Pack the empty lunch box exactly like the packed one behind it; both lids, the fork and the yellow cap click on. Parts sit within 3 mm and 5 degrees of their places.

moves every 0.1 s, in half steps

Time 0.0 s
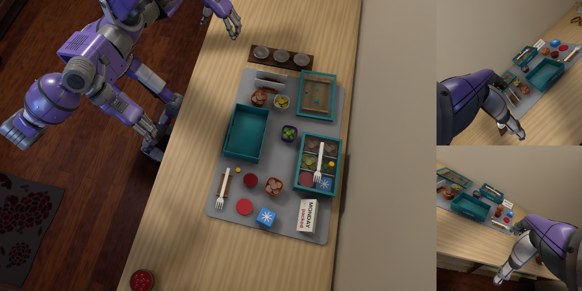C566 R438709360500600500588500452096t515488623i521606624m504606625r487607622e357704354 L498702444500600500412500548096t515512623i521394624m504394625r487393622e506680520

hold
B501499499
B503495497
B506489493
B508484490
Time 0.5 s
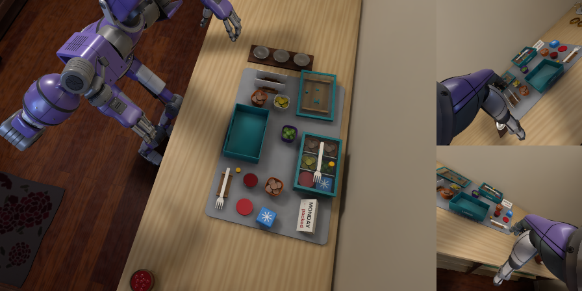C566 R437709358500600500587500452096t515488623i521606624m504606625r487607622e356704352 L498702441500600500412500548096t515512623i521394624m504394625r487393622e506680517

B511479487
B514474484
B516471482
B517468480
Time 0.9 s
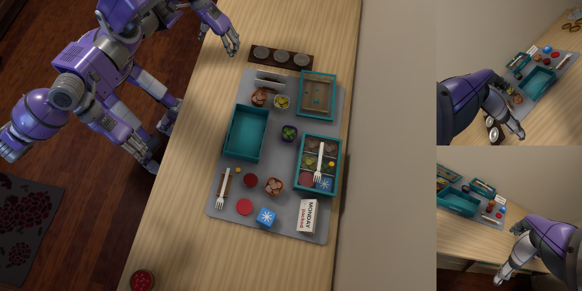C566 R431709345500600500585500448096t515488623i521606624m504606625r487607622e350704343 L496702424500600500415500552096t515512623i521394624m504394625r487393622e508680500

B518465478
B519463477
B520462476
B521461475
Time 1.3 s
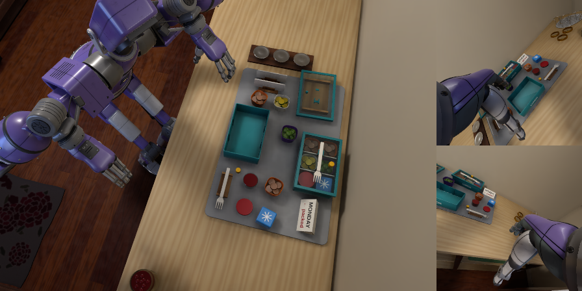C566 R422709325500600500581500442096t515488623i521606624m504606625r487607622e341704329 L492702401500600500418500558096t515512623i521394624m504394625r487393622e509680475

B520462476
B518464478
B517467479
B517468480
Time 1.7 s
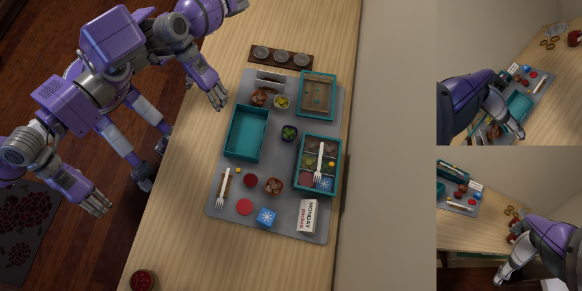C566 R411709306500600500577500437096t515488623i521606624m504606625r487607622e331704316 L486702377500600500423500563096t515512623i521394624m504394625r487393622e508680450

B515472482
B513475484
B510481488
B508486491
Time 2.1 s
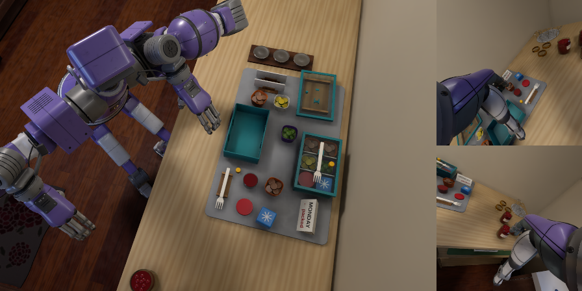C566 R404710294500600500575500433096t515488623i521606624m504606625r487607622e323704307 L482702361500600500425500567096t515512623i521394624m504394625r487393622e507680433

B505491494
hold
hold
hold
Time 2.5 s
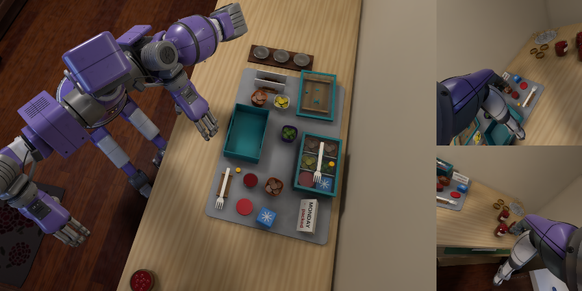C566 R401710291500600500574500432096t515488623i521606624m504606625r487607622e321704305 L480702356500600500426500568096t515512623i521394624m504394625r487393622e506680429

hold
hold
hold
hold
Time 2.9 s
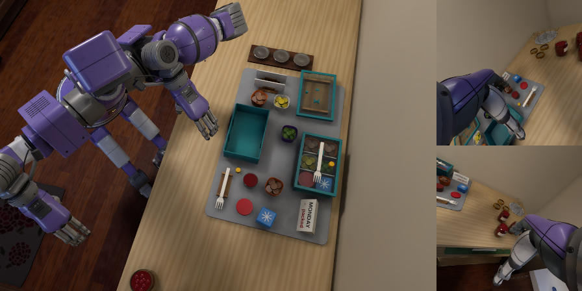C566 R401709291500600500574500432096t515488623i521606624m504606625r487607622e322704305 L480702357500600500426500568096t515512623i521394624m504394625r487393622e506680429

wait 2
Li501500500r500507501
Li502500500m501500500r500533498
Lm502500500r501561474
Li502500500r502554453
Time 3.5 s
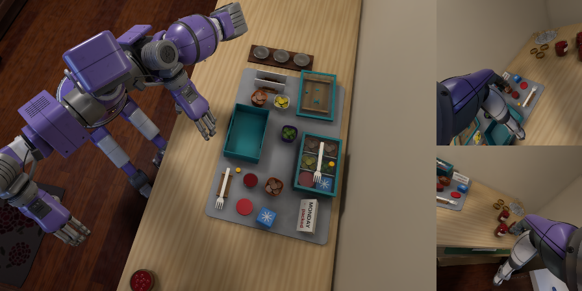C566 R401709291500600500574500432096t515488623i521606624m504606625r487607622e322704305 L480702357500600500426500568096t515512623i523395624m505394625r490431617e506680429

Lr500528451
Lr501506471
hold
Lr501500496
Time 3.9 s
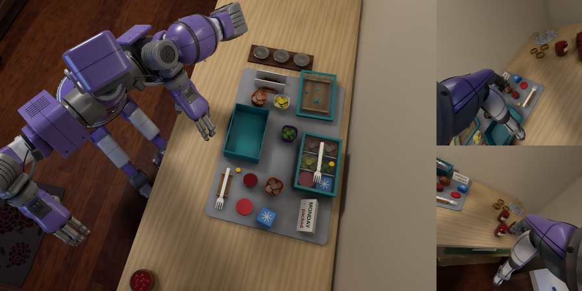C566 R401709291500600500574500432096t515488623i521606624m504606625r487607622e322704305 L480702357500600500426500568096t515512623i524395624m506394625r490460568e506680429

L503504496500502500500t500495501i500508501m500505500
L511514486500506500500t500490501i500514501m500511500r500500499
L524532472500514500500t500489501i500513500m500512500
L542550453500524500500t500494500i500504500m500511500
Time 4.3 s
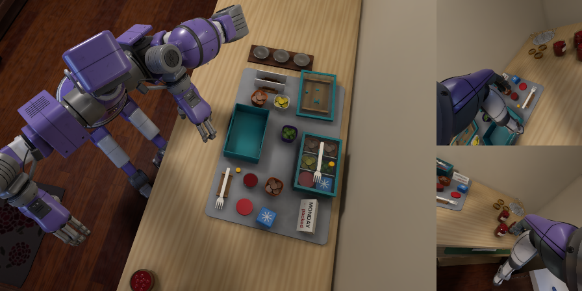C566 R401709291500600500574500432096t515488623i521606624m504606625r487607622e321704305 L482705354500600500430500571082t515503624i524408625m506404625r490460566e508683429

L556566438500532500500t500495500i500502500m500505500
L561576429500536500500i500503500m500501500
L565582423498540500500t500488501i499508500m500504500r500500498e521564488
L567584422498540500500t500497500i500501500m500501500r500501500e517564485
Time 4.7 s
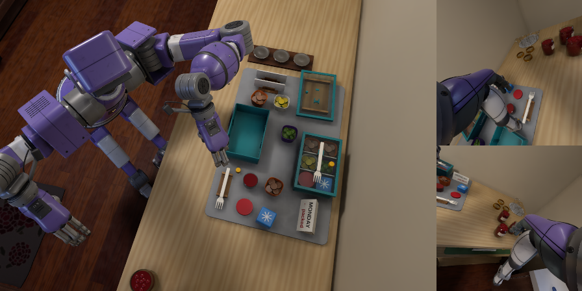C566 R401709291500600500574500432096t515488623i521606624m504606625r487607622e322704305 L494721340500600501450499587071t515496625i524412625m506409625r490460566e513696426

L569584422498540500500i500498500r500500501e513560478
L567584422498540500500r500500501
L567582424498540500500
L565584423498538500500
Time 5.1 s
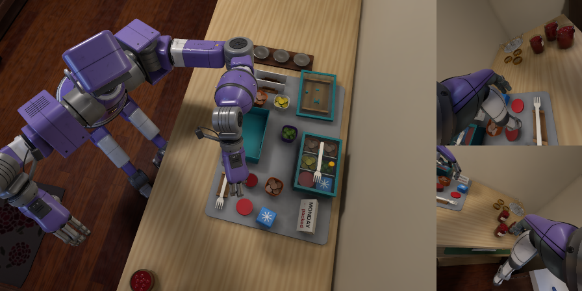C566 R401709291500600500574500432096t515488623i521606624m504606625r487607622e321704305 L509738324499600501477499597071t515496624i524411625m506410625r490460566e514709419

L557578432498534500500
L546570444498528500500
L532552464498518498500
L516534481498510498500
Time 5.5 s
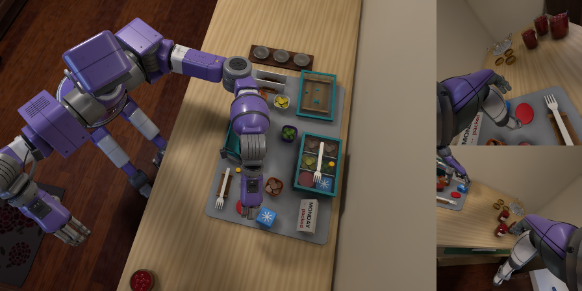C566 R401709291500600500574500432096t515488623i521606624m504606625r487607622e322704305 L519753312500600501497499600071t515496624i524411625m506410625r490460566e512718408

L506518493
hold
L500502500
hold
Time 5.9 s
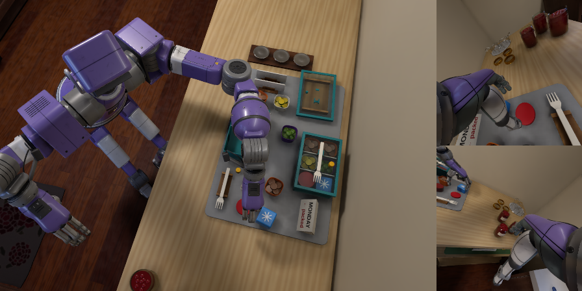C566 R401709291500600500574500432096t515488623i521606624m504606625r487607622e322704305 L520755311500600500499500600071t515496624i524411625m506410625r490460566e512719408

hold
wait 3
L497500504
L496500507
L496506509
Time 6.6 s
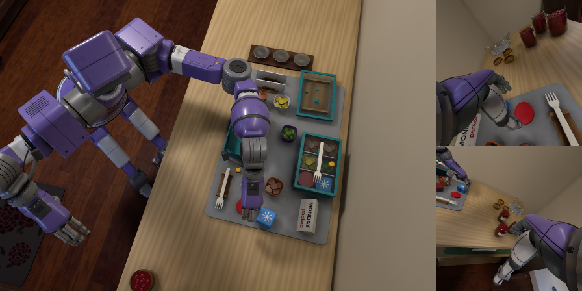C566 R401709291500600500574500432096t515488623i521606624m504606625r487607622e322704305 L519755312500600500499500600071t515496624i524411625m506410625r490460566e512719409

L498510510e504502511
L499514506e503502507
L500514502e502502502
L500530500e501510504
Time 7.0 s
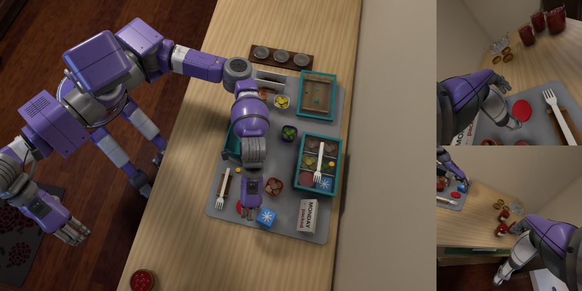C566 R401709291500600500574500432096t515488623i521606624m504606625r487607622e322704305 L519758313500600500499500600071t515496624i524411625m506410625r490460566e513720410

L500546500
L500552500
L500552500
L500542500
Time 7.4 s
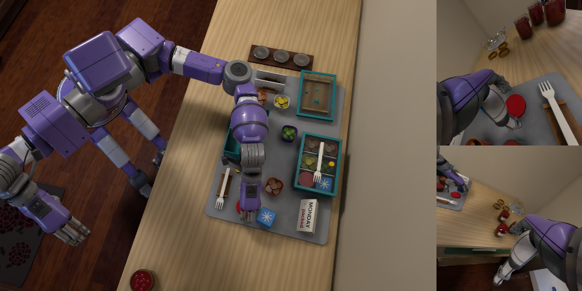C566 R401709291500600500574500432096t515488623i521606624m504606625r487607622e321704305 L519768313500600500499500600071t515496624i524411625m506410625r490460566e513725411

L500530500
L500518500
L500510500
L500510500
hold
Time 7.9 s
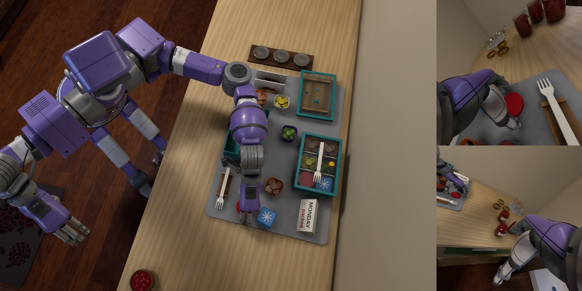C566 R401709291500600500574500432096t515488623i521606624m504606625r487607622e321704305 L519772313500600499499501600071t515496624i524411625m506411625r490460566e513727411

Lm501499501
hold
L500508502t500496500i500503500m501503501
L500504502t500490500i500509500m500508500
L500502502502502502500t500497500i500501500m500501500
Lt500493500i500502500m500505500r500500499
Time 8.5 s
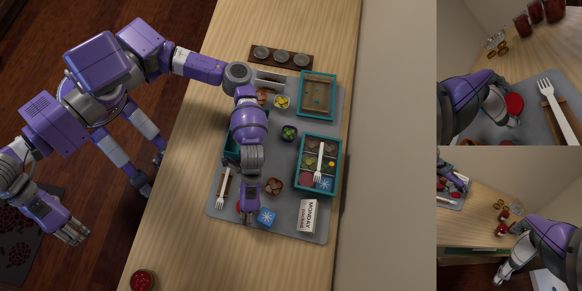C566 R401709291500600500574500432096t515488623i521606624m504606625r487607622e321704305 L519772313500600499499501600062t515491624i524416625m506414625r490460566e513727411

L500502500t500489500i500504500m500506500r500500497
Lt500487500i500506500m500508500
Lt500489499i500506500m500508499r500500497
L500502500t501489498i499507499m500506499r500500497
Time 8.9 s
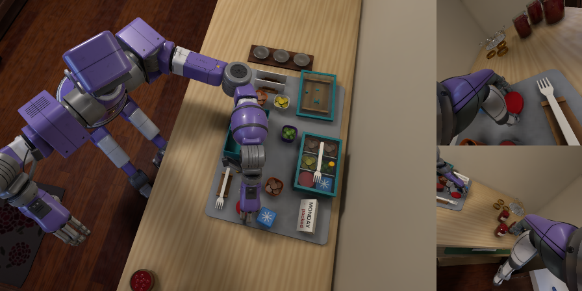C566 R401709291500600500574500432096t515488623i521606624m504606625r487607622e321704305 L519772313499600500500500600053t515486624i524418626m506419625r490460563e513727411

hold
Lt501488499i499507500r500500497
hold
Li500507500r500499497
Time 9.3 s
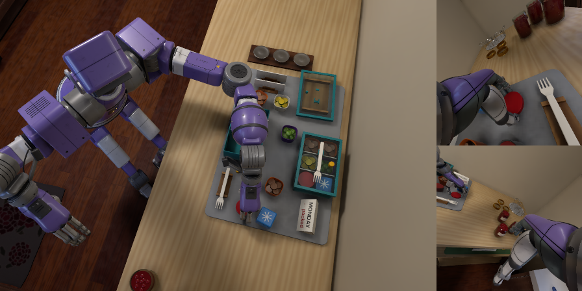C566 R401709291500600500574500432096t515488623i521606624m504606625r487607622e321704305 L519772313499600500500500600052t515486624i524419626m506419625r490460559e513727411

hold
L500500500
L500488500r500499498
L500470500
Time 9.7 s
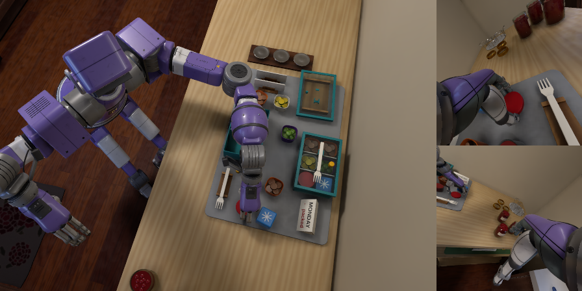C566 R401709291500600500574500432096t515488623i521606624m504606625r487607622e321704305 L519771313499600500500500600052t515486624i524419626m506419625r490459557e513727411

L500440502
L502422509500496500500e503458505
L508424530500490500500e509458528
L515442554500482500500e514468554
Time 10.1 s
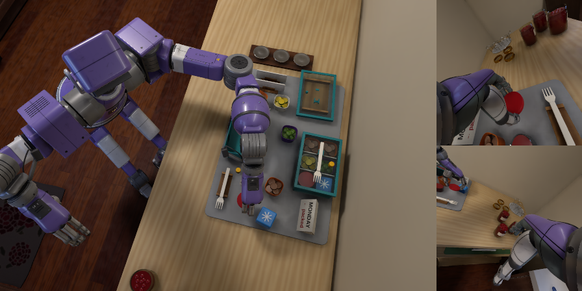C566 R401709291500600500574500432096t515488623i521606624m504606625r487607622e321704305 L520756317500600500495500600052t515486624i524419626m506419625r490458556e514719413

L523470578500474500500e516484581
L527488589500472500500e513496588
L522502574500478502500e506500571
L515502548500484502500
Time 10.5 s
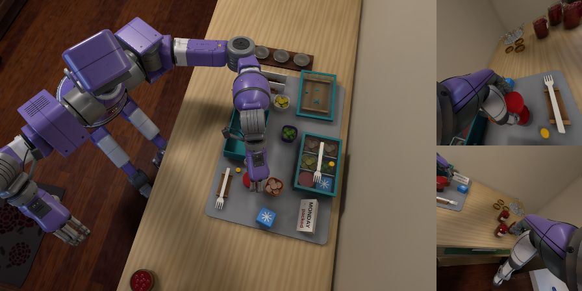C566 R401709291500600500574500432096t515488623i521606624m504606625r487607622e322704305 L525753333499600499477501597052t515486624i524419626m506419625r490458556e516717430

L507506524
hold
hold
hold
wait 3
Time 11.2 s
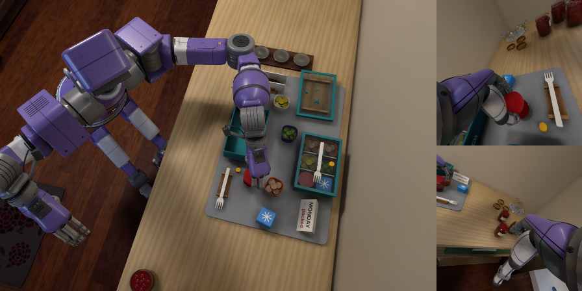C566 R401709291500600500574500432096t515488623i521606624m504606625r487607622e322704305 L525754335499600499475500597052t515486624i524419626m506419625r490458556e516718433

L497512505489498496500
L496526511477498493500
L495536515473500494500
L496534511476500495500
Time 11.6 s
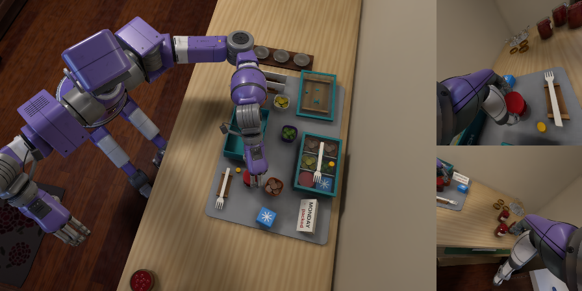C566 R401709291500600500574500432096t515488623i521606624m504606625r487607622e322704305 L525758337503599486475514596052t515486624i524419626m506419625r490458556e516722441

L497526504486500497500
L499516496
L502510492502500500500
L502506490506500501500
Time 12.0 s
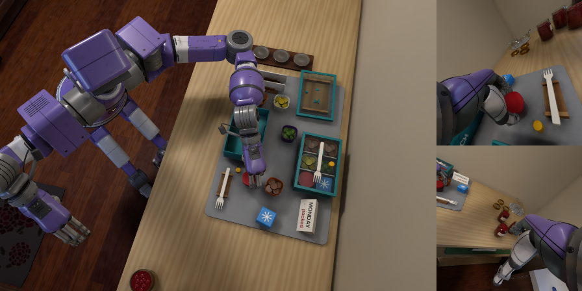C566 R401709291500600500574500432096t515488623i521606624m504606625r487607622e322704305 L524762336504598481475519595052t515486624i524419626m506419625r490458556e515725443

L504504491516500503500
L502506492523500507500
L502506492523500507500
L501504494518500504500t501491499i499505499m500503500r500499500
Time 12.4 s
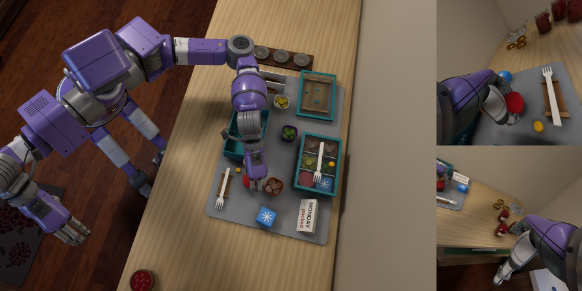C566 R401709291500600500574500432096t515488623i521606624m504606625r487607622e322704305 L525763335500600494474506596052t515486624i524419626m506419625r490458556e516723436

L500500498510500502500t500497500i500502500m500501500
Lt500501500i500499500m500499500r500501500
Lt500501500i500499500m500499500r500501500
Lt500502500i500498500m500498500
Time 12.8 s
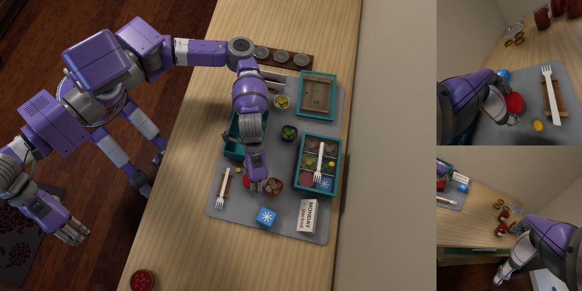C566 R401709291500600500574500432096t515488623i521606624m504606625r487607622e322704305 L525763335499600499474501597055t515487624i524417626m506418625r490458556e516722433

Lt500502500i500498500m500497500
Lt500502500i500498500
Lt500503500i500499500m500499500r500501504
Lt500502500r500501505
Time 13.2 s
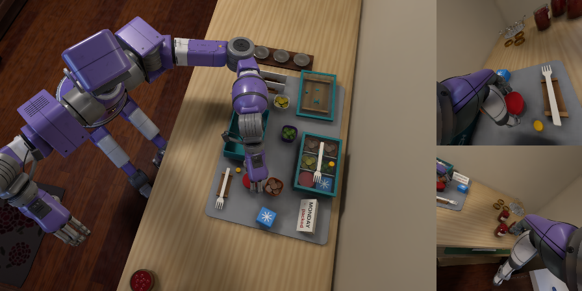C566 R401709291500600500574500432096t515488623i521606624m504606625r487607622e322704305 L525763335499600499474501597059t515490624i524415626m506415625r490459557e516722433

Lr500501505
Lr500501506
hold
hold
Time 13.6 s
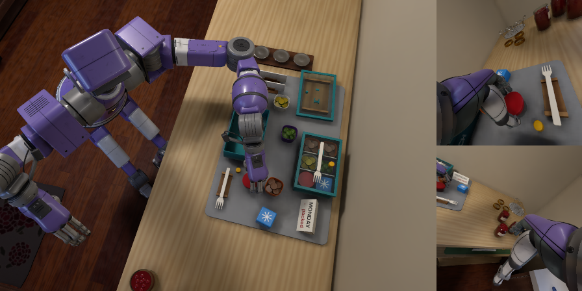C566 R401709291500600500574500432096t515488623i521606624m504606625r487607622e322704305 L525763335499600499474501597061t515491624i524415626m506416625r490460564e516722433

L499490496502500498500r500500502
L497482493
L497484493
hold
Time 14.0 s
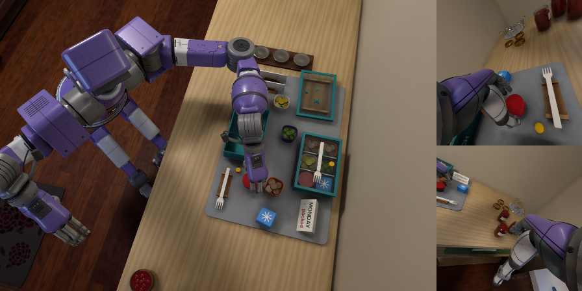C566 R401709291500600500574500432096t515488623i521606624m504606625r487607622e322704305 L524761334500600500474500597061t515491624i524415626m506416625r490460566e516721432

L500500500
Lt500498500i499502500m500503500
Lt500492500i499508500m500508500
Lt500488500i500512500m500512500
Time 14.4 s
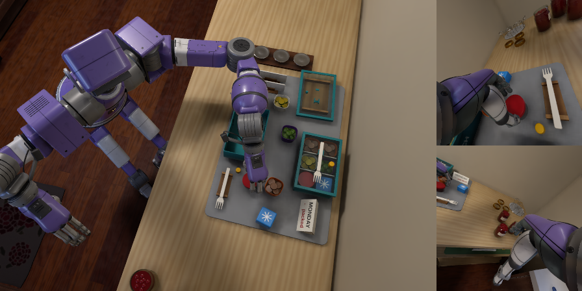C566 R401709291500600500574500432096t515488623i521606624m504606625r487607622e322704305 L524761334500600500474500597055t515488625i524418626m506419625r490460566e516721432

Lt500489500i500512500m500512500
Lt500490500i500511500m500510500
Lt500497500i500506500m500505500
Lt500497500i500503500m500503500
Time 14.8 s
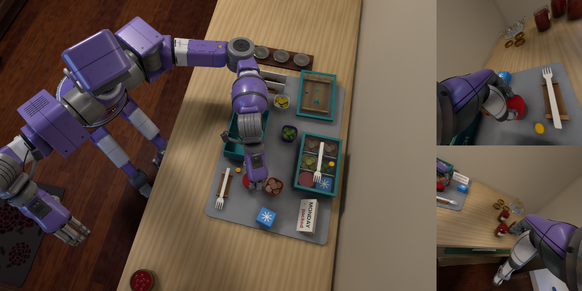C566 R401709291500600500574500432096t515488623i521606624m504606625r487607622e322704305 L524761334500600500474500597029t515476625i524432626m506432625r490460566e516721432

Lt500498499i500502499
Lt500493498i500504499m500504499r500499498
L500506500t500499500i500501500m500501500r500499500
L500510500t500497500i500501500m500502500r500500499
L500516500t500501501i500498501m500498501r500500501e502496502
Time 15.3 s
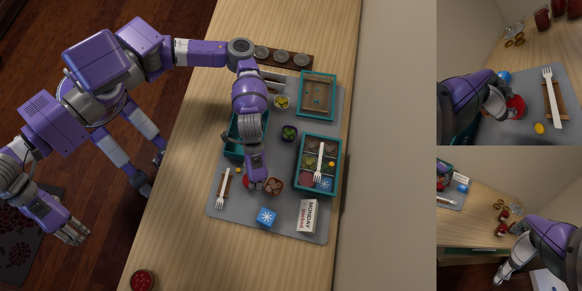C566 R401709291500600500574500432096t515488623i521606624m504606625r487607622e322704305 L524762334500600499474501597022t515472624i524435625m506435625r490460565e516721432

L500520500m500498500e502498502
L502526500502500500500t500501500i500497500e500508500
L502530500
L500530500t500501501i500497500
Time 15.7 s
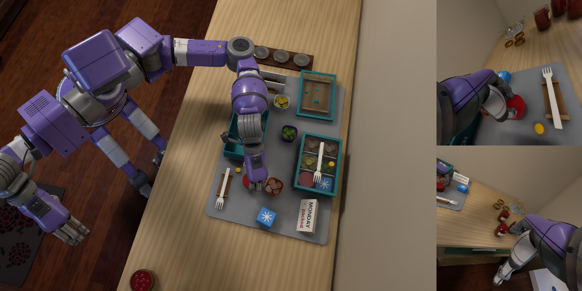C566 R401709291500600500574500432096t515488623i521606624m504606625r487607622e321704305 L524762334500600499474501597024t515473623i523434625m506433625r490459566e516721432

Lt500501501
Lt500496500i500501500m500502500r500500499
Lt501492499i500504500m500504499r500500497
Lt501490498i500505499m500505499
Lr500500497
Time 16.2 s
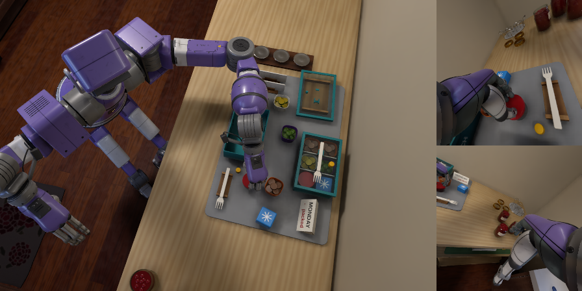C566 R401709291500600500574500432096t515488623i521606624m504606625r487607622e322704305 L524762334500600500474500597020t515472624i523436625m506437624r490459563e516721432

Lt501492498i500503499r500500497
L502526498t501494499m500499500
L503510496t501497500i500498501m500497501r500500499
L501494496t500501501i500495501m500495501r500500503
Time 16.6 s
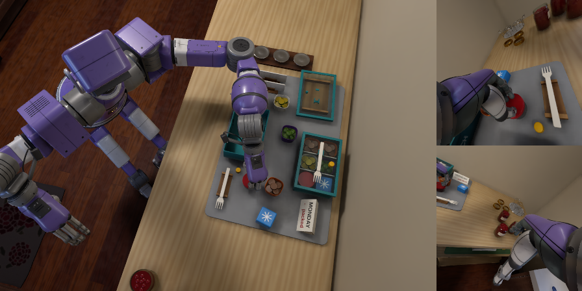C566 R401709291500600500574500432096t515488623i521606624m504606625r487607622e321704305 L524762334500600501474499597019t515470623i523437624m506436624r490459561e516721431

L499482496t500504501i500493501m500494501r500500505
L500470500t500506501
L505462515498502500500
L512458531498506500500t500503500i500498500m500498500
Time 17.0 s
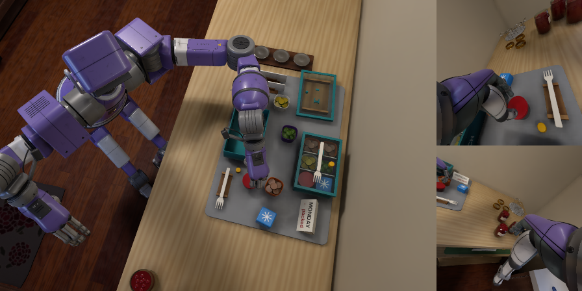C566 R401709291500600500574500432096t515488623i521606624m504606625r487607622e321704305 L525757335500600500475500597029t515475624i523431625m506431625r490459566e516719432

L523464556500510500500t500508500i500493500m500493500
L535474581500514500500t500513500i500488500m500487500
L543488601500518500500t500516500i500484500m500484500
L547496612500522500500t500512500i500488500m500488500e484500591
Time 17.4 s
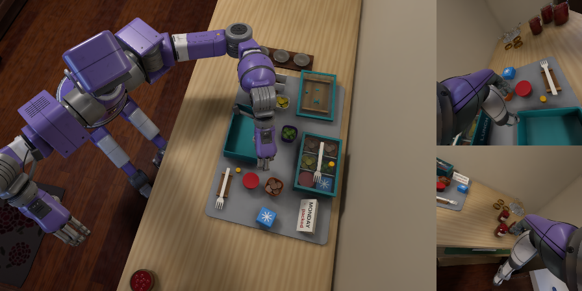C566 R401709291500600500574500432096t515488623i521606624m504606625r487607622e322704305 L532751353500600499487501599059t515490624i523416625m506416625r490459566e515718446

L548500614502522500500
L550502614502522500500
L549502612502522500500
L548500614500522500500
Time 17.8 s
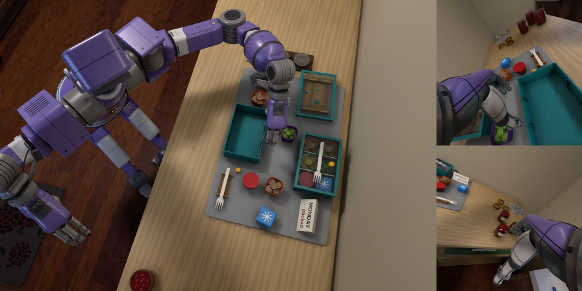C566 R401709291500600500574500432096t515488623i521606624m504606625r487607622e322704305 L543751377500600499503501600067t515494624i523412625m506412625r490459566e511719462

L547500612500522500500
L548502614502522500500
L547502612502520500500
L546504605502520500500
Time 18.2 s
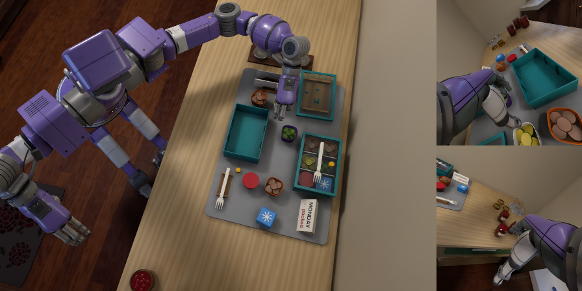C566 R401709291500600500574500432096t515488623i521606624m504606625r487607622e322704305 L553751401500600499518501598067t515494624i523412625m506412625r490459566e507719471

L536510583502516498500
L526516561502512498500
L515516536
L505514513
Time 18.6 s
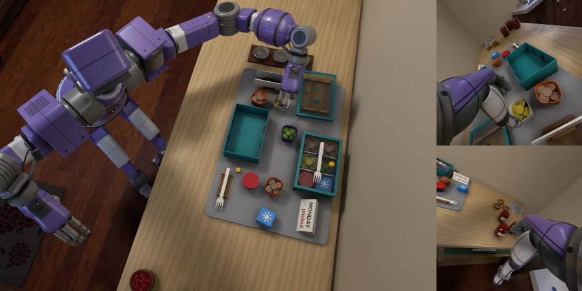C566 R401709291500600500574500432096t515488623i521606624m504606625r487607622e322704305 L557754413500600500525500597067t515494624i523412625m506412625r490459566e506719472

L502510502502502500500
hold
L500500498500500500500
hold
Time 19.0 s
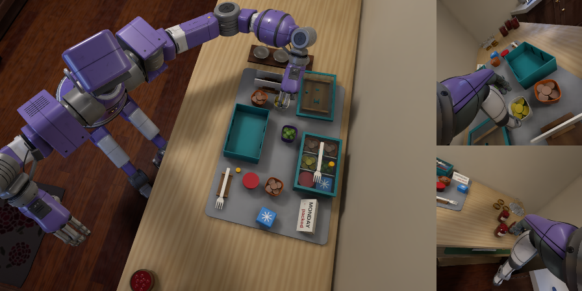C566 R401709291500600500574500432096t515488623i521606624m504606625r487607622e322704305 L558755413500600500526500597067t515494624i523412625m506412625r490459566e506720472

hold
hold
hold
L500512502500498500500
L497524504500496500500
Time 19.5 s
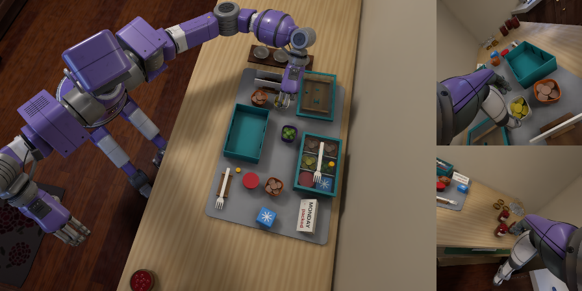C566 R401709291500600500574500432096t515488623i521606624m504606625r487607622e322704305 L557756413500600500524500597067t515494624i523412625m506412625r490459566e506720472

L498536502
L500542500t500496500i500503500m500503500
L500534500t500494500i500506500m500505500
L500522502t500494500m500505500
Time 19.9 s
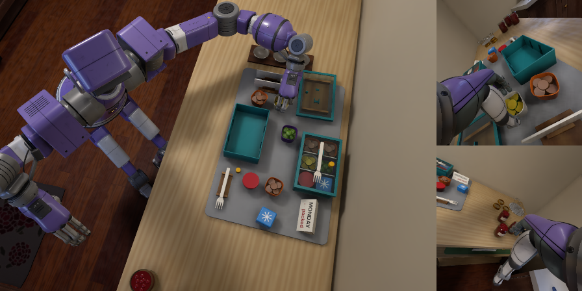C566 R401709291500600500574500432096t515488623i521606624m504606625r487607622e322704305 L557764413500600500524500597059t515490624i523417625m506416625r490459566e505721474

L500510500t500495500i500505500m500505500
Lt500496500i500505500m500505500
Lt500501500i500505500m500505500
Lt500497500i500501500m500501500
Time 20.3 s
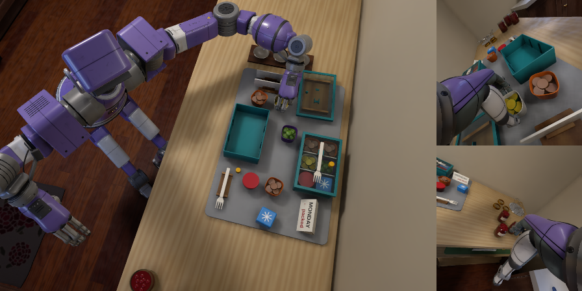C566 R401709291500600500574500432096t515488623i521606624m504606625r487607622e322704305 L557764413500600500524500597054t515489624i524420625m506420625r490459566e505722474

Lt501491499i500502500m500502499r500500498
Lt501485499i500503500m500503499r500500497
Lt501487499m500504499
Lt500488499i499507499m500507499r500500497
Lr500500497
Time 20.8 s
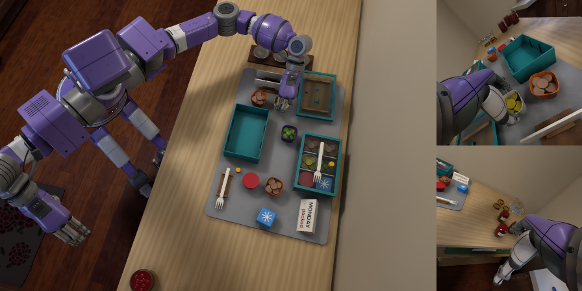C566 R401709291500600500574500432096t515488623i521606624m504606625r487607622e322704305 L557764413500600500524500597053t515487624i524419625m506419625r490459562e505722474

hold
L500498500m500506499r500499497
L500486500
L500470500
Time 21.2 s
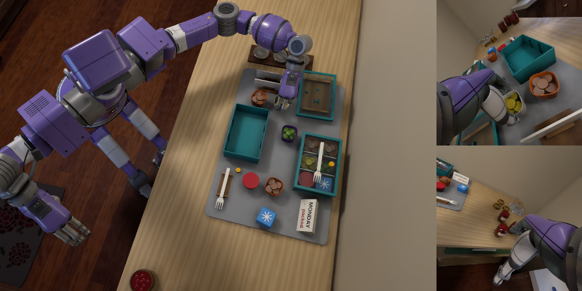C566 R401709291500600500574500432096t515488623i521606624m504606625r487607622e322704305 L557764413500600500524500597052t515487624i523420625m506420625r490459559e505722474

L498448500i500506500r500499497
L495430497
L480426486
L461438472
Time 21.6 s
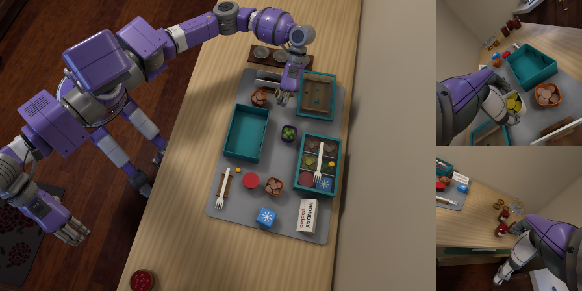C566 R401709291500600500574500432096t515488623i521606624m504606625r487607622e322704305 L556750412500600500524500597053t515487624i524420626m507419625r490457556e505719473

L436462454
L417480438
L406494430
L404500429
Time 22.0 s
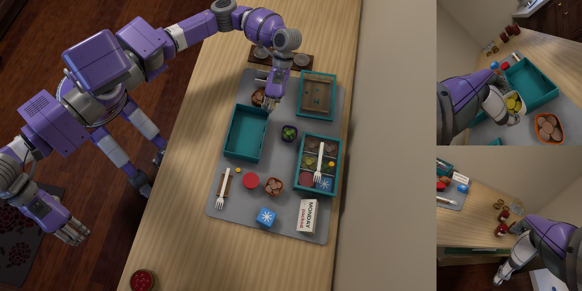C566 R401709291500600500574500432096t515488623i521606624m504606625r487607622e322704305 L540745400501600500524499597053t515487624i524420626m507419625r490457556e504718476

L401502427500502502500
L404502429e508494491
L420508441e506498491
L440510455
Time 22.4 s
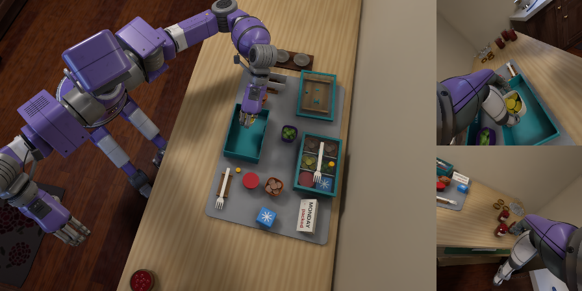C566 R401709291500600500574500432096t515488623i521606624m504606625r487607622e322704305 L520746386501600501524499597053t515487624i524420626m507419625r490457556e505718474

L463514472
L482512486
Lt502488499r500499500
hold
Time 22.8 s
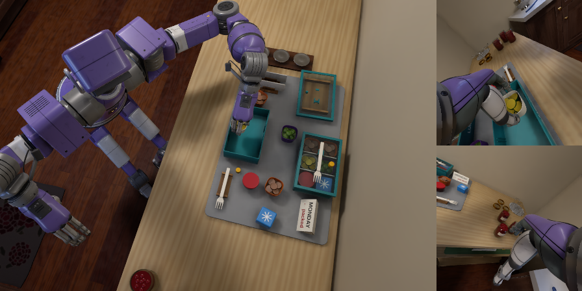C566 R401709291500600500574500432096t515488623i521606624m504606625r487607622e322704305 L515748382500600501524500597053t515487624i524420626m507419625r490457556e506719473

L502500500498500500500
hold
hold
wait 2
L500508502502502500500
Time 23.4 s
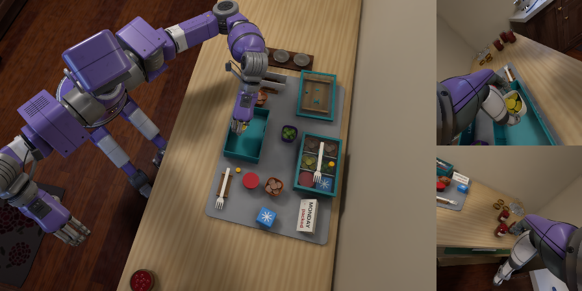C566 R401709291500600500574500432096t515488623i521606624m504606625r487607622e322704305 L515748382500600500524500597053t516487624i524420626m507420625r490457556e505719473

L502518502502504502500
L502532502
L502542500t500488499
L500544500
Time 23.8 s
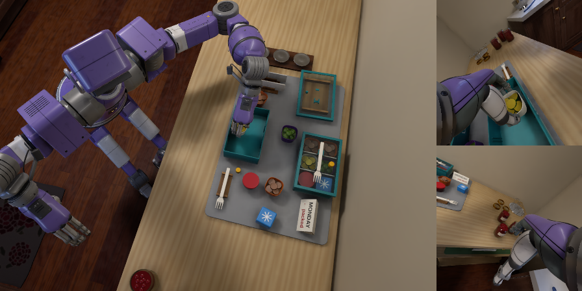C566 R401709291500600500574500432096t515488623i521606624m504606625r487607622e322704305 L516754382499600500526500597053t516487624i524420626m507420625r490457556e505720474

L498544500
L500536500
L500526500t500491499i499505499m500504499
L500516500t500497500i500502500m500501500
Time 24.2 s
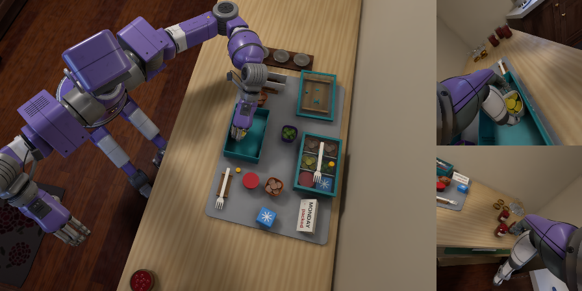C566 R401709291500600500574500432096t515488623i521606624m504606625r487607622e322704305 L516762382499600500526500597053t516487624i524420625m507419625r490457556e504722475

L500508500t500501500i500499500m500499500
L500502500t500501500i500498500m500499500
Lt500502500i500498500m500498500
Lt500502500i500498500m500497500
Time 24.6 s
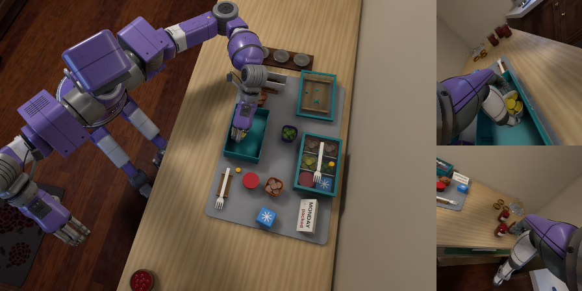C566 R401709291500600500574500432096t515488623i521606624m504606625r487607622e322704305 L515763382499600500526500597057t516490624i524418625m507417625r490457556e504722475

Lt500503500i500497500m500496500
Li500497500m500498500r500502504
Lm500499500r500503506
Lr500503507
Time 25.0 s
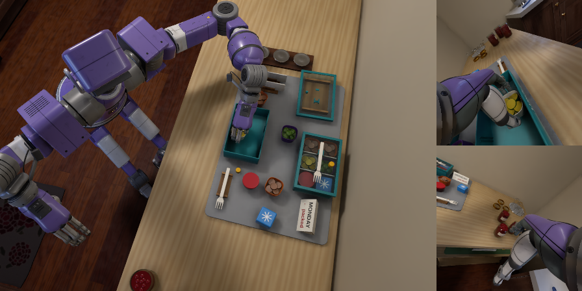C566 R401709291500600500574500432096t515488623i521606624m504606625r487607622e322704305 L515763382499600500526500597063t515492624i524415625m507415625r490459560e504722475

Lr500501505
Lr500500504
hold
hold
L500492500r500500501
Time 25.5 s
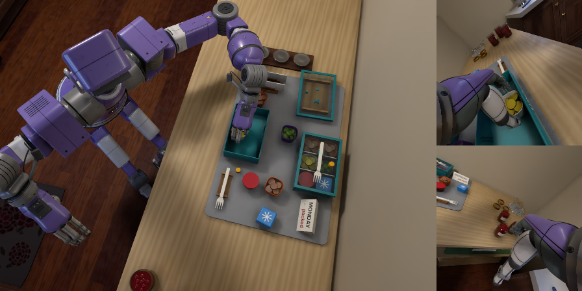C566 R401709291500600500574500432096t515488623i521606624m504606625r487607622e322704305 L515763382499600500526500597063t515492624i524415625m507415625r490460565e504722475

L500482500
L500464498
L501448494500498500500
L503442476500488500500
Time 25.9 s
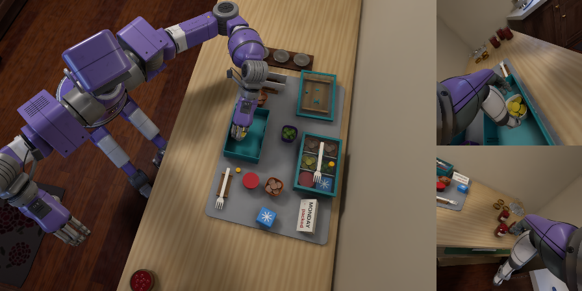C566 R401709291500600500574500432096t515488623i521606624m504606625r487607622e322704305 L516756382499600500526500597063t515492624i524415625m507415625r490460566e505721474

L507452455500478500500t500502500i500498500m500498500
L513470427500466500500e531494439
L518490404500456498500i500498500m500498500e534496423
L521500388500448498500e535498409
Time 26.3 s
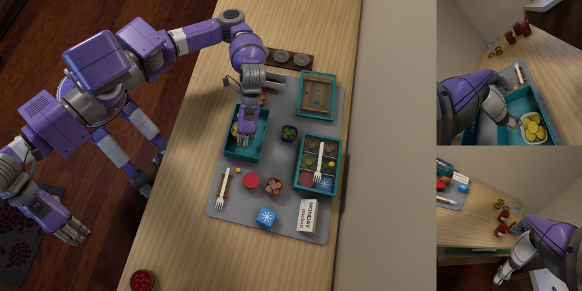C566 R401709291500600500574500432096t515488623i521606624m504606625r487607622e322704305 L518749370499600501507500600066t515494624i524413626m507413625r490460566e511720462

L522506384500444500500
L522510382498444498500
L521512388498448498500
L516516411498458498500
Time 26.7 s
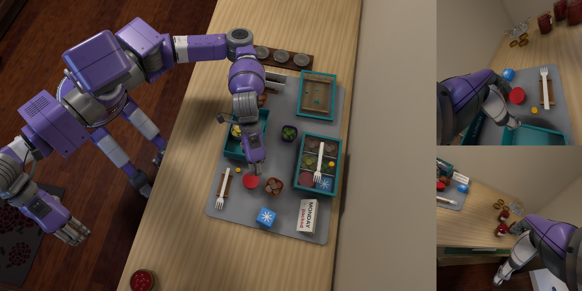C566 R401709291500600500574500432096t515488623i521606624m504606625r487607622e322704305 L522750346499600501468499595067t515494624i524412626m507412625r490460566e516720439

L511520437498470498500
L507520467498484498500
L503518486500492500500
L501510496500498500500
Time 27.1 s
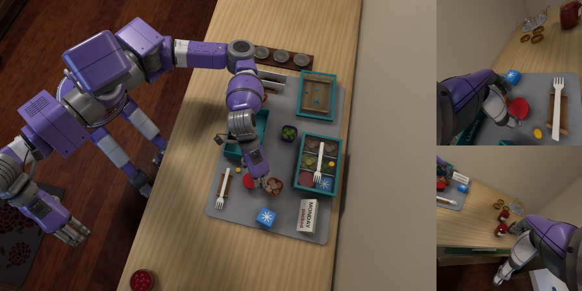C566 R401709291500600500574500432096t515488623i521606624m504606625r487607622e322704305 L524754334500600500450500587067t515494624i524412626m507412625r490460566e516721429

hold
hold
hold
hold
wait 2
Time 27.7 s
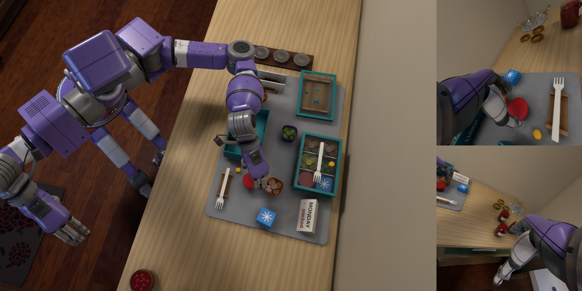C566 R401709291500600500574500432096t515488623i521606624m504606625r487607622e322704305 L524755334500600500451500587067t515494624i524412626m507412625r490460566e516721429

L500512500
L500526502
L500538502e499512506
L500544500t500497500i500502500m500503500e499512506
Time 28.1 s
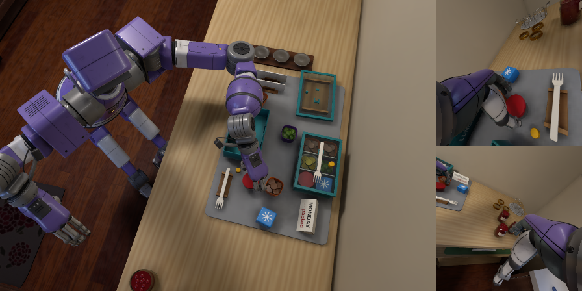C566 R401709291500600500574500432096t515488623i521606624m504606625r487607622e322704305 L524760334500600500451500587067t515494624i524412626m507412625r490460566e516723430

L500536500t500495500i500505500m500505500
L500526500m500505500
L500510500t499496500i500505500m500505500
Lt499496500i500505500m500505500
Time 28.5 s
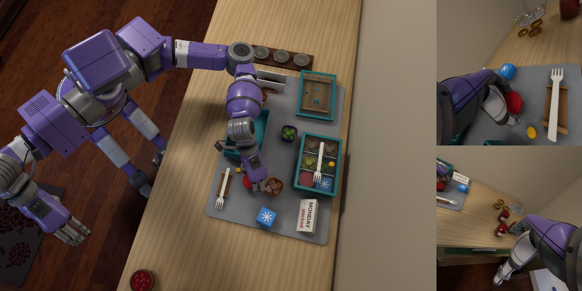C566 R401709291500600500574500432096t515488623i521606624m504606625r487607622e322704305 L524765334500600500451500587056t515489624i524418626m507418625r490460566e516725431

Lt500496500i500505500m499500500
Lt500501500i500505500m500499500
Lt500497500i500501500m500502500
Lt500492499i499503499m500505499r500500498
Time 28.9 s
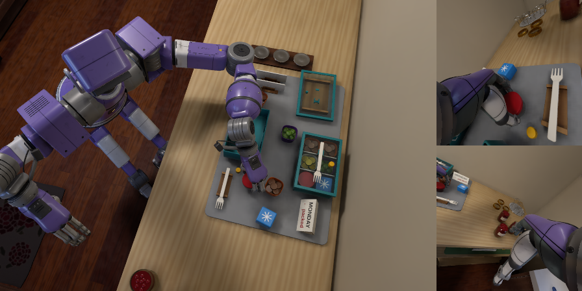C566 R401709291500600500574500432096t515488623i521606624m504606625r487607622e322704305 L524765334500600500451500587054t515488625i524420626m506419625r490460566e516725431

Lt501487499i499504499m500507499r500500497
Li499505500r500500497
Lt501488499i500507500m500507499r500500497
Lr500500497
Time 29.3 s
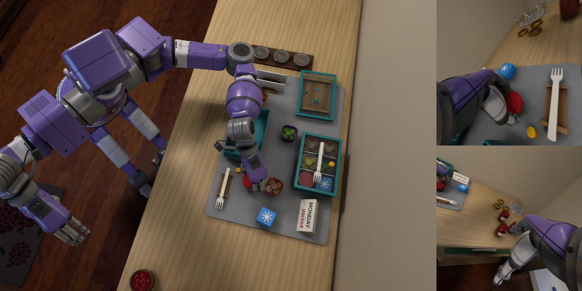C566 R401709291500600500574500432096t515488623i521606624m504606625r487607622e322704305 L524765334500600500451500587052t515487624i524421626m506420625r490460562e516725431

L500498500r500500497
L500486500
L500468500i499506499r500499497
L500442502500498500500
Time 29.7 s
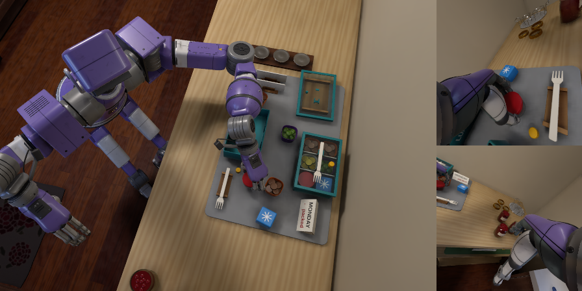C566 R401709291500600500574500432096t515488623i521606624m504606625r487607622e322704305 L524761335500600500450500587052t515487624i524421625m506420625r490459558e516724430

L499422506500494500500
L494426521500482500500r500499498
L490438541500468500500
L484462566500452500500e500474531
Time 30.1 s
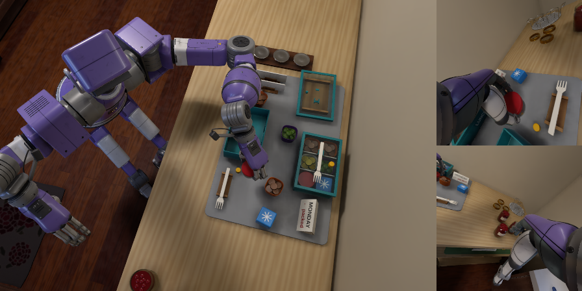C566 R401709291500600500574500432096t515488623i521606624m504606625r487607622e322704305 L523748339500600500440500580052t515487624i524421625m506420625r490458556e516718432

L481482582500440500500e499478536
L480498588502434500500e499486536
L480504588502434500500
L483508574502442500500
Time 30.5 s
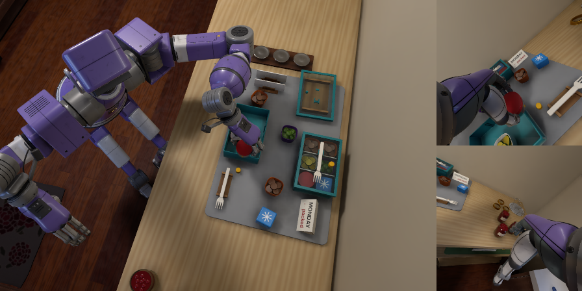C566 R401709291500600500574500432096t515488623i521606624m504606625r487607622e322704305 L519745357500600500411500545052t515487624i524421625m506420625r490458556e516715440

L487514554502458500500
L492518531502476500500
L497516514502488500500
L499510504
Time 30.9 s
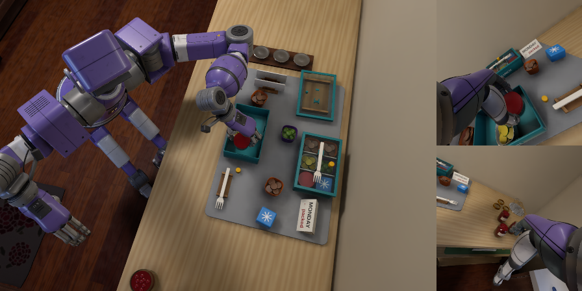C566 R401709291500600500574500432096t515488623i521606624m504606625r487607622e322704305 L517749365500600500403500524052t515487624i524421625m506420625r490458556e516716441

hold
hold
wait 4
L500508500
L500518500
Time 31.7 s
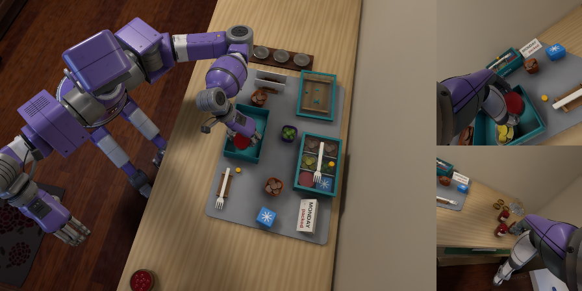C566 R401709291500600500574500432096t515488623i521606624m504606625r487607622e322704305 L517749365500600500403500525052t515487624i524421625m506420625r490458556e516716441

L502532500500500502500
L502542500
L500546500
L498542500
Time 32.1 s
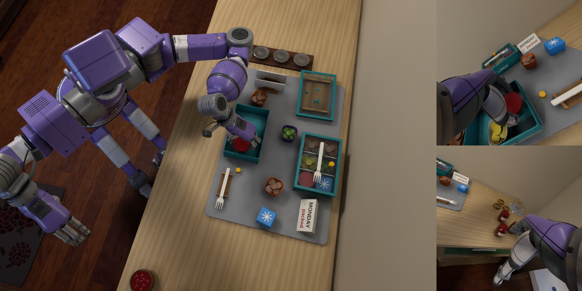C566 R401709291500600500574500432096t515488623i521606624m504606625r487607622e322704305 L517758365499600500403499525052t515487624i524421625m506420625r490458556e516720442

L500534500e499508504
L500526500t500491499i499504500m500505499r500499500
L500516500t500497500i500501500m500502500
L500508500t500501500i500499500m500499500r500501500
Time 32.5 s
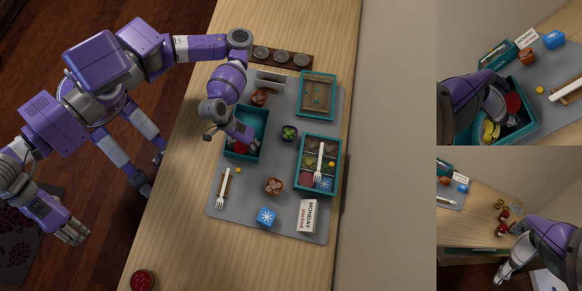C566 R401709291500600500574500432096t515488623i521606624m504606625r487607622e322704305 L517763365499600500403499525052t515487624i524421625m506420625r490457556e516722443

Lt500501500i500499500m500499500r500501500
Lt500501500i500498500m500498500
Lt500502500i500497500m500497500
Lt500504500i500496500m500496500
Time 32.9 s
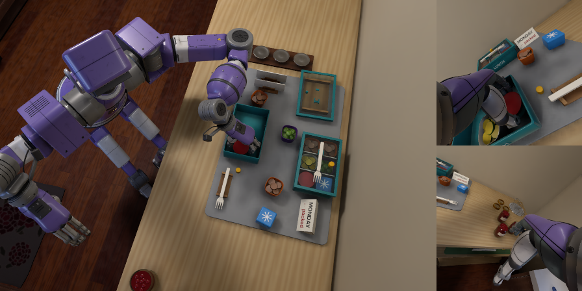C566 R401709291500600500574500432096t515488623i521606624m504606625r487607622e322704305 L517764365499600500403499525058t515490625i524418625m506417625r490458556e516722443

hold
Lt500502500i500497500r500501504
L502498500502500511500t500499500r500501505
L504494499505500524500t500499500r500500506
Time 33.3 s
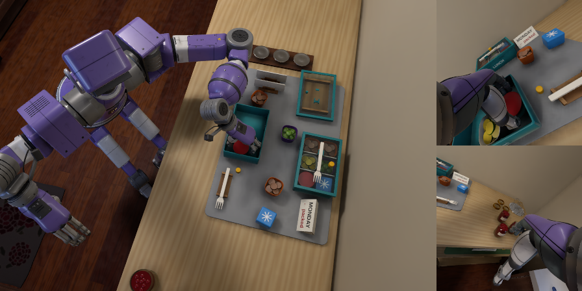C566 R401709291500600500574500432096t515488623i521606624m504606625r487607622e322704305 L517763365494600501403494525063t515492625i524415625m506415625r490459560e516722443

L506488499510500539500r500501506
L504484499512500549500
L496486499510500541500
L485492501505502524500r500500501
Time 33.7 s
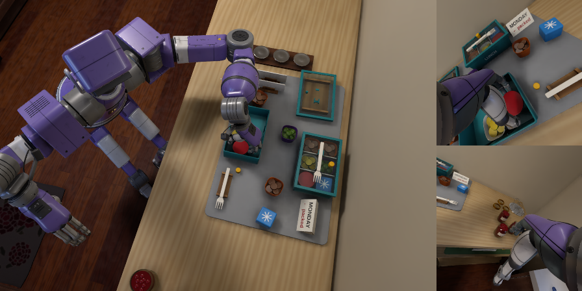C566 R401709291500600500574500432096t515488623i521606624m504606625r487607622e322704305 L517761365467594508409466523063t515492625i524414625m506414625r490460565e516721441

L478498506
L476500507
L482500507
L489500504
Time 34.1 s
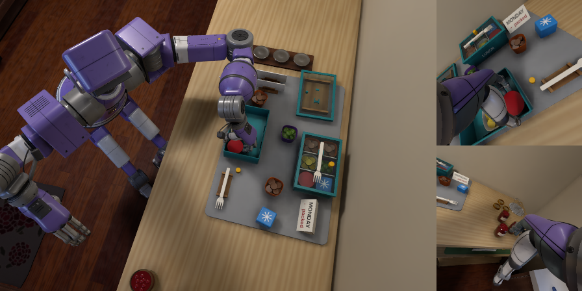C566 R401709291500600500574500432096t515488623i521606624m504606625r487607622e322704305 L512760366464593509410463524063t515492625i524414625m506414625r490460566e516721442

L494500501
hold
hold
hold
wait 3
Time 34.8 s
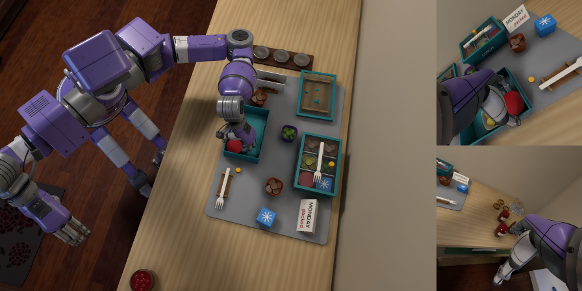C566 R401709291500600500574500432096t515488623i521606624m504606625r487607622e322704305 L511760366464593509410463524063t515492625i524414625m506414625r490460566e516721442

L504500499
L506500499
L506494499
L504486501
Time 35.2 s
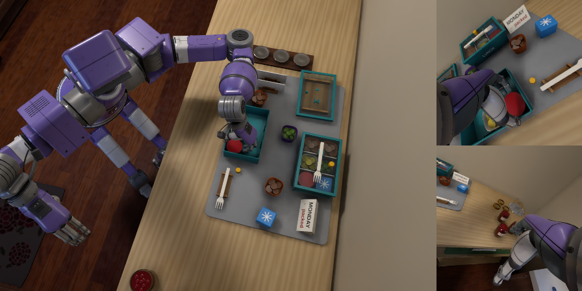C566 R401709291500600500574500432096t515488623i521606624m504606625r487607622e322704305 L512760366464593509410463523063t515492625i524414625m506414625r490460566e516721441

L507472507500502498500
L512464521499504496500e498480522
L523464546496510491500e492480551
L533474570495516487500t500502500i500498500m500498500e483488582
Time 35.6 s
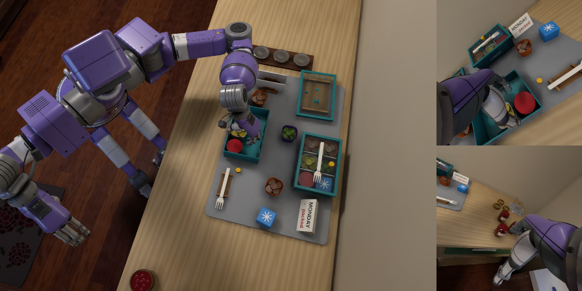C566 R401709291500600500574500432096t515488623i521606624m504606625r487607622e322704305 L516753373469595509410467529063t515492625i524414625m506414625r490460566e515718447

L540484594493520482500e469494610
L544492607492524478500
L546498615490526478500
L546498615490526478500
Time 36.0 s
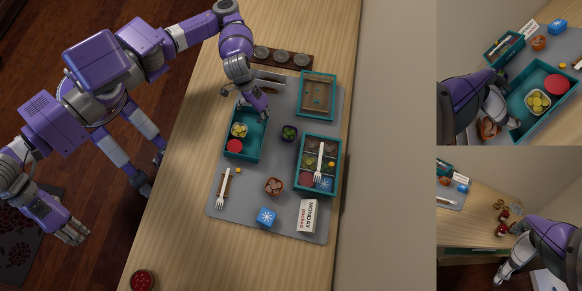C566 R401709291500600500574500432096t515488623i521606624m504606625r487607622e322704305 L525751392483598508412482544066t515494625i524412625m506413625r490460566e505717473

L543500609490524480500
L542502604489524482500
L534508584491518486500e415494579
L526514564492512490500
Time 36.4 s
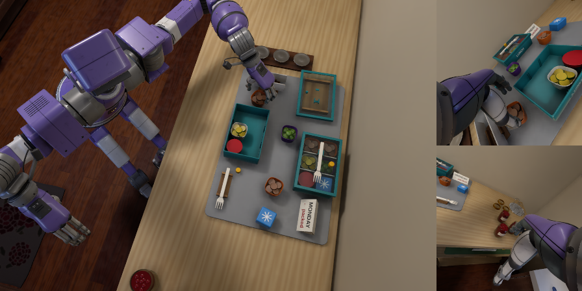C566 R401709291500600500574500432096t515488623i521606624m504606625r487607622e322704305 L534752413497600502419497559067t515494625i524412625m506413625r490460566e486715495

L516514534495508495500
L507514514
hold
hold
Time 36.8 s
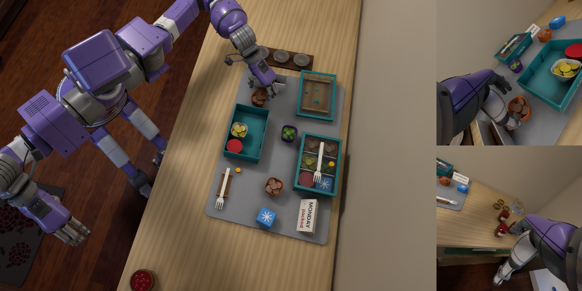C566 R401709291500600500574500432096t515488623i521606624m504606625r487607622e322704305 L536755418500600500421500562067t515494625i524412625m506413625r490460566e481715499

L498500500
hold
L500500500
hold
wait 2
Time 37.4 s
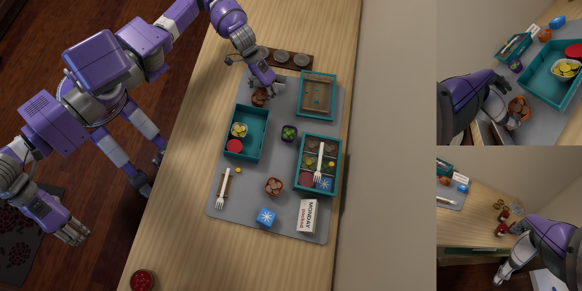C566 R401709291500600500574500432096t515488623i521606624m504606625r487607622e322704305 L536755418500600500421500562067t515494625i524412625m506413625r490460566e481715499

L500512500
L500524500500500498500
L500536500
L498540500t500498500i500503500m500503500
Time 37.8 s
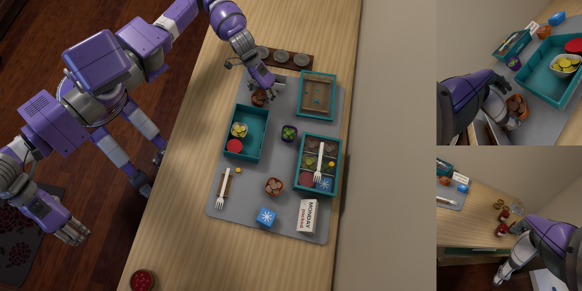C566 R401709291500600500574500432096t515488623i521606624m504606625r487607622e322704305 L536760418500600500421500562066t515494625i524412625m506413625r490460566e481715499

L500534500t500495500i500505500m500505500
L500522500m500505500
L500512500t500496500i500505500m500505500
Lt500496500i500505500m500505500
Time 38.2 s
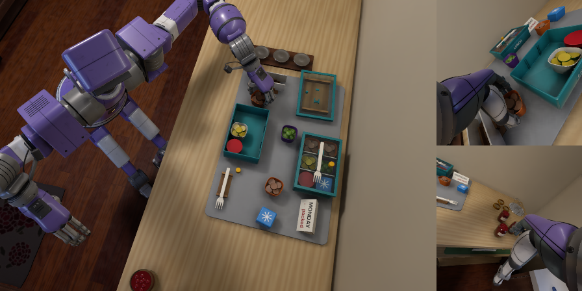C566 R401709291500600500574500432096t515488623i521606624m504606625r487607622e322704305 L536765418500600500421500562057t515489625i524418625m506418626r490460566e480714499

Lt500496500i500505500m500505500
Lt500501500i499500500m500501500
Lt500496500i499501500m500502500
Lt500490499i499503500m500503499r500500498
Lt501487499i500505500m500505499r500500497
Lr500500497
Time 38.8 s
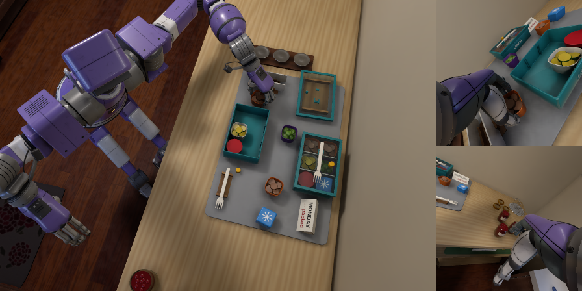C566 R401709291500600500574500432096t515488623i521606624m504606625r487607622e322704305 L536765418500600500421500562053t515487624i524420626m506420626r490460564e480714499

Lt500488499i500507499m500508498r500500497
Lr500500497
L500496500
L500486500m500507499r500499497
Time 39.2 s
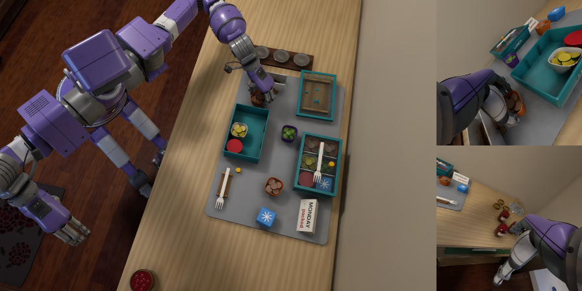C566 R401709291500600500574500432096t515488623i521606624m504606625r487607622e322704305 L536764418500600500421500562052t515488625i524421625m507421625r490460560e480714499

L500472500
L500450500
L497430495500498500500r500499498
L490428480500488500500
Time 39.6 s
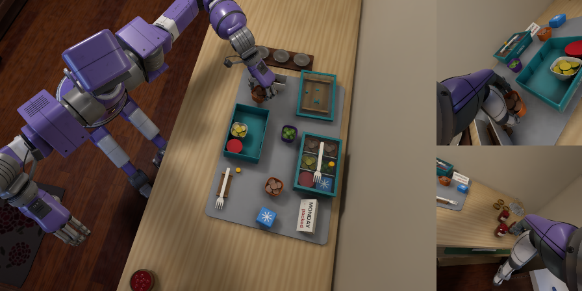C566 R401709291500600500574500432096t515488623i521606624m504606625r487607622e322704305 L536755418501600500421501561052t515488625i524421625m507421625r490459558e481714499

L481438461500478500500
L470462439502466500500t501487499r500499499
L461484423500458500500
L463502423500458500500
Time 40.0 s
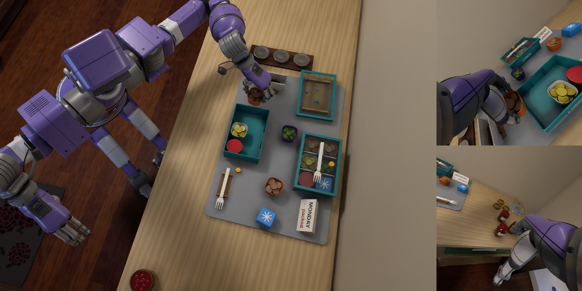C566 R401709291500600500574500432096t515488623i521606624m504606625r487607622e322704305 L531746408500600500411500545052t515488625i524421625m507421625r490457556e493715489

L470510439500466500500
L481514463500480500500
L491514484500490500500
L496508497
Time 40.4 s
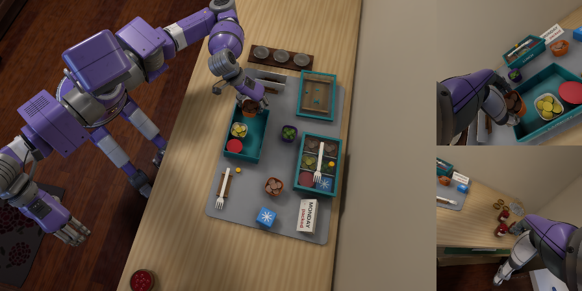C566 R401709291500600500574500432096t515488623i521606624m504606625r487607622e322704305 L525748397501600500403501525052t515488625i524421625m507421625r490457556e503717477

hold
L500500500
hold
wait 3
L502508500
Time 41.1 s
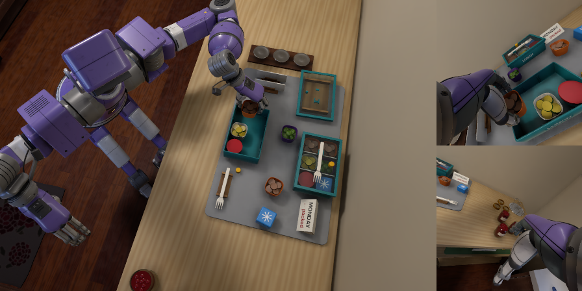C566 R401709291500600500574500432096t515488623i521606624m504606625r487607622e322704305 L525749397501600500403501525052t515488625i524421625m507421625r490457556e503718477

L502518498502500500500
L500532498
L500540500
L500544502
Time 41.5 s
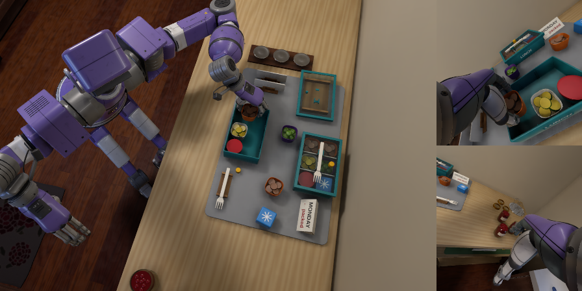C566 R401709291500600500574500432096t515488623i521606624m504606625r487607622e322704305 L526755397500600501403500525052t515488625i524421625m507421625r490457556e503719478

L500544500
L500536500
L500526500t501490499i500504500m499505499
L500516500t500497500i500501500m500502500
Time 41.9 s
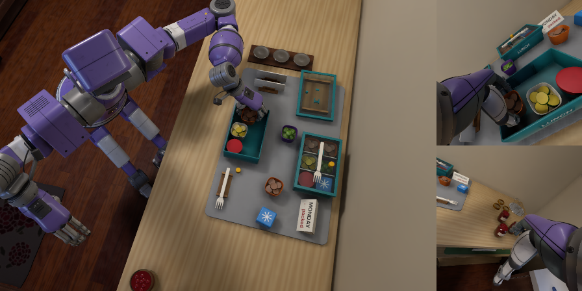C566 R401709291500600500574500432096t515488623i521606624m504606625r487607622e322704305 L526763397500600501403500525052t515488625i524421626m506421625r490457556e502720479

L498510500t500501500i500499500m500499500
Lt500501500i500499500m500499500
L500500500t500502500i500498500m500498500
Lt500502500i500498500m500498500
Lt500504500i500495500m500495500r500501502
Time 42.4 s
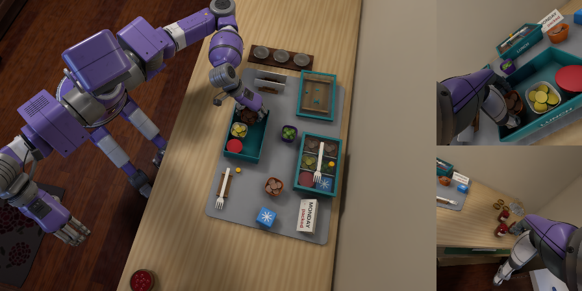C566 R401709291500600500574500432096t515488623i521606624m504606625r487607622e322704305 L526763397500600501403500525058t515491625i524418626m506418626r490457556e502720479

Lt500502500r500501505
L500500500500500502500r500501505
L502496500503500513500r500501506
L506492499505500524500r500501505e511490486
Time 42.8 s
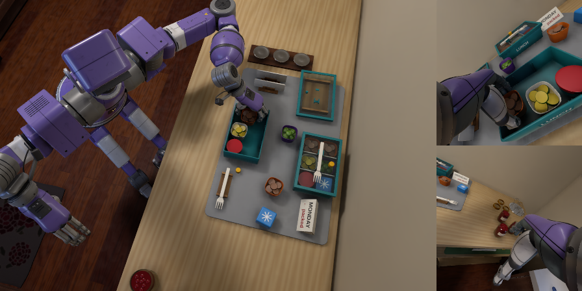C566 R401709291500600500574500432096t515488623i521606624m504606625r487607622e322704305 L526763397494600503403494525064t515493625i524414626m506414626r490459563e502720478

L509488498510500539500r500501504
L506484499510500549500
L494488501508500542500
L485492503505500524500
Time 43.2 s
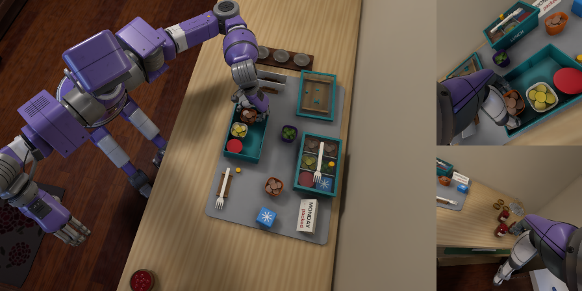C566 R401709291500600500574500432096t515488623i521606624m504606625r487607622e322704305 L525760397466594508409465524064t515493625i524414625m507414626r490460566e505719473

L478498506504500509500
L476500505
L483500505
L487500503
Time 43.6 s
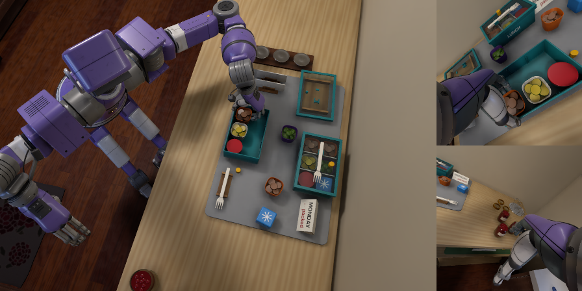C566 R401709291500600500574500432096t515488623i521606624m504606625r487607622e322704305 L520760398464593510410463523064t515493625i524414625m507414626r490460566e505719473

hold
hold
hold
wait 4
L504500499
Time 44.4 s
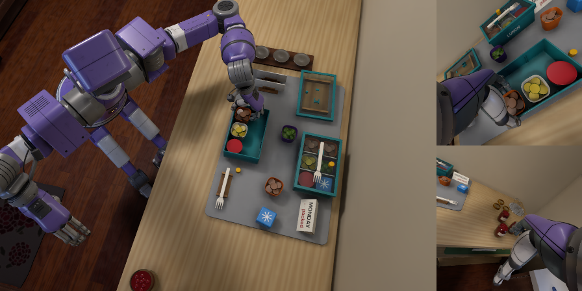C566 R401709291500600500574500432096t515488623i521606624m504606625r487607622e322704305 L520760398464593510410463523064t515493625i524414625m507414626r490460566e505719474

L506498499
L506494499
L505486497
L507472487498500500500
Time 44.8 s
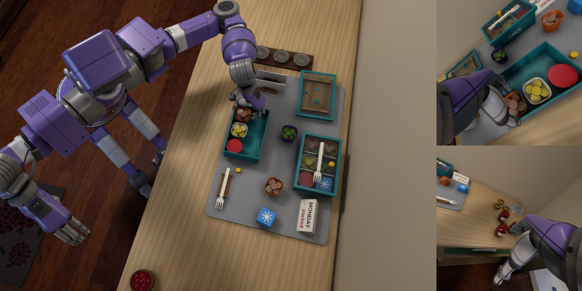C566 R401709291500600500574500432096t515488623i521606624m504606625r487607622e322704305 L521759398464593510410463523064t515493625i524414625m507414626r490460566e506719473

L511464474498502498500
L519466447498506491500
L526476422497508487500t500502500i499498500m500498500
L531486398495510485500
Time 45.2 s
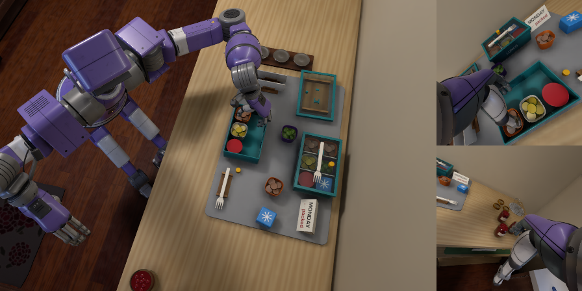C566 R401709291500600500574500432096t515488623i521606624m504606625r487607622e322704305 L526752385470595509409469528066t515493625i524413626m507413626r490460566e511718463

L533494386495512483500e530496402
L535498381494512480500
L535498381492512480500
L534502382491512482500
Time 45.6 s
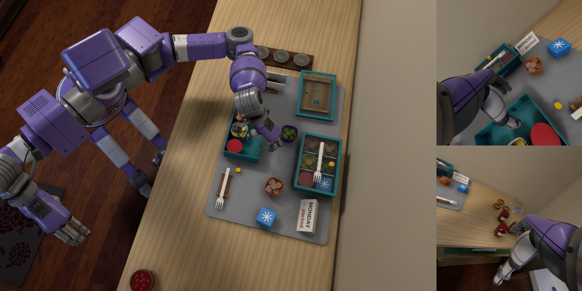C566 R401709291500600500574500432096t515488623i521606624m504606625r487607622e322704305 L534751360483598507409482537067t515494625i523412626m507412626r490460566e516718442

L537500379491514482500
L536502383491514482500e498498410
L533504388489512482500e493498415
L528508412491508484500e491500433
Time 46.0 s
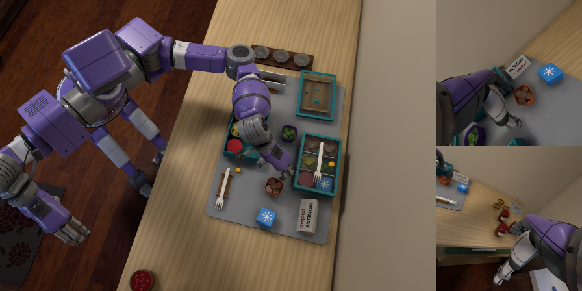C566 R401709291500600500574500432096t515488623i521606624m504606625r487607622e322704305 L541751336495600502411495546067t515494625i523412626m507412626r490460566e516718422

L521514435492506488500
L514518462495504493500
L505516485
hold
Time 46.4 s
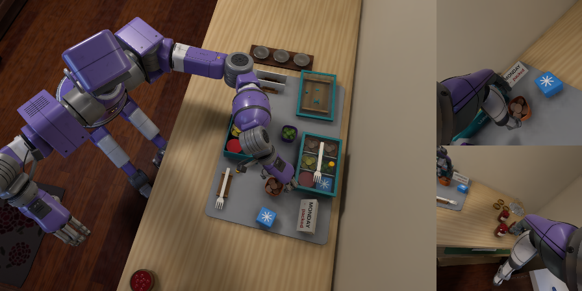C566 R401709291500600500574500432096t515488623i521606624m504606625r487607622e322704305 L544755329499600500412499548067t515494625i523412626m507412626r490460566e514719415

L500504500
hold
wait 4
L500510500
L500524500500502498500
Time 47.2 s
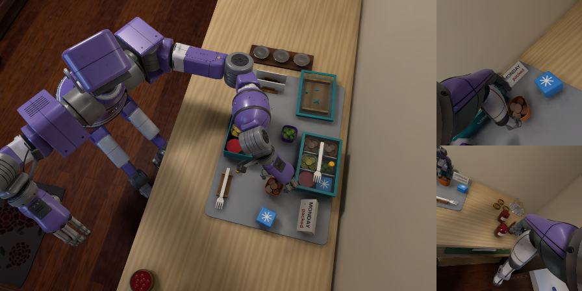C566 R401709291500600500574500432096t515488623i521606624m504606625r487607622e322704305 L544755329500600500412500548067t515494625i523412626m507412626r490460566e514720415

L500538500
L500542500t500498500i500502500m500503500
L500534500t500496500i500504500m500505500
L500522500i500504500m500505500
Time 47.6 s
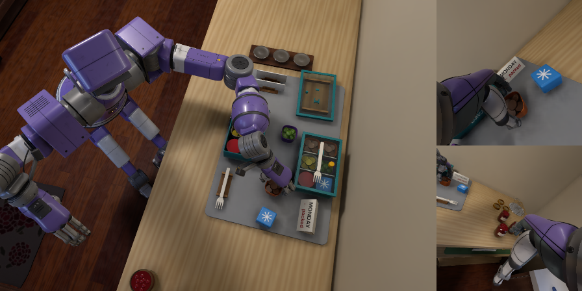C566 R401709291500600500574500432096t515488623i521606624m504606625r487607622e322704305 L544763329500600500413500549064t515493625i523414625m507415626r490460566e514724416

L500510500t500496500i500504500m500505500
Lt500496500i500505500m500505500
Lt500496500i500505500m500506500
Lt500496500i500505500m500501500
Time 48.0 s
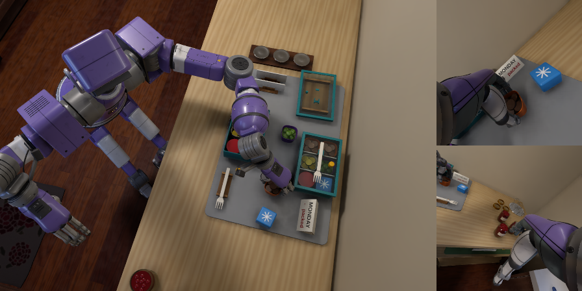C566 R401709291500600500574500432096t515488623i521606624m504606625r487607622e322704305 L544764329501600500413500549055t515489625i523419626m506420626r490460566e514725416

Lt500499500i501500500m500501500
Lt500495500i500501500m500503499r500500499
Lt501490499i500504499m500506498r500500497
Lt501488499i499505500
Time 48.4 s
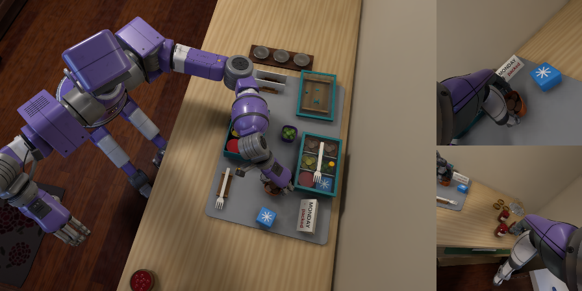C566 R401709291500600500574500432096t515488623i521606624m504606625r487607622e322704305 L544764329500600500413500549053t515488625i524420625m507421625r490460564e514725416

Lr500500497
Lt500488499i500506500m500507499r500500497
L500498500
L500486500r500500497
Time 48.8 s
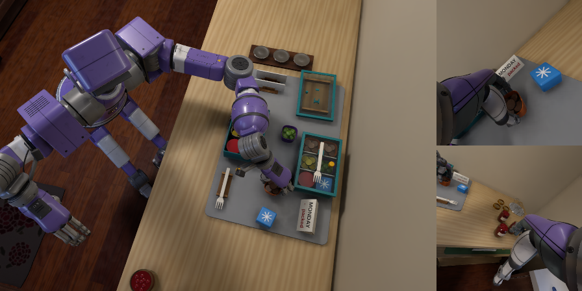C566 R401709291500600500574500432096t515488623i521606624m504606625r487607622e322704305 L544764329500600500413500549053t515488625i524421626m507421625r490460561e514724416

L500468500
L500442502t501488499i499506499r500499497
L498426508500504500500e503460507
L495428525500518500500
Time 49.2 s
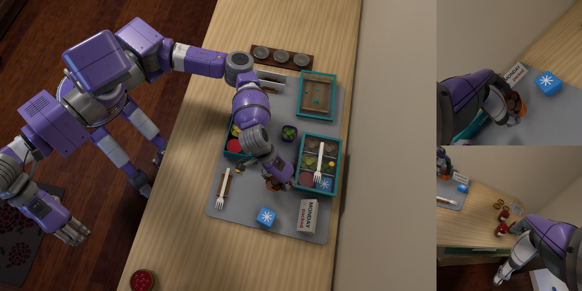C566 R401710291500600500574500432096t515488623i521606624m504606625r487607622e322704305 L543752330501600500414500551052t515488625i524421625m507421625r490459557e514720416

L492438549500532500500r500499499
L487464575500546502500
L482484596500560500500
L480498606502566500500
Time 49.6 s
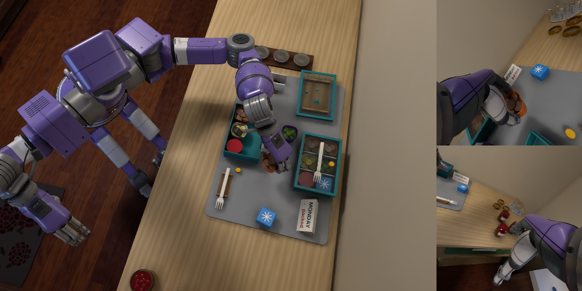C566 R401709291500600500574500432096t515488623i521606624m504606625r487607622e322704305 L541745344501600500433501574052t515488625i524421625m507421625r490458556e516718434

L479498612502572500500
L477500612500572502500
L479502612500572502500
L480502608500570502500
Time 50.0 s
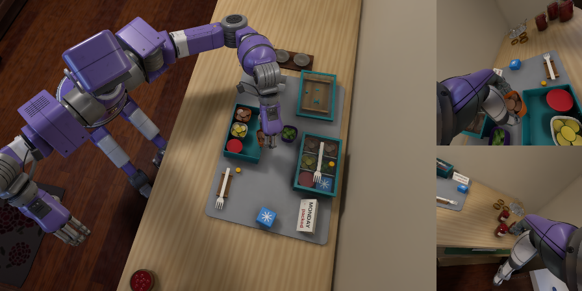C566 R401709291500600500574500432096t515488623i521606624m504606625r487607622e322704305 L536745370501600500484501599052t515488625i524421625m507421625r490458556e512720458

L480502606502568502500e468496577
L484508589502556500500
L488512571502546500500
L492516541502528502500
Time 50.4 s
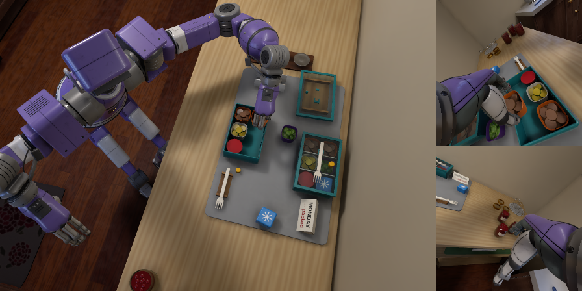C566 R401709291500600500574500432096t515488623i521606624m504606625r487607622e322704305 L533747387501600499522500598052t515488625i524421625m507421625r490458556e507719471

L496514520500514502500
hold
L500502502
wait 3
L500500500
hold
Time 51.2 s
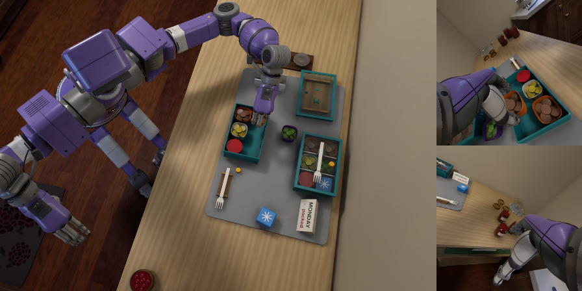C566 R401709291500600500574500432096t515488623i521606624m504606625r487607622e322704305 L532748388501600499525501597052t515488625i524421625m507421625r490458556e506720472

hold
L500508500502502500500
L500520500504504499500
L500534500
L500542500
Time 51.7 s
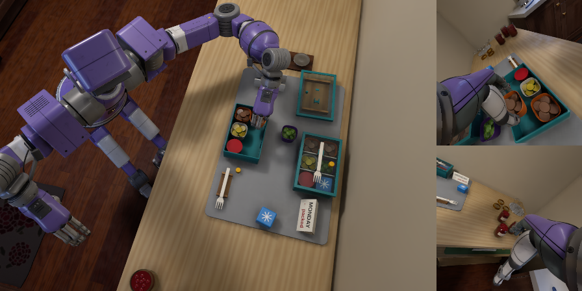C566 R401709291500600500574500432096t515488623i521606624m504606625r487607622e322704305 L532752388501600501527499596052t515488625i524421625m507421625r490458556e506721472

L500546500
L500544500
L500534500
L500526500t500491499i500504499m499505499r500499499
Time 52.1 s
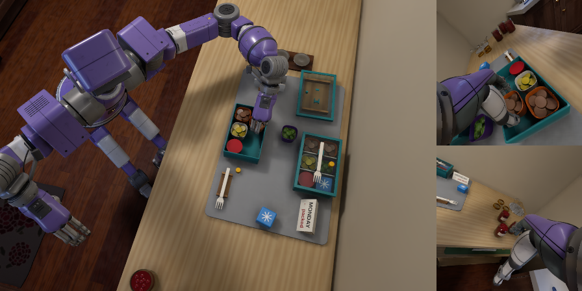C566 R401709291500600500574500432096t515488623i521606624m504606625r487607622e322704305 L532761388501600501527499596052t515488625i524421625m507421625r490458556e505722473

L500514500t500497500i500501500m500502500r500499500
L500508500t500501500i500499500m500499500r500501500
L502504500t500501500i500499500m500498500r500501501
Lt500501500i500498500m500498500
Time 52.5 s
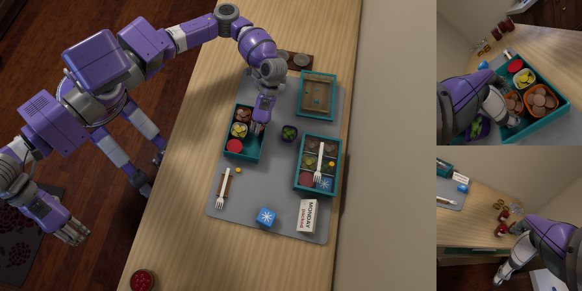C566 R401709291500600500574500432096t515488623i521606624m504606625r487607622e322704305 L532763388501600501527499596056t516490625i524420625m507420625r490458556e505723473

Lt500502500i500497500m500497500
Lt500504500i500496500m500496500
Lt500502500i500496500m500496500r500500502
L498500500502500500500r500501505
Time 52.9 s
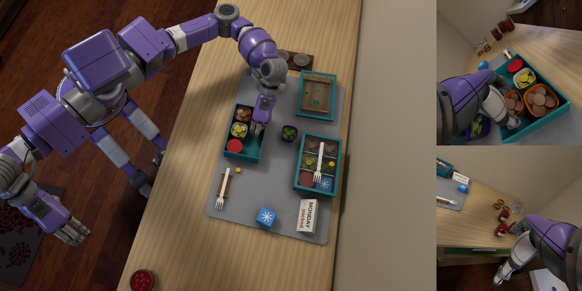C566 R401709291500600500574500432096t515488623i521606624m504606625r487607622e322704305 L533763388501600501527499596063t515493625i524416625m507416625r490458557e505723473

L498496498511500498500r500502506
L499492496524500495500r500501505
L497488493541498490500r500500504
L499484494549496488500r500500503e532488433
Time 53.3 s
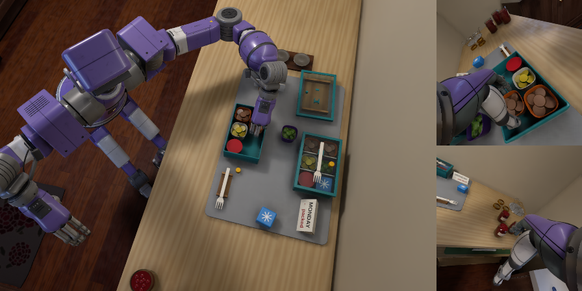C566 R401709291500600500574500432096t515488623i521606624m504606625r487607622e322704305 L532762389505598518526482595063t515493625i524414625m507415625r490460564e508723467

L502486502539496490500
L505492515522498494500
L505498524509500498500
L505500524
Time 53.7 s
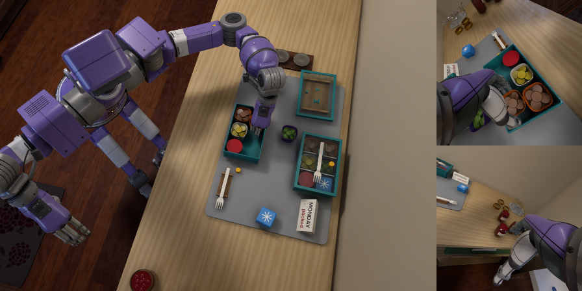C566 R401709291500600500574500432096t515488623i521606624m504606625r487607622e322704305 L533760392509593536523463590064t515493625i524414625m507414625r490460566e511721461

L504500519
L503500513
hold
hold
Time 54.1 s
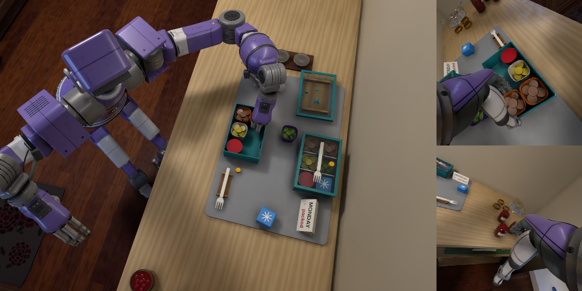C566 R401709291500600500574500432096t515488623i521606624m504606625r487607622e322704305 L534760394509593536523463590064t515493625i524414625m507414625r490460566e510721464

hold
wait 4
L498500498
L497500493
L497494493
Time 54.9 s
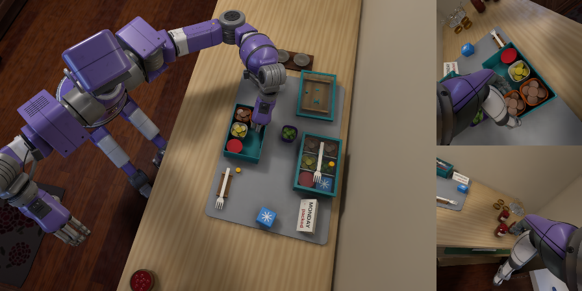C566 R401709291500600500574500432096t515488623i521606624m504606625r487607622e322704305 L534760394509593536523463590064t515493625i524414625m507414625r490460566e510721463

L499484494
L501472484498494500500
L501464467496486501500
L503466437494474501500
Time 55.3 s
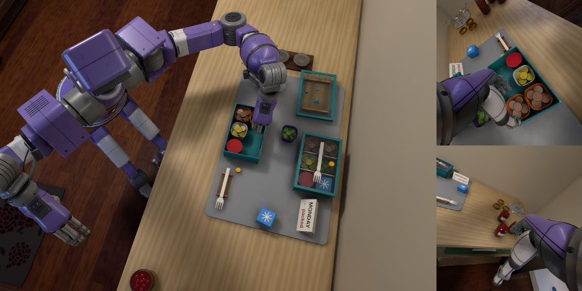C566 R401709291500600500574500432096t515488623i521606624m504606625r487607622e322704305 L534755390507593535519464591064t515493625i524414625m507414625r490460566e512720460

L504476411490464500500
L506486389486454499500
L507494377484448499500e516498424
L506498371484444499500e513494417
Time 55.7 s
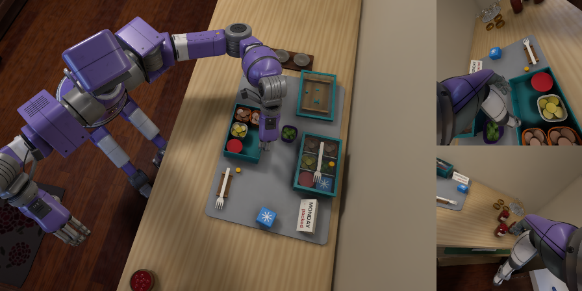C566 R401709291500600500574500432096t515488623i521606624m504606625r487607622e322704305 L534751371498596529494471595064t515493625i524414625m507414625r490460566e515719445

L504500372484444497500
L504500372483444492500
L504500370484444491500
L504500372484444489500
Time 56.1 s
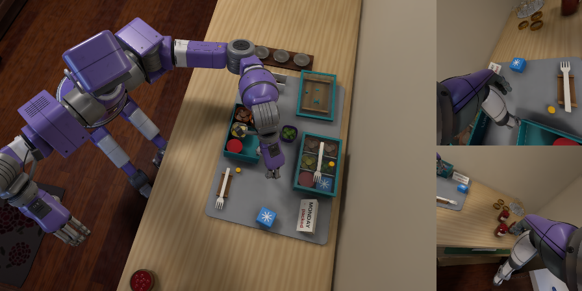C566 R401709291500600500574500432096t515488623i521606624m504606625r487607622e321704305 L535751341491599515452483586064t515493625i524414625m507414625r490460566e516719426

L504500368486444489500
L503502374488446487500
L500504378488446487500e455484381
L502510400490456488500
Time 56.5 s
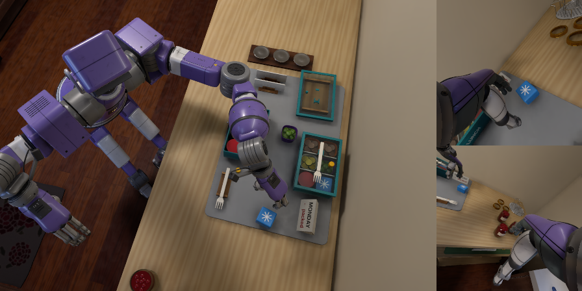C566 R401709291500600500574500432096t515488623i521606624m504606625r487607622e321704305 L536751317494600505424492564064t515493625i524414625m507414625r490460566e509716401

L503514427494468489500
L503518458497482493500
L502514482497492495500
L501510496498498498500
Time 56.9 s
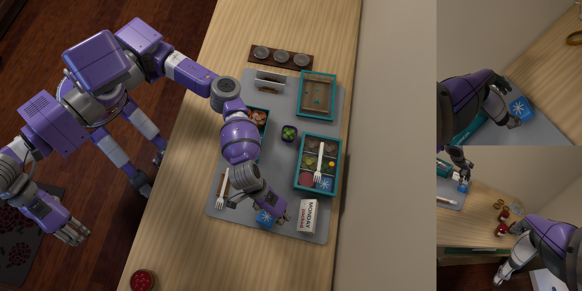C566 R401709291500600500574500432096t515488623i521606624m504606625r487607622e322704305 L536754303500600500412499548064t515493625i524414625m507414625r490460566e503716389

hold
hold
hold
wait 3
L500512500
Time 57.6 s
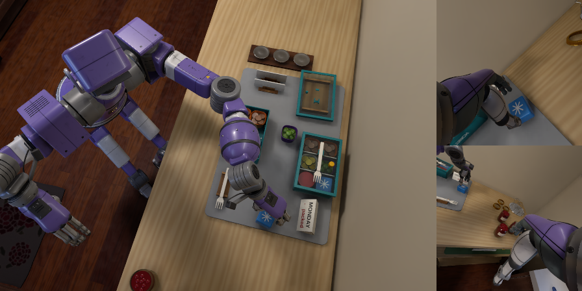C566 R401709291500600500574500432096t515488623i521606624m504606625r487607622e322704305 L536755303500600500412500548064t515493625i524414625m507414625r490460566e503717389

L500526500
L500540500
L500544500t500498500i500503500m500503500
L500536500t500496500i500505500m500505500
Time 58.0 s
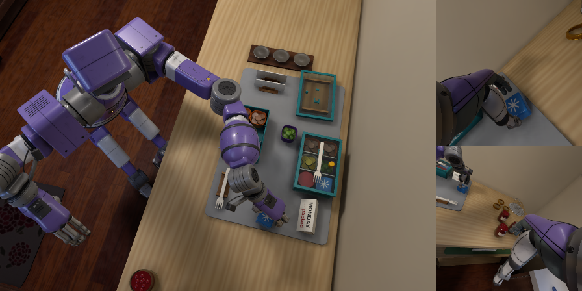C566 R401709291500600500574500432096t515488623i521606624m504606625r487607622e322704305 L536762303500600500412500548063t515492625i524415625m507415625r490460566e503721389

L500524500i500505500m500505500
L500512500t499496500i500505500m500505500
Lt499496500i500505500m500505500
Lt500496500i500505500m500505500
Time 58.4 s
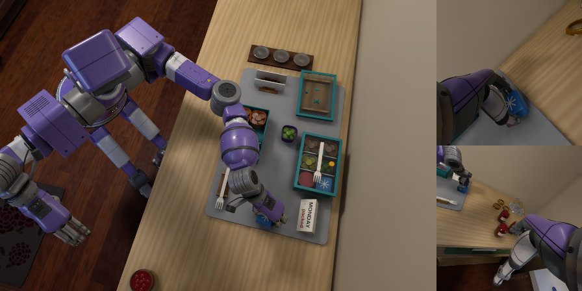C566 R401709291500600500574500432096t515488623i521606624m504606625r487607622e322704305 L536765303500600500412500548052t515488625i524421625m507421626r490460566e503723390

Lt500499500i500501500m500501500
Lt501494499i500501500m500502499r500500499
Lt501489499i499503500m500504499r500500497
Lt501488499i499505500m499505499
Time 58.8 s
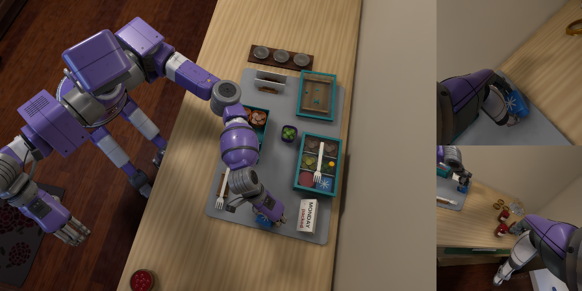C566 R401709291500600500574500432096t515488623i521606624m504606625r487607622e322704305 L536765303500600500412500548051t515487624i524422626m507422625r490460565e503723390

Li499505499r500500497
Lt500488499i500507499m500507499r500500497
hold
L500496500r500500497
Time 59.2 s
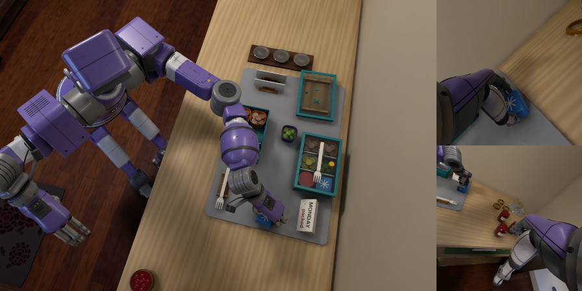C566 R401709291500600500574500432096t515488623i521606624m504606625r487607622e322704305 L536765303500600500412500548050t515487624i524422625m507422625r490460561e503723390

L500484500
L500468500r500499497
L499442504
L498422510500504500500e506458511
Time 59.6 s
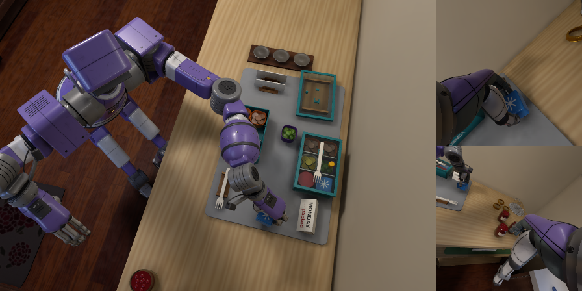C566 R401709291500600500574500432096t515488623i521606624m504606625r487607622e322704305 L536759303500600500412500548050t515487624i524422625m507422626r490459557e503720390

L496422530500518500500r500499499e523462537
L493438556500532500500e540480574
L491464586500548500500e553500613
L488484610500562502500r500499499e553512641
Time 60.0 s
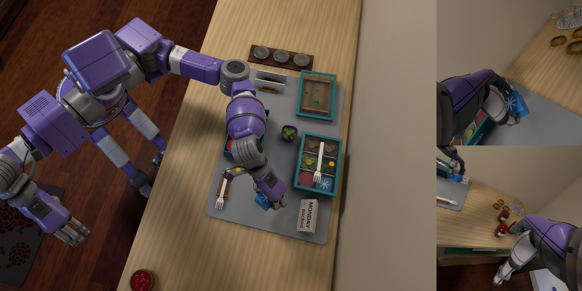C566 R401709291500600500574500432096t515488623i521606624m504606625r487607622e322704305 L535746314501600500425501566050t515487624i524423625m507422626r490458557e511715404

L485496623502570502500
L484498627502572500500
L482500627502574500500
L482502627502574502500
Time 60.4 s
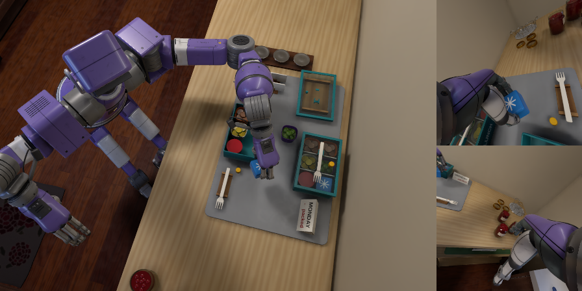C566 R401709291500600500574500432096t515488623i521606624m504606625r487607622e321704305 L531745343501600500473500596050t515487624i524423625m507422626r490457556e516719434

L484502627502574502500
L486504620500570502500
L489510596500556502500
L491518572502542502500
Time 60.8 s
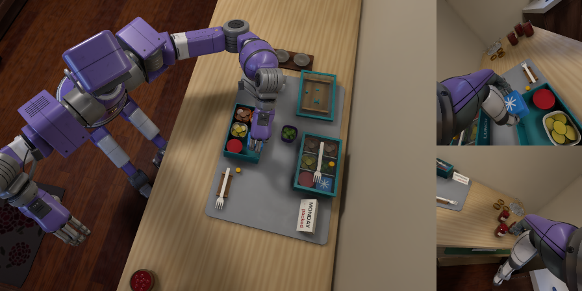C566 R401709291500600500574500432096t515488623i521606624m504606625r487607622e321704305 L528746364501600499514501599050t515487624i524423625m507422626r490457556e514722454

L494520542502524502500
L498516518502510502500
L499508504e500494502
hold
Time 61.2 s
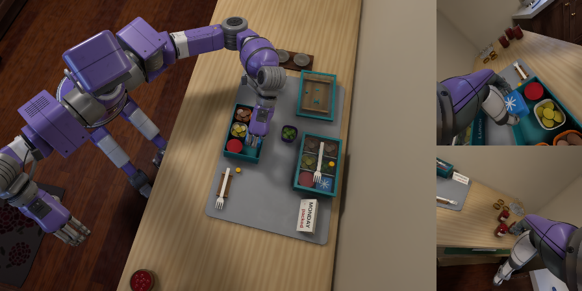C566 R401709291500600500574500432096t515488623i521606624m504606625r487607622e321704305 L527749369500600500525500597050t515487624i524423625m507422626r490457556e512723458

L500500500500500500500
hold
hold
Lt502487498
hold
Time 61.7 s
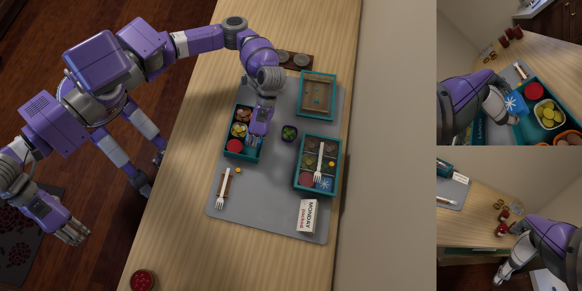C566 R401709291500600500574500432096t515488623i521606624m504606625r487607622e321704305 L527749369500600500525500597050t515487624i524423625m507422626r490457556e512722458

hold
L500508500500502498500
L500520500
L500532502
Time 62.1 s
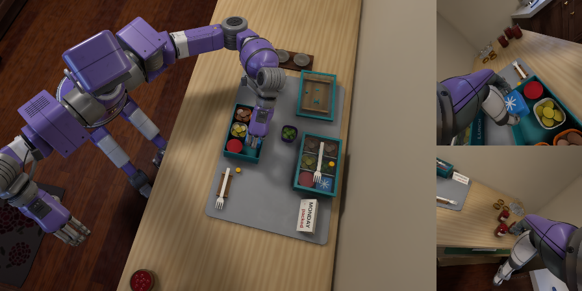C566 R401709291500600500574500432096t515488623i521606624m504606625r487607622e321704305 L527751369501600500526500597050t516487624i524422625m507422626r490457556e512723458

L500542502498502500500t500488499
L500544500
L500542500500500500500
L500534500
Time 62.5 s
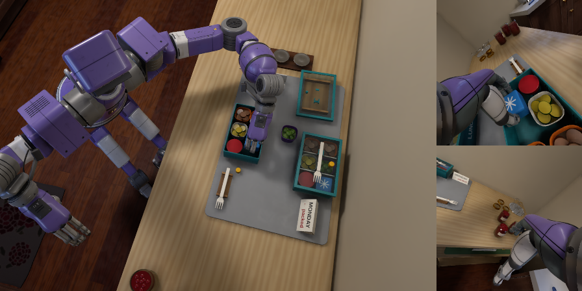C566 R401709291500600500574500432096t515488623i521606624m504606625r487607622e321704305 L527760369501600500526500596050t516487624i524423625m507423626r490457556e511726460

L500526500t500490500i499505500m500505499
L500516500t500497500i500502500m500502500
L500510500t500501500i500499500m500499500
Li500498500m500499500
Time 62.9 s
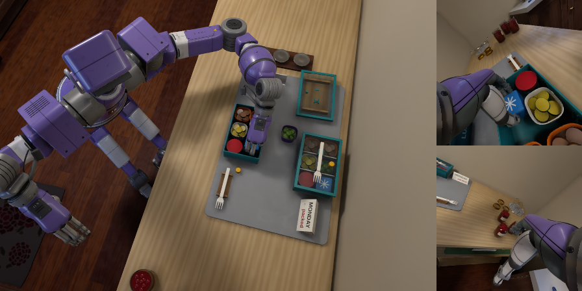C566 R401709291500600500574500432096t515488623i521606624m504606625r487607622e321704305 L527764369501600500526500597052t515489625i524422626m507422626r490457556e511727460

Lt500501500i500498500m500498500
Lt500502500i500497500m500497500
Lt500504500i500496500m500496500
Lt500502500m500496500r500501502
L500498500498500500500t500499500r500501505
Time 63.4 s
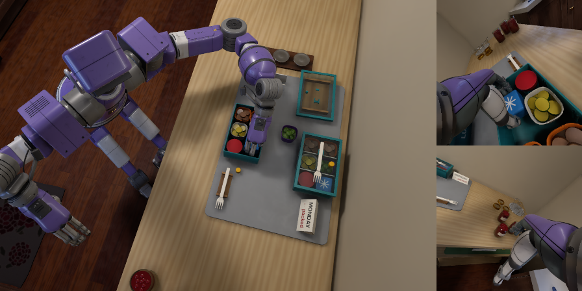C566 R401709291500600500574500432096t515488623i521606624m504606625r487607622e321704305 L527764369501600500526500597060t515492624i524417626m507417626r490457556e511727460

L502496502489500502500r500501505
L501494506478500508500r500501506
L502488511461500512500r500501505
L502486513448498514500r500501504
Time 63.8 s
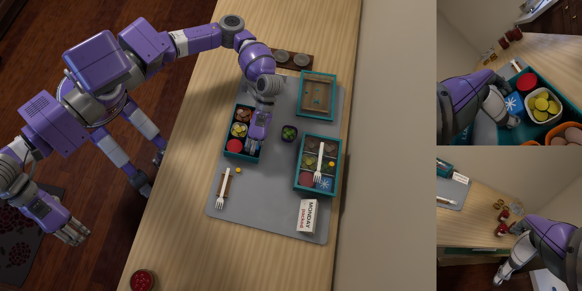C566 R401709291500600500574500432096t515488623i521606624m504606625r487607622e321704305 L527763370497599489526512596059t515490624i524417626m507416626r490459563e508728466

L503486507452498513500
L501492496467498510500
L499496485482500507500r500500501
L496498479
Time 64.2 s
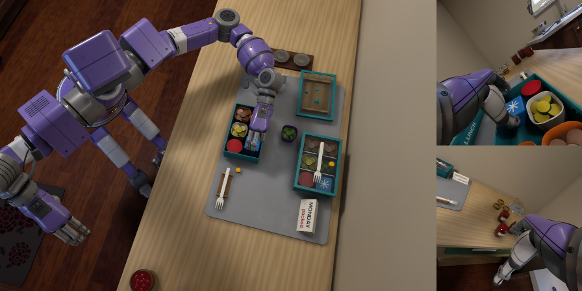C566 R401709291500600500574500432096t515488623i521606624m504606625r487607622e321704305 L527760369490591459523542588059t515491624i524417626m507416626r490460566e505729473

L493500476
L493502476
L495500483t499499500
L497500487
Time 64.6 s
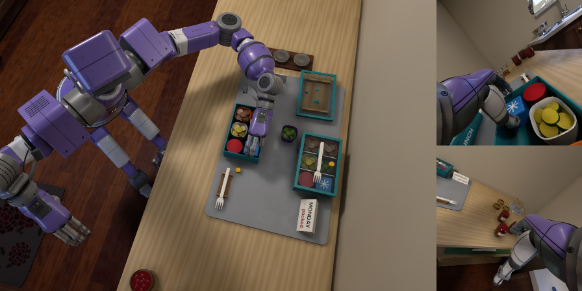C566 R401709291500600500574500432096t515488623i521606624m504606625r487607622e321704305 L526761364489591459523542588059t515490624i524417626m507416626r490460566e506730470

hold
hold
L500500500
hold
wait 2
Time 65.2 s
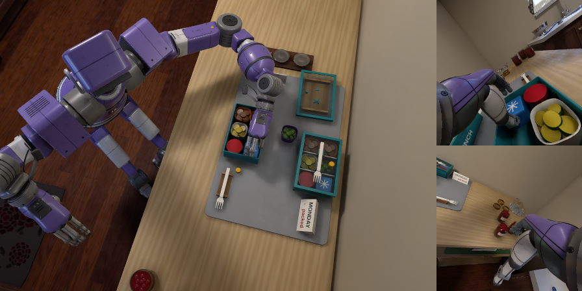C566 R401709291500600500574500432096t515488623i521606624m504606625r487607622e321704305 L526761363489591459523542588059t515490624i524417626m507416626r490460566e507731469

hold
L501500504t501500500e499490504
L503500507
L503494507
L501488504
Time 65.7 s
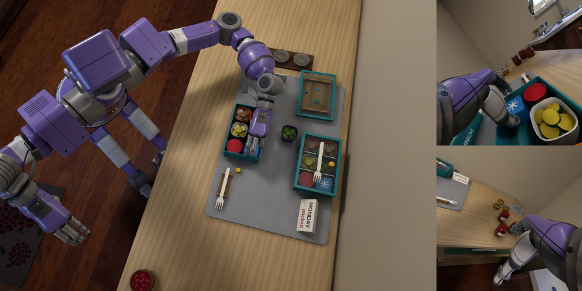C566 R401709291500600500574500432096t515488623i521606624m504606625r487607622e322704305 L526760364489591459523542588059t515490624i524417626m507416626r490460566e506729470

L501470504
L499460504
L499462504
L500470502
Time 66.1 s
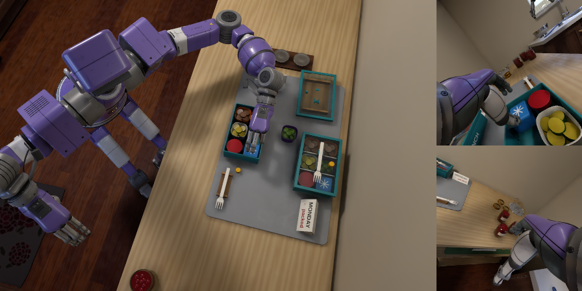C566 R401709291500600500574500432096t515488623i521606624m504606625r487607622e322704305 L526753365489591459523542588059t515490624i524417626m507416626r490460566e506727470

L502484500
hold
L500500500
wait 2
Lt500502500i499496500m499505498
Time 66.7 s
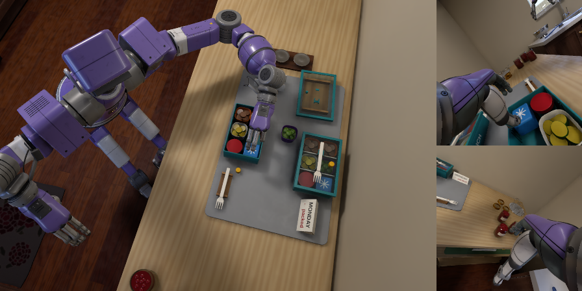C566 R401709291500600500574500432096t515488623i521606624m504606625r487607622e321704305 L526751365489591459523542588059t515490624i524417626m507416626r490460566e507727470

Lt499509501i496489501m498519489
Lt499517500i494484500m499537468
Lt500519498i494485498m500532460
Li495489497m502517464
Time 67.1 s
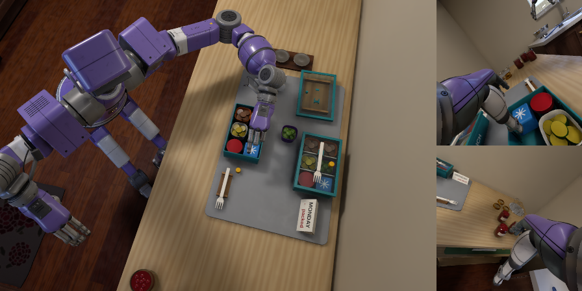C566 R401709291500600500574500432096t515488623i521606624m504606625r487607622e321704305 L526751365489591459523542588065t514506625i518400626m505452595r490460566e507727470

hold
Lm500501492
Lm500500497
hold
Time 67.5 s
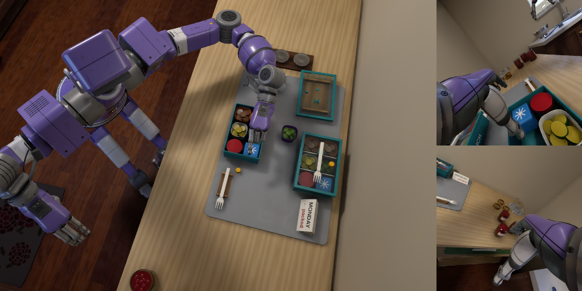C566 R401709291500600500574500432096t515488623i521606624m504606625r487607622e321704305 L526751365489591459523542588072t515512623i515394624m506456575r490460566e507727470

Lm500500499
hold
L504500501t500492502i500509502
L517500506506500499500t500486502i500515502
L536498513513500497500t500484501i500516501
L567498524524500493500i500505500
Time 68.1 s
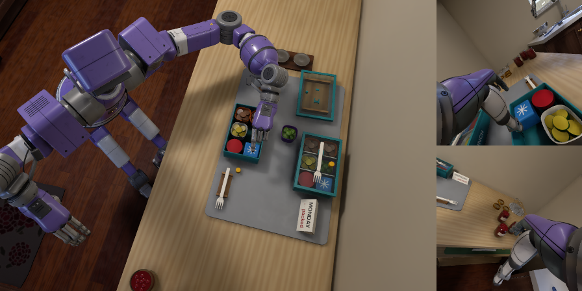C566 R401709291500600500574500432096t515488623i521606624m504606625r487607622e321704305 L530751367490593463523538590052t515499625i515409626m506456574r490460566e508727468

L591498533533500490500t500498500i500503500
L608500538539500490500t500499500i500503500
L612502541539500490500t500494500i500509500m500500498r500500499e531474419
L595508534535500491500t500499500i500501500m500501500r500501500
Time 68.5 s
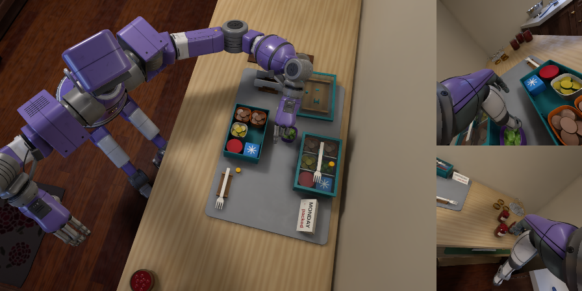C566 R401709291500600500574500432096t515488623i521606624m504606625r487607622e322704305 L551751375496599487525513596044t515494625i515414625m506456574r490460566e513724455

L569512524526498493500t500498500i500502500m500501500r500500499
L540516514515500495500t500502500i500496500m500500501r500500501
L517514508507500495500
L505510503
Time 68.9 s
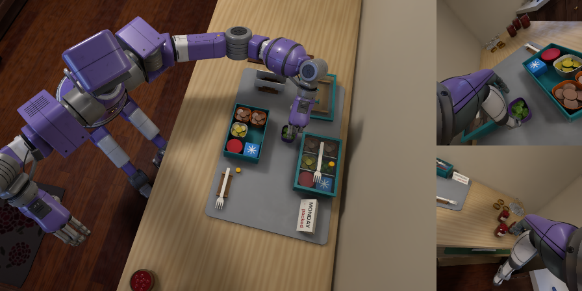C566 R401709291500600500574500432096t515488623i521606624m504606625r487607622e321704305 L561754379499600499525501597043t515493625i515414626m506457574r490460566e515722446

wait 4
Lr500500499
hold
hold
L500510500
L500524500
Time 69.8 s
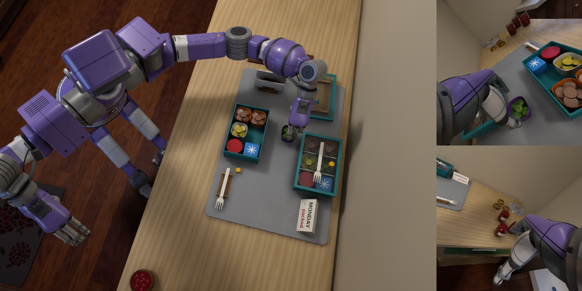C566 R401709291500600500574500432096t515488623i521606624m504606625r487607622e322704305 L561755380500600500525500597045t515494625i515412625m506457574r490460566e515722446

L500536500
L500540500t500499500i500503500
L500534500t500497500i500505500
L500522500
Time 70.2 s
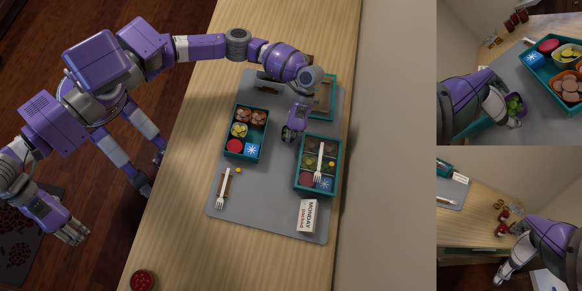C566 R401709291500600500574500432096t515488623i521606624m504606625r487607622e322704305 L561763380500600500525500597043t515493625i515415625m506457574r490460566e515726447

L500510500t500497500i500505500
Lt500497500i500505500
Lt500497500i500505500
Lt500497500i500505500
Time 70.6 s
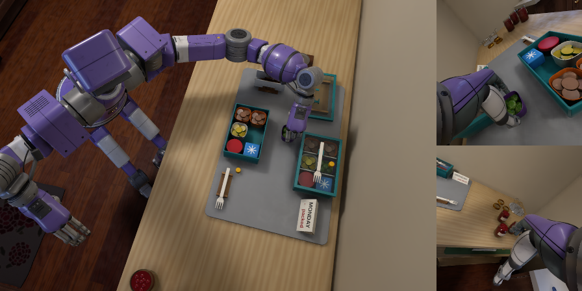C566 R401709291500600500574500432096t515488623i521606624m504606625r487607622e321704305 L561764380500600500525500597037t515490625i515421626m506457574r490460566e515726447

Lt500499500i500502500
Lt500495500i500506500m500500498r500500499
Lt501490499i501510499m500500497r500500497
Lt501489499i501511498m500500497
Lt501487499i501512498m500500497r500500497
Lt500487499m500500497r500500497
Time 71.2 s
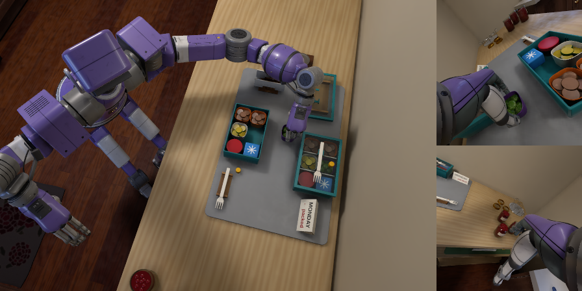C566 R401709291500600500574500432096t515488623i521606624m504606625r487607622e322704305 L561764380500600500525500597035t515489624i515422625m506456571r490460563e515726447

L500498500m500500497
L500486500m500500497r500500497
L500468500
L496444499t501487499m500500497r500499497
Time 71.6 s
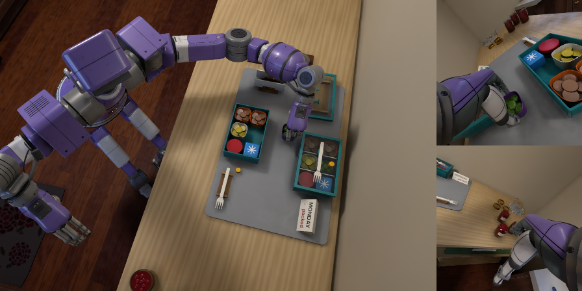C566 R401709291500600500574500432096t515488623i521606624m504606625r487607622e322704305 L561762380500600500525500597035t515489624i515422625m506456567r490460559e515725447

L488426500
L466426497m500500497r500499498e496470522
L439442498
L409466496
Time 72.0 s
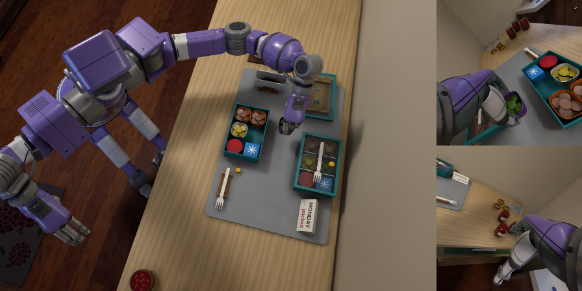C566 R401709291500600500574500432096t515488623i521606624m504606625r487607622e322704305 L556748379501600500525500597035t515489624i515422625m506456564r490458557e514720451

L389488494m500499499r500498499
L393504494
L415510497
L447514497
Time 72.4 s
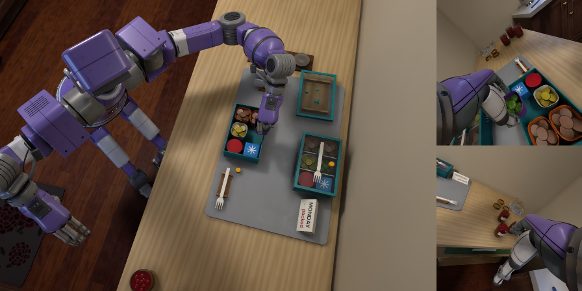C566 R401709291500600500574500432096t515488623i521606624m504606625r487607622e322704305 L533746378501600500525499597036t515489624i515422625m506455563r490457556e511721463

L476512499
L492508498
hold
hold
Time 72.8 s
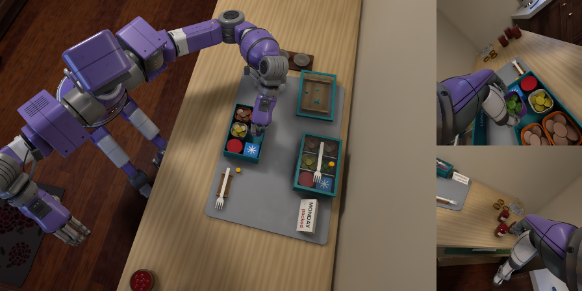C566 R401709291500600500574500432096t515488623i521606624m504606625r487607622e322704305 L530748378500600500525500597036t515489624i515422625m506455563r490457556e510721464

L500500500
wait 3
L500506502500502500500
L500516502502502498500
L500526502502502498500
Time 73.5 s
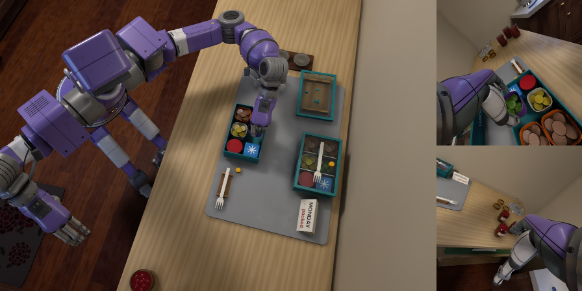C566 R401709291500600500574500432096t515488623i521606624m504606625r487607622e322704305 L530750378501600501526499597036t515489624i515422625m506455563r490457556e510722464

L500532500
L502536500
L502534500
L500528500
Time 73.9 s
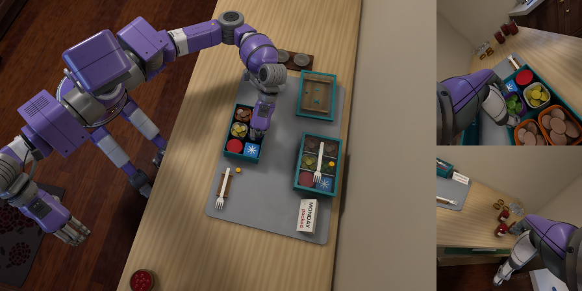C566 R401709291500600500574500432096t515488623i521606624m504606625r487607622e322704305 L530757378501600501526499596036t515489624i515422625m506455563r490457556e509723465

L500520500t501490499i501509499
L500512500t500497500i500503500
L500506500t500501500i500499500
Lt500501500i500499500
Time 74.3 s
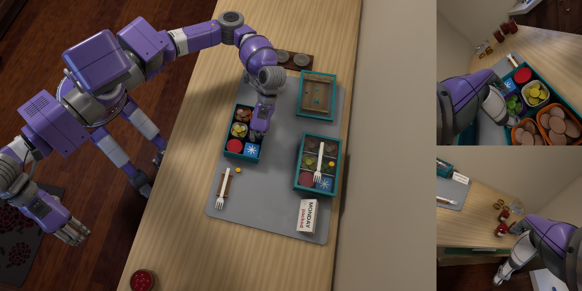C566 R401709291500600500574500432096t515488623i521606624m504606625r487607622e322704305 L530760378501600501526499596038t515491624i515421625m506455563r490457556e509724466

L500502500t500502500i500498500
Lt500502500i500498500
Lt500503500i500497500
Lt500501500i500496500m500501504r500502503
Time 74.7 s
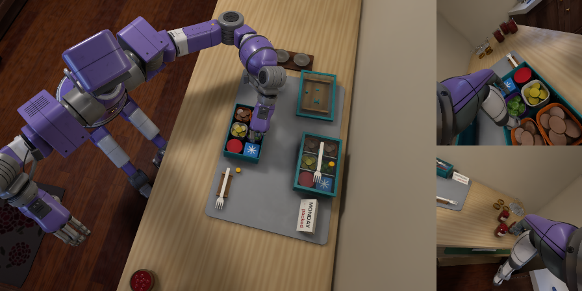C566 R401709291500600500574500432096t515488623i521606624m504606625r487607622e322704305 L530760378501600501526499596042t515493624i515418625m506455563r490457556e509724466

Lt500499500m500500506r500501505
Lm500500506r500501505
Lm500500506r500501506
Lm500501505r500501505
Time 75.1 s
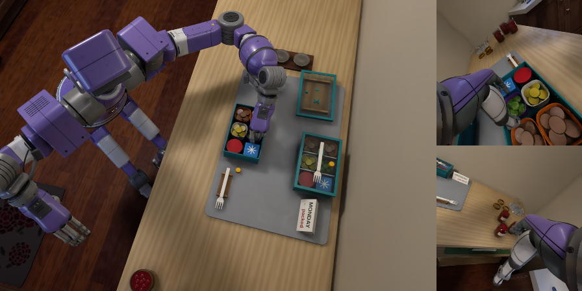C566 R401709291500600500574500432096t515488623i521606624m504606625r487607622e322704305 L530760378501600501526499596041t515492624i515415625m506456570r490458562e509724466

Lm500500504r500501504
Lm500500502r500501502
hold
L500498500
L500490500
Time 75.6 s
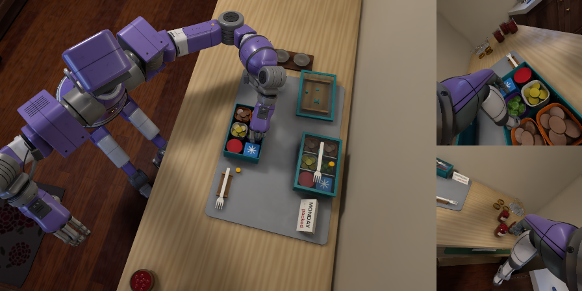C566 R401709291500600500574500432096t515488623i521606624m504606625r487607622e322704305 L530760378501600501526499596041t515492624i515415625m506456574r490460566e509724466

L500482502
L503470513
L510462531498498502500t500498500i500503500
L518468561496496501500t500492500i500508500
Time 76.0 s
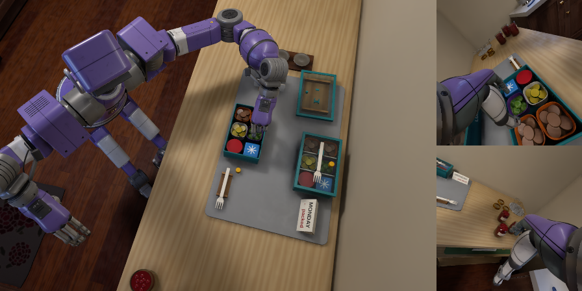C566 R401709291500600500574500432096t515488623i521606624m504606625r487607622e322704305 L531754381501600500526499597040t515491624i515416625m506456574r490460566e508723467

L527480589496494501500t500489500i500512500
L533492609496494501500t500489500i500512500
L537500620495494503500t500490500i500512500
L537504628493492503500t500491500i500511500
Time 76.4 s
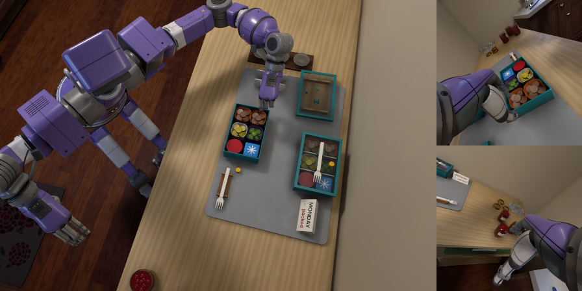C566 R401709291500600500574500432096t515488623i521606624m504606625r487607622e322704305 L538752406499600496521504598018t515477625i515432626m506456574r490460566e500719482

L538504626494492501500t500490500i500506500
L535504617496494501500t500500499
L531504606496494501500t501495499i501507499m500500499r500500499e471490531
L523504578498496502500t500499500i500502500m500500501r500500501
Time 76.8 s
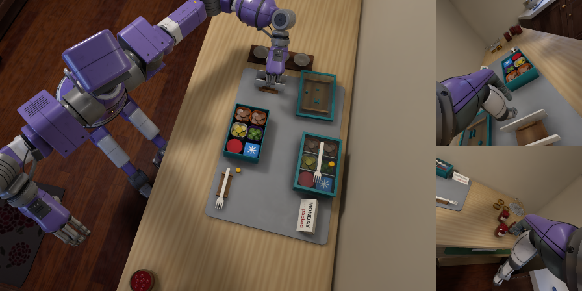C566 R401709291500600500574500432096t515488623i521606624m504606625r487607622e322704305 L545752428499600492516508598011t515473624i516438625m506456574r490460566e490714491

L515502548500498502500t500497500m500500501r500500501
L507502524t500501500i500499500
Lt500496499i500505499m500500499r500500499
Lt500499500i500499500m500500499r500500499
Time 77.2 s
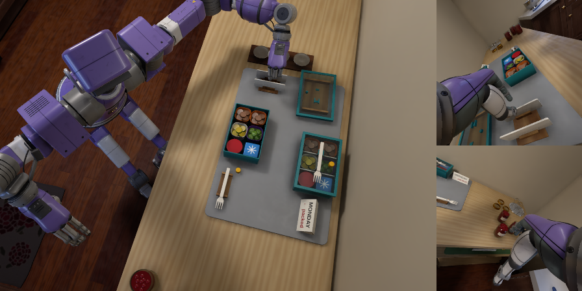C566 R401709291500600500574500432096t515488623i521606624m504606625r487607622e322704305 L547753434498600491515509598005t515469624i516441625m506456574r490460566e489714492

Lt500498500i500501500
Lt500500501i500497501m500500501r500500501
hold
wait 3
L502512498
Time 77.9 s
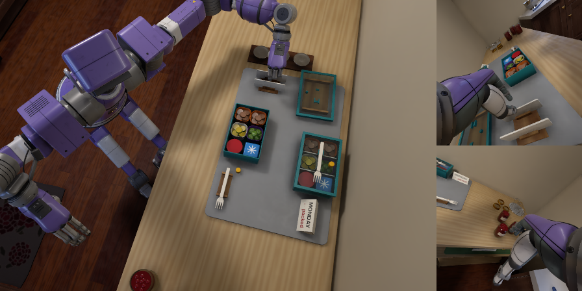C566 R401709291500600500574500432096t515488623i521606624m504606625r487607622e322704305 L547753434498600492515509598006t515469625i516439626m506456575r490460566e489714492

L503524496498498498500
L503536496
L500540500500500500500t500496500i500504500
L500532500t499494500i500506500
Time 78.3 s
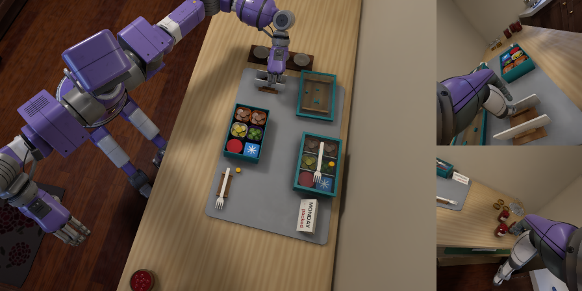C566 R401709291500600500574500432096t515488623i521606624m504606625r487607622e321704305 L547759433499600491515509598005t515468625i516439626m506456575r490460566e489714493

L500522500t500494500i501507500
L500510500t500494500i501507500
Lt500495500i501506499
Lt500495500
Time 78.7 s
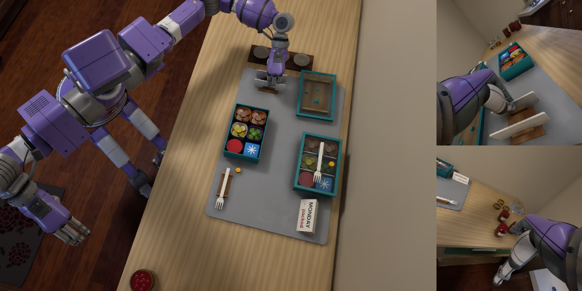C566 R401709291500600500574500432096t515488623i521606624m504606625r487607622e322704305 L547762433499600491515509598000t515462625i517447626m506456575r490460566e489715492

Lt500495498i500505498m500500499r500500499
Lt501490496i501508497m500500497r500500497
Lt501489495i501508497
Lt501489496m500500497r500500497
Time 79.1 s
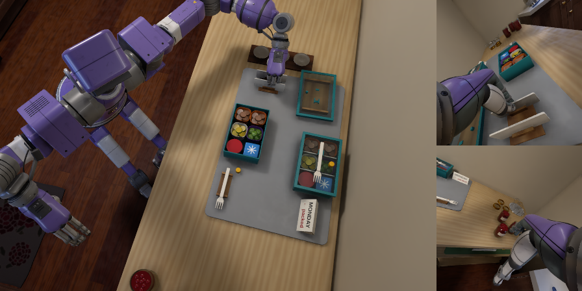C566 R401709291500600500574500432096t515488623i521606624m504606625r487607622e322704305 L547762434499600491515509598000t515463625i517450625m506456572r490460564e489715492

Li501505498m500500497r500500497
Lm500500497r500500497
hold
Lm500500497r500500497
hold
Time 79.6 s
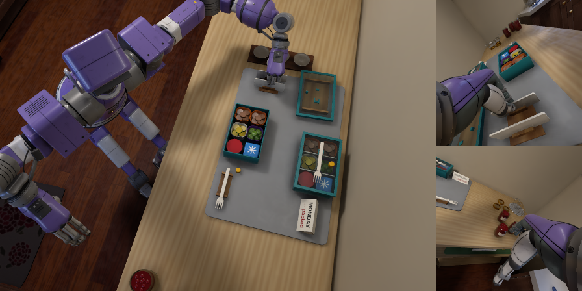C566 R401709291500600500574500432096t515488623i521606624m504606625r487607622e322704305 L547762434499600491515509598000t515463625i517450625m506456568r490460560e489714492

L500498500t502489496m500500497r500499497
L500486500
L500468500m500500497
L498442498m500499498r500499499
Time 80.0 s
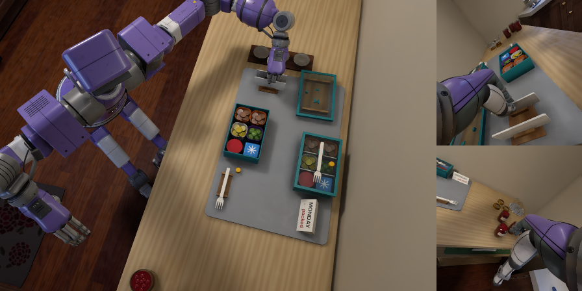C566 R401709291500600500574500432096t515488623i521606624m504606625r487607622e322704305 L547759434499600491515509598000t515463625i517450625m506456565r490459557e489714492

L496426489502500498500
L486426467507500497500
L476442440513500497500m500499499r499499499
L463464411519500496500
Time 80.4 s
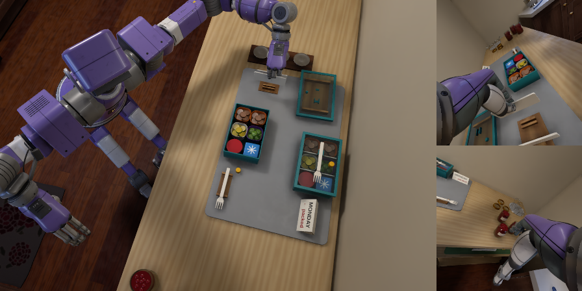C566 R401709291500600500574500432096t515488623i521606624m504606625r487607622e322704305 L544745427501600496515504599000t515463624i517450625m506455563r490458556e491714490

L455486389524500495500
L450496374526500495500
L449498371526498493500e566518416
L447500371526498493500e566510397
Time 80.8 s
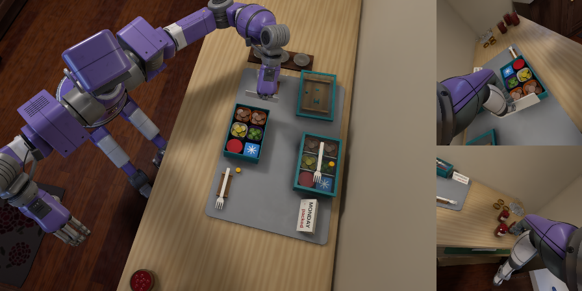C566 R401709291500600500574500432096t515488623i521606624m504606625r487607622e321704305 L536743406504599512515487598000t515463624i517450625m506455563r489457556e503718477

L445500370526500493500
L448502373526500493500
L451504380524500493500
L459512402520500494500
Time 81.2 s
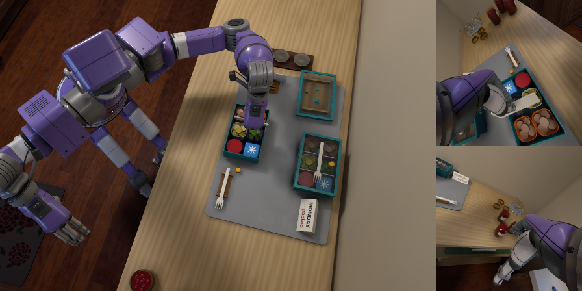C566 R401709291500600500574500432096t515488623i521606624m504606625r487607622e321704305 L524743377510594534513465593000t515463624i517450625m506455563r489457556e515719449

L469518430515500497500
L484524460509500498500
L493526482
L499522496
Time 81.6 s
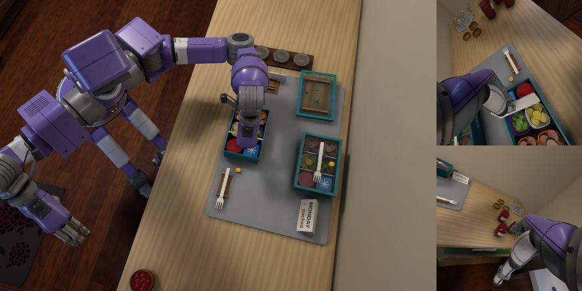C566 R401709291500600500574500432096t515488623i521606624m504606625r487607622e322704305 L519747367512591541512458590000t515463624i517450625m506455563r489457556e516720437

L500516500
hold
hold
hold
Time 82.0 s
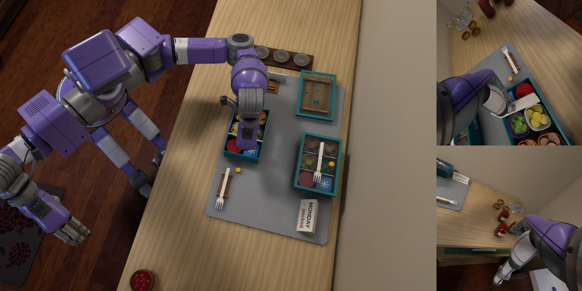C566 R401709291500600500574500432096t515488623i521606624m504606625r487607622e321704305 L519749367512591540512458590000t515463624i517450625m506455563r489457556e516721437

Lt502488497i500504499
hold
hold
hold
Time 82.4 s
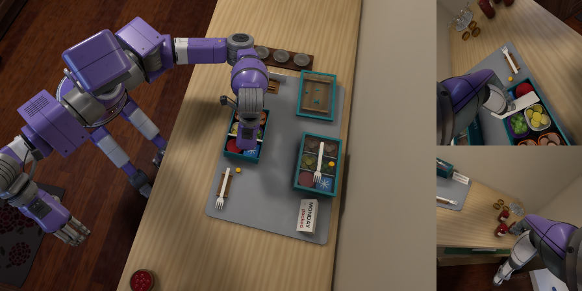C566 R401709291500600500574500432096t515488623i521606624m504606625r487607622e321704305 L519749367512591540512458590000t515461625i516448626m506455563r489457556e516721437

L498502502507498497500t502489496i501507497
L498504502511496496500
L498504500
L500506500
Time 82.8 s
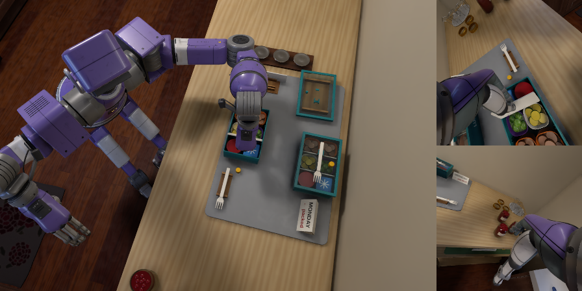C566 R401709291500600500574500432096t515488623i521606624m504606625r487607622e322704305 L519750367513588545510454588000t515462625i517449625m506455563r489457556e516720435

L500510500
L500514500
L500512500e500498508
L500508500
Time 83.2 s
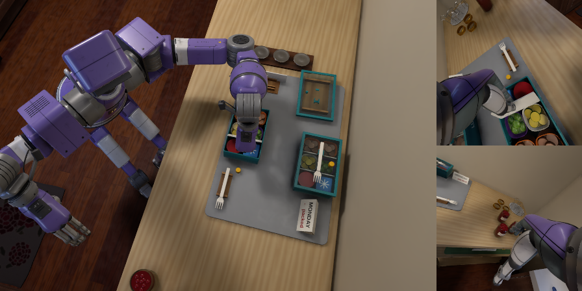C566 R401710291500600500574500432096t515488623i521606624m504606625r487607622e321704305 L519752367513588545510454588000t515462625i517449625m506455563r489457556e516721436

L500504498
L499504494
L499504494
L499504496
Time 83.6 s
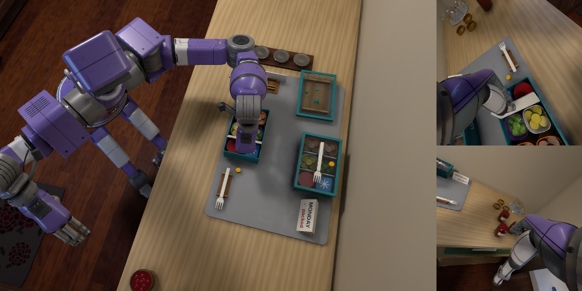C566 R401709291500600500574500432096t515488623i521606624m504606625r487607622e321704305 L519753366513588545510454588000t515462625i517449625m506455563r489457556e516721436

L500502502491500502500
L502500511481500504500
L505496517470500506500
L504494519465500509500
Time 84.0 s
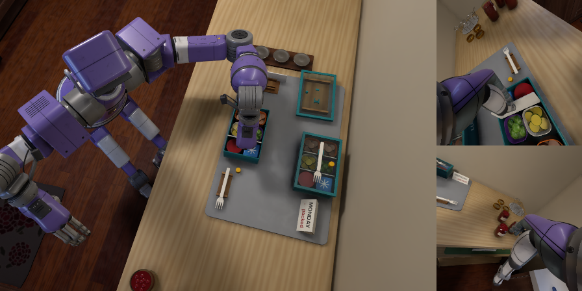C566 R401709291500600500574500432096t515488623i521606624m504606625r487607622e321704305 L519753368510595530511469594000t515462625i517450625m506455563r489457556e516723443

L506494522463500511500
L506496522461498510500
L506500522461498510500
L504502519463500511500
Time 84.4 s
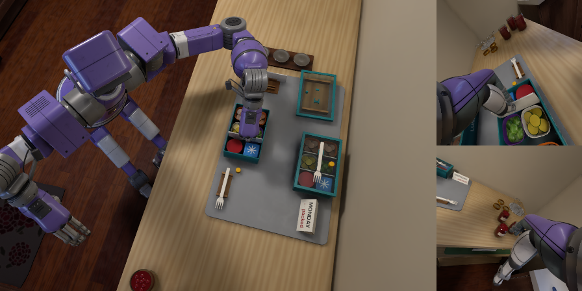C566 R401709291500600500574500432096t515488623i521606624m504606625r487607622e321704305 L520753371502600503512497599000t515462625i517450625m506455563r489457556e511725460

L503502513476500505500
L501500504491500502500
L500500500
hold
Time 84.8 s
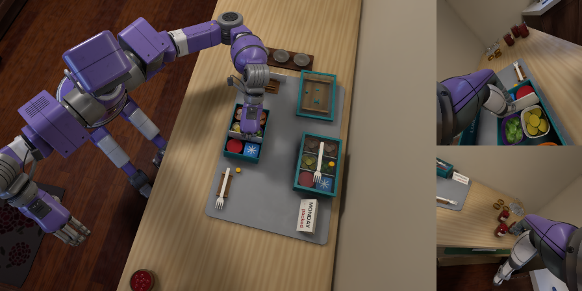C566 R401709291500600500574500432096t515488623i521606624m504606625r487607622e321704305 L520753372500600495512504599000t515462625i517450625m506455563r489457556e509725467

hold
hold
hold
L500506500
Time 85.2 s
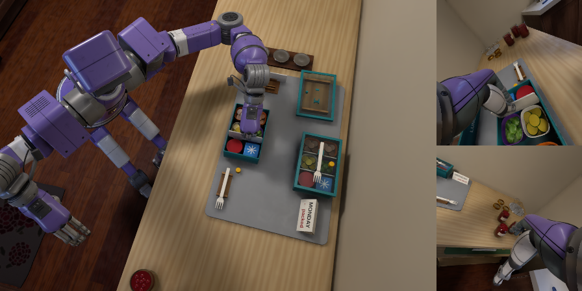C566 R401709291500600500574500432096t515488623i521606624m504606625r487607622e321704305 L520753372500600496512504599000t515462625i517450625m506455563r489457556e509725467

L500512500
L500522502498500500500
L500528502
L500526502498500500500
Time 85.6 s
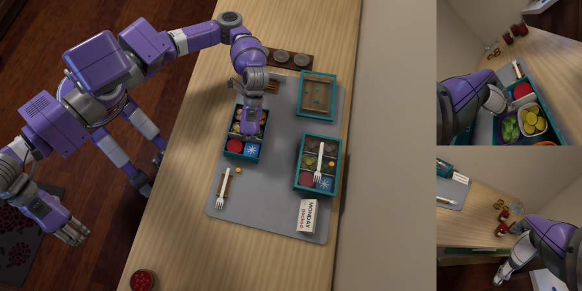C566 R401709291500600500574500432096t515488623i521606624m504606625r487607622e321704305 L520758372500600495512505599000t515462625i517450625m506455563r489457556e508726468

L500518502t502491497i501504499
L500510500t500497499i500501500
Lt500501500i500499500
L500500500t500502500
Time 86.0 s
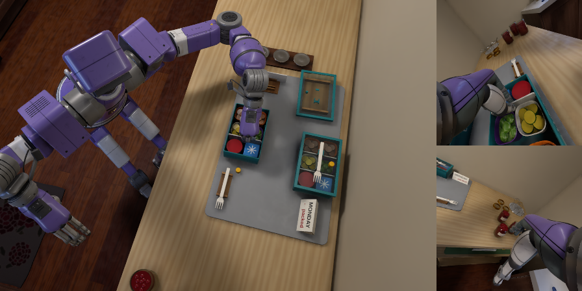C566 R401709291500600500574500432096t515488623i521606624m504606625r487607622e321704305 L520759372500600494512506599000t515463625i517448626m506455563r489457556e508727468

Lt500502500i499499500
Lt500502500i499497501
Lt501505500i499492501m500501502r500501502
Lt500505500i498487500m500501505r500501505
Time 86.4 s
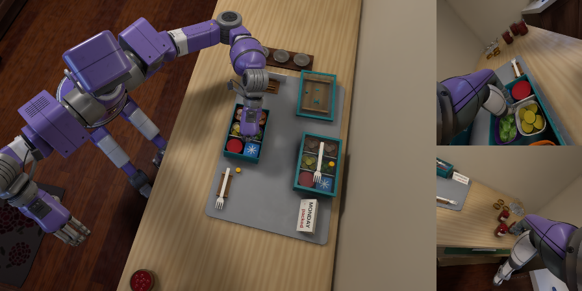C566 R401709291500600500574500432096t515488623i521606624m504606625r487607622e321704305 L520759372500600494512506599003t515468625i516446626m506455564r489458557e507727469

Lt500502500i499490500m500500506r501503506
Lt500498500i500496499m500501504r501502506
Lt500496500i500500499m500500502r500501505
Li500502500m500500502r500500504
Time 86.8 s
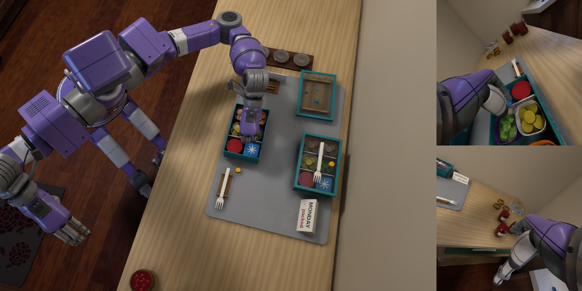C566 R401709291500600500574500432096t515488623i521606624m504606625r487607622e321704305 L520759372500600494512506599004t515467625i516440625m506456569r490460564e507727469

Li500501500m500500502
Lm500500502
Lm500500502
Lm500500502
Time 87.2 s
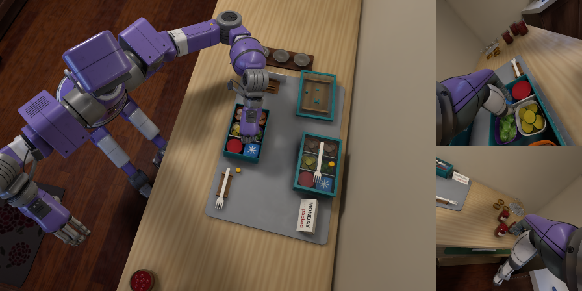C566 R401709291500600500574500432096t515488623i521606624m504606625r487607622e321704305 L520759372500600494512506599003t515466625i516440626m507456572r490460566e508727469

L500492500m500500502
L502482502
L506472511498500500500m500500501
L511464527t500502500i500499500m500501501
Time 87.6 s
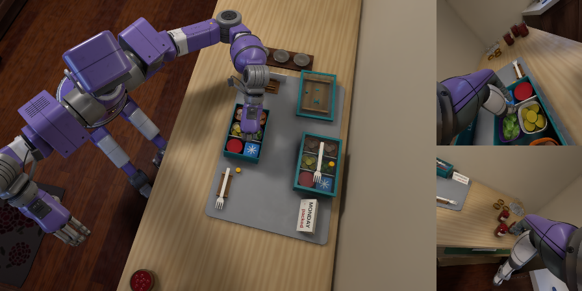C566 R401709291500600500574500432096t515488623i521606624m504606625r487607622e321704305 L521755374501600494512506599003t515466625i516440626m507456573r490460566e507726469

L520470553i500498500
L531480578500500502500
L540492596500502502500
L544498607
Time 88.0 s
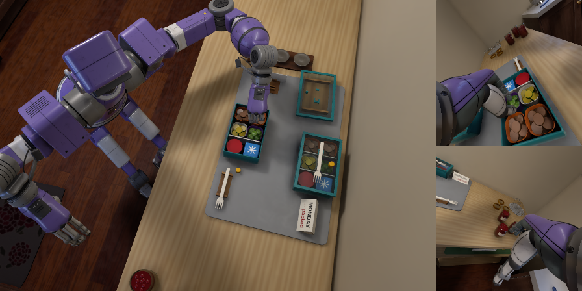C566 R401709291500600500574500432096t515488623i521606624m504606625r487607622e321704305 L527751388500600493512507599005t515468625i516439626m507457574r490460566e501721480

L543502609
L543502609500502502500
L544502613
L545502611
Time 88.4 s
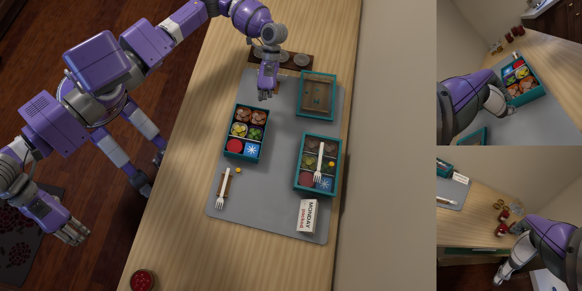C566 R401709291500600500574500432096t515488623i521606624m504606625r487607622e321704305 L537752414499600492514508599005t515468625i516438626m507457574r490460566e492714490

L545504611
L545504611500502500500
L542502604
L537504591
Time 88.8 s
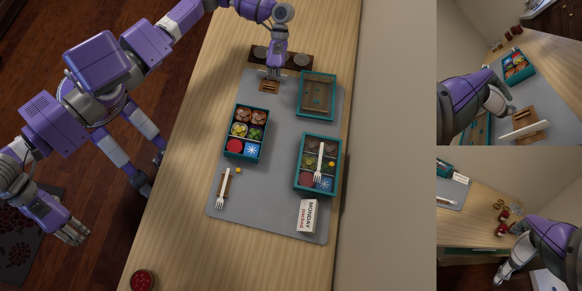C566 R401709291500600500574500432096t515488623i521606624m504606625r487607622e321704305 L545752434499600491514509599005t515468625i516438626m507457574r490460566e487711494

L527502567502502500500
L516502542
L508502520
L503500507
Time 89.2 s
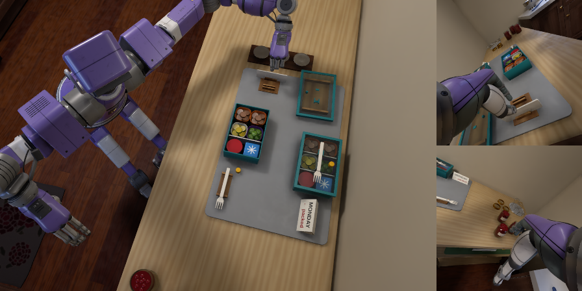C566 R401709291500600500574500432096t515488623i521606624m504606625r487607622e321704305 L549752445498600492515508598005t515468625i516438626m507457574r490460566e488711493

hold
hold
hold
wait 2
L500512498
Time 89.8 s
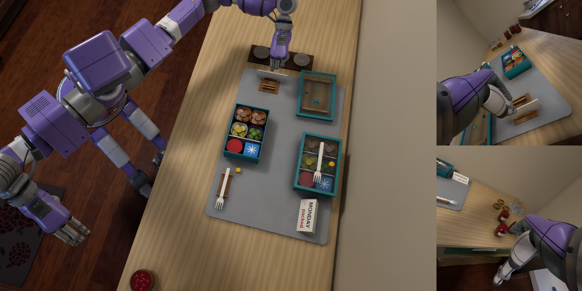C566 R401709291500600500574500432096t515488623i521606624m504606625r487607622e321704305 L549752445499600492515508599005t515468625i516438626m507457574r490460566e488711493

L503524496
L502536498498500500500
L500542500t500495500i500504500
L500534500t500493500i500506500
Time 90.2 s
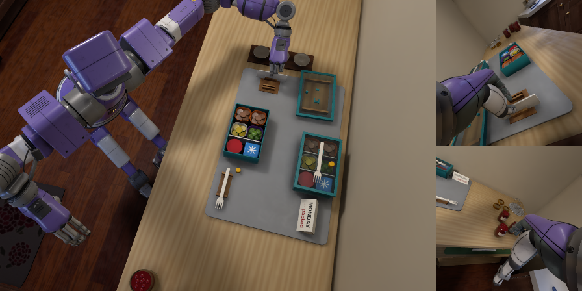C566 R401709291500600500574500432096t515488623i521606624m504606625r487607622e321704305 L550760444499600491515509598002t515465625i516440626m507457574r490460566e488712493

L500522500t500493500i500506500
L500510500t500493500i501506500
Lt500497499i501505499
Lt500493498i501507498m500500499r500500499
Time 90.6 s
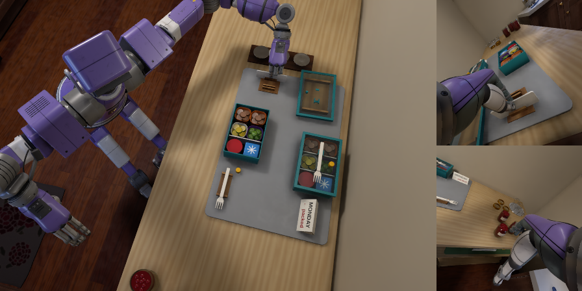C566 R401709291500600500574500432096t515488623i521606624m504606625r487607622e321704305 L550762444499600491515509598000t515460625i516446626m507457574r490460566e488712493

Lt501490496i502510496m500500497r500500497
Lt501489496
Lm500500497r500500497
Lt501490497m500500497r500500497
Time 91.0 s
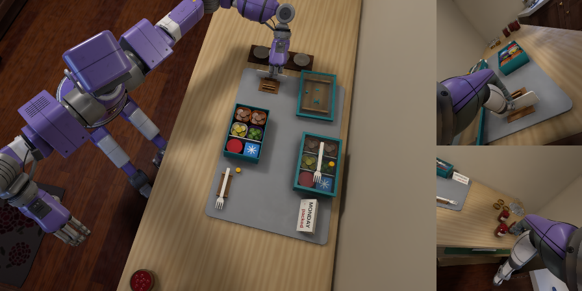C566 R401709291500600500574500432096t515488623i521606624m504606625r487607622e321704305 L550762444499600491515509598000t515459624i517446626m507457571r490460562e488712493

Lm500500497
Lm500500497r500500497
hold
Lm500500497r500499497
hold
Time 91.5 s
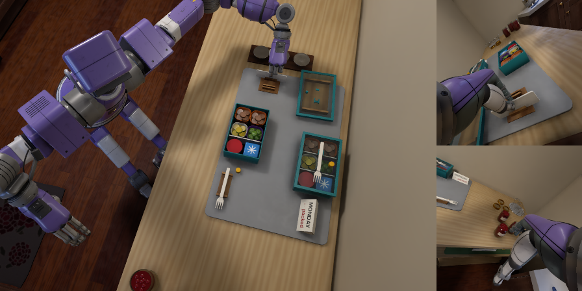C566 R401709291500600500574500432096t515488623i521606624m504606625r487607622e321704305 L550762444499600491515509598000t515459625i517446626m507457567r490460558e488712493

L500498500m500500497r500499498
L500488500
L500472500
L500446498t502491497m500499499r500498499
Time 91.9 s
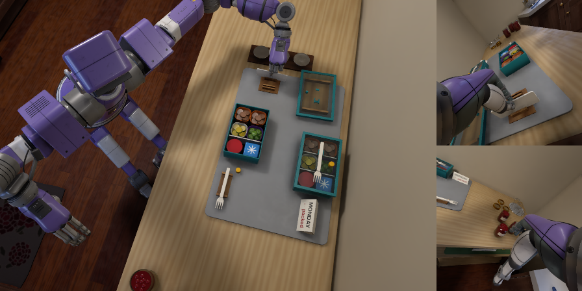C566 R401709291500600500574500432096t515488623i521606624m504606625r487607622e321704305 L550759444499600491515509598000t515459625i517446626m507457564r490459557e488712493

L497428493502500500500e507506497
L489426475506500499500
L479440451511500498500
L467462422519500496500
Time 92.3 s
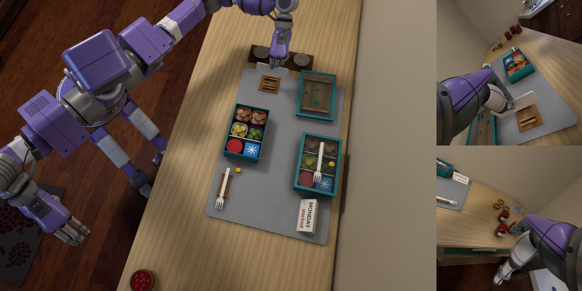C566 R401709291500600500574500432096t515488623i521606624m504606625r487607622e322704305 L547745439500600495515505599000t516459625i517446626m507456563r490457556e489712492

L457482399524500495500
L450496386526500493500
L449500381526500493500
L449500379526500493500
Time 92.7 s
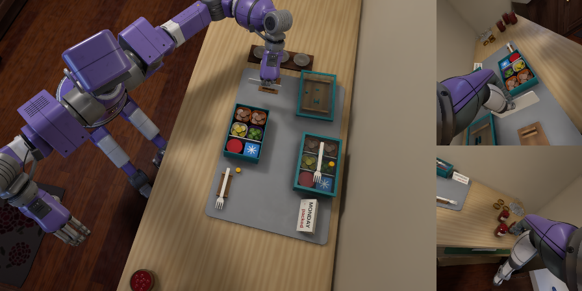C566 R401709291500600500574500432096t515488623i521606624m504606625r487607622e321704305 L538743417505599515515485598000t516459625i517446626m507456563r490457556e497717484

L451500382526498493500e569534404
L450502384526498493500e566524387
L451504390524500495500e557516381
L460510408521500496500e542512394
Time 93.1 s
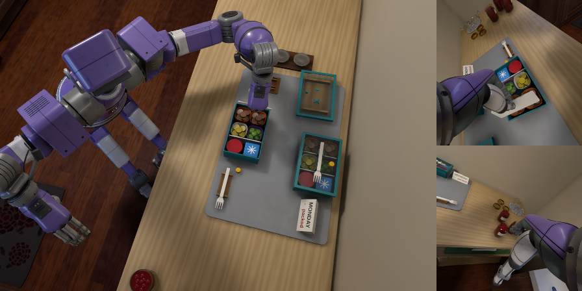C566 R401709291500600500574500432096t515488623i521606624m504606625r487607622e321704305 L528743394509594533513466593000t516459625i517446626m507456563r490457556e511722462

L469516430515500495500
L483522462509500498500
L493526486
L498522498
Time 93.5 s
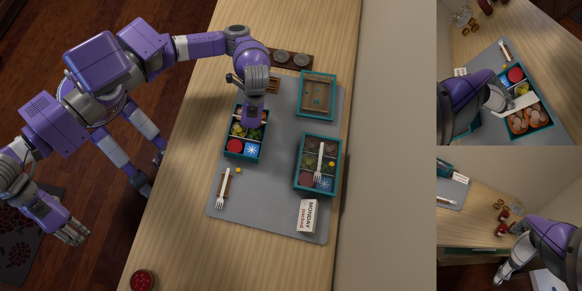C566 R401709291500600500574500432096t515488623i521606624m504606625r487607622e321704305 L523747384511591541512458590000t516459625i517446626m507456563r490457556e514724451

L500514500
L500506500
hold
hold
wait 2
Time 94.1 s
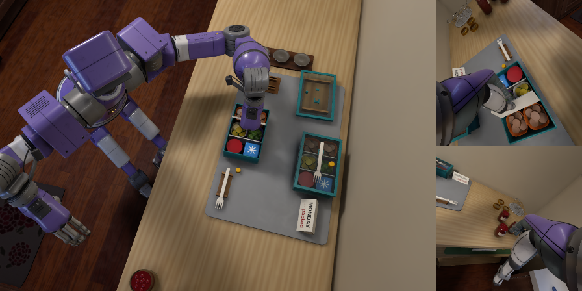C566 R401709291500600500574500432096t515488623i521606624m504606625r487607622e321704305 L523749384511591540513459590000t516459625i517446626m507456563r490457556e514725452

hold
hold
L502500502497498495500
L501502504495498493500
L499504504495498495500
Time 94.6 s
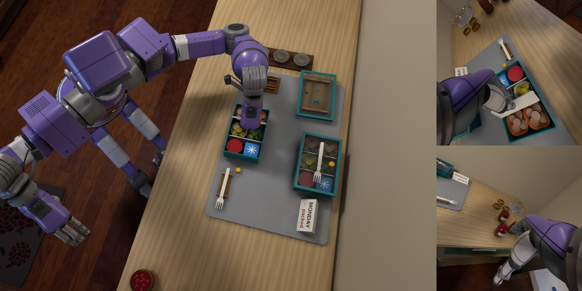C566 R401709291500600500574500432096t515488623i521606624m504606625r487607622e321704305 L523749384514591538510460591000t516459625i517446626m507456563r490457556e514725453

L500506502
L502510500
L500512500
L500512500
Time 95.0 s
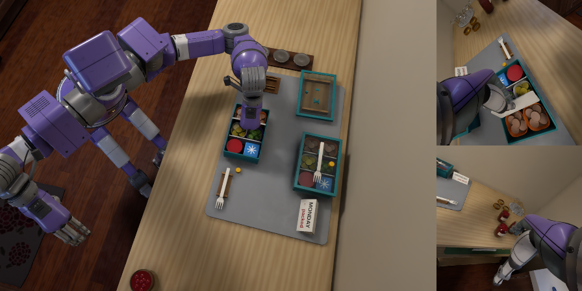C566 R401709291500600500574500432096t515488623i521606624m504606625r487607622e321704305 L523751385514592538510461592000t516459625i517446626m507456563r490457556e513726455

L500508500
L499506496
L499504494
L497504493
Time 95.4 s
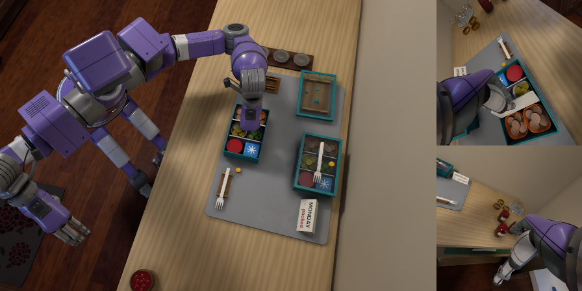C566 R401709291500600500574500432096t515488623i521606624m504606625r487607622e321704305 L523752384514592538510461592000t516459625i517446626m507456563r490457556e513726454

L499504496
L500502502491500502500
L502500511480500506500t503490497
L505498517470500508500
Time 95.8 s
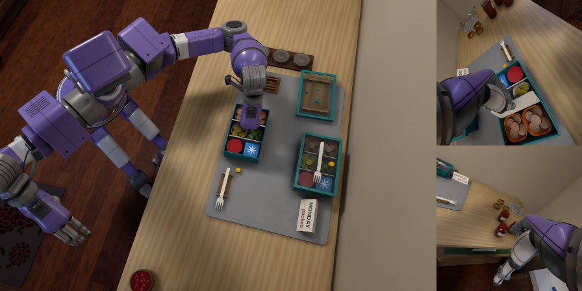C566 R401709291500600500574500432096t515488623i521606624m504606625r487607622e321704305 L523753384511595529511470595000t516459625i517446626m507456563r490457556e512727458

L506496520465500509500
L506496522463500511500
L504500521461500510500
L506502522459500510500
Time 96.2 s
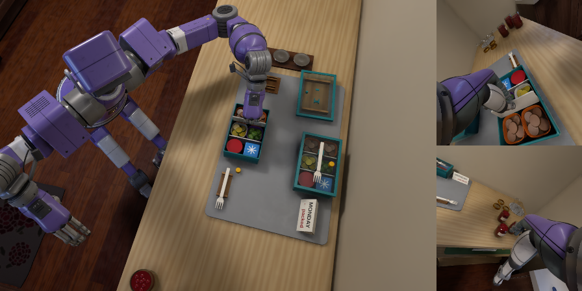C566 R401709291500600500574500432096t515488623i521606624m504606625r487607622e321704305 L524753388504600502512497599000t516459625i517445626m507456563r490457556e505725474

L506502522463500509500
L503500513476500505500
hold
hold
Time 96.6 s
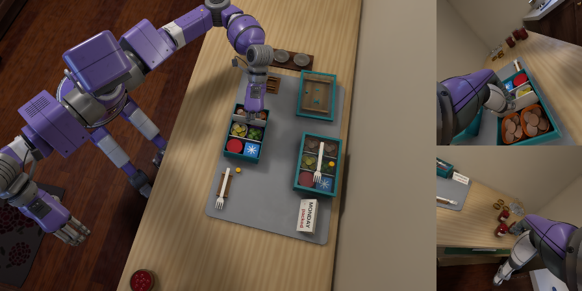C566 R401709291500600500574500432096t515488623i521606624m504606625r487607622e321704305 L525753389501599488512512599000t516459625i517446626m507456563r490457556e498720484

hold
hold
hold
hold
L500506500
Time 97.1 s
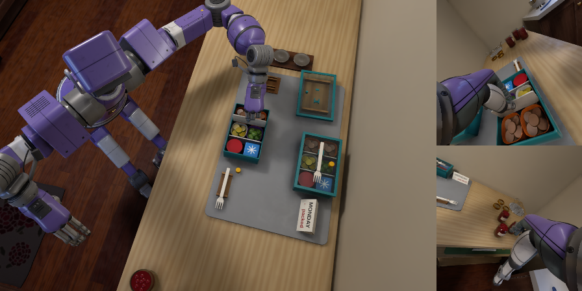C566 R401709291500600500574500432096t515488623i521606624m504606625r487607622e321704305 L525753389501599488512512599000t516459625i517446626m507456563r490457556e498720484

L502512500
L502522500500498498500
L500526500
L498524502
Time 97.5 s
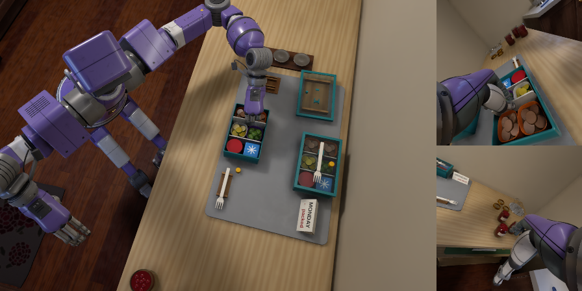C566 R401709291500600500574500432096t515488623i521606624m504606625r487607622e321704305 L525757389502599488512511599000t516459625i517446626m507456563r490457556e498720484

L500518502t502493498i501507498
Lt501498499i500502499
Lt500501500i500499500
Lt500501500i500499500
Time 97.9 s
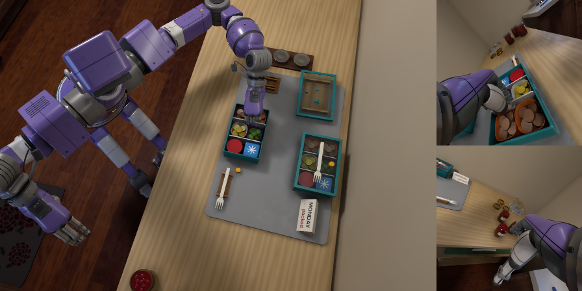C566 R401709291500600500574500432096t515488623i521606624m504606625r487607622e321704305 L525759390502599488512511599000t516460625i517444626m507456563r490457556e497719485

Lt500502500i500498500
Lt500502500i500498500
Lt500506500i499495500m500500502r500501502
Lt500505500i499497500m500501505r500501505
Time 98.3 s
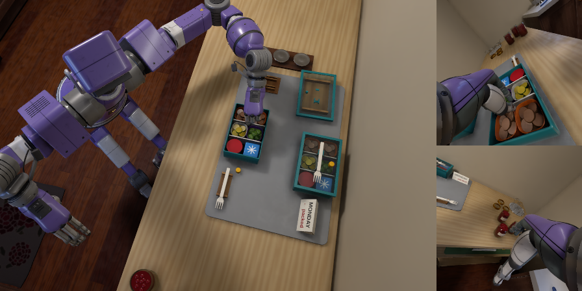C566 R401709291500600500574500432096t515488623i521606624m504606625r487607622e321704305 L525759390502599488512511599000t516463625i517442626m507456564r490457556e497719485

Lm500501504r500503506
Lt499501500m500501507r500502506
Lr500501505
Lm500500505
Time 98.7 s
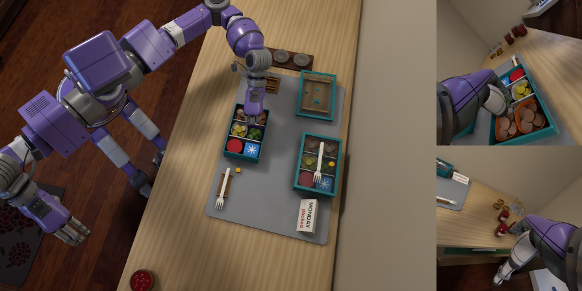C566 R401709291500600500574500432096t515488623i521606624m504606625r487607622e321704305 L525759390502599488512511599003t515466625i516440626m507457572r490460564e497719485

Lr500500502
hold
Lr500500501
Lm499500501
L500494500
L500486498
L500474498
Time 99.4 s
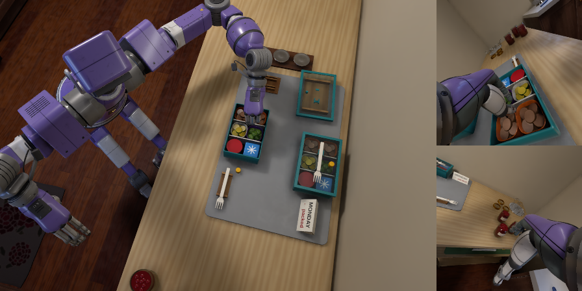C566 R401709291500600500574500432096t515488623i521606624m504606625r487607622e321704305 L525758389502599488512512599003t515466625i516440626m506457574r490460566e497719484

L500466500
L500468500
L500476500
L500488500
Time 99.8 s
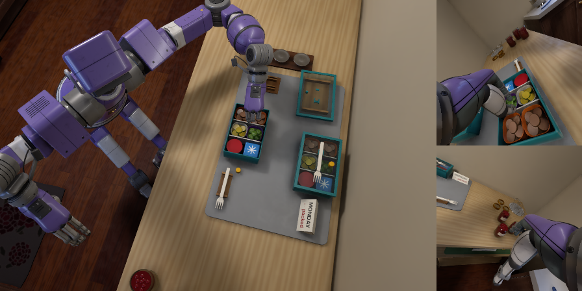C566 R401709291500600500574500432096t515488623i521606624m504606625r487607622e321704305 L525751389502599488512511599003t515466625i516440626m506457574r490460566e498720484

hold
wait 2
Lt500505501i499494501m500500504
Lt500518502i501479502m499495522
Lt500534501i504466501m499472544
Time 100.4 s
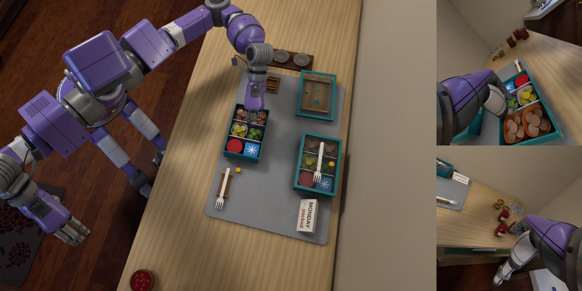C566 R401709291500600500574500432096t515488623i521606624m504606625r487607622e321704305 L525751389502599488512511599008t515469625i516436627m506457577r490460566e498720483

Lt500538497i506465498m500448543
Lt500528496i505476496m501449525
Li504488497m501464507
Lm501483500
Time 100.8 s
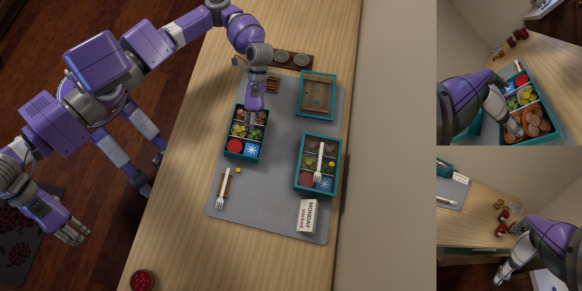C566 R401709291500600500574500432096t515488623i521606624m504606625r487607622e321704305 L525751389502599488512511599096t515510624i522396625m506401626r490460566e498720483

hold
hold
L515498505502492500500t500498501i500503501m500503500
L534498511504480501500t500493501i500508501m500509500
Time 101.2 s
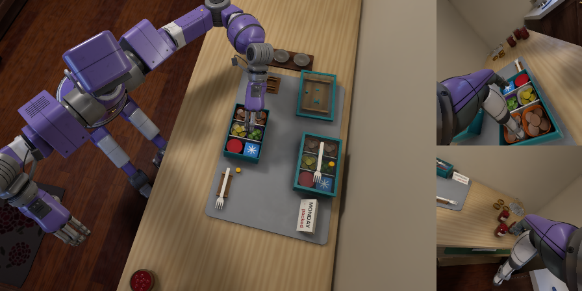C566 R401709291500600500574500432096t515488623i521606624m504606625r487607622e321704305 L526751390502599489510511599096t515511623i523395625m506395625r490460566e498720483

L563500521506462501500t500489501i500511501m500512500
L588500528508448502500t500492501i500506500m500501500
L609500535510438502500t501494501i500500501m500500501r500500499e511504486
L619500537512432502500t500504499i500501500m500503500r500501500e519510475
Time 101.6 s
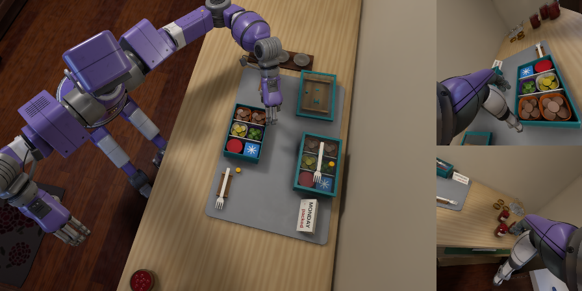C566 R401709291500600500574500432096t515488623i521606624m504606625r487607622e321704305 L543751396503600495475505597083t515500626i523404626m506401626r490460566e499720482

L627500540511428504500t500502499m500504500r500500501
L623500539511428506500t500499499i500501499m500504499r500500501
L627500540511426508500i500502500m500503500
L628500541509426508500t500497500i500503500
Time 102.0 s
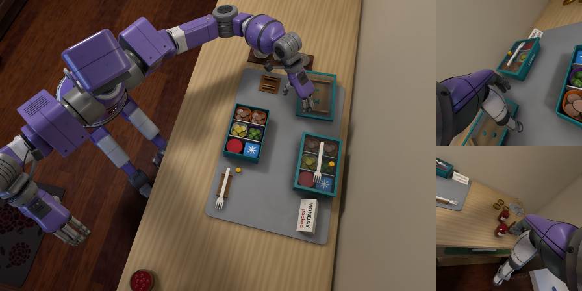C566 R401709291500600500574500432096t515488623i521606624m504606625r487607622e322704305 L570751405497600503429496571079t515501625i523406626m506407625r490460567e506725472

L625500540507430507500i500501500r500500499
L619502539507434507500t500494501i500502500m500504500r500500498
L596510532505444507500t500499500i500499500m500501500r500500499
L571514523503458505500t500496500i500502500m500502500r500500499
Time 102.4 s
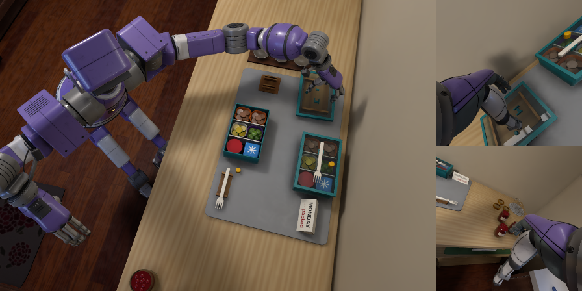C566 R401709291500600500574500432096t515488623i521606624m504606625r487607622e322704305 L593752413488599503406487531073t515497625i523408626m506410625r490460565e514724452

L542514513502476500500t500502499i500501500m500498500r500500501
L519514506502488498500t500499500m500501500
L506510501t500502500m500499500
Lt500501500m500499500
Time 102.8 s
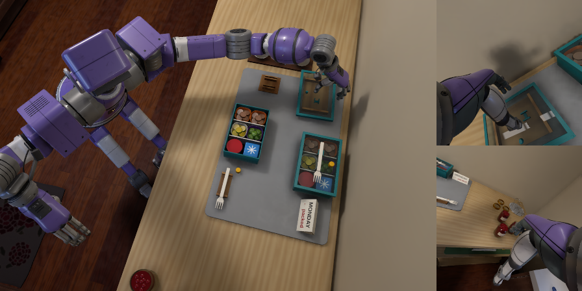C566 R401709291500600500574500432096t515488623i521606624m504606625r487607622e322704305 L599754415487599503403486519073t515497625i523409626m506410625r490460566e515723446

hold
hold
hold
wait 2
L502510500500500502500t500506500i500493500m500493500
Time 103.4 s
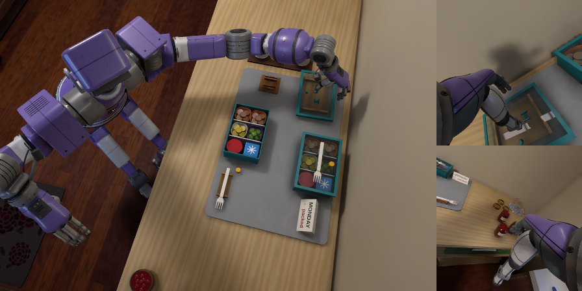C566 R401709291500600500574500432096t515488623i521606624m504606625r487607622e322704305 L599754414487599503403487519074t515498625i523409626m506409625r490460566e515723446

L502522498t500507500i500492500m500492500
L500538498m500494500
L500546500e497514514
L500544502t500501500e498516512
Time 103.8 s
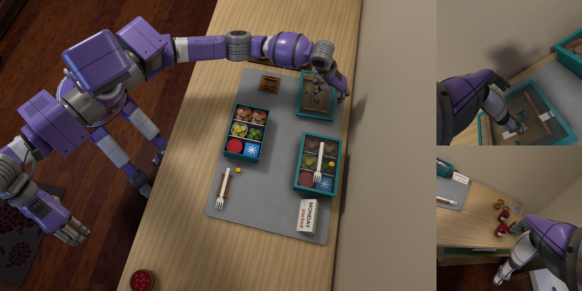C566 R401709291500600500574500432096t515488623i521606624m504606625r487607622e322704305 L599760414486599503403486519089t515505625i523401626m506401625r490460566e515725446

L500536500t500498500i500502500m500502500e496514507
L500526498t500496500i500504500m500505500
L500514500t500496500
Lt500496500i500504500m500505500
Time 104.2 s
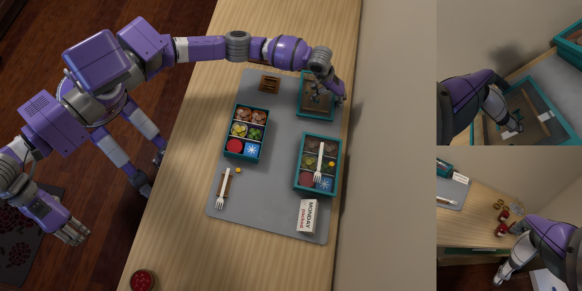C566 R401709291500600500574500432096t515488623i521606624m504606625r487607622e321704305 L599767414486599503403486519083t515502625i523404626m506404625r490460566e515727447

Lt500496500i500504500m500500499
Lt500496500m500499500
Lt500498500i501500500m500502500
Lt500492501i500503501m500506501r500500498
Lt500485501i500507501m500509500r500500497
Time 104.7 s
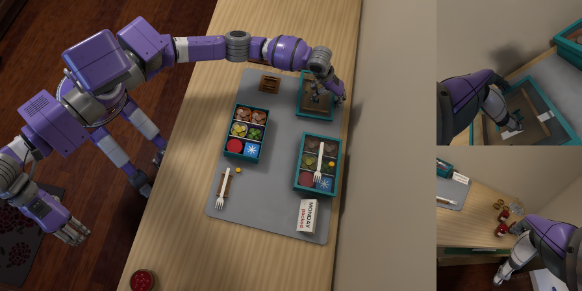C566 R401709291500600500574500432096t515488623i521606624m504606625r487607622e322704305 L599767414486599503403486519079t515499624i524406626m506406625r490460566e515727447

Lt500482501i499509501m500509500r500500497
Lm500509499r500500497
Lr500500497
Lt501484500r500500497
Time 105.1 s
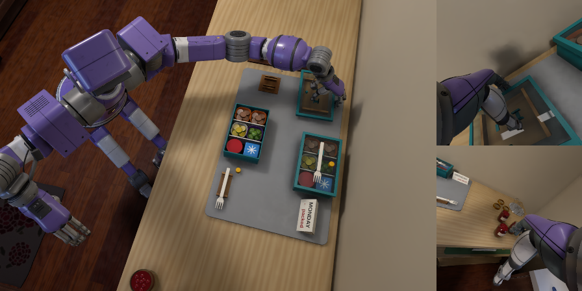C566 R401709291500600500574500432096t515488623i521606624m504606625r487607622e322704305 L599767414486599503403486519076t515498625i523407626m506407625r490460561e514727447

L500498500r500500497
L500486500
L500468500500502500500r500499497
L498444500
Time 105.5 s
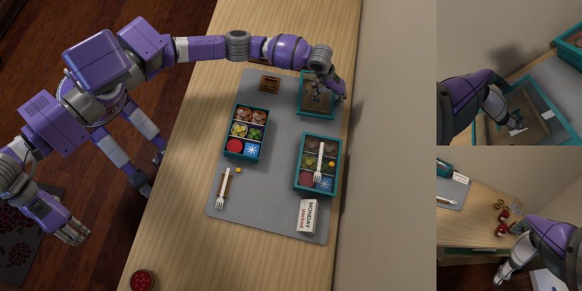C566 R401709291500600500574500432096t515488623i521606624m504606625r487607622e322704305 L599764414486599503403486520076t515498625i523407626m506407625r490460558e515726447

L496426499500504500500
L487426495500516500500r500499499
L475438491502528500500
L460462488502544500500
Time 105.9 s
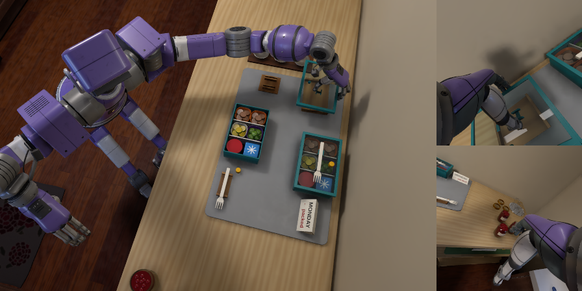C566 R401709291500600500574500432096t515488623i521606624m504606625r487607622e321704305 L596750413487599505406486530076t515498625i523407626m506407625r490458556e515721447

L446480483500558500500r500499499
L438496481500568500500
L437500481502570500500
L437500481502570502500
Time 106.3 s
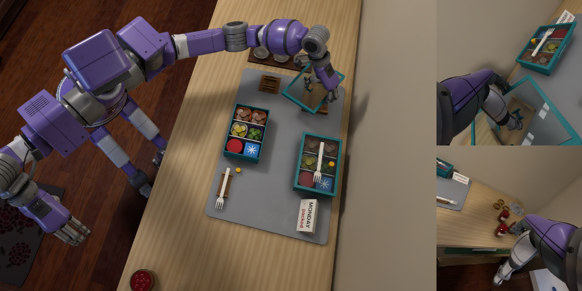C566 R401709291500600500574500432096t515488623i521606624m504606625r487607622e322704305 L584747410492599511429486569076t515498625i523407626m506407625r490457555e513723455

L437500481500570502500e494502521
L435502481500570502500
L435502481500570500500
L435502479500572500500
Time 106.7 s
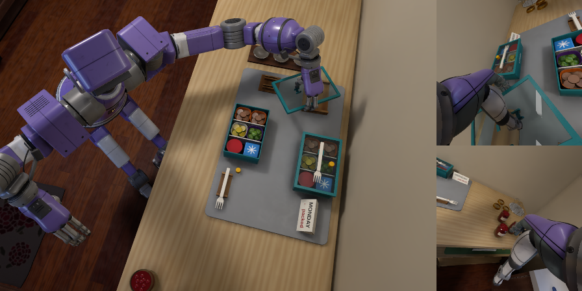C566 R401709291500600500574500432096t515488623i521606624m504606625r487607622e321704305 L573747406497599514466486593076t516498625i523407626m506407625r490457555e512724459

L437502481500570502500
L437500481500568502500
L437500481500570500500
L437502481500570500500
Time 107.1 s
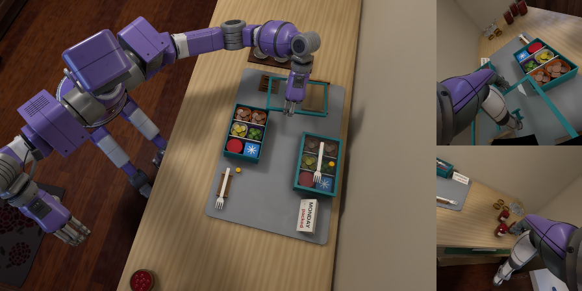C566 R401709291500600500574500432096t515488623i521606624m504606625r487607622e322704305 L560747402505599513515486598076t516498625i523407626m506407625r490457555e512726459

L437502481500570500500e504502489
L436500483500570500500
L436500483500570500500e505498487
L438500483500568502500e504490489
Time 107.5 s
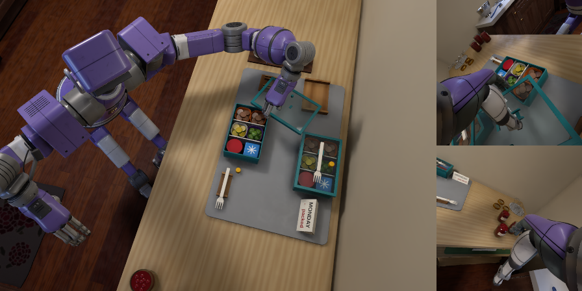C566 R401709291500600500574500432096t515488623i521606624m504606625r487607622e321704305 L545747398512599508566486574076t516498625i523407626m506407625r490457555e512726457

L437500481500572502500e504476493
L438500483500570500500e503472495
L436500483500570500500e504478489
L436500483500568502500e505480485
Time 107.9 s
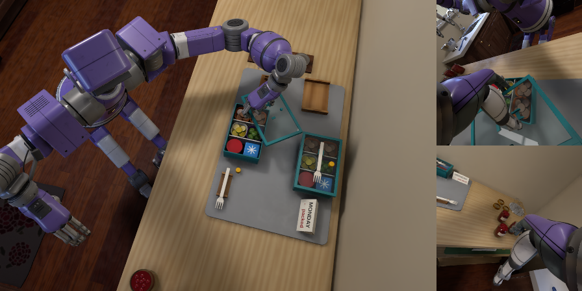C566 R401709291500600500574500432096t515488623i521606624m504606625r487607622e321704305 L532747394515599501594486531076t516498625i523407626m506407625r490457555e513721455

L438500481500568502500e506476481
L446502485500562500500e503476486
L454506486498554500500e502480488
L465514491500538502500e501486494
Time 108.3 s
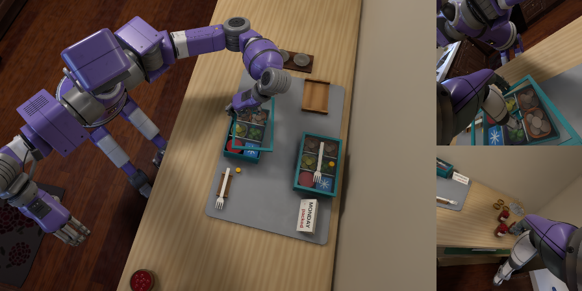C566 R401709291500600500574500432096t515488623i521606624m504606625r487607622e322704305 L520748391514599494598486486076t516498625i523407626m506407625r490457555e514717451

L479518494500522502500e500494498
L490516498500510500500t499484500
L498512500500504500500
hold
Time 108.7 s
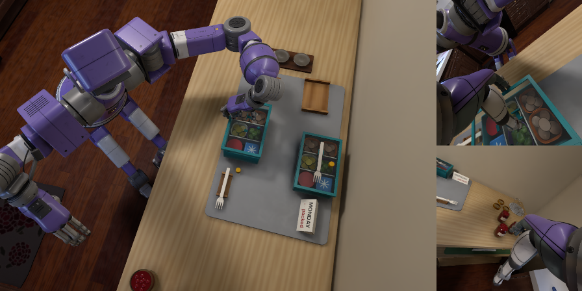C566 R401709291500600500574500432096t515488623i521606624m504606625r487607622e322704305 L517751390512599493596486475076t515498625i523407626m506407625r490457555e514716451

hold
L500500500
hold
hold
hold
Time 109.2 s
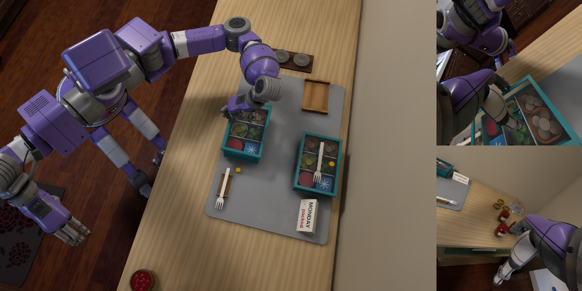C566 R401709291500600500574500432096t515488623i521606624m504606625r487607622e322704305 L517752390512599492596486475076t515498625i523407626m506407625r490457555e514716451

hold
L500504500500498500500
L502510500
L502518500500498498500t501484500
L500522500
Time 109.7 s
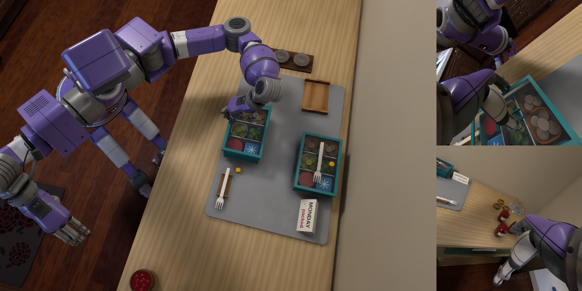C566 R401709291500600500574500432096t515488623i521606624m504606625r487607622e322704305 L517754390512599493596486477076t515498625i523407626m506407625r490457555e514717451

L500520502
L500516500t501488500i500506500m500507499
L500510500t500496500i500502500m500502500
L500506500t500501500i500499500m500499500
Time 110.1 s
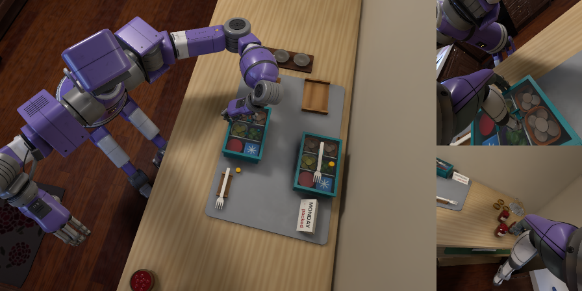C566 R401709291500600500574500432096t515488623i521606624m504606625r487607622e322704305 L517757390513599493596486477077t515499625i524407626m506407625r490457555e514718452

Li500498500m500499500
Lt500502500i500498500m500498500
Lt500502500i500498500m500498500
Lm500498500
Lt500502500m500497500r500501503
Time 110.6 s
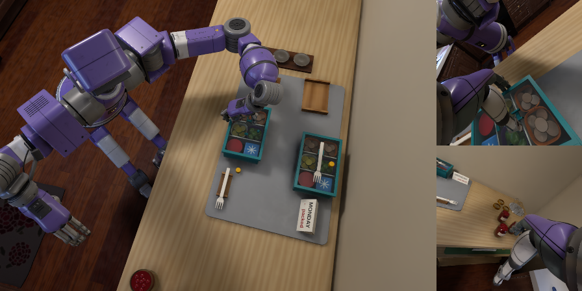C566 R401709291500600500574500432096t515488623i521606624m504606625r487607622e322704305 L517758390513599493596486477084t515502624i524403626m506404625r490457555e514719452

Lt500502500i500499500r500501505
Lt500502500r500501506
Li500499500r500501506
Lt500501500r500501505
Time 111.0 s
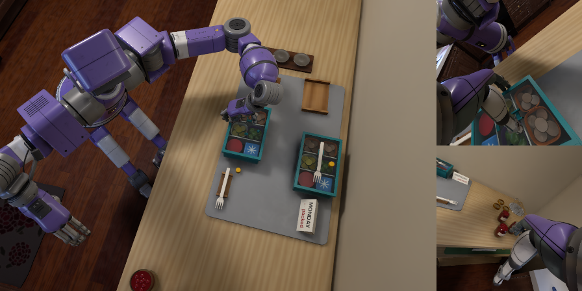C566 R401709291500600500574500432096t515488623i521606624m504606625r487607622e322704305 L517758390513599493596486477087t515504624i524402626m506402625r490459562e514719452

L500492500r500501504
L502484498502500502500
L512480490505500507500
L522484482505500513500e508488463
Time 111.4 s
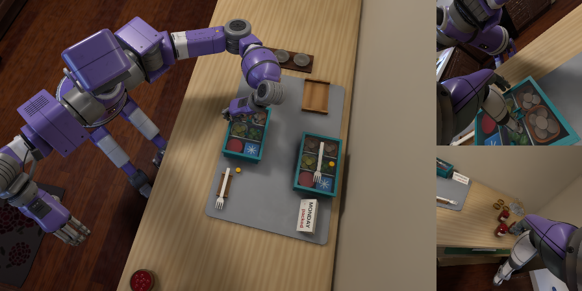C566 R401709291500600500574500432096t515488623i521606624m504606625r487607622e322704305 L518755390511599494596488476088t515505624i524402626m506402625r490460566e515718450

L531494478507500516500e507484455
L533504480509500514500e506480452
L521510486506500509500e506486462
L509512494503500505500e500494488
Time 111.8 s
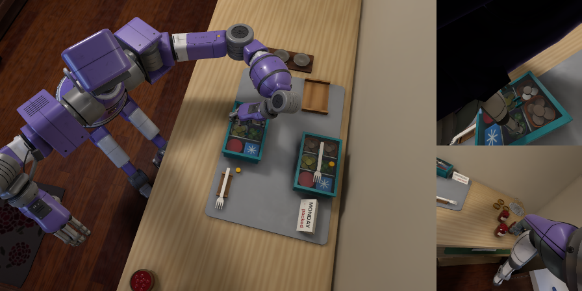C566 R401710291500600500574500432096t515488623i521606624m504606625r487607622e322704305 L524755386500600500597500476088t515505624i524402626m506402625r490460566e516714440

L502516498e501494494
L500518500
L500526500
L502534500
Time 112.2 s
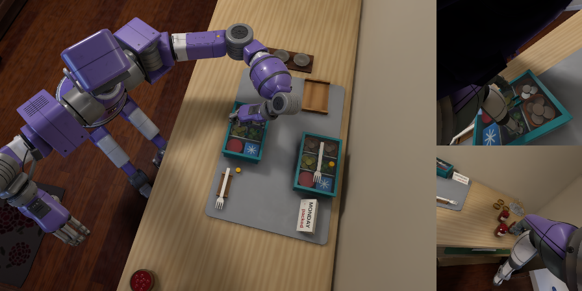C566 R401709291500600500574500432096t515488623i521606624m504606625r487607622e322704305 L524757385499600499597501476088t515506624i524402626m507402624r490460566e516714440

L502534500
L504532501t500499500
L504520501m499498502
L504506501t500498500i500499499
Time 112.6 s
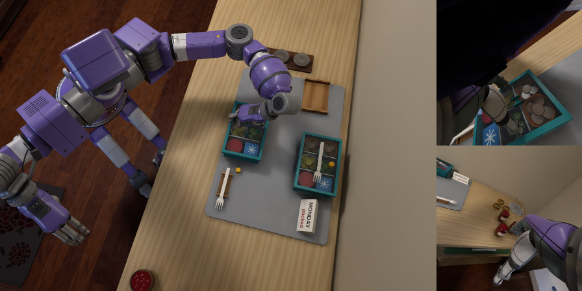C566 R401709291500600500574500432096t515488623i521606624m504606625r487607622e322704305 L524757385499600500597501476089t515506624i524402626m506402624r490460566e516714440

L502494500e500488502
L500486500i500499500m500499502e500482500
L498482500e497482504
L500484500t500501500i500501500m500501499e500482502
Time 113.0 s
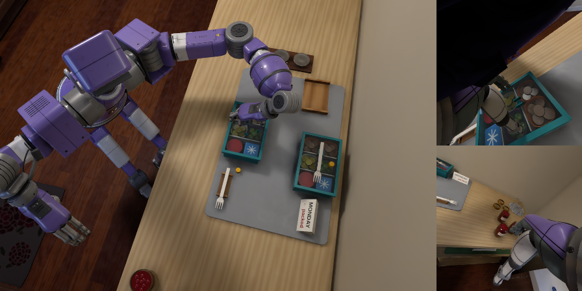C566 R401709291500600500574500432096t515488623i521606624m504606625r487607622e321704305 L524754386500600500597500476088t515504624i524401625m506400626r490460566e516712440

Li500501500m500501499e498490500
hold
hold
L498494498500496500500
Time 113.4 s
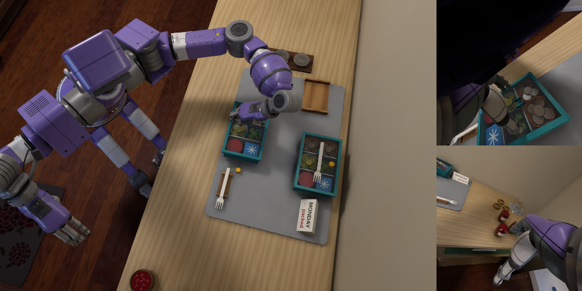C566 R401709291500600500574500432096t515488623i521606624m504606625r487607622e321704305 L524754386500600500597500476088t515505624i524402625m506401625r490460566e516710440

L496488491500488500500
L493486482500472500500
L489486475500458500500t500496500i500504500m500502500
L486492467500446500500t500491500i500509500m500508500
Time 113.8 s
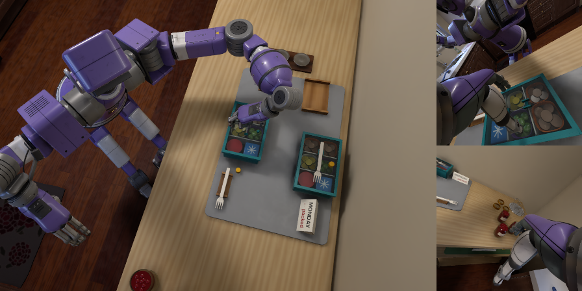C566 R401709291500600500574500432096t515488623i521606624m504606625r487607622e321704305 L522751381500600500600500500084t515502624i524404625m506403625r490460566e516710441

L483496462498436500500t500487500i500513500m500512500e494496527
L482500458498432500500t500488500i500513500m500512500e496496530
L482500458500432500500t500488500i500513500m500512500e496500530
L482502458500432500500t500489500i500512500m500512500e493502533
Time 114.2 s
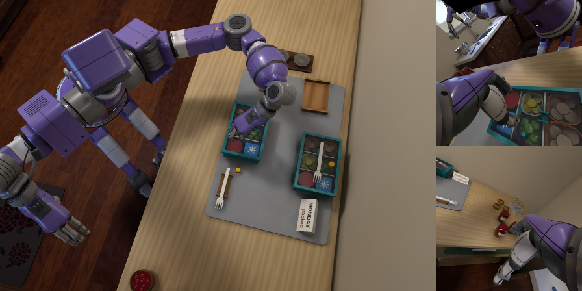C566 R401709291500600500574500432096t515488623i521606624m504606625r487607622e321704305 L519751372500600501588499547052t515487624i524421625m506418626r490460566e515709446

L484500460498432500500t500490500i500512500m500512500e493500535
L482500460498432500500t500491500i500512500m500512500e491494535
L482500458498430500500t500491500i500505500m500507500
L482500458498430502500t500492500i500504500m500506500
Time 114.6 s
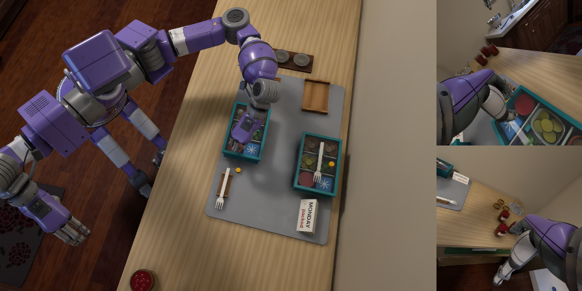C566 R401709291500600500574500432096t515488623i521606624m504606625r487607622e321704305 L515751365501600501559499580030t515477624i524433625m506431626r490460566e513708452

L482500458498432502500t500497500
L482500458498432500500i500501500m500501500
L482500458500432500500t501495499i500503499m500504499r500500499e498472491
L482500458500430500500t500498500i500501500m500501500r500500501
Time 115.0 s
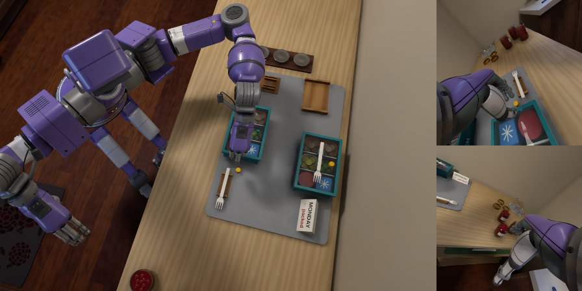C566 R401709291500600500574500432096t515488623i521606624m504606625r487607622e321704305 L511751355500600501508499600021t515471624i524436625m506435625r490460565e513705453

L482500458498430500500t500497499i500502500m500502499r499500500
L482502458498430500500t500501500i500499500m500499500r500500501
L482500458500430500500i500499500
L483500456500428500500e499462424
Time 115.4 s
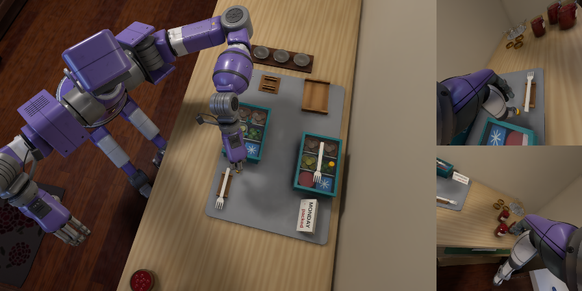C566 R401709291500600500574500432096t515488623i521606624m504606625r487607622e321704305 L507751346500600501458499591021t515471624i524435625m506435625r490460566e513699444

L483498456498430500500e495464415
L482498458498430500500e489464406
L482500458498428500500e484470399
L482502458500430500500e476474395
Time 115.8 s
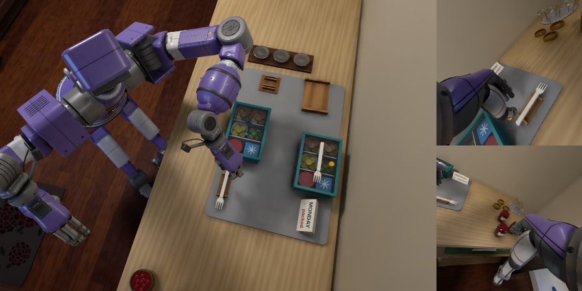C566 R401709291500600500574500432096t515488623i521606624m504606625r487607622e321704305 L504751337500600500419500559022t515471624i524435625m506435625r490460566e511691424

L482504460500436500500e473484401
L486508469500448500500e474490419
L490514478498462500500
L495518487500478500500
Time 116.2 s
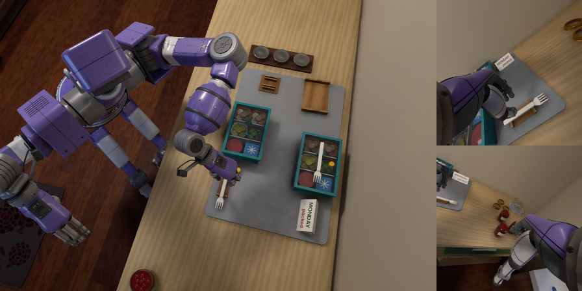C566 R401709291500600500574500432096t515488623i521606624m504606625r487607622e321704305 L501752331500600500405500530022t515471624i524435625m506435625r490460566e506689407

L497514493500490500500
L500508498
hold
hold
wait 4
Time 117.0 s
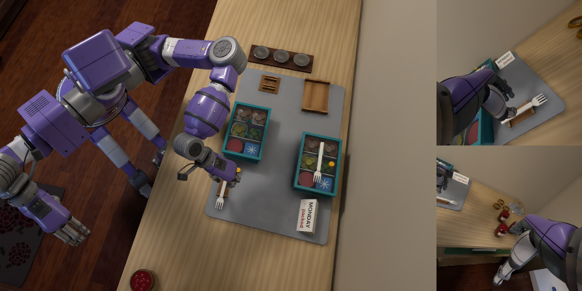C566 R401709291500600500574500432096t515488623i521606624m504606625r487607622e321704305 L501754330500600500403500526022t515471624i524435625m506435625r490460566e505690405

L500514500
L498528500
L498544500
L500552500
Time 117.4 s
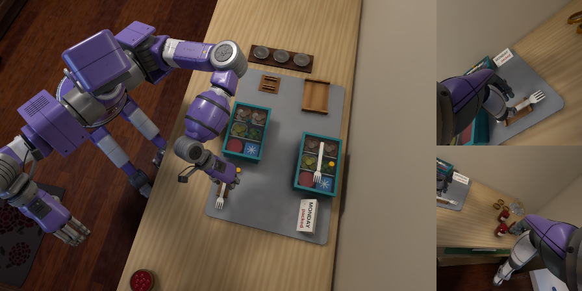C566 R401709291500600500574500432096t515488623i521606624m504606625r487607622e321704305 L501761330500600500403500526022t515471624i524435625m506435625r490460566e506693404

L500552500
L500542500t500499500i500502500m500502500e503516495
L500528500t500496500i500504500m500504500
L500514500i500504500m500505500
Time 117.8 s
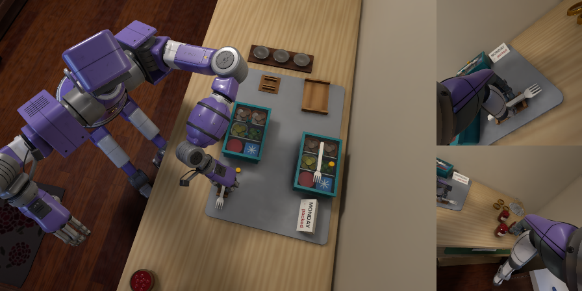C566 R401709291500600500574500432096t515488623i521606624m504606625r487607622e321704305 L501769330500600500403500526017t515469624i524438625m506438625r490460566e507697402

Li500504500m500505500
L500502500t500497500i500505500m500505500
Lm500505500
Lt500497500i500505500m500505500
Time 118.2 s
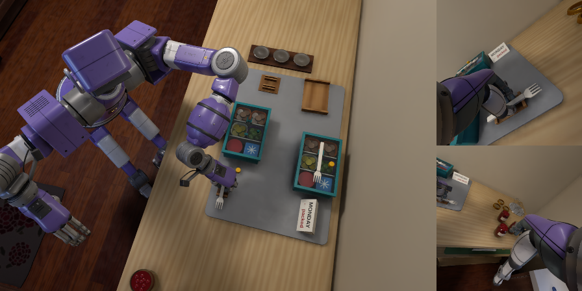C566 R401709291500600500574500432096t515488623i521606624m504606625r487607622e321704305 L501769330500600500403500526010t515467624i524442626m506443626r490460566e507697402

Lt500499499i500501499m500501499
Lt500494498i499502499m500501498r500500498
Lt501489497i499503499m500503498r500500497
Lt501490498r500500497
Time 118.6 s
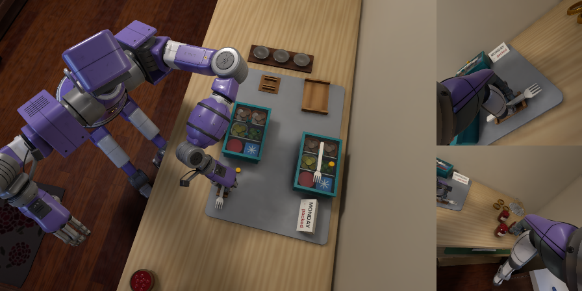C566 R401709291500600500574500432096t515488623i521606624m504606625r487607622e321704305 L501769330500600500403500526008t515466624i524442626m506443625r490460564e507697402

Li499505499r500500497
Li499506498m500505498r500500497
Lr500500497
Li499505498r500500497
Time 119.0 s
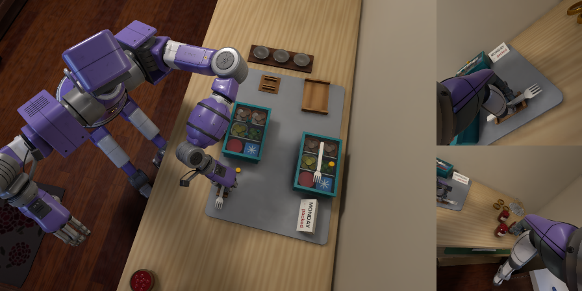C566 R401709291500600500574500432096t515488623i521606624m504606625r487607622e321704305 L501769330500600500403500526008t515466624i524443625m506443625r490460560e507697402

L500498500
L500486500t501491497r500499497
L502468500
L501444504
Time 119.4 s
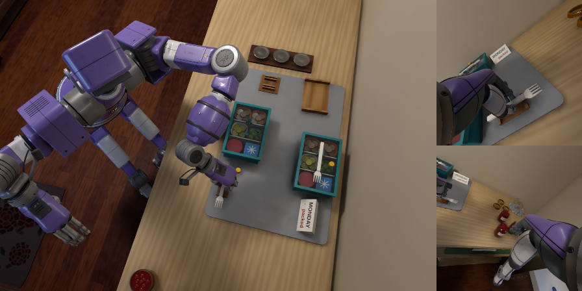C566 R401709291500600500574500432096t515488623i521606624m504606625r487607622e321704305 L501765330500600500403500526008t515466624i524443625m506443625r490459557e507696402

L504426511r500499499
L514428531e501460543
L523442556e511468568
L538466585r500499499e521486596
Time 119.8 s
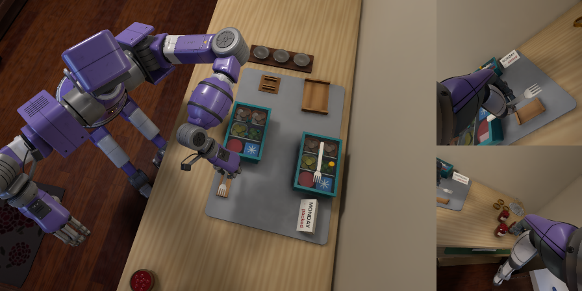C566 R401709291500600500574500432096t515488623i521606624m504606625r487607622e321704305 L504752336500600500403501526008t515466624i524443625m506443625r490458557e507689412

L547486608e523502617
L552498617e525530630
L551500619e516544634
L552502617502498500500
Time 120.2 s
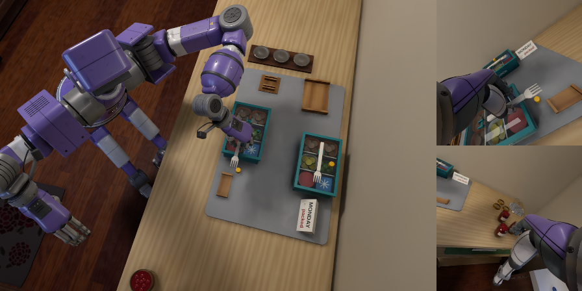C566 R401709291500600500574500432096t515488623i521606624m504606625r487607622e321704305 L516750363500600499403500526008t515466624i524443625m506443625r490457556e512694439

L547502610e493556625
L537508587
L528514561
L516514534
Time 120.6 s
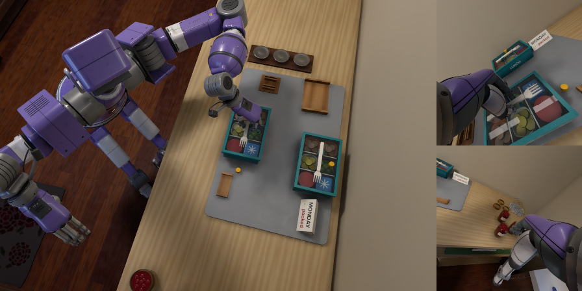C566 R401709291500600500574500432096t515488623i521606624m504606625r487607622e321704305 L522752379500600500403500525008t515466624i524443625m506443625r490457556e510704461

L505510513
L502506502
hold
hold
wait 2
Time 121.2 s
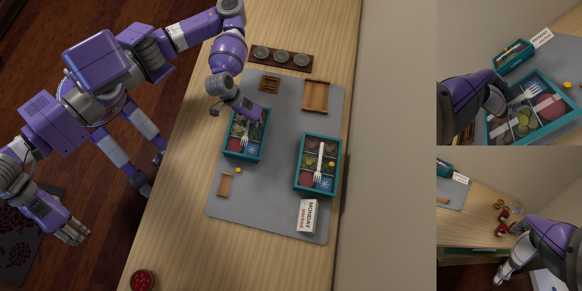C566 R401709291500600500574500432096t515488623i521606624m504606625r487607622e321704305 L523753381500600500403500525008t515466624i524443625m506443625r490457556e509705463

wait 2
L500500500498502500500
L502502500
L502506500
L502510500
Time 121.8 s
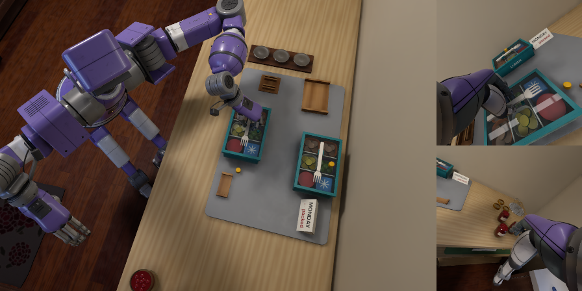C566 R401709291500600500574500432096t515488623i521606624m504606625r487607622e321704305 L523753381500600499403501526008t515466624i524443625m506443625r490457556e509705463

L500510500
L498508500
hold
L496502501
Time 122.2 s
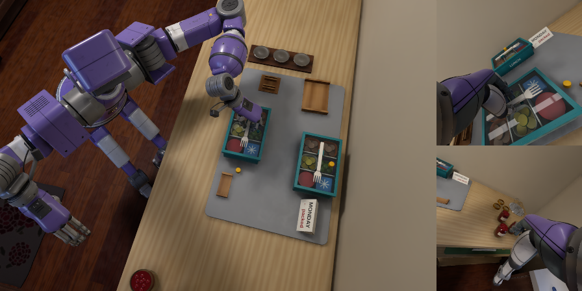C566 R401709291500600500574500432096t515488623i521606624m504606625r487607622e321704305 L523755381500600499403500526008t515466624i524443625m506443625r490457556e509706463

L496500501
L496500501
L500502500
hold
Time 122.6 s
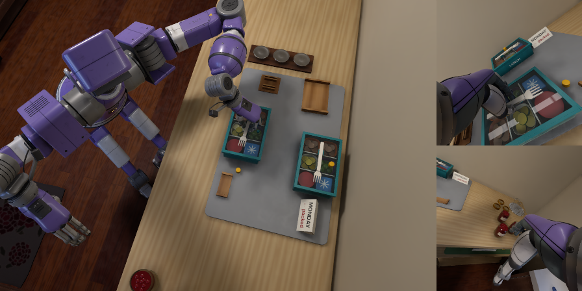C566 R401709291500600500574500432096t515488623i521606624m504606625r487607622e321704305 L523755381500600499403501526008t515466624i523443625m507442625r490457556e509706463

L502504500
L502504500
hold
hold
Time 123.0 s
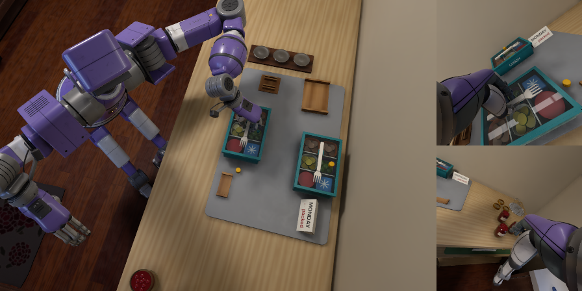C566 R401709291500600500574500432096t515488623i521606624m504606625r487607622e321704305 L523756381500600499403501526008t515466624i524443625m506443625r490457556e509706463

hold
hold
Lt502491498i500504499
hold
hold
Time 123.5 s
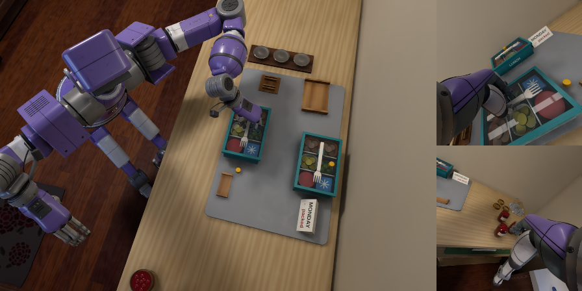C566 R401709291500600500574500432096t515488623i521606624m504606625r487607622e321704305 L523756381500600499403501526008t516466624i524443626m506443625r490457556e509706463

Lt501496499i499502499m500503499
Lt499500500i499500500m500501500
Lt499501500i500499500m500499500
Lt500502500i500498500m500498500
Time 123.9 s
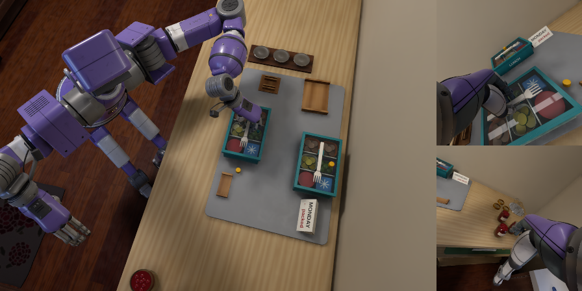C566 R401709291500600500574500432096t515488623i521606624m504606625r487607622e321704305 L523756381500600499403501526010t515467625i524442626m507442626r490457556e509706463

Li500498500m500497500
Lt500503500i500497500m500497500
Li500495500m500495500r500501503
Lr500501505
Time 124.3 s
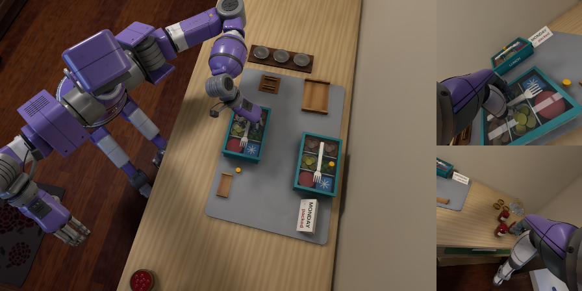C566 R401709291500600500574500432096t515488623i521606624m504606625r487607622e321704305 L523756381500600499403501526017t515470625i524438626m507438626r490457556e509706463

Lr500501505
Lr500501506
L500492500r500501505
L500478500r500501504
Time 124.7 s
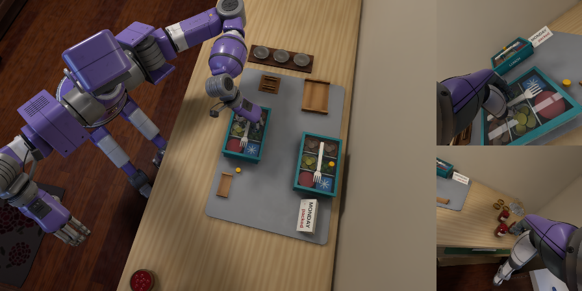C566 R401709291500600500574500432096t515488623i521606624m504606625r487607622e321704305 L523756381500600499403500526020t515470625i524435626m507436626r490459564e509706463

L508474500
L522484502
L527496506
L522504504
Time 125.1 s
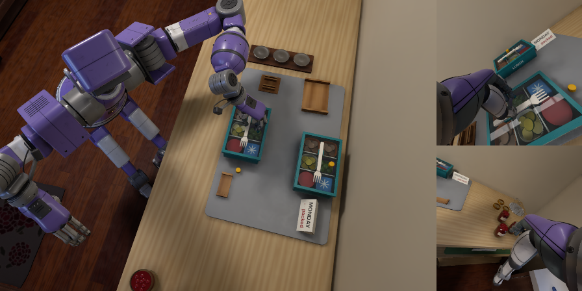C566 R401709291500600500574500432096t515488623i521606624m504606625r487607622e321704305 L527752382500600499403500526020t515470625i524435626m507436626r490460566e509706464

L512508502
L504512501
L500514500
L500516500
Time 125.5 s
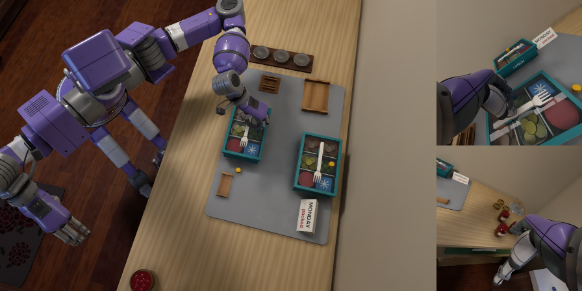C566 R401709291500600500574500432096t515488623i521606624m504606625r487607622e321704305 L528754382500600499403501526020t515471624i524435626m507436626r490460566e509707465

L500520500
L500524500
L500526500
hold
Lt502502501
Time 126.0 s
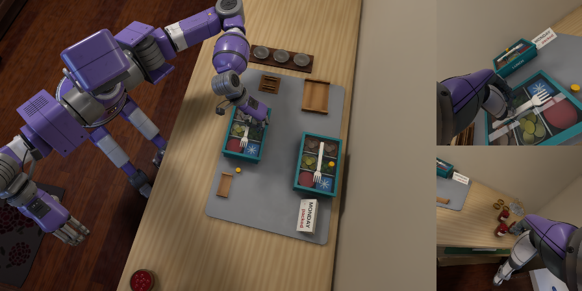C566 R401709291500600500574500432096t515488623i521606624m504606625r487607622e321704305 L528754382500600499403501526019t514469624i524435626m507436626r490460566e509707465

L502526502502500500500
hold
Lt502503502
hold
L502516500t503503502
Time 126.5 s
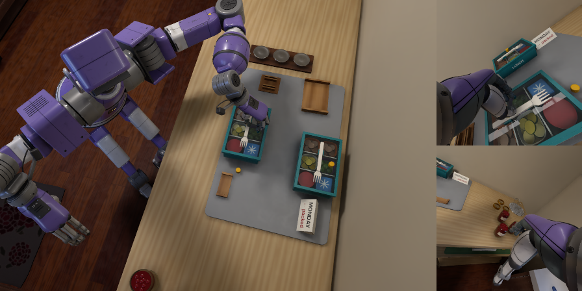C566 R401709291500600500574500432096t515488623i521606624m504606625r487607622e321704305 L528754382500600499403500526019t514469624i524435626m507436626r490460566e509707465

L500502500500500500500t503504501e498490502
L498492498e498490498
L495486493
L488484477t499500500
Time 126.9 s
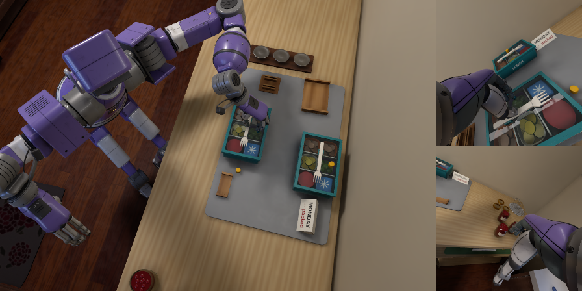C566 R401709291500600500574500432096t515488623i521606624m504606625r487607622e321704305 L527752381499600499403500526023t517473625i524435626m507436626r490460566e509706464

L483484456t499498500
L473490431t499501500i500497500m500497500
L465496409t499502500e519462398
L460502396502500500500t499502499
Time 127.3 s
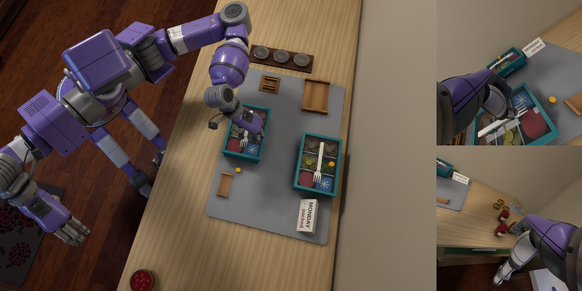C566 R401709291500600500574500432096t515488623i521606624m504606625r487607622e321704305 L521750365500600499403500526026t515474625i524433626m507433626r490460566e512700449

L460504396
L463510409
L473514431
L484516458500500498500
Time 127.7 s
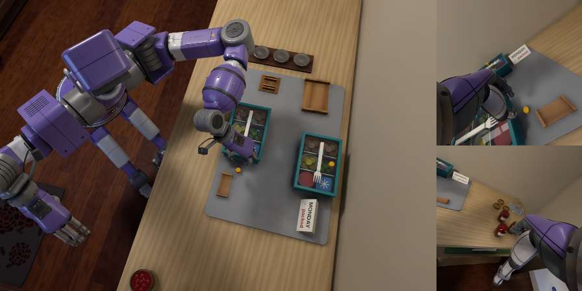C566 R401709291500600500574500432096t515488623i521606624m504606625r487607622e321704305 L514753347499600500403499526027t515474624i524433626m507433626r490460566e513697428

L492516480
L499510494
hold
hold
hold
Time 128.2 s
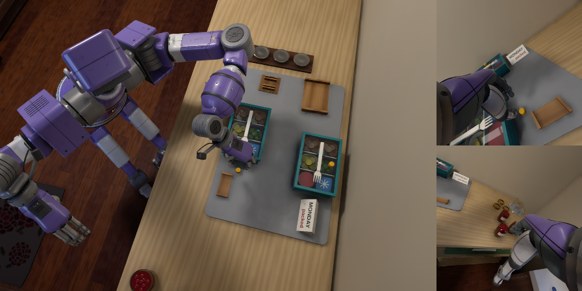C566 R401709291500600500574500432096t515488623i521606624m504606625r487607622e321704305 L514754346500600500403500526027t515474624i524433626m507433626r490460566e513698424

hold
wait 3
L498514500e500498500
L498532502
L500548500
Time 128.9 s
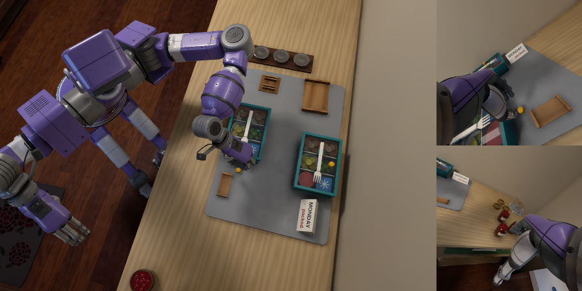C566 R401709291500600500574500432096t515488623i521606624m504606625r487607622e321704305 L514758346500600500403500526027t515474624i524433626m507433626r490460566e513698424

L500558500
L500556500
L500546500t500497500i500504500m500504500
L500532500t500495500i500506500m500506500
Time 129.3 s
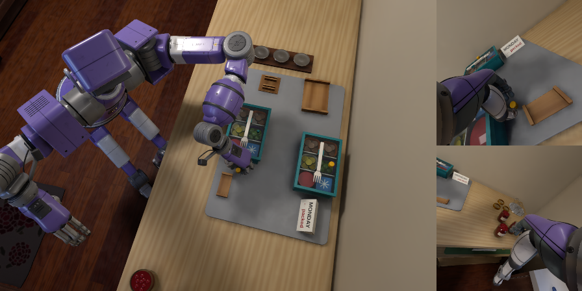C566 R401709291500600500574500432096t515488623i521606624m504606625r487607622e321704305 L514769346500600500403500526025t515473624i524433626m507433626r490460566e514704422

L500518500t500495500i500506499m500506499
L500508502t500496500i500506499m500506499e500500500
Lt500496500i500506500m500506500e500494502
Lt500499500m499500500
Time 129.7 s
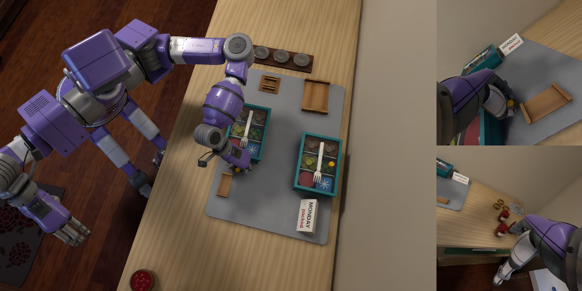C566 R401709291500600500574500432096t515488623i521606624m504606625r487607622e321704305 L514771346500600500403500526014t515469624i524440625m507440625r490460566e514705422

Lt500501500i500505500
Lt500497499i499501499m500503499
Lt501492498i499502499m500506499r500500499
Lt501487496i499503498m500507498r500500497
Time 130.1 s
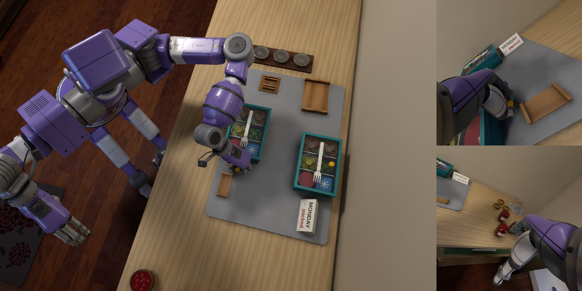C566 R401709291500600500574500432096t515488623i521606624m504606625r487607622e321704305 L514771346500600500403500526012t515469624i524443625m506441625r490460566e514705422

Lt501488497
Lr500500497
Li499504499r500500497
L500500500t500490497
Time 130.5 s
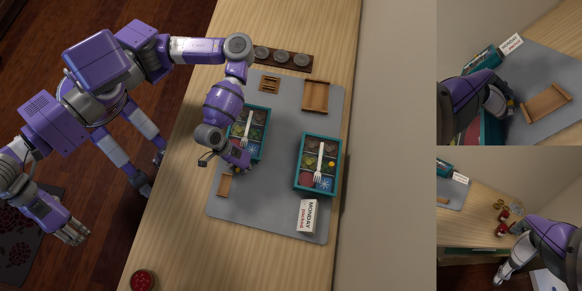C566 R401709291500600500574500432096t515488623i521606624m504606625r487607622e321704305 L514771346500600500403500526010t516467624i524443625m506441626r490459562e514705422

Lr500500497
L500498500
L500486500t500492498i499503499m500505498r500499497
L500470500t500493498
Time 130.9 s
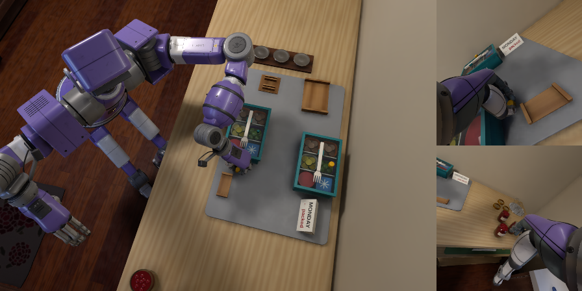C566 R401709291500600500574500432096t515488623i521606624m504606625r487607622e321704305 L514770346500600500403500526010t516467624i524443625m506441626r490459559e514704422

L502444500
L503424505r500499499
L510422520i500502499e494462531
L521432539e495468552
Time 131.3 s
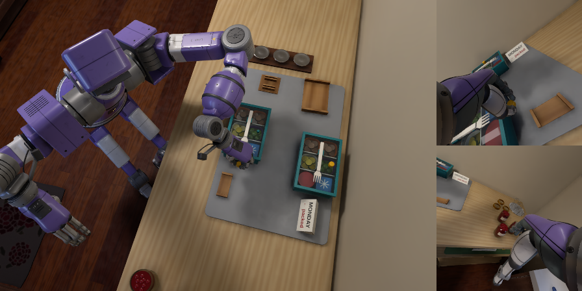C566 R401709291500600500574500432096t515488623i521606624m504606625r487607622e321704305 L515756348500600500403500526011t516468624i524443625m507442626r490458557e514698426

L539452567500498500500e498486579
L553478588e498506600
L558496597500498502500
L557502599500498500500t499492498
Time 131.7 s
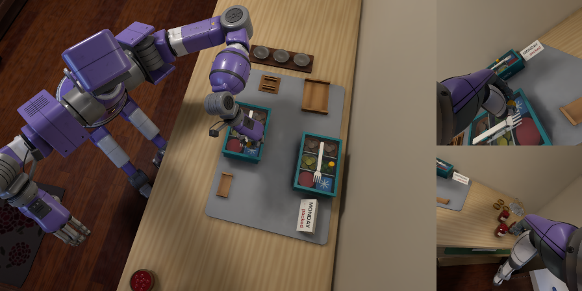C566 R401709291500600500574500432096t515488623i521606624m504606625r487607622e321704305 L525750364500600499403500525011t516468624i524443625m507442626r490457557e513699446

L548508583502498500500t499491497i499503499m499506497
L533512558502498500500t500490497
L520512533r500499499
L508510512t500493499i500502500m500505498
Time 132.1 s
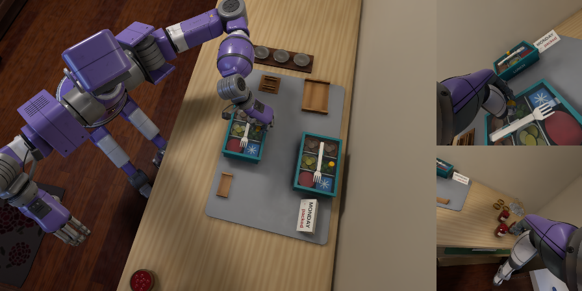C566 R401709291500600500574500432096t515488623i521606624m504606625r487607622e321704305 L532752378500600500403500524010t515468624i524443625m506442625r490457557e510704460

L502506502
Lr500501501
Lt499493498
hold
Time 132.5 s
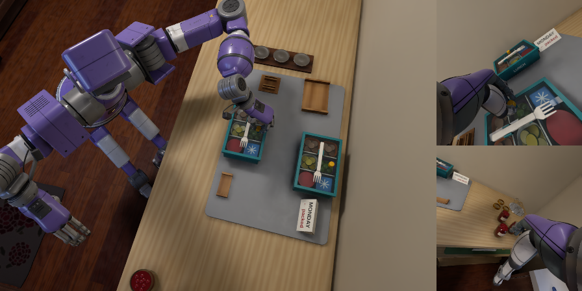C566 R401709291500600500574500432096t515488623i521606624m504606625r487607622e321704305 L532753378500600500403500524011t515468625i524443626m506442625r490457557e510705460

hold
hold
hold
L500500498502500498500
L501502496
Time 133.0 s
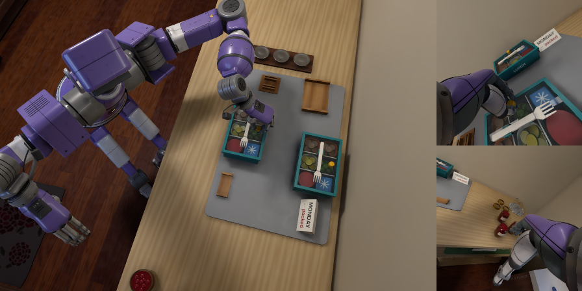C566 R401709291500600500574500432096t515488623i521606624m504606625r487607622e321704305 L533752378500600501403500524011t515468625i524443626m506442625r490458557e510704460

L500506498502500498500
L502510500
L500512500
L500510500
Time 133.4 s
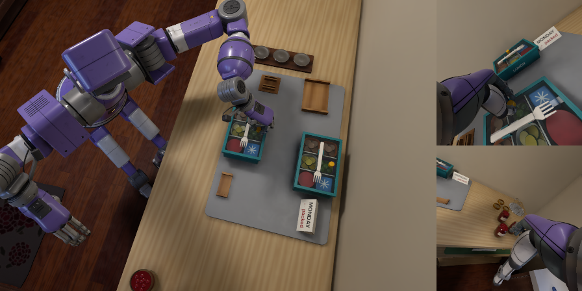C566 R401709291500600500574500432096t515488623i521606624m504606625r487607622e321704305 L533754378501600502403500524011t515468625i524443626m506442625r490458557e511705459

L500508500
L500508500
hold
hold
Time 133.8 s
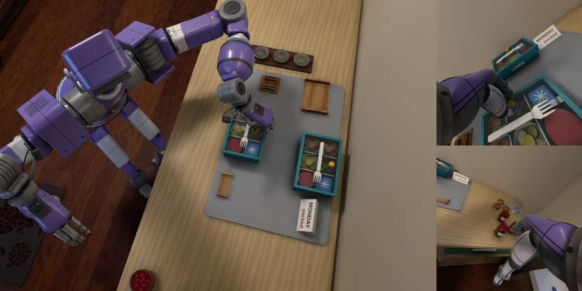C566 R401709291500600500574500432096t515488623i521606624m504606625r487607622e321704305 L533756378501600502403500524011t515468625i524443625m506442625r490458557e511705459

hold
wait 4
Lt500496499i500501500m500503499
Lt500499500i500501500m500501500
Lt500501500i500499500m500499500
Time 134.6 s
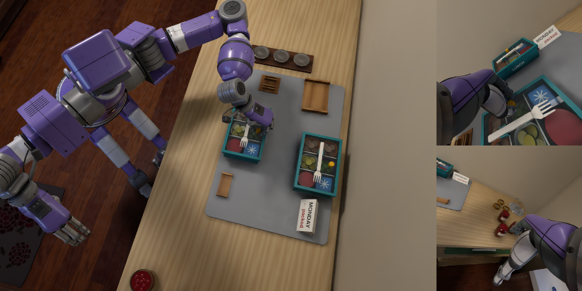C566 R401709291500600500574500432096t515488623i521606624m504606625r487607622e321704305 L533756378501600502403500524012t515469625i524443626m506441626r490458557e511705459

Lt500502500i500498500m500498500
Lt500502500i500497500m500498500
Lt500503500i500497500m500497500
Lt500504500i500493500m500495500r500501503
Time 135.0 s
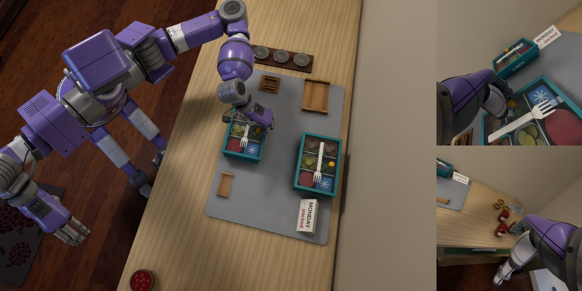C566 R401709291500600500574500432096t515488623i521606624m504606625r487607622e321704305 L533756378501600502403500524017t515471625i524440626m506439626r490458557e511705459

Lt500501500r500501505
Lr500502506
Lr500501505
Lr500501504
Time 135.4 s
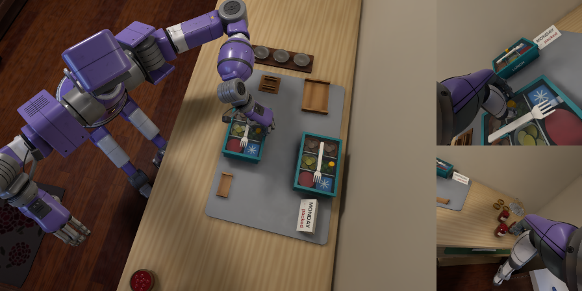C566 R401709291500600500574500432096t515488623i521606624m504606625r487607622e321704305 L533756378501600502403500524023t515473625i524434626m506435626r490460563e511705459

hold
L500492500i499500500
L500476500
L508472500e498488502
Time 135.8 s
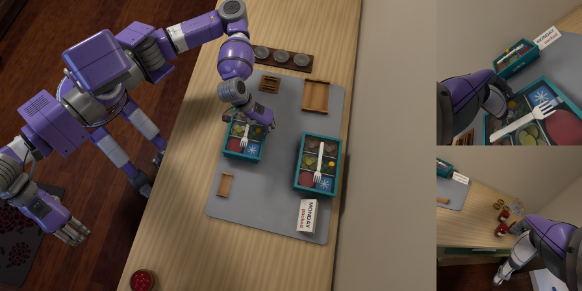C566 R401709291500600500574500432096t515488623i521606624m504606625r487607622e321704305 L533754378501600502403500523023t515472625i524434626m506435626r490460566e511705459

L523482499498500502500e497490505
L529496500
L522504500498500502500
L512510500498500500500
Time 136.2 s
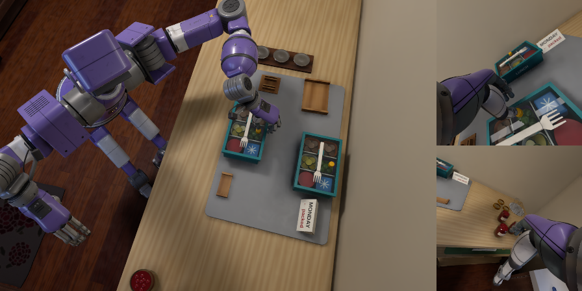C566 R401709291500600500574500432096t515488623i521606624m504606625r487607622e321704305 L537752378500600500403500524023t515472625i523434626m506435626r490460566e510704459

L504514499
L500516500
L500520500
L500526500
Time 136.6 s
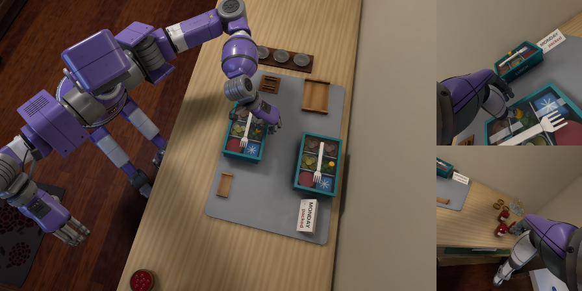C566 R401709291500600500574500432096t515488623i521606624m504606625r487607622e321704305 L538753377501600500403501524023t514472625i523434626m506435626r490460566e511705460

L502532500t501500500
L502534502
hold
Lt503500500
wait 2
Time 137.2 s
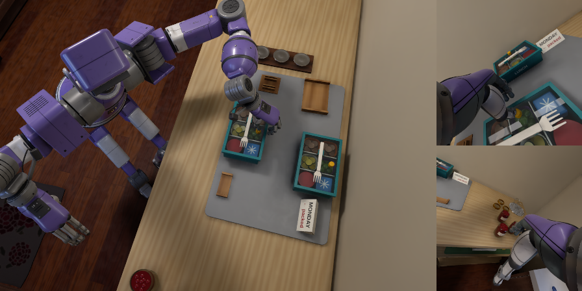C566 R401709291500600500574500432096t515488623i521606624m504606625r487607622e321704305 L537753377500600499403500524023t513472623i523434626m506435626r490460566e511705460

Lt504500501
hold
L502522500t504501502
L502502500500500498500
L500488498t504501502
L498480498498500498500
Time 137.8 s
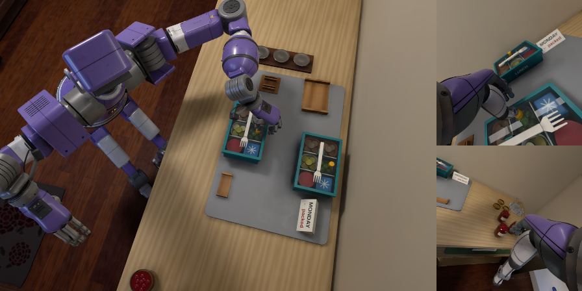C566 R401709291500600500574500432096t515488623i521606624m504606625r487607622e321704305 L538752377500600499403500524024t517473625i523434626m506435626r490460566e511705460

L496464501t500499500
L494446507t498500499
L484432519t498503499i500496499m500496499
L468428536t498509500i500491500m500491500
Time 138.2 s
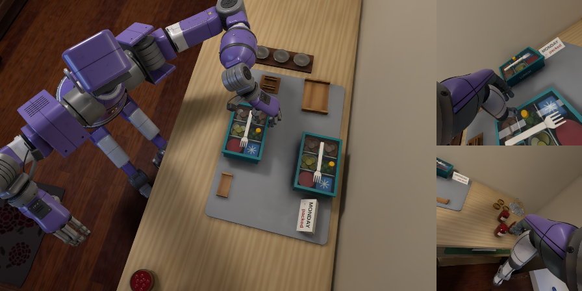C566 R401709291500600500574500432096t515488623i521606624m504606625r487607622e321704305 L535740380500600499403501524027t516474624i523432625m506432625r490460566e510703461

L452432554502500500500t499508500m500492500
L444440564e483512543
L449452561e485516534
L465470544
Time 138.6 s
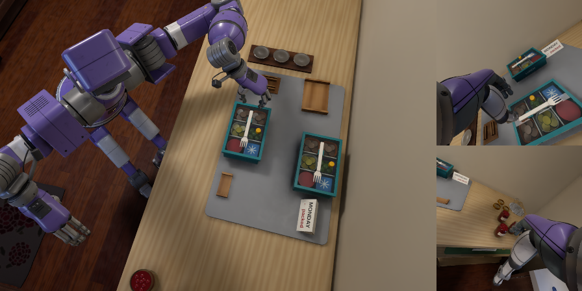C566 R401709291500600500574500432096t515488623i521606624m504606625r487607622e321704305 L525729392501600499403501524040t515481624i523426626m506426626r490460566e506704470

L478482526
L490494510502500500500
hold
hold
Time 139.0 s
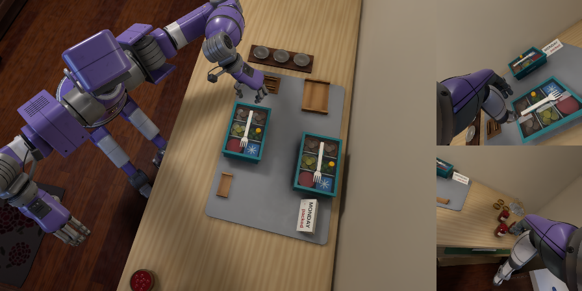C566 R401709291500600500574500432096t515488623i521606624m504606625r487607622e321704305 L523727394501600500403501524040t515481624i523426626m506426626r490460566e505704472

hold
hold
hold
hold
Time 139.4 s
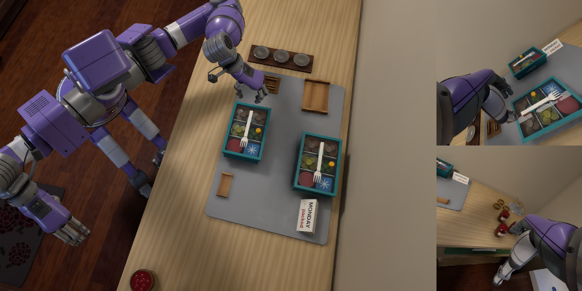C566 R401709291500600500574500432096t515488623i521606624m504606625r487607622e321704305 L523727394500600500403500524040t515481624i523426626m506426626r490460566e505704471

hold
hold
hold
hold
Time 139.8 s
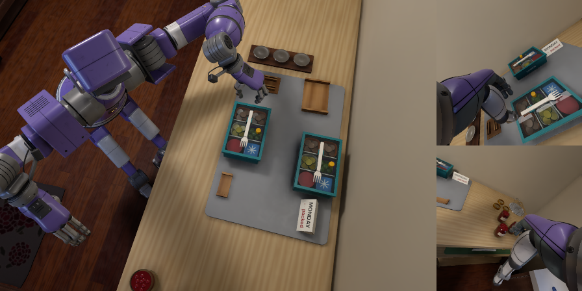C566 R401709291500600500574500432096t515488623i521606624m504606625r487607622e321704305 L523727394500600500403500524040t515481624i523426626m506426626r490460566e505704471

done
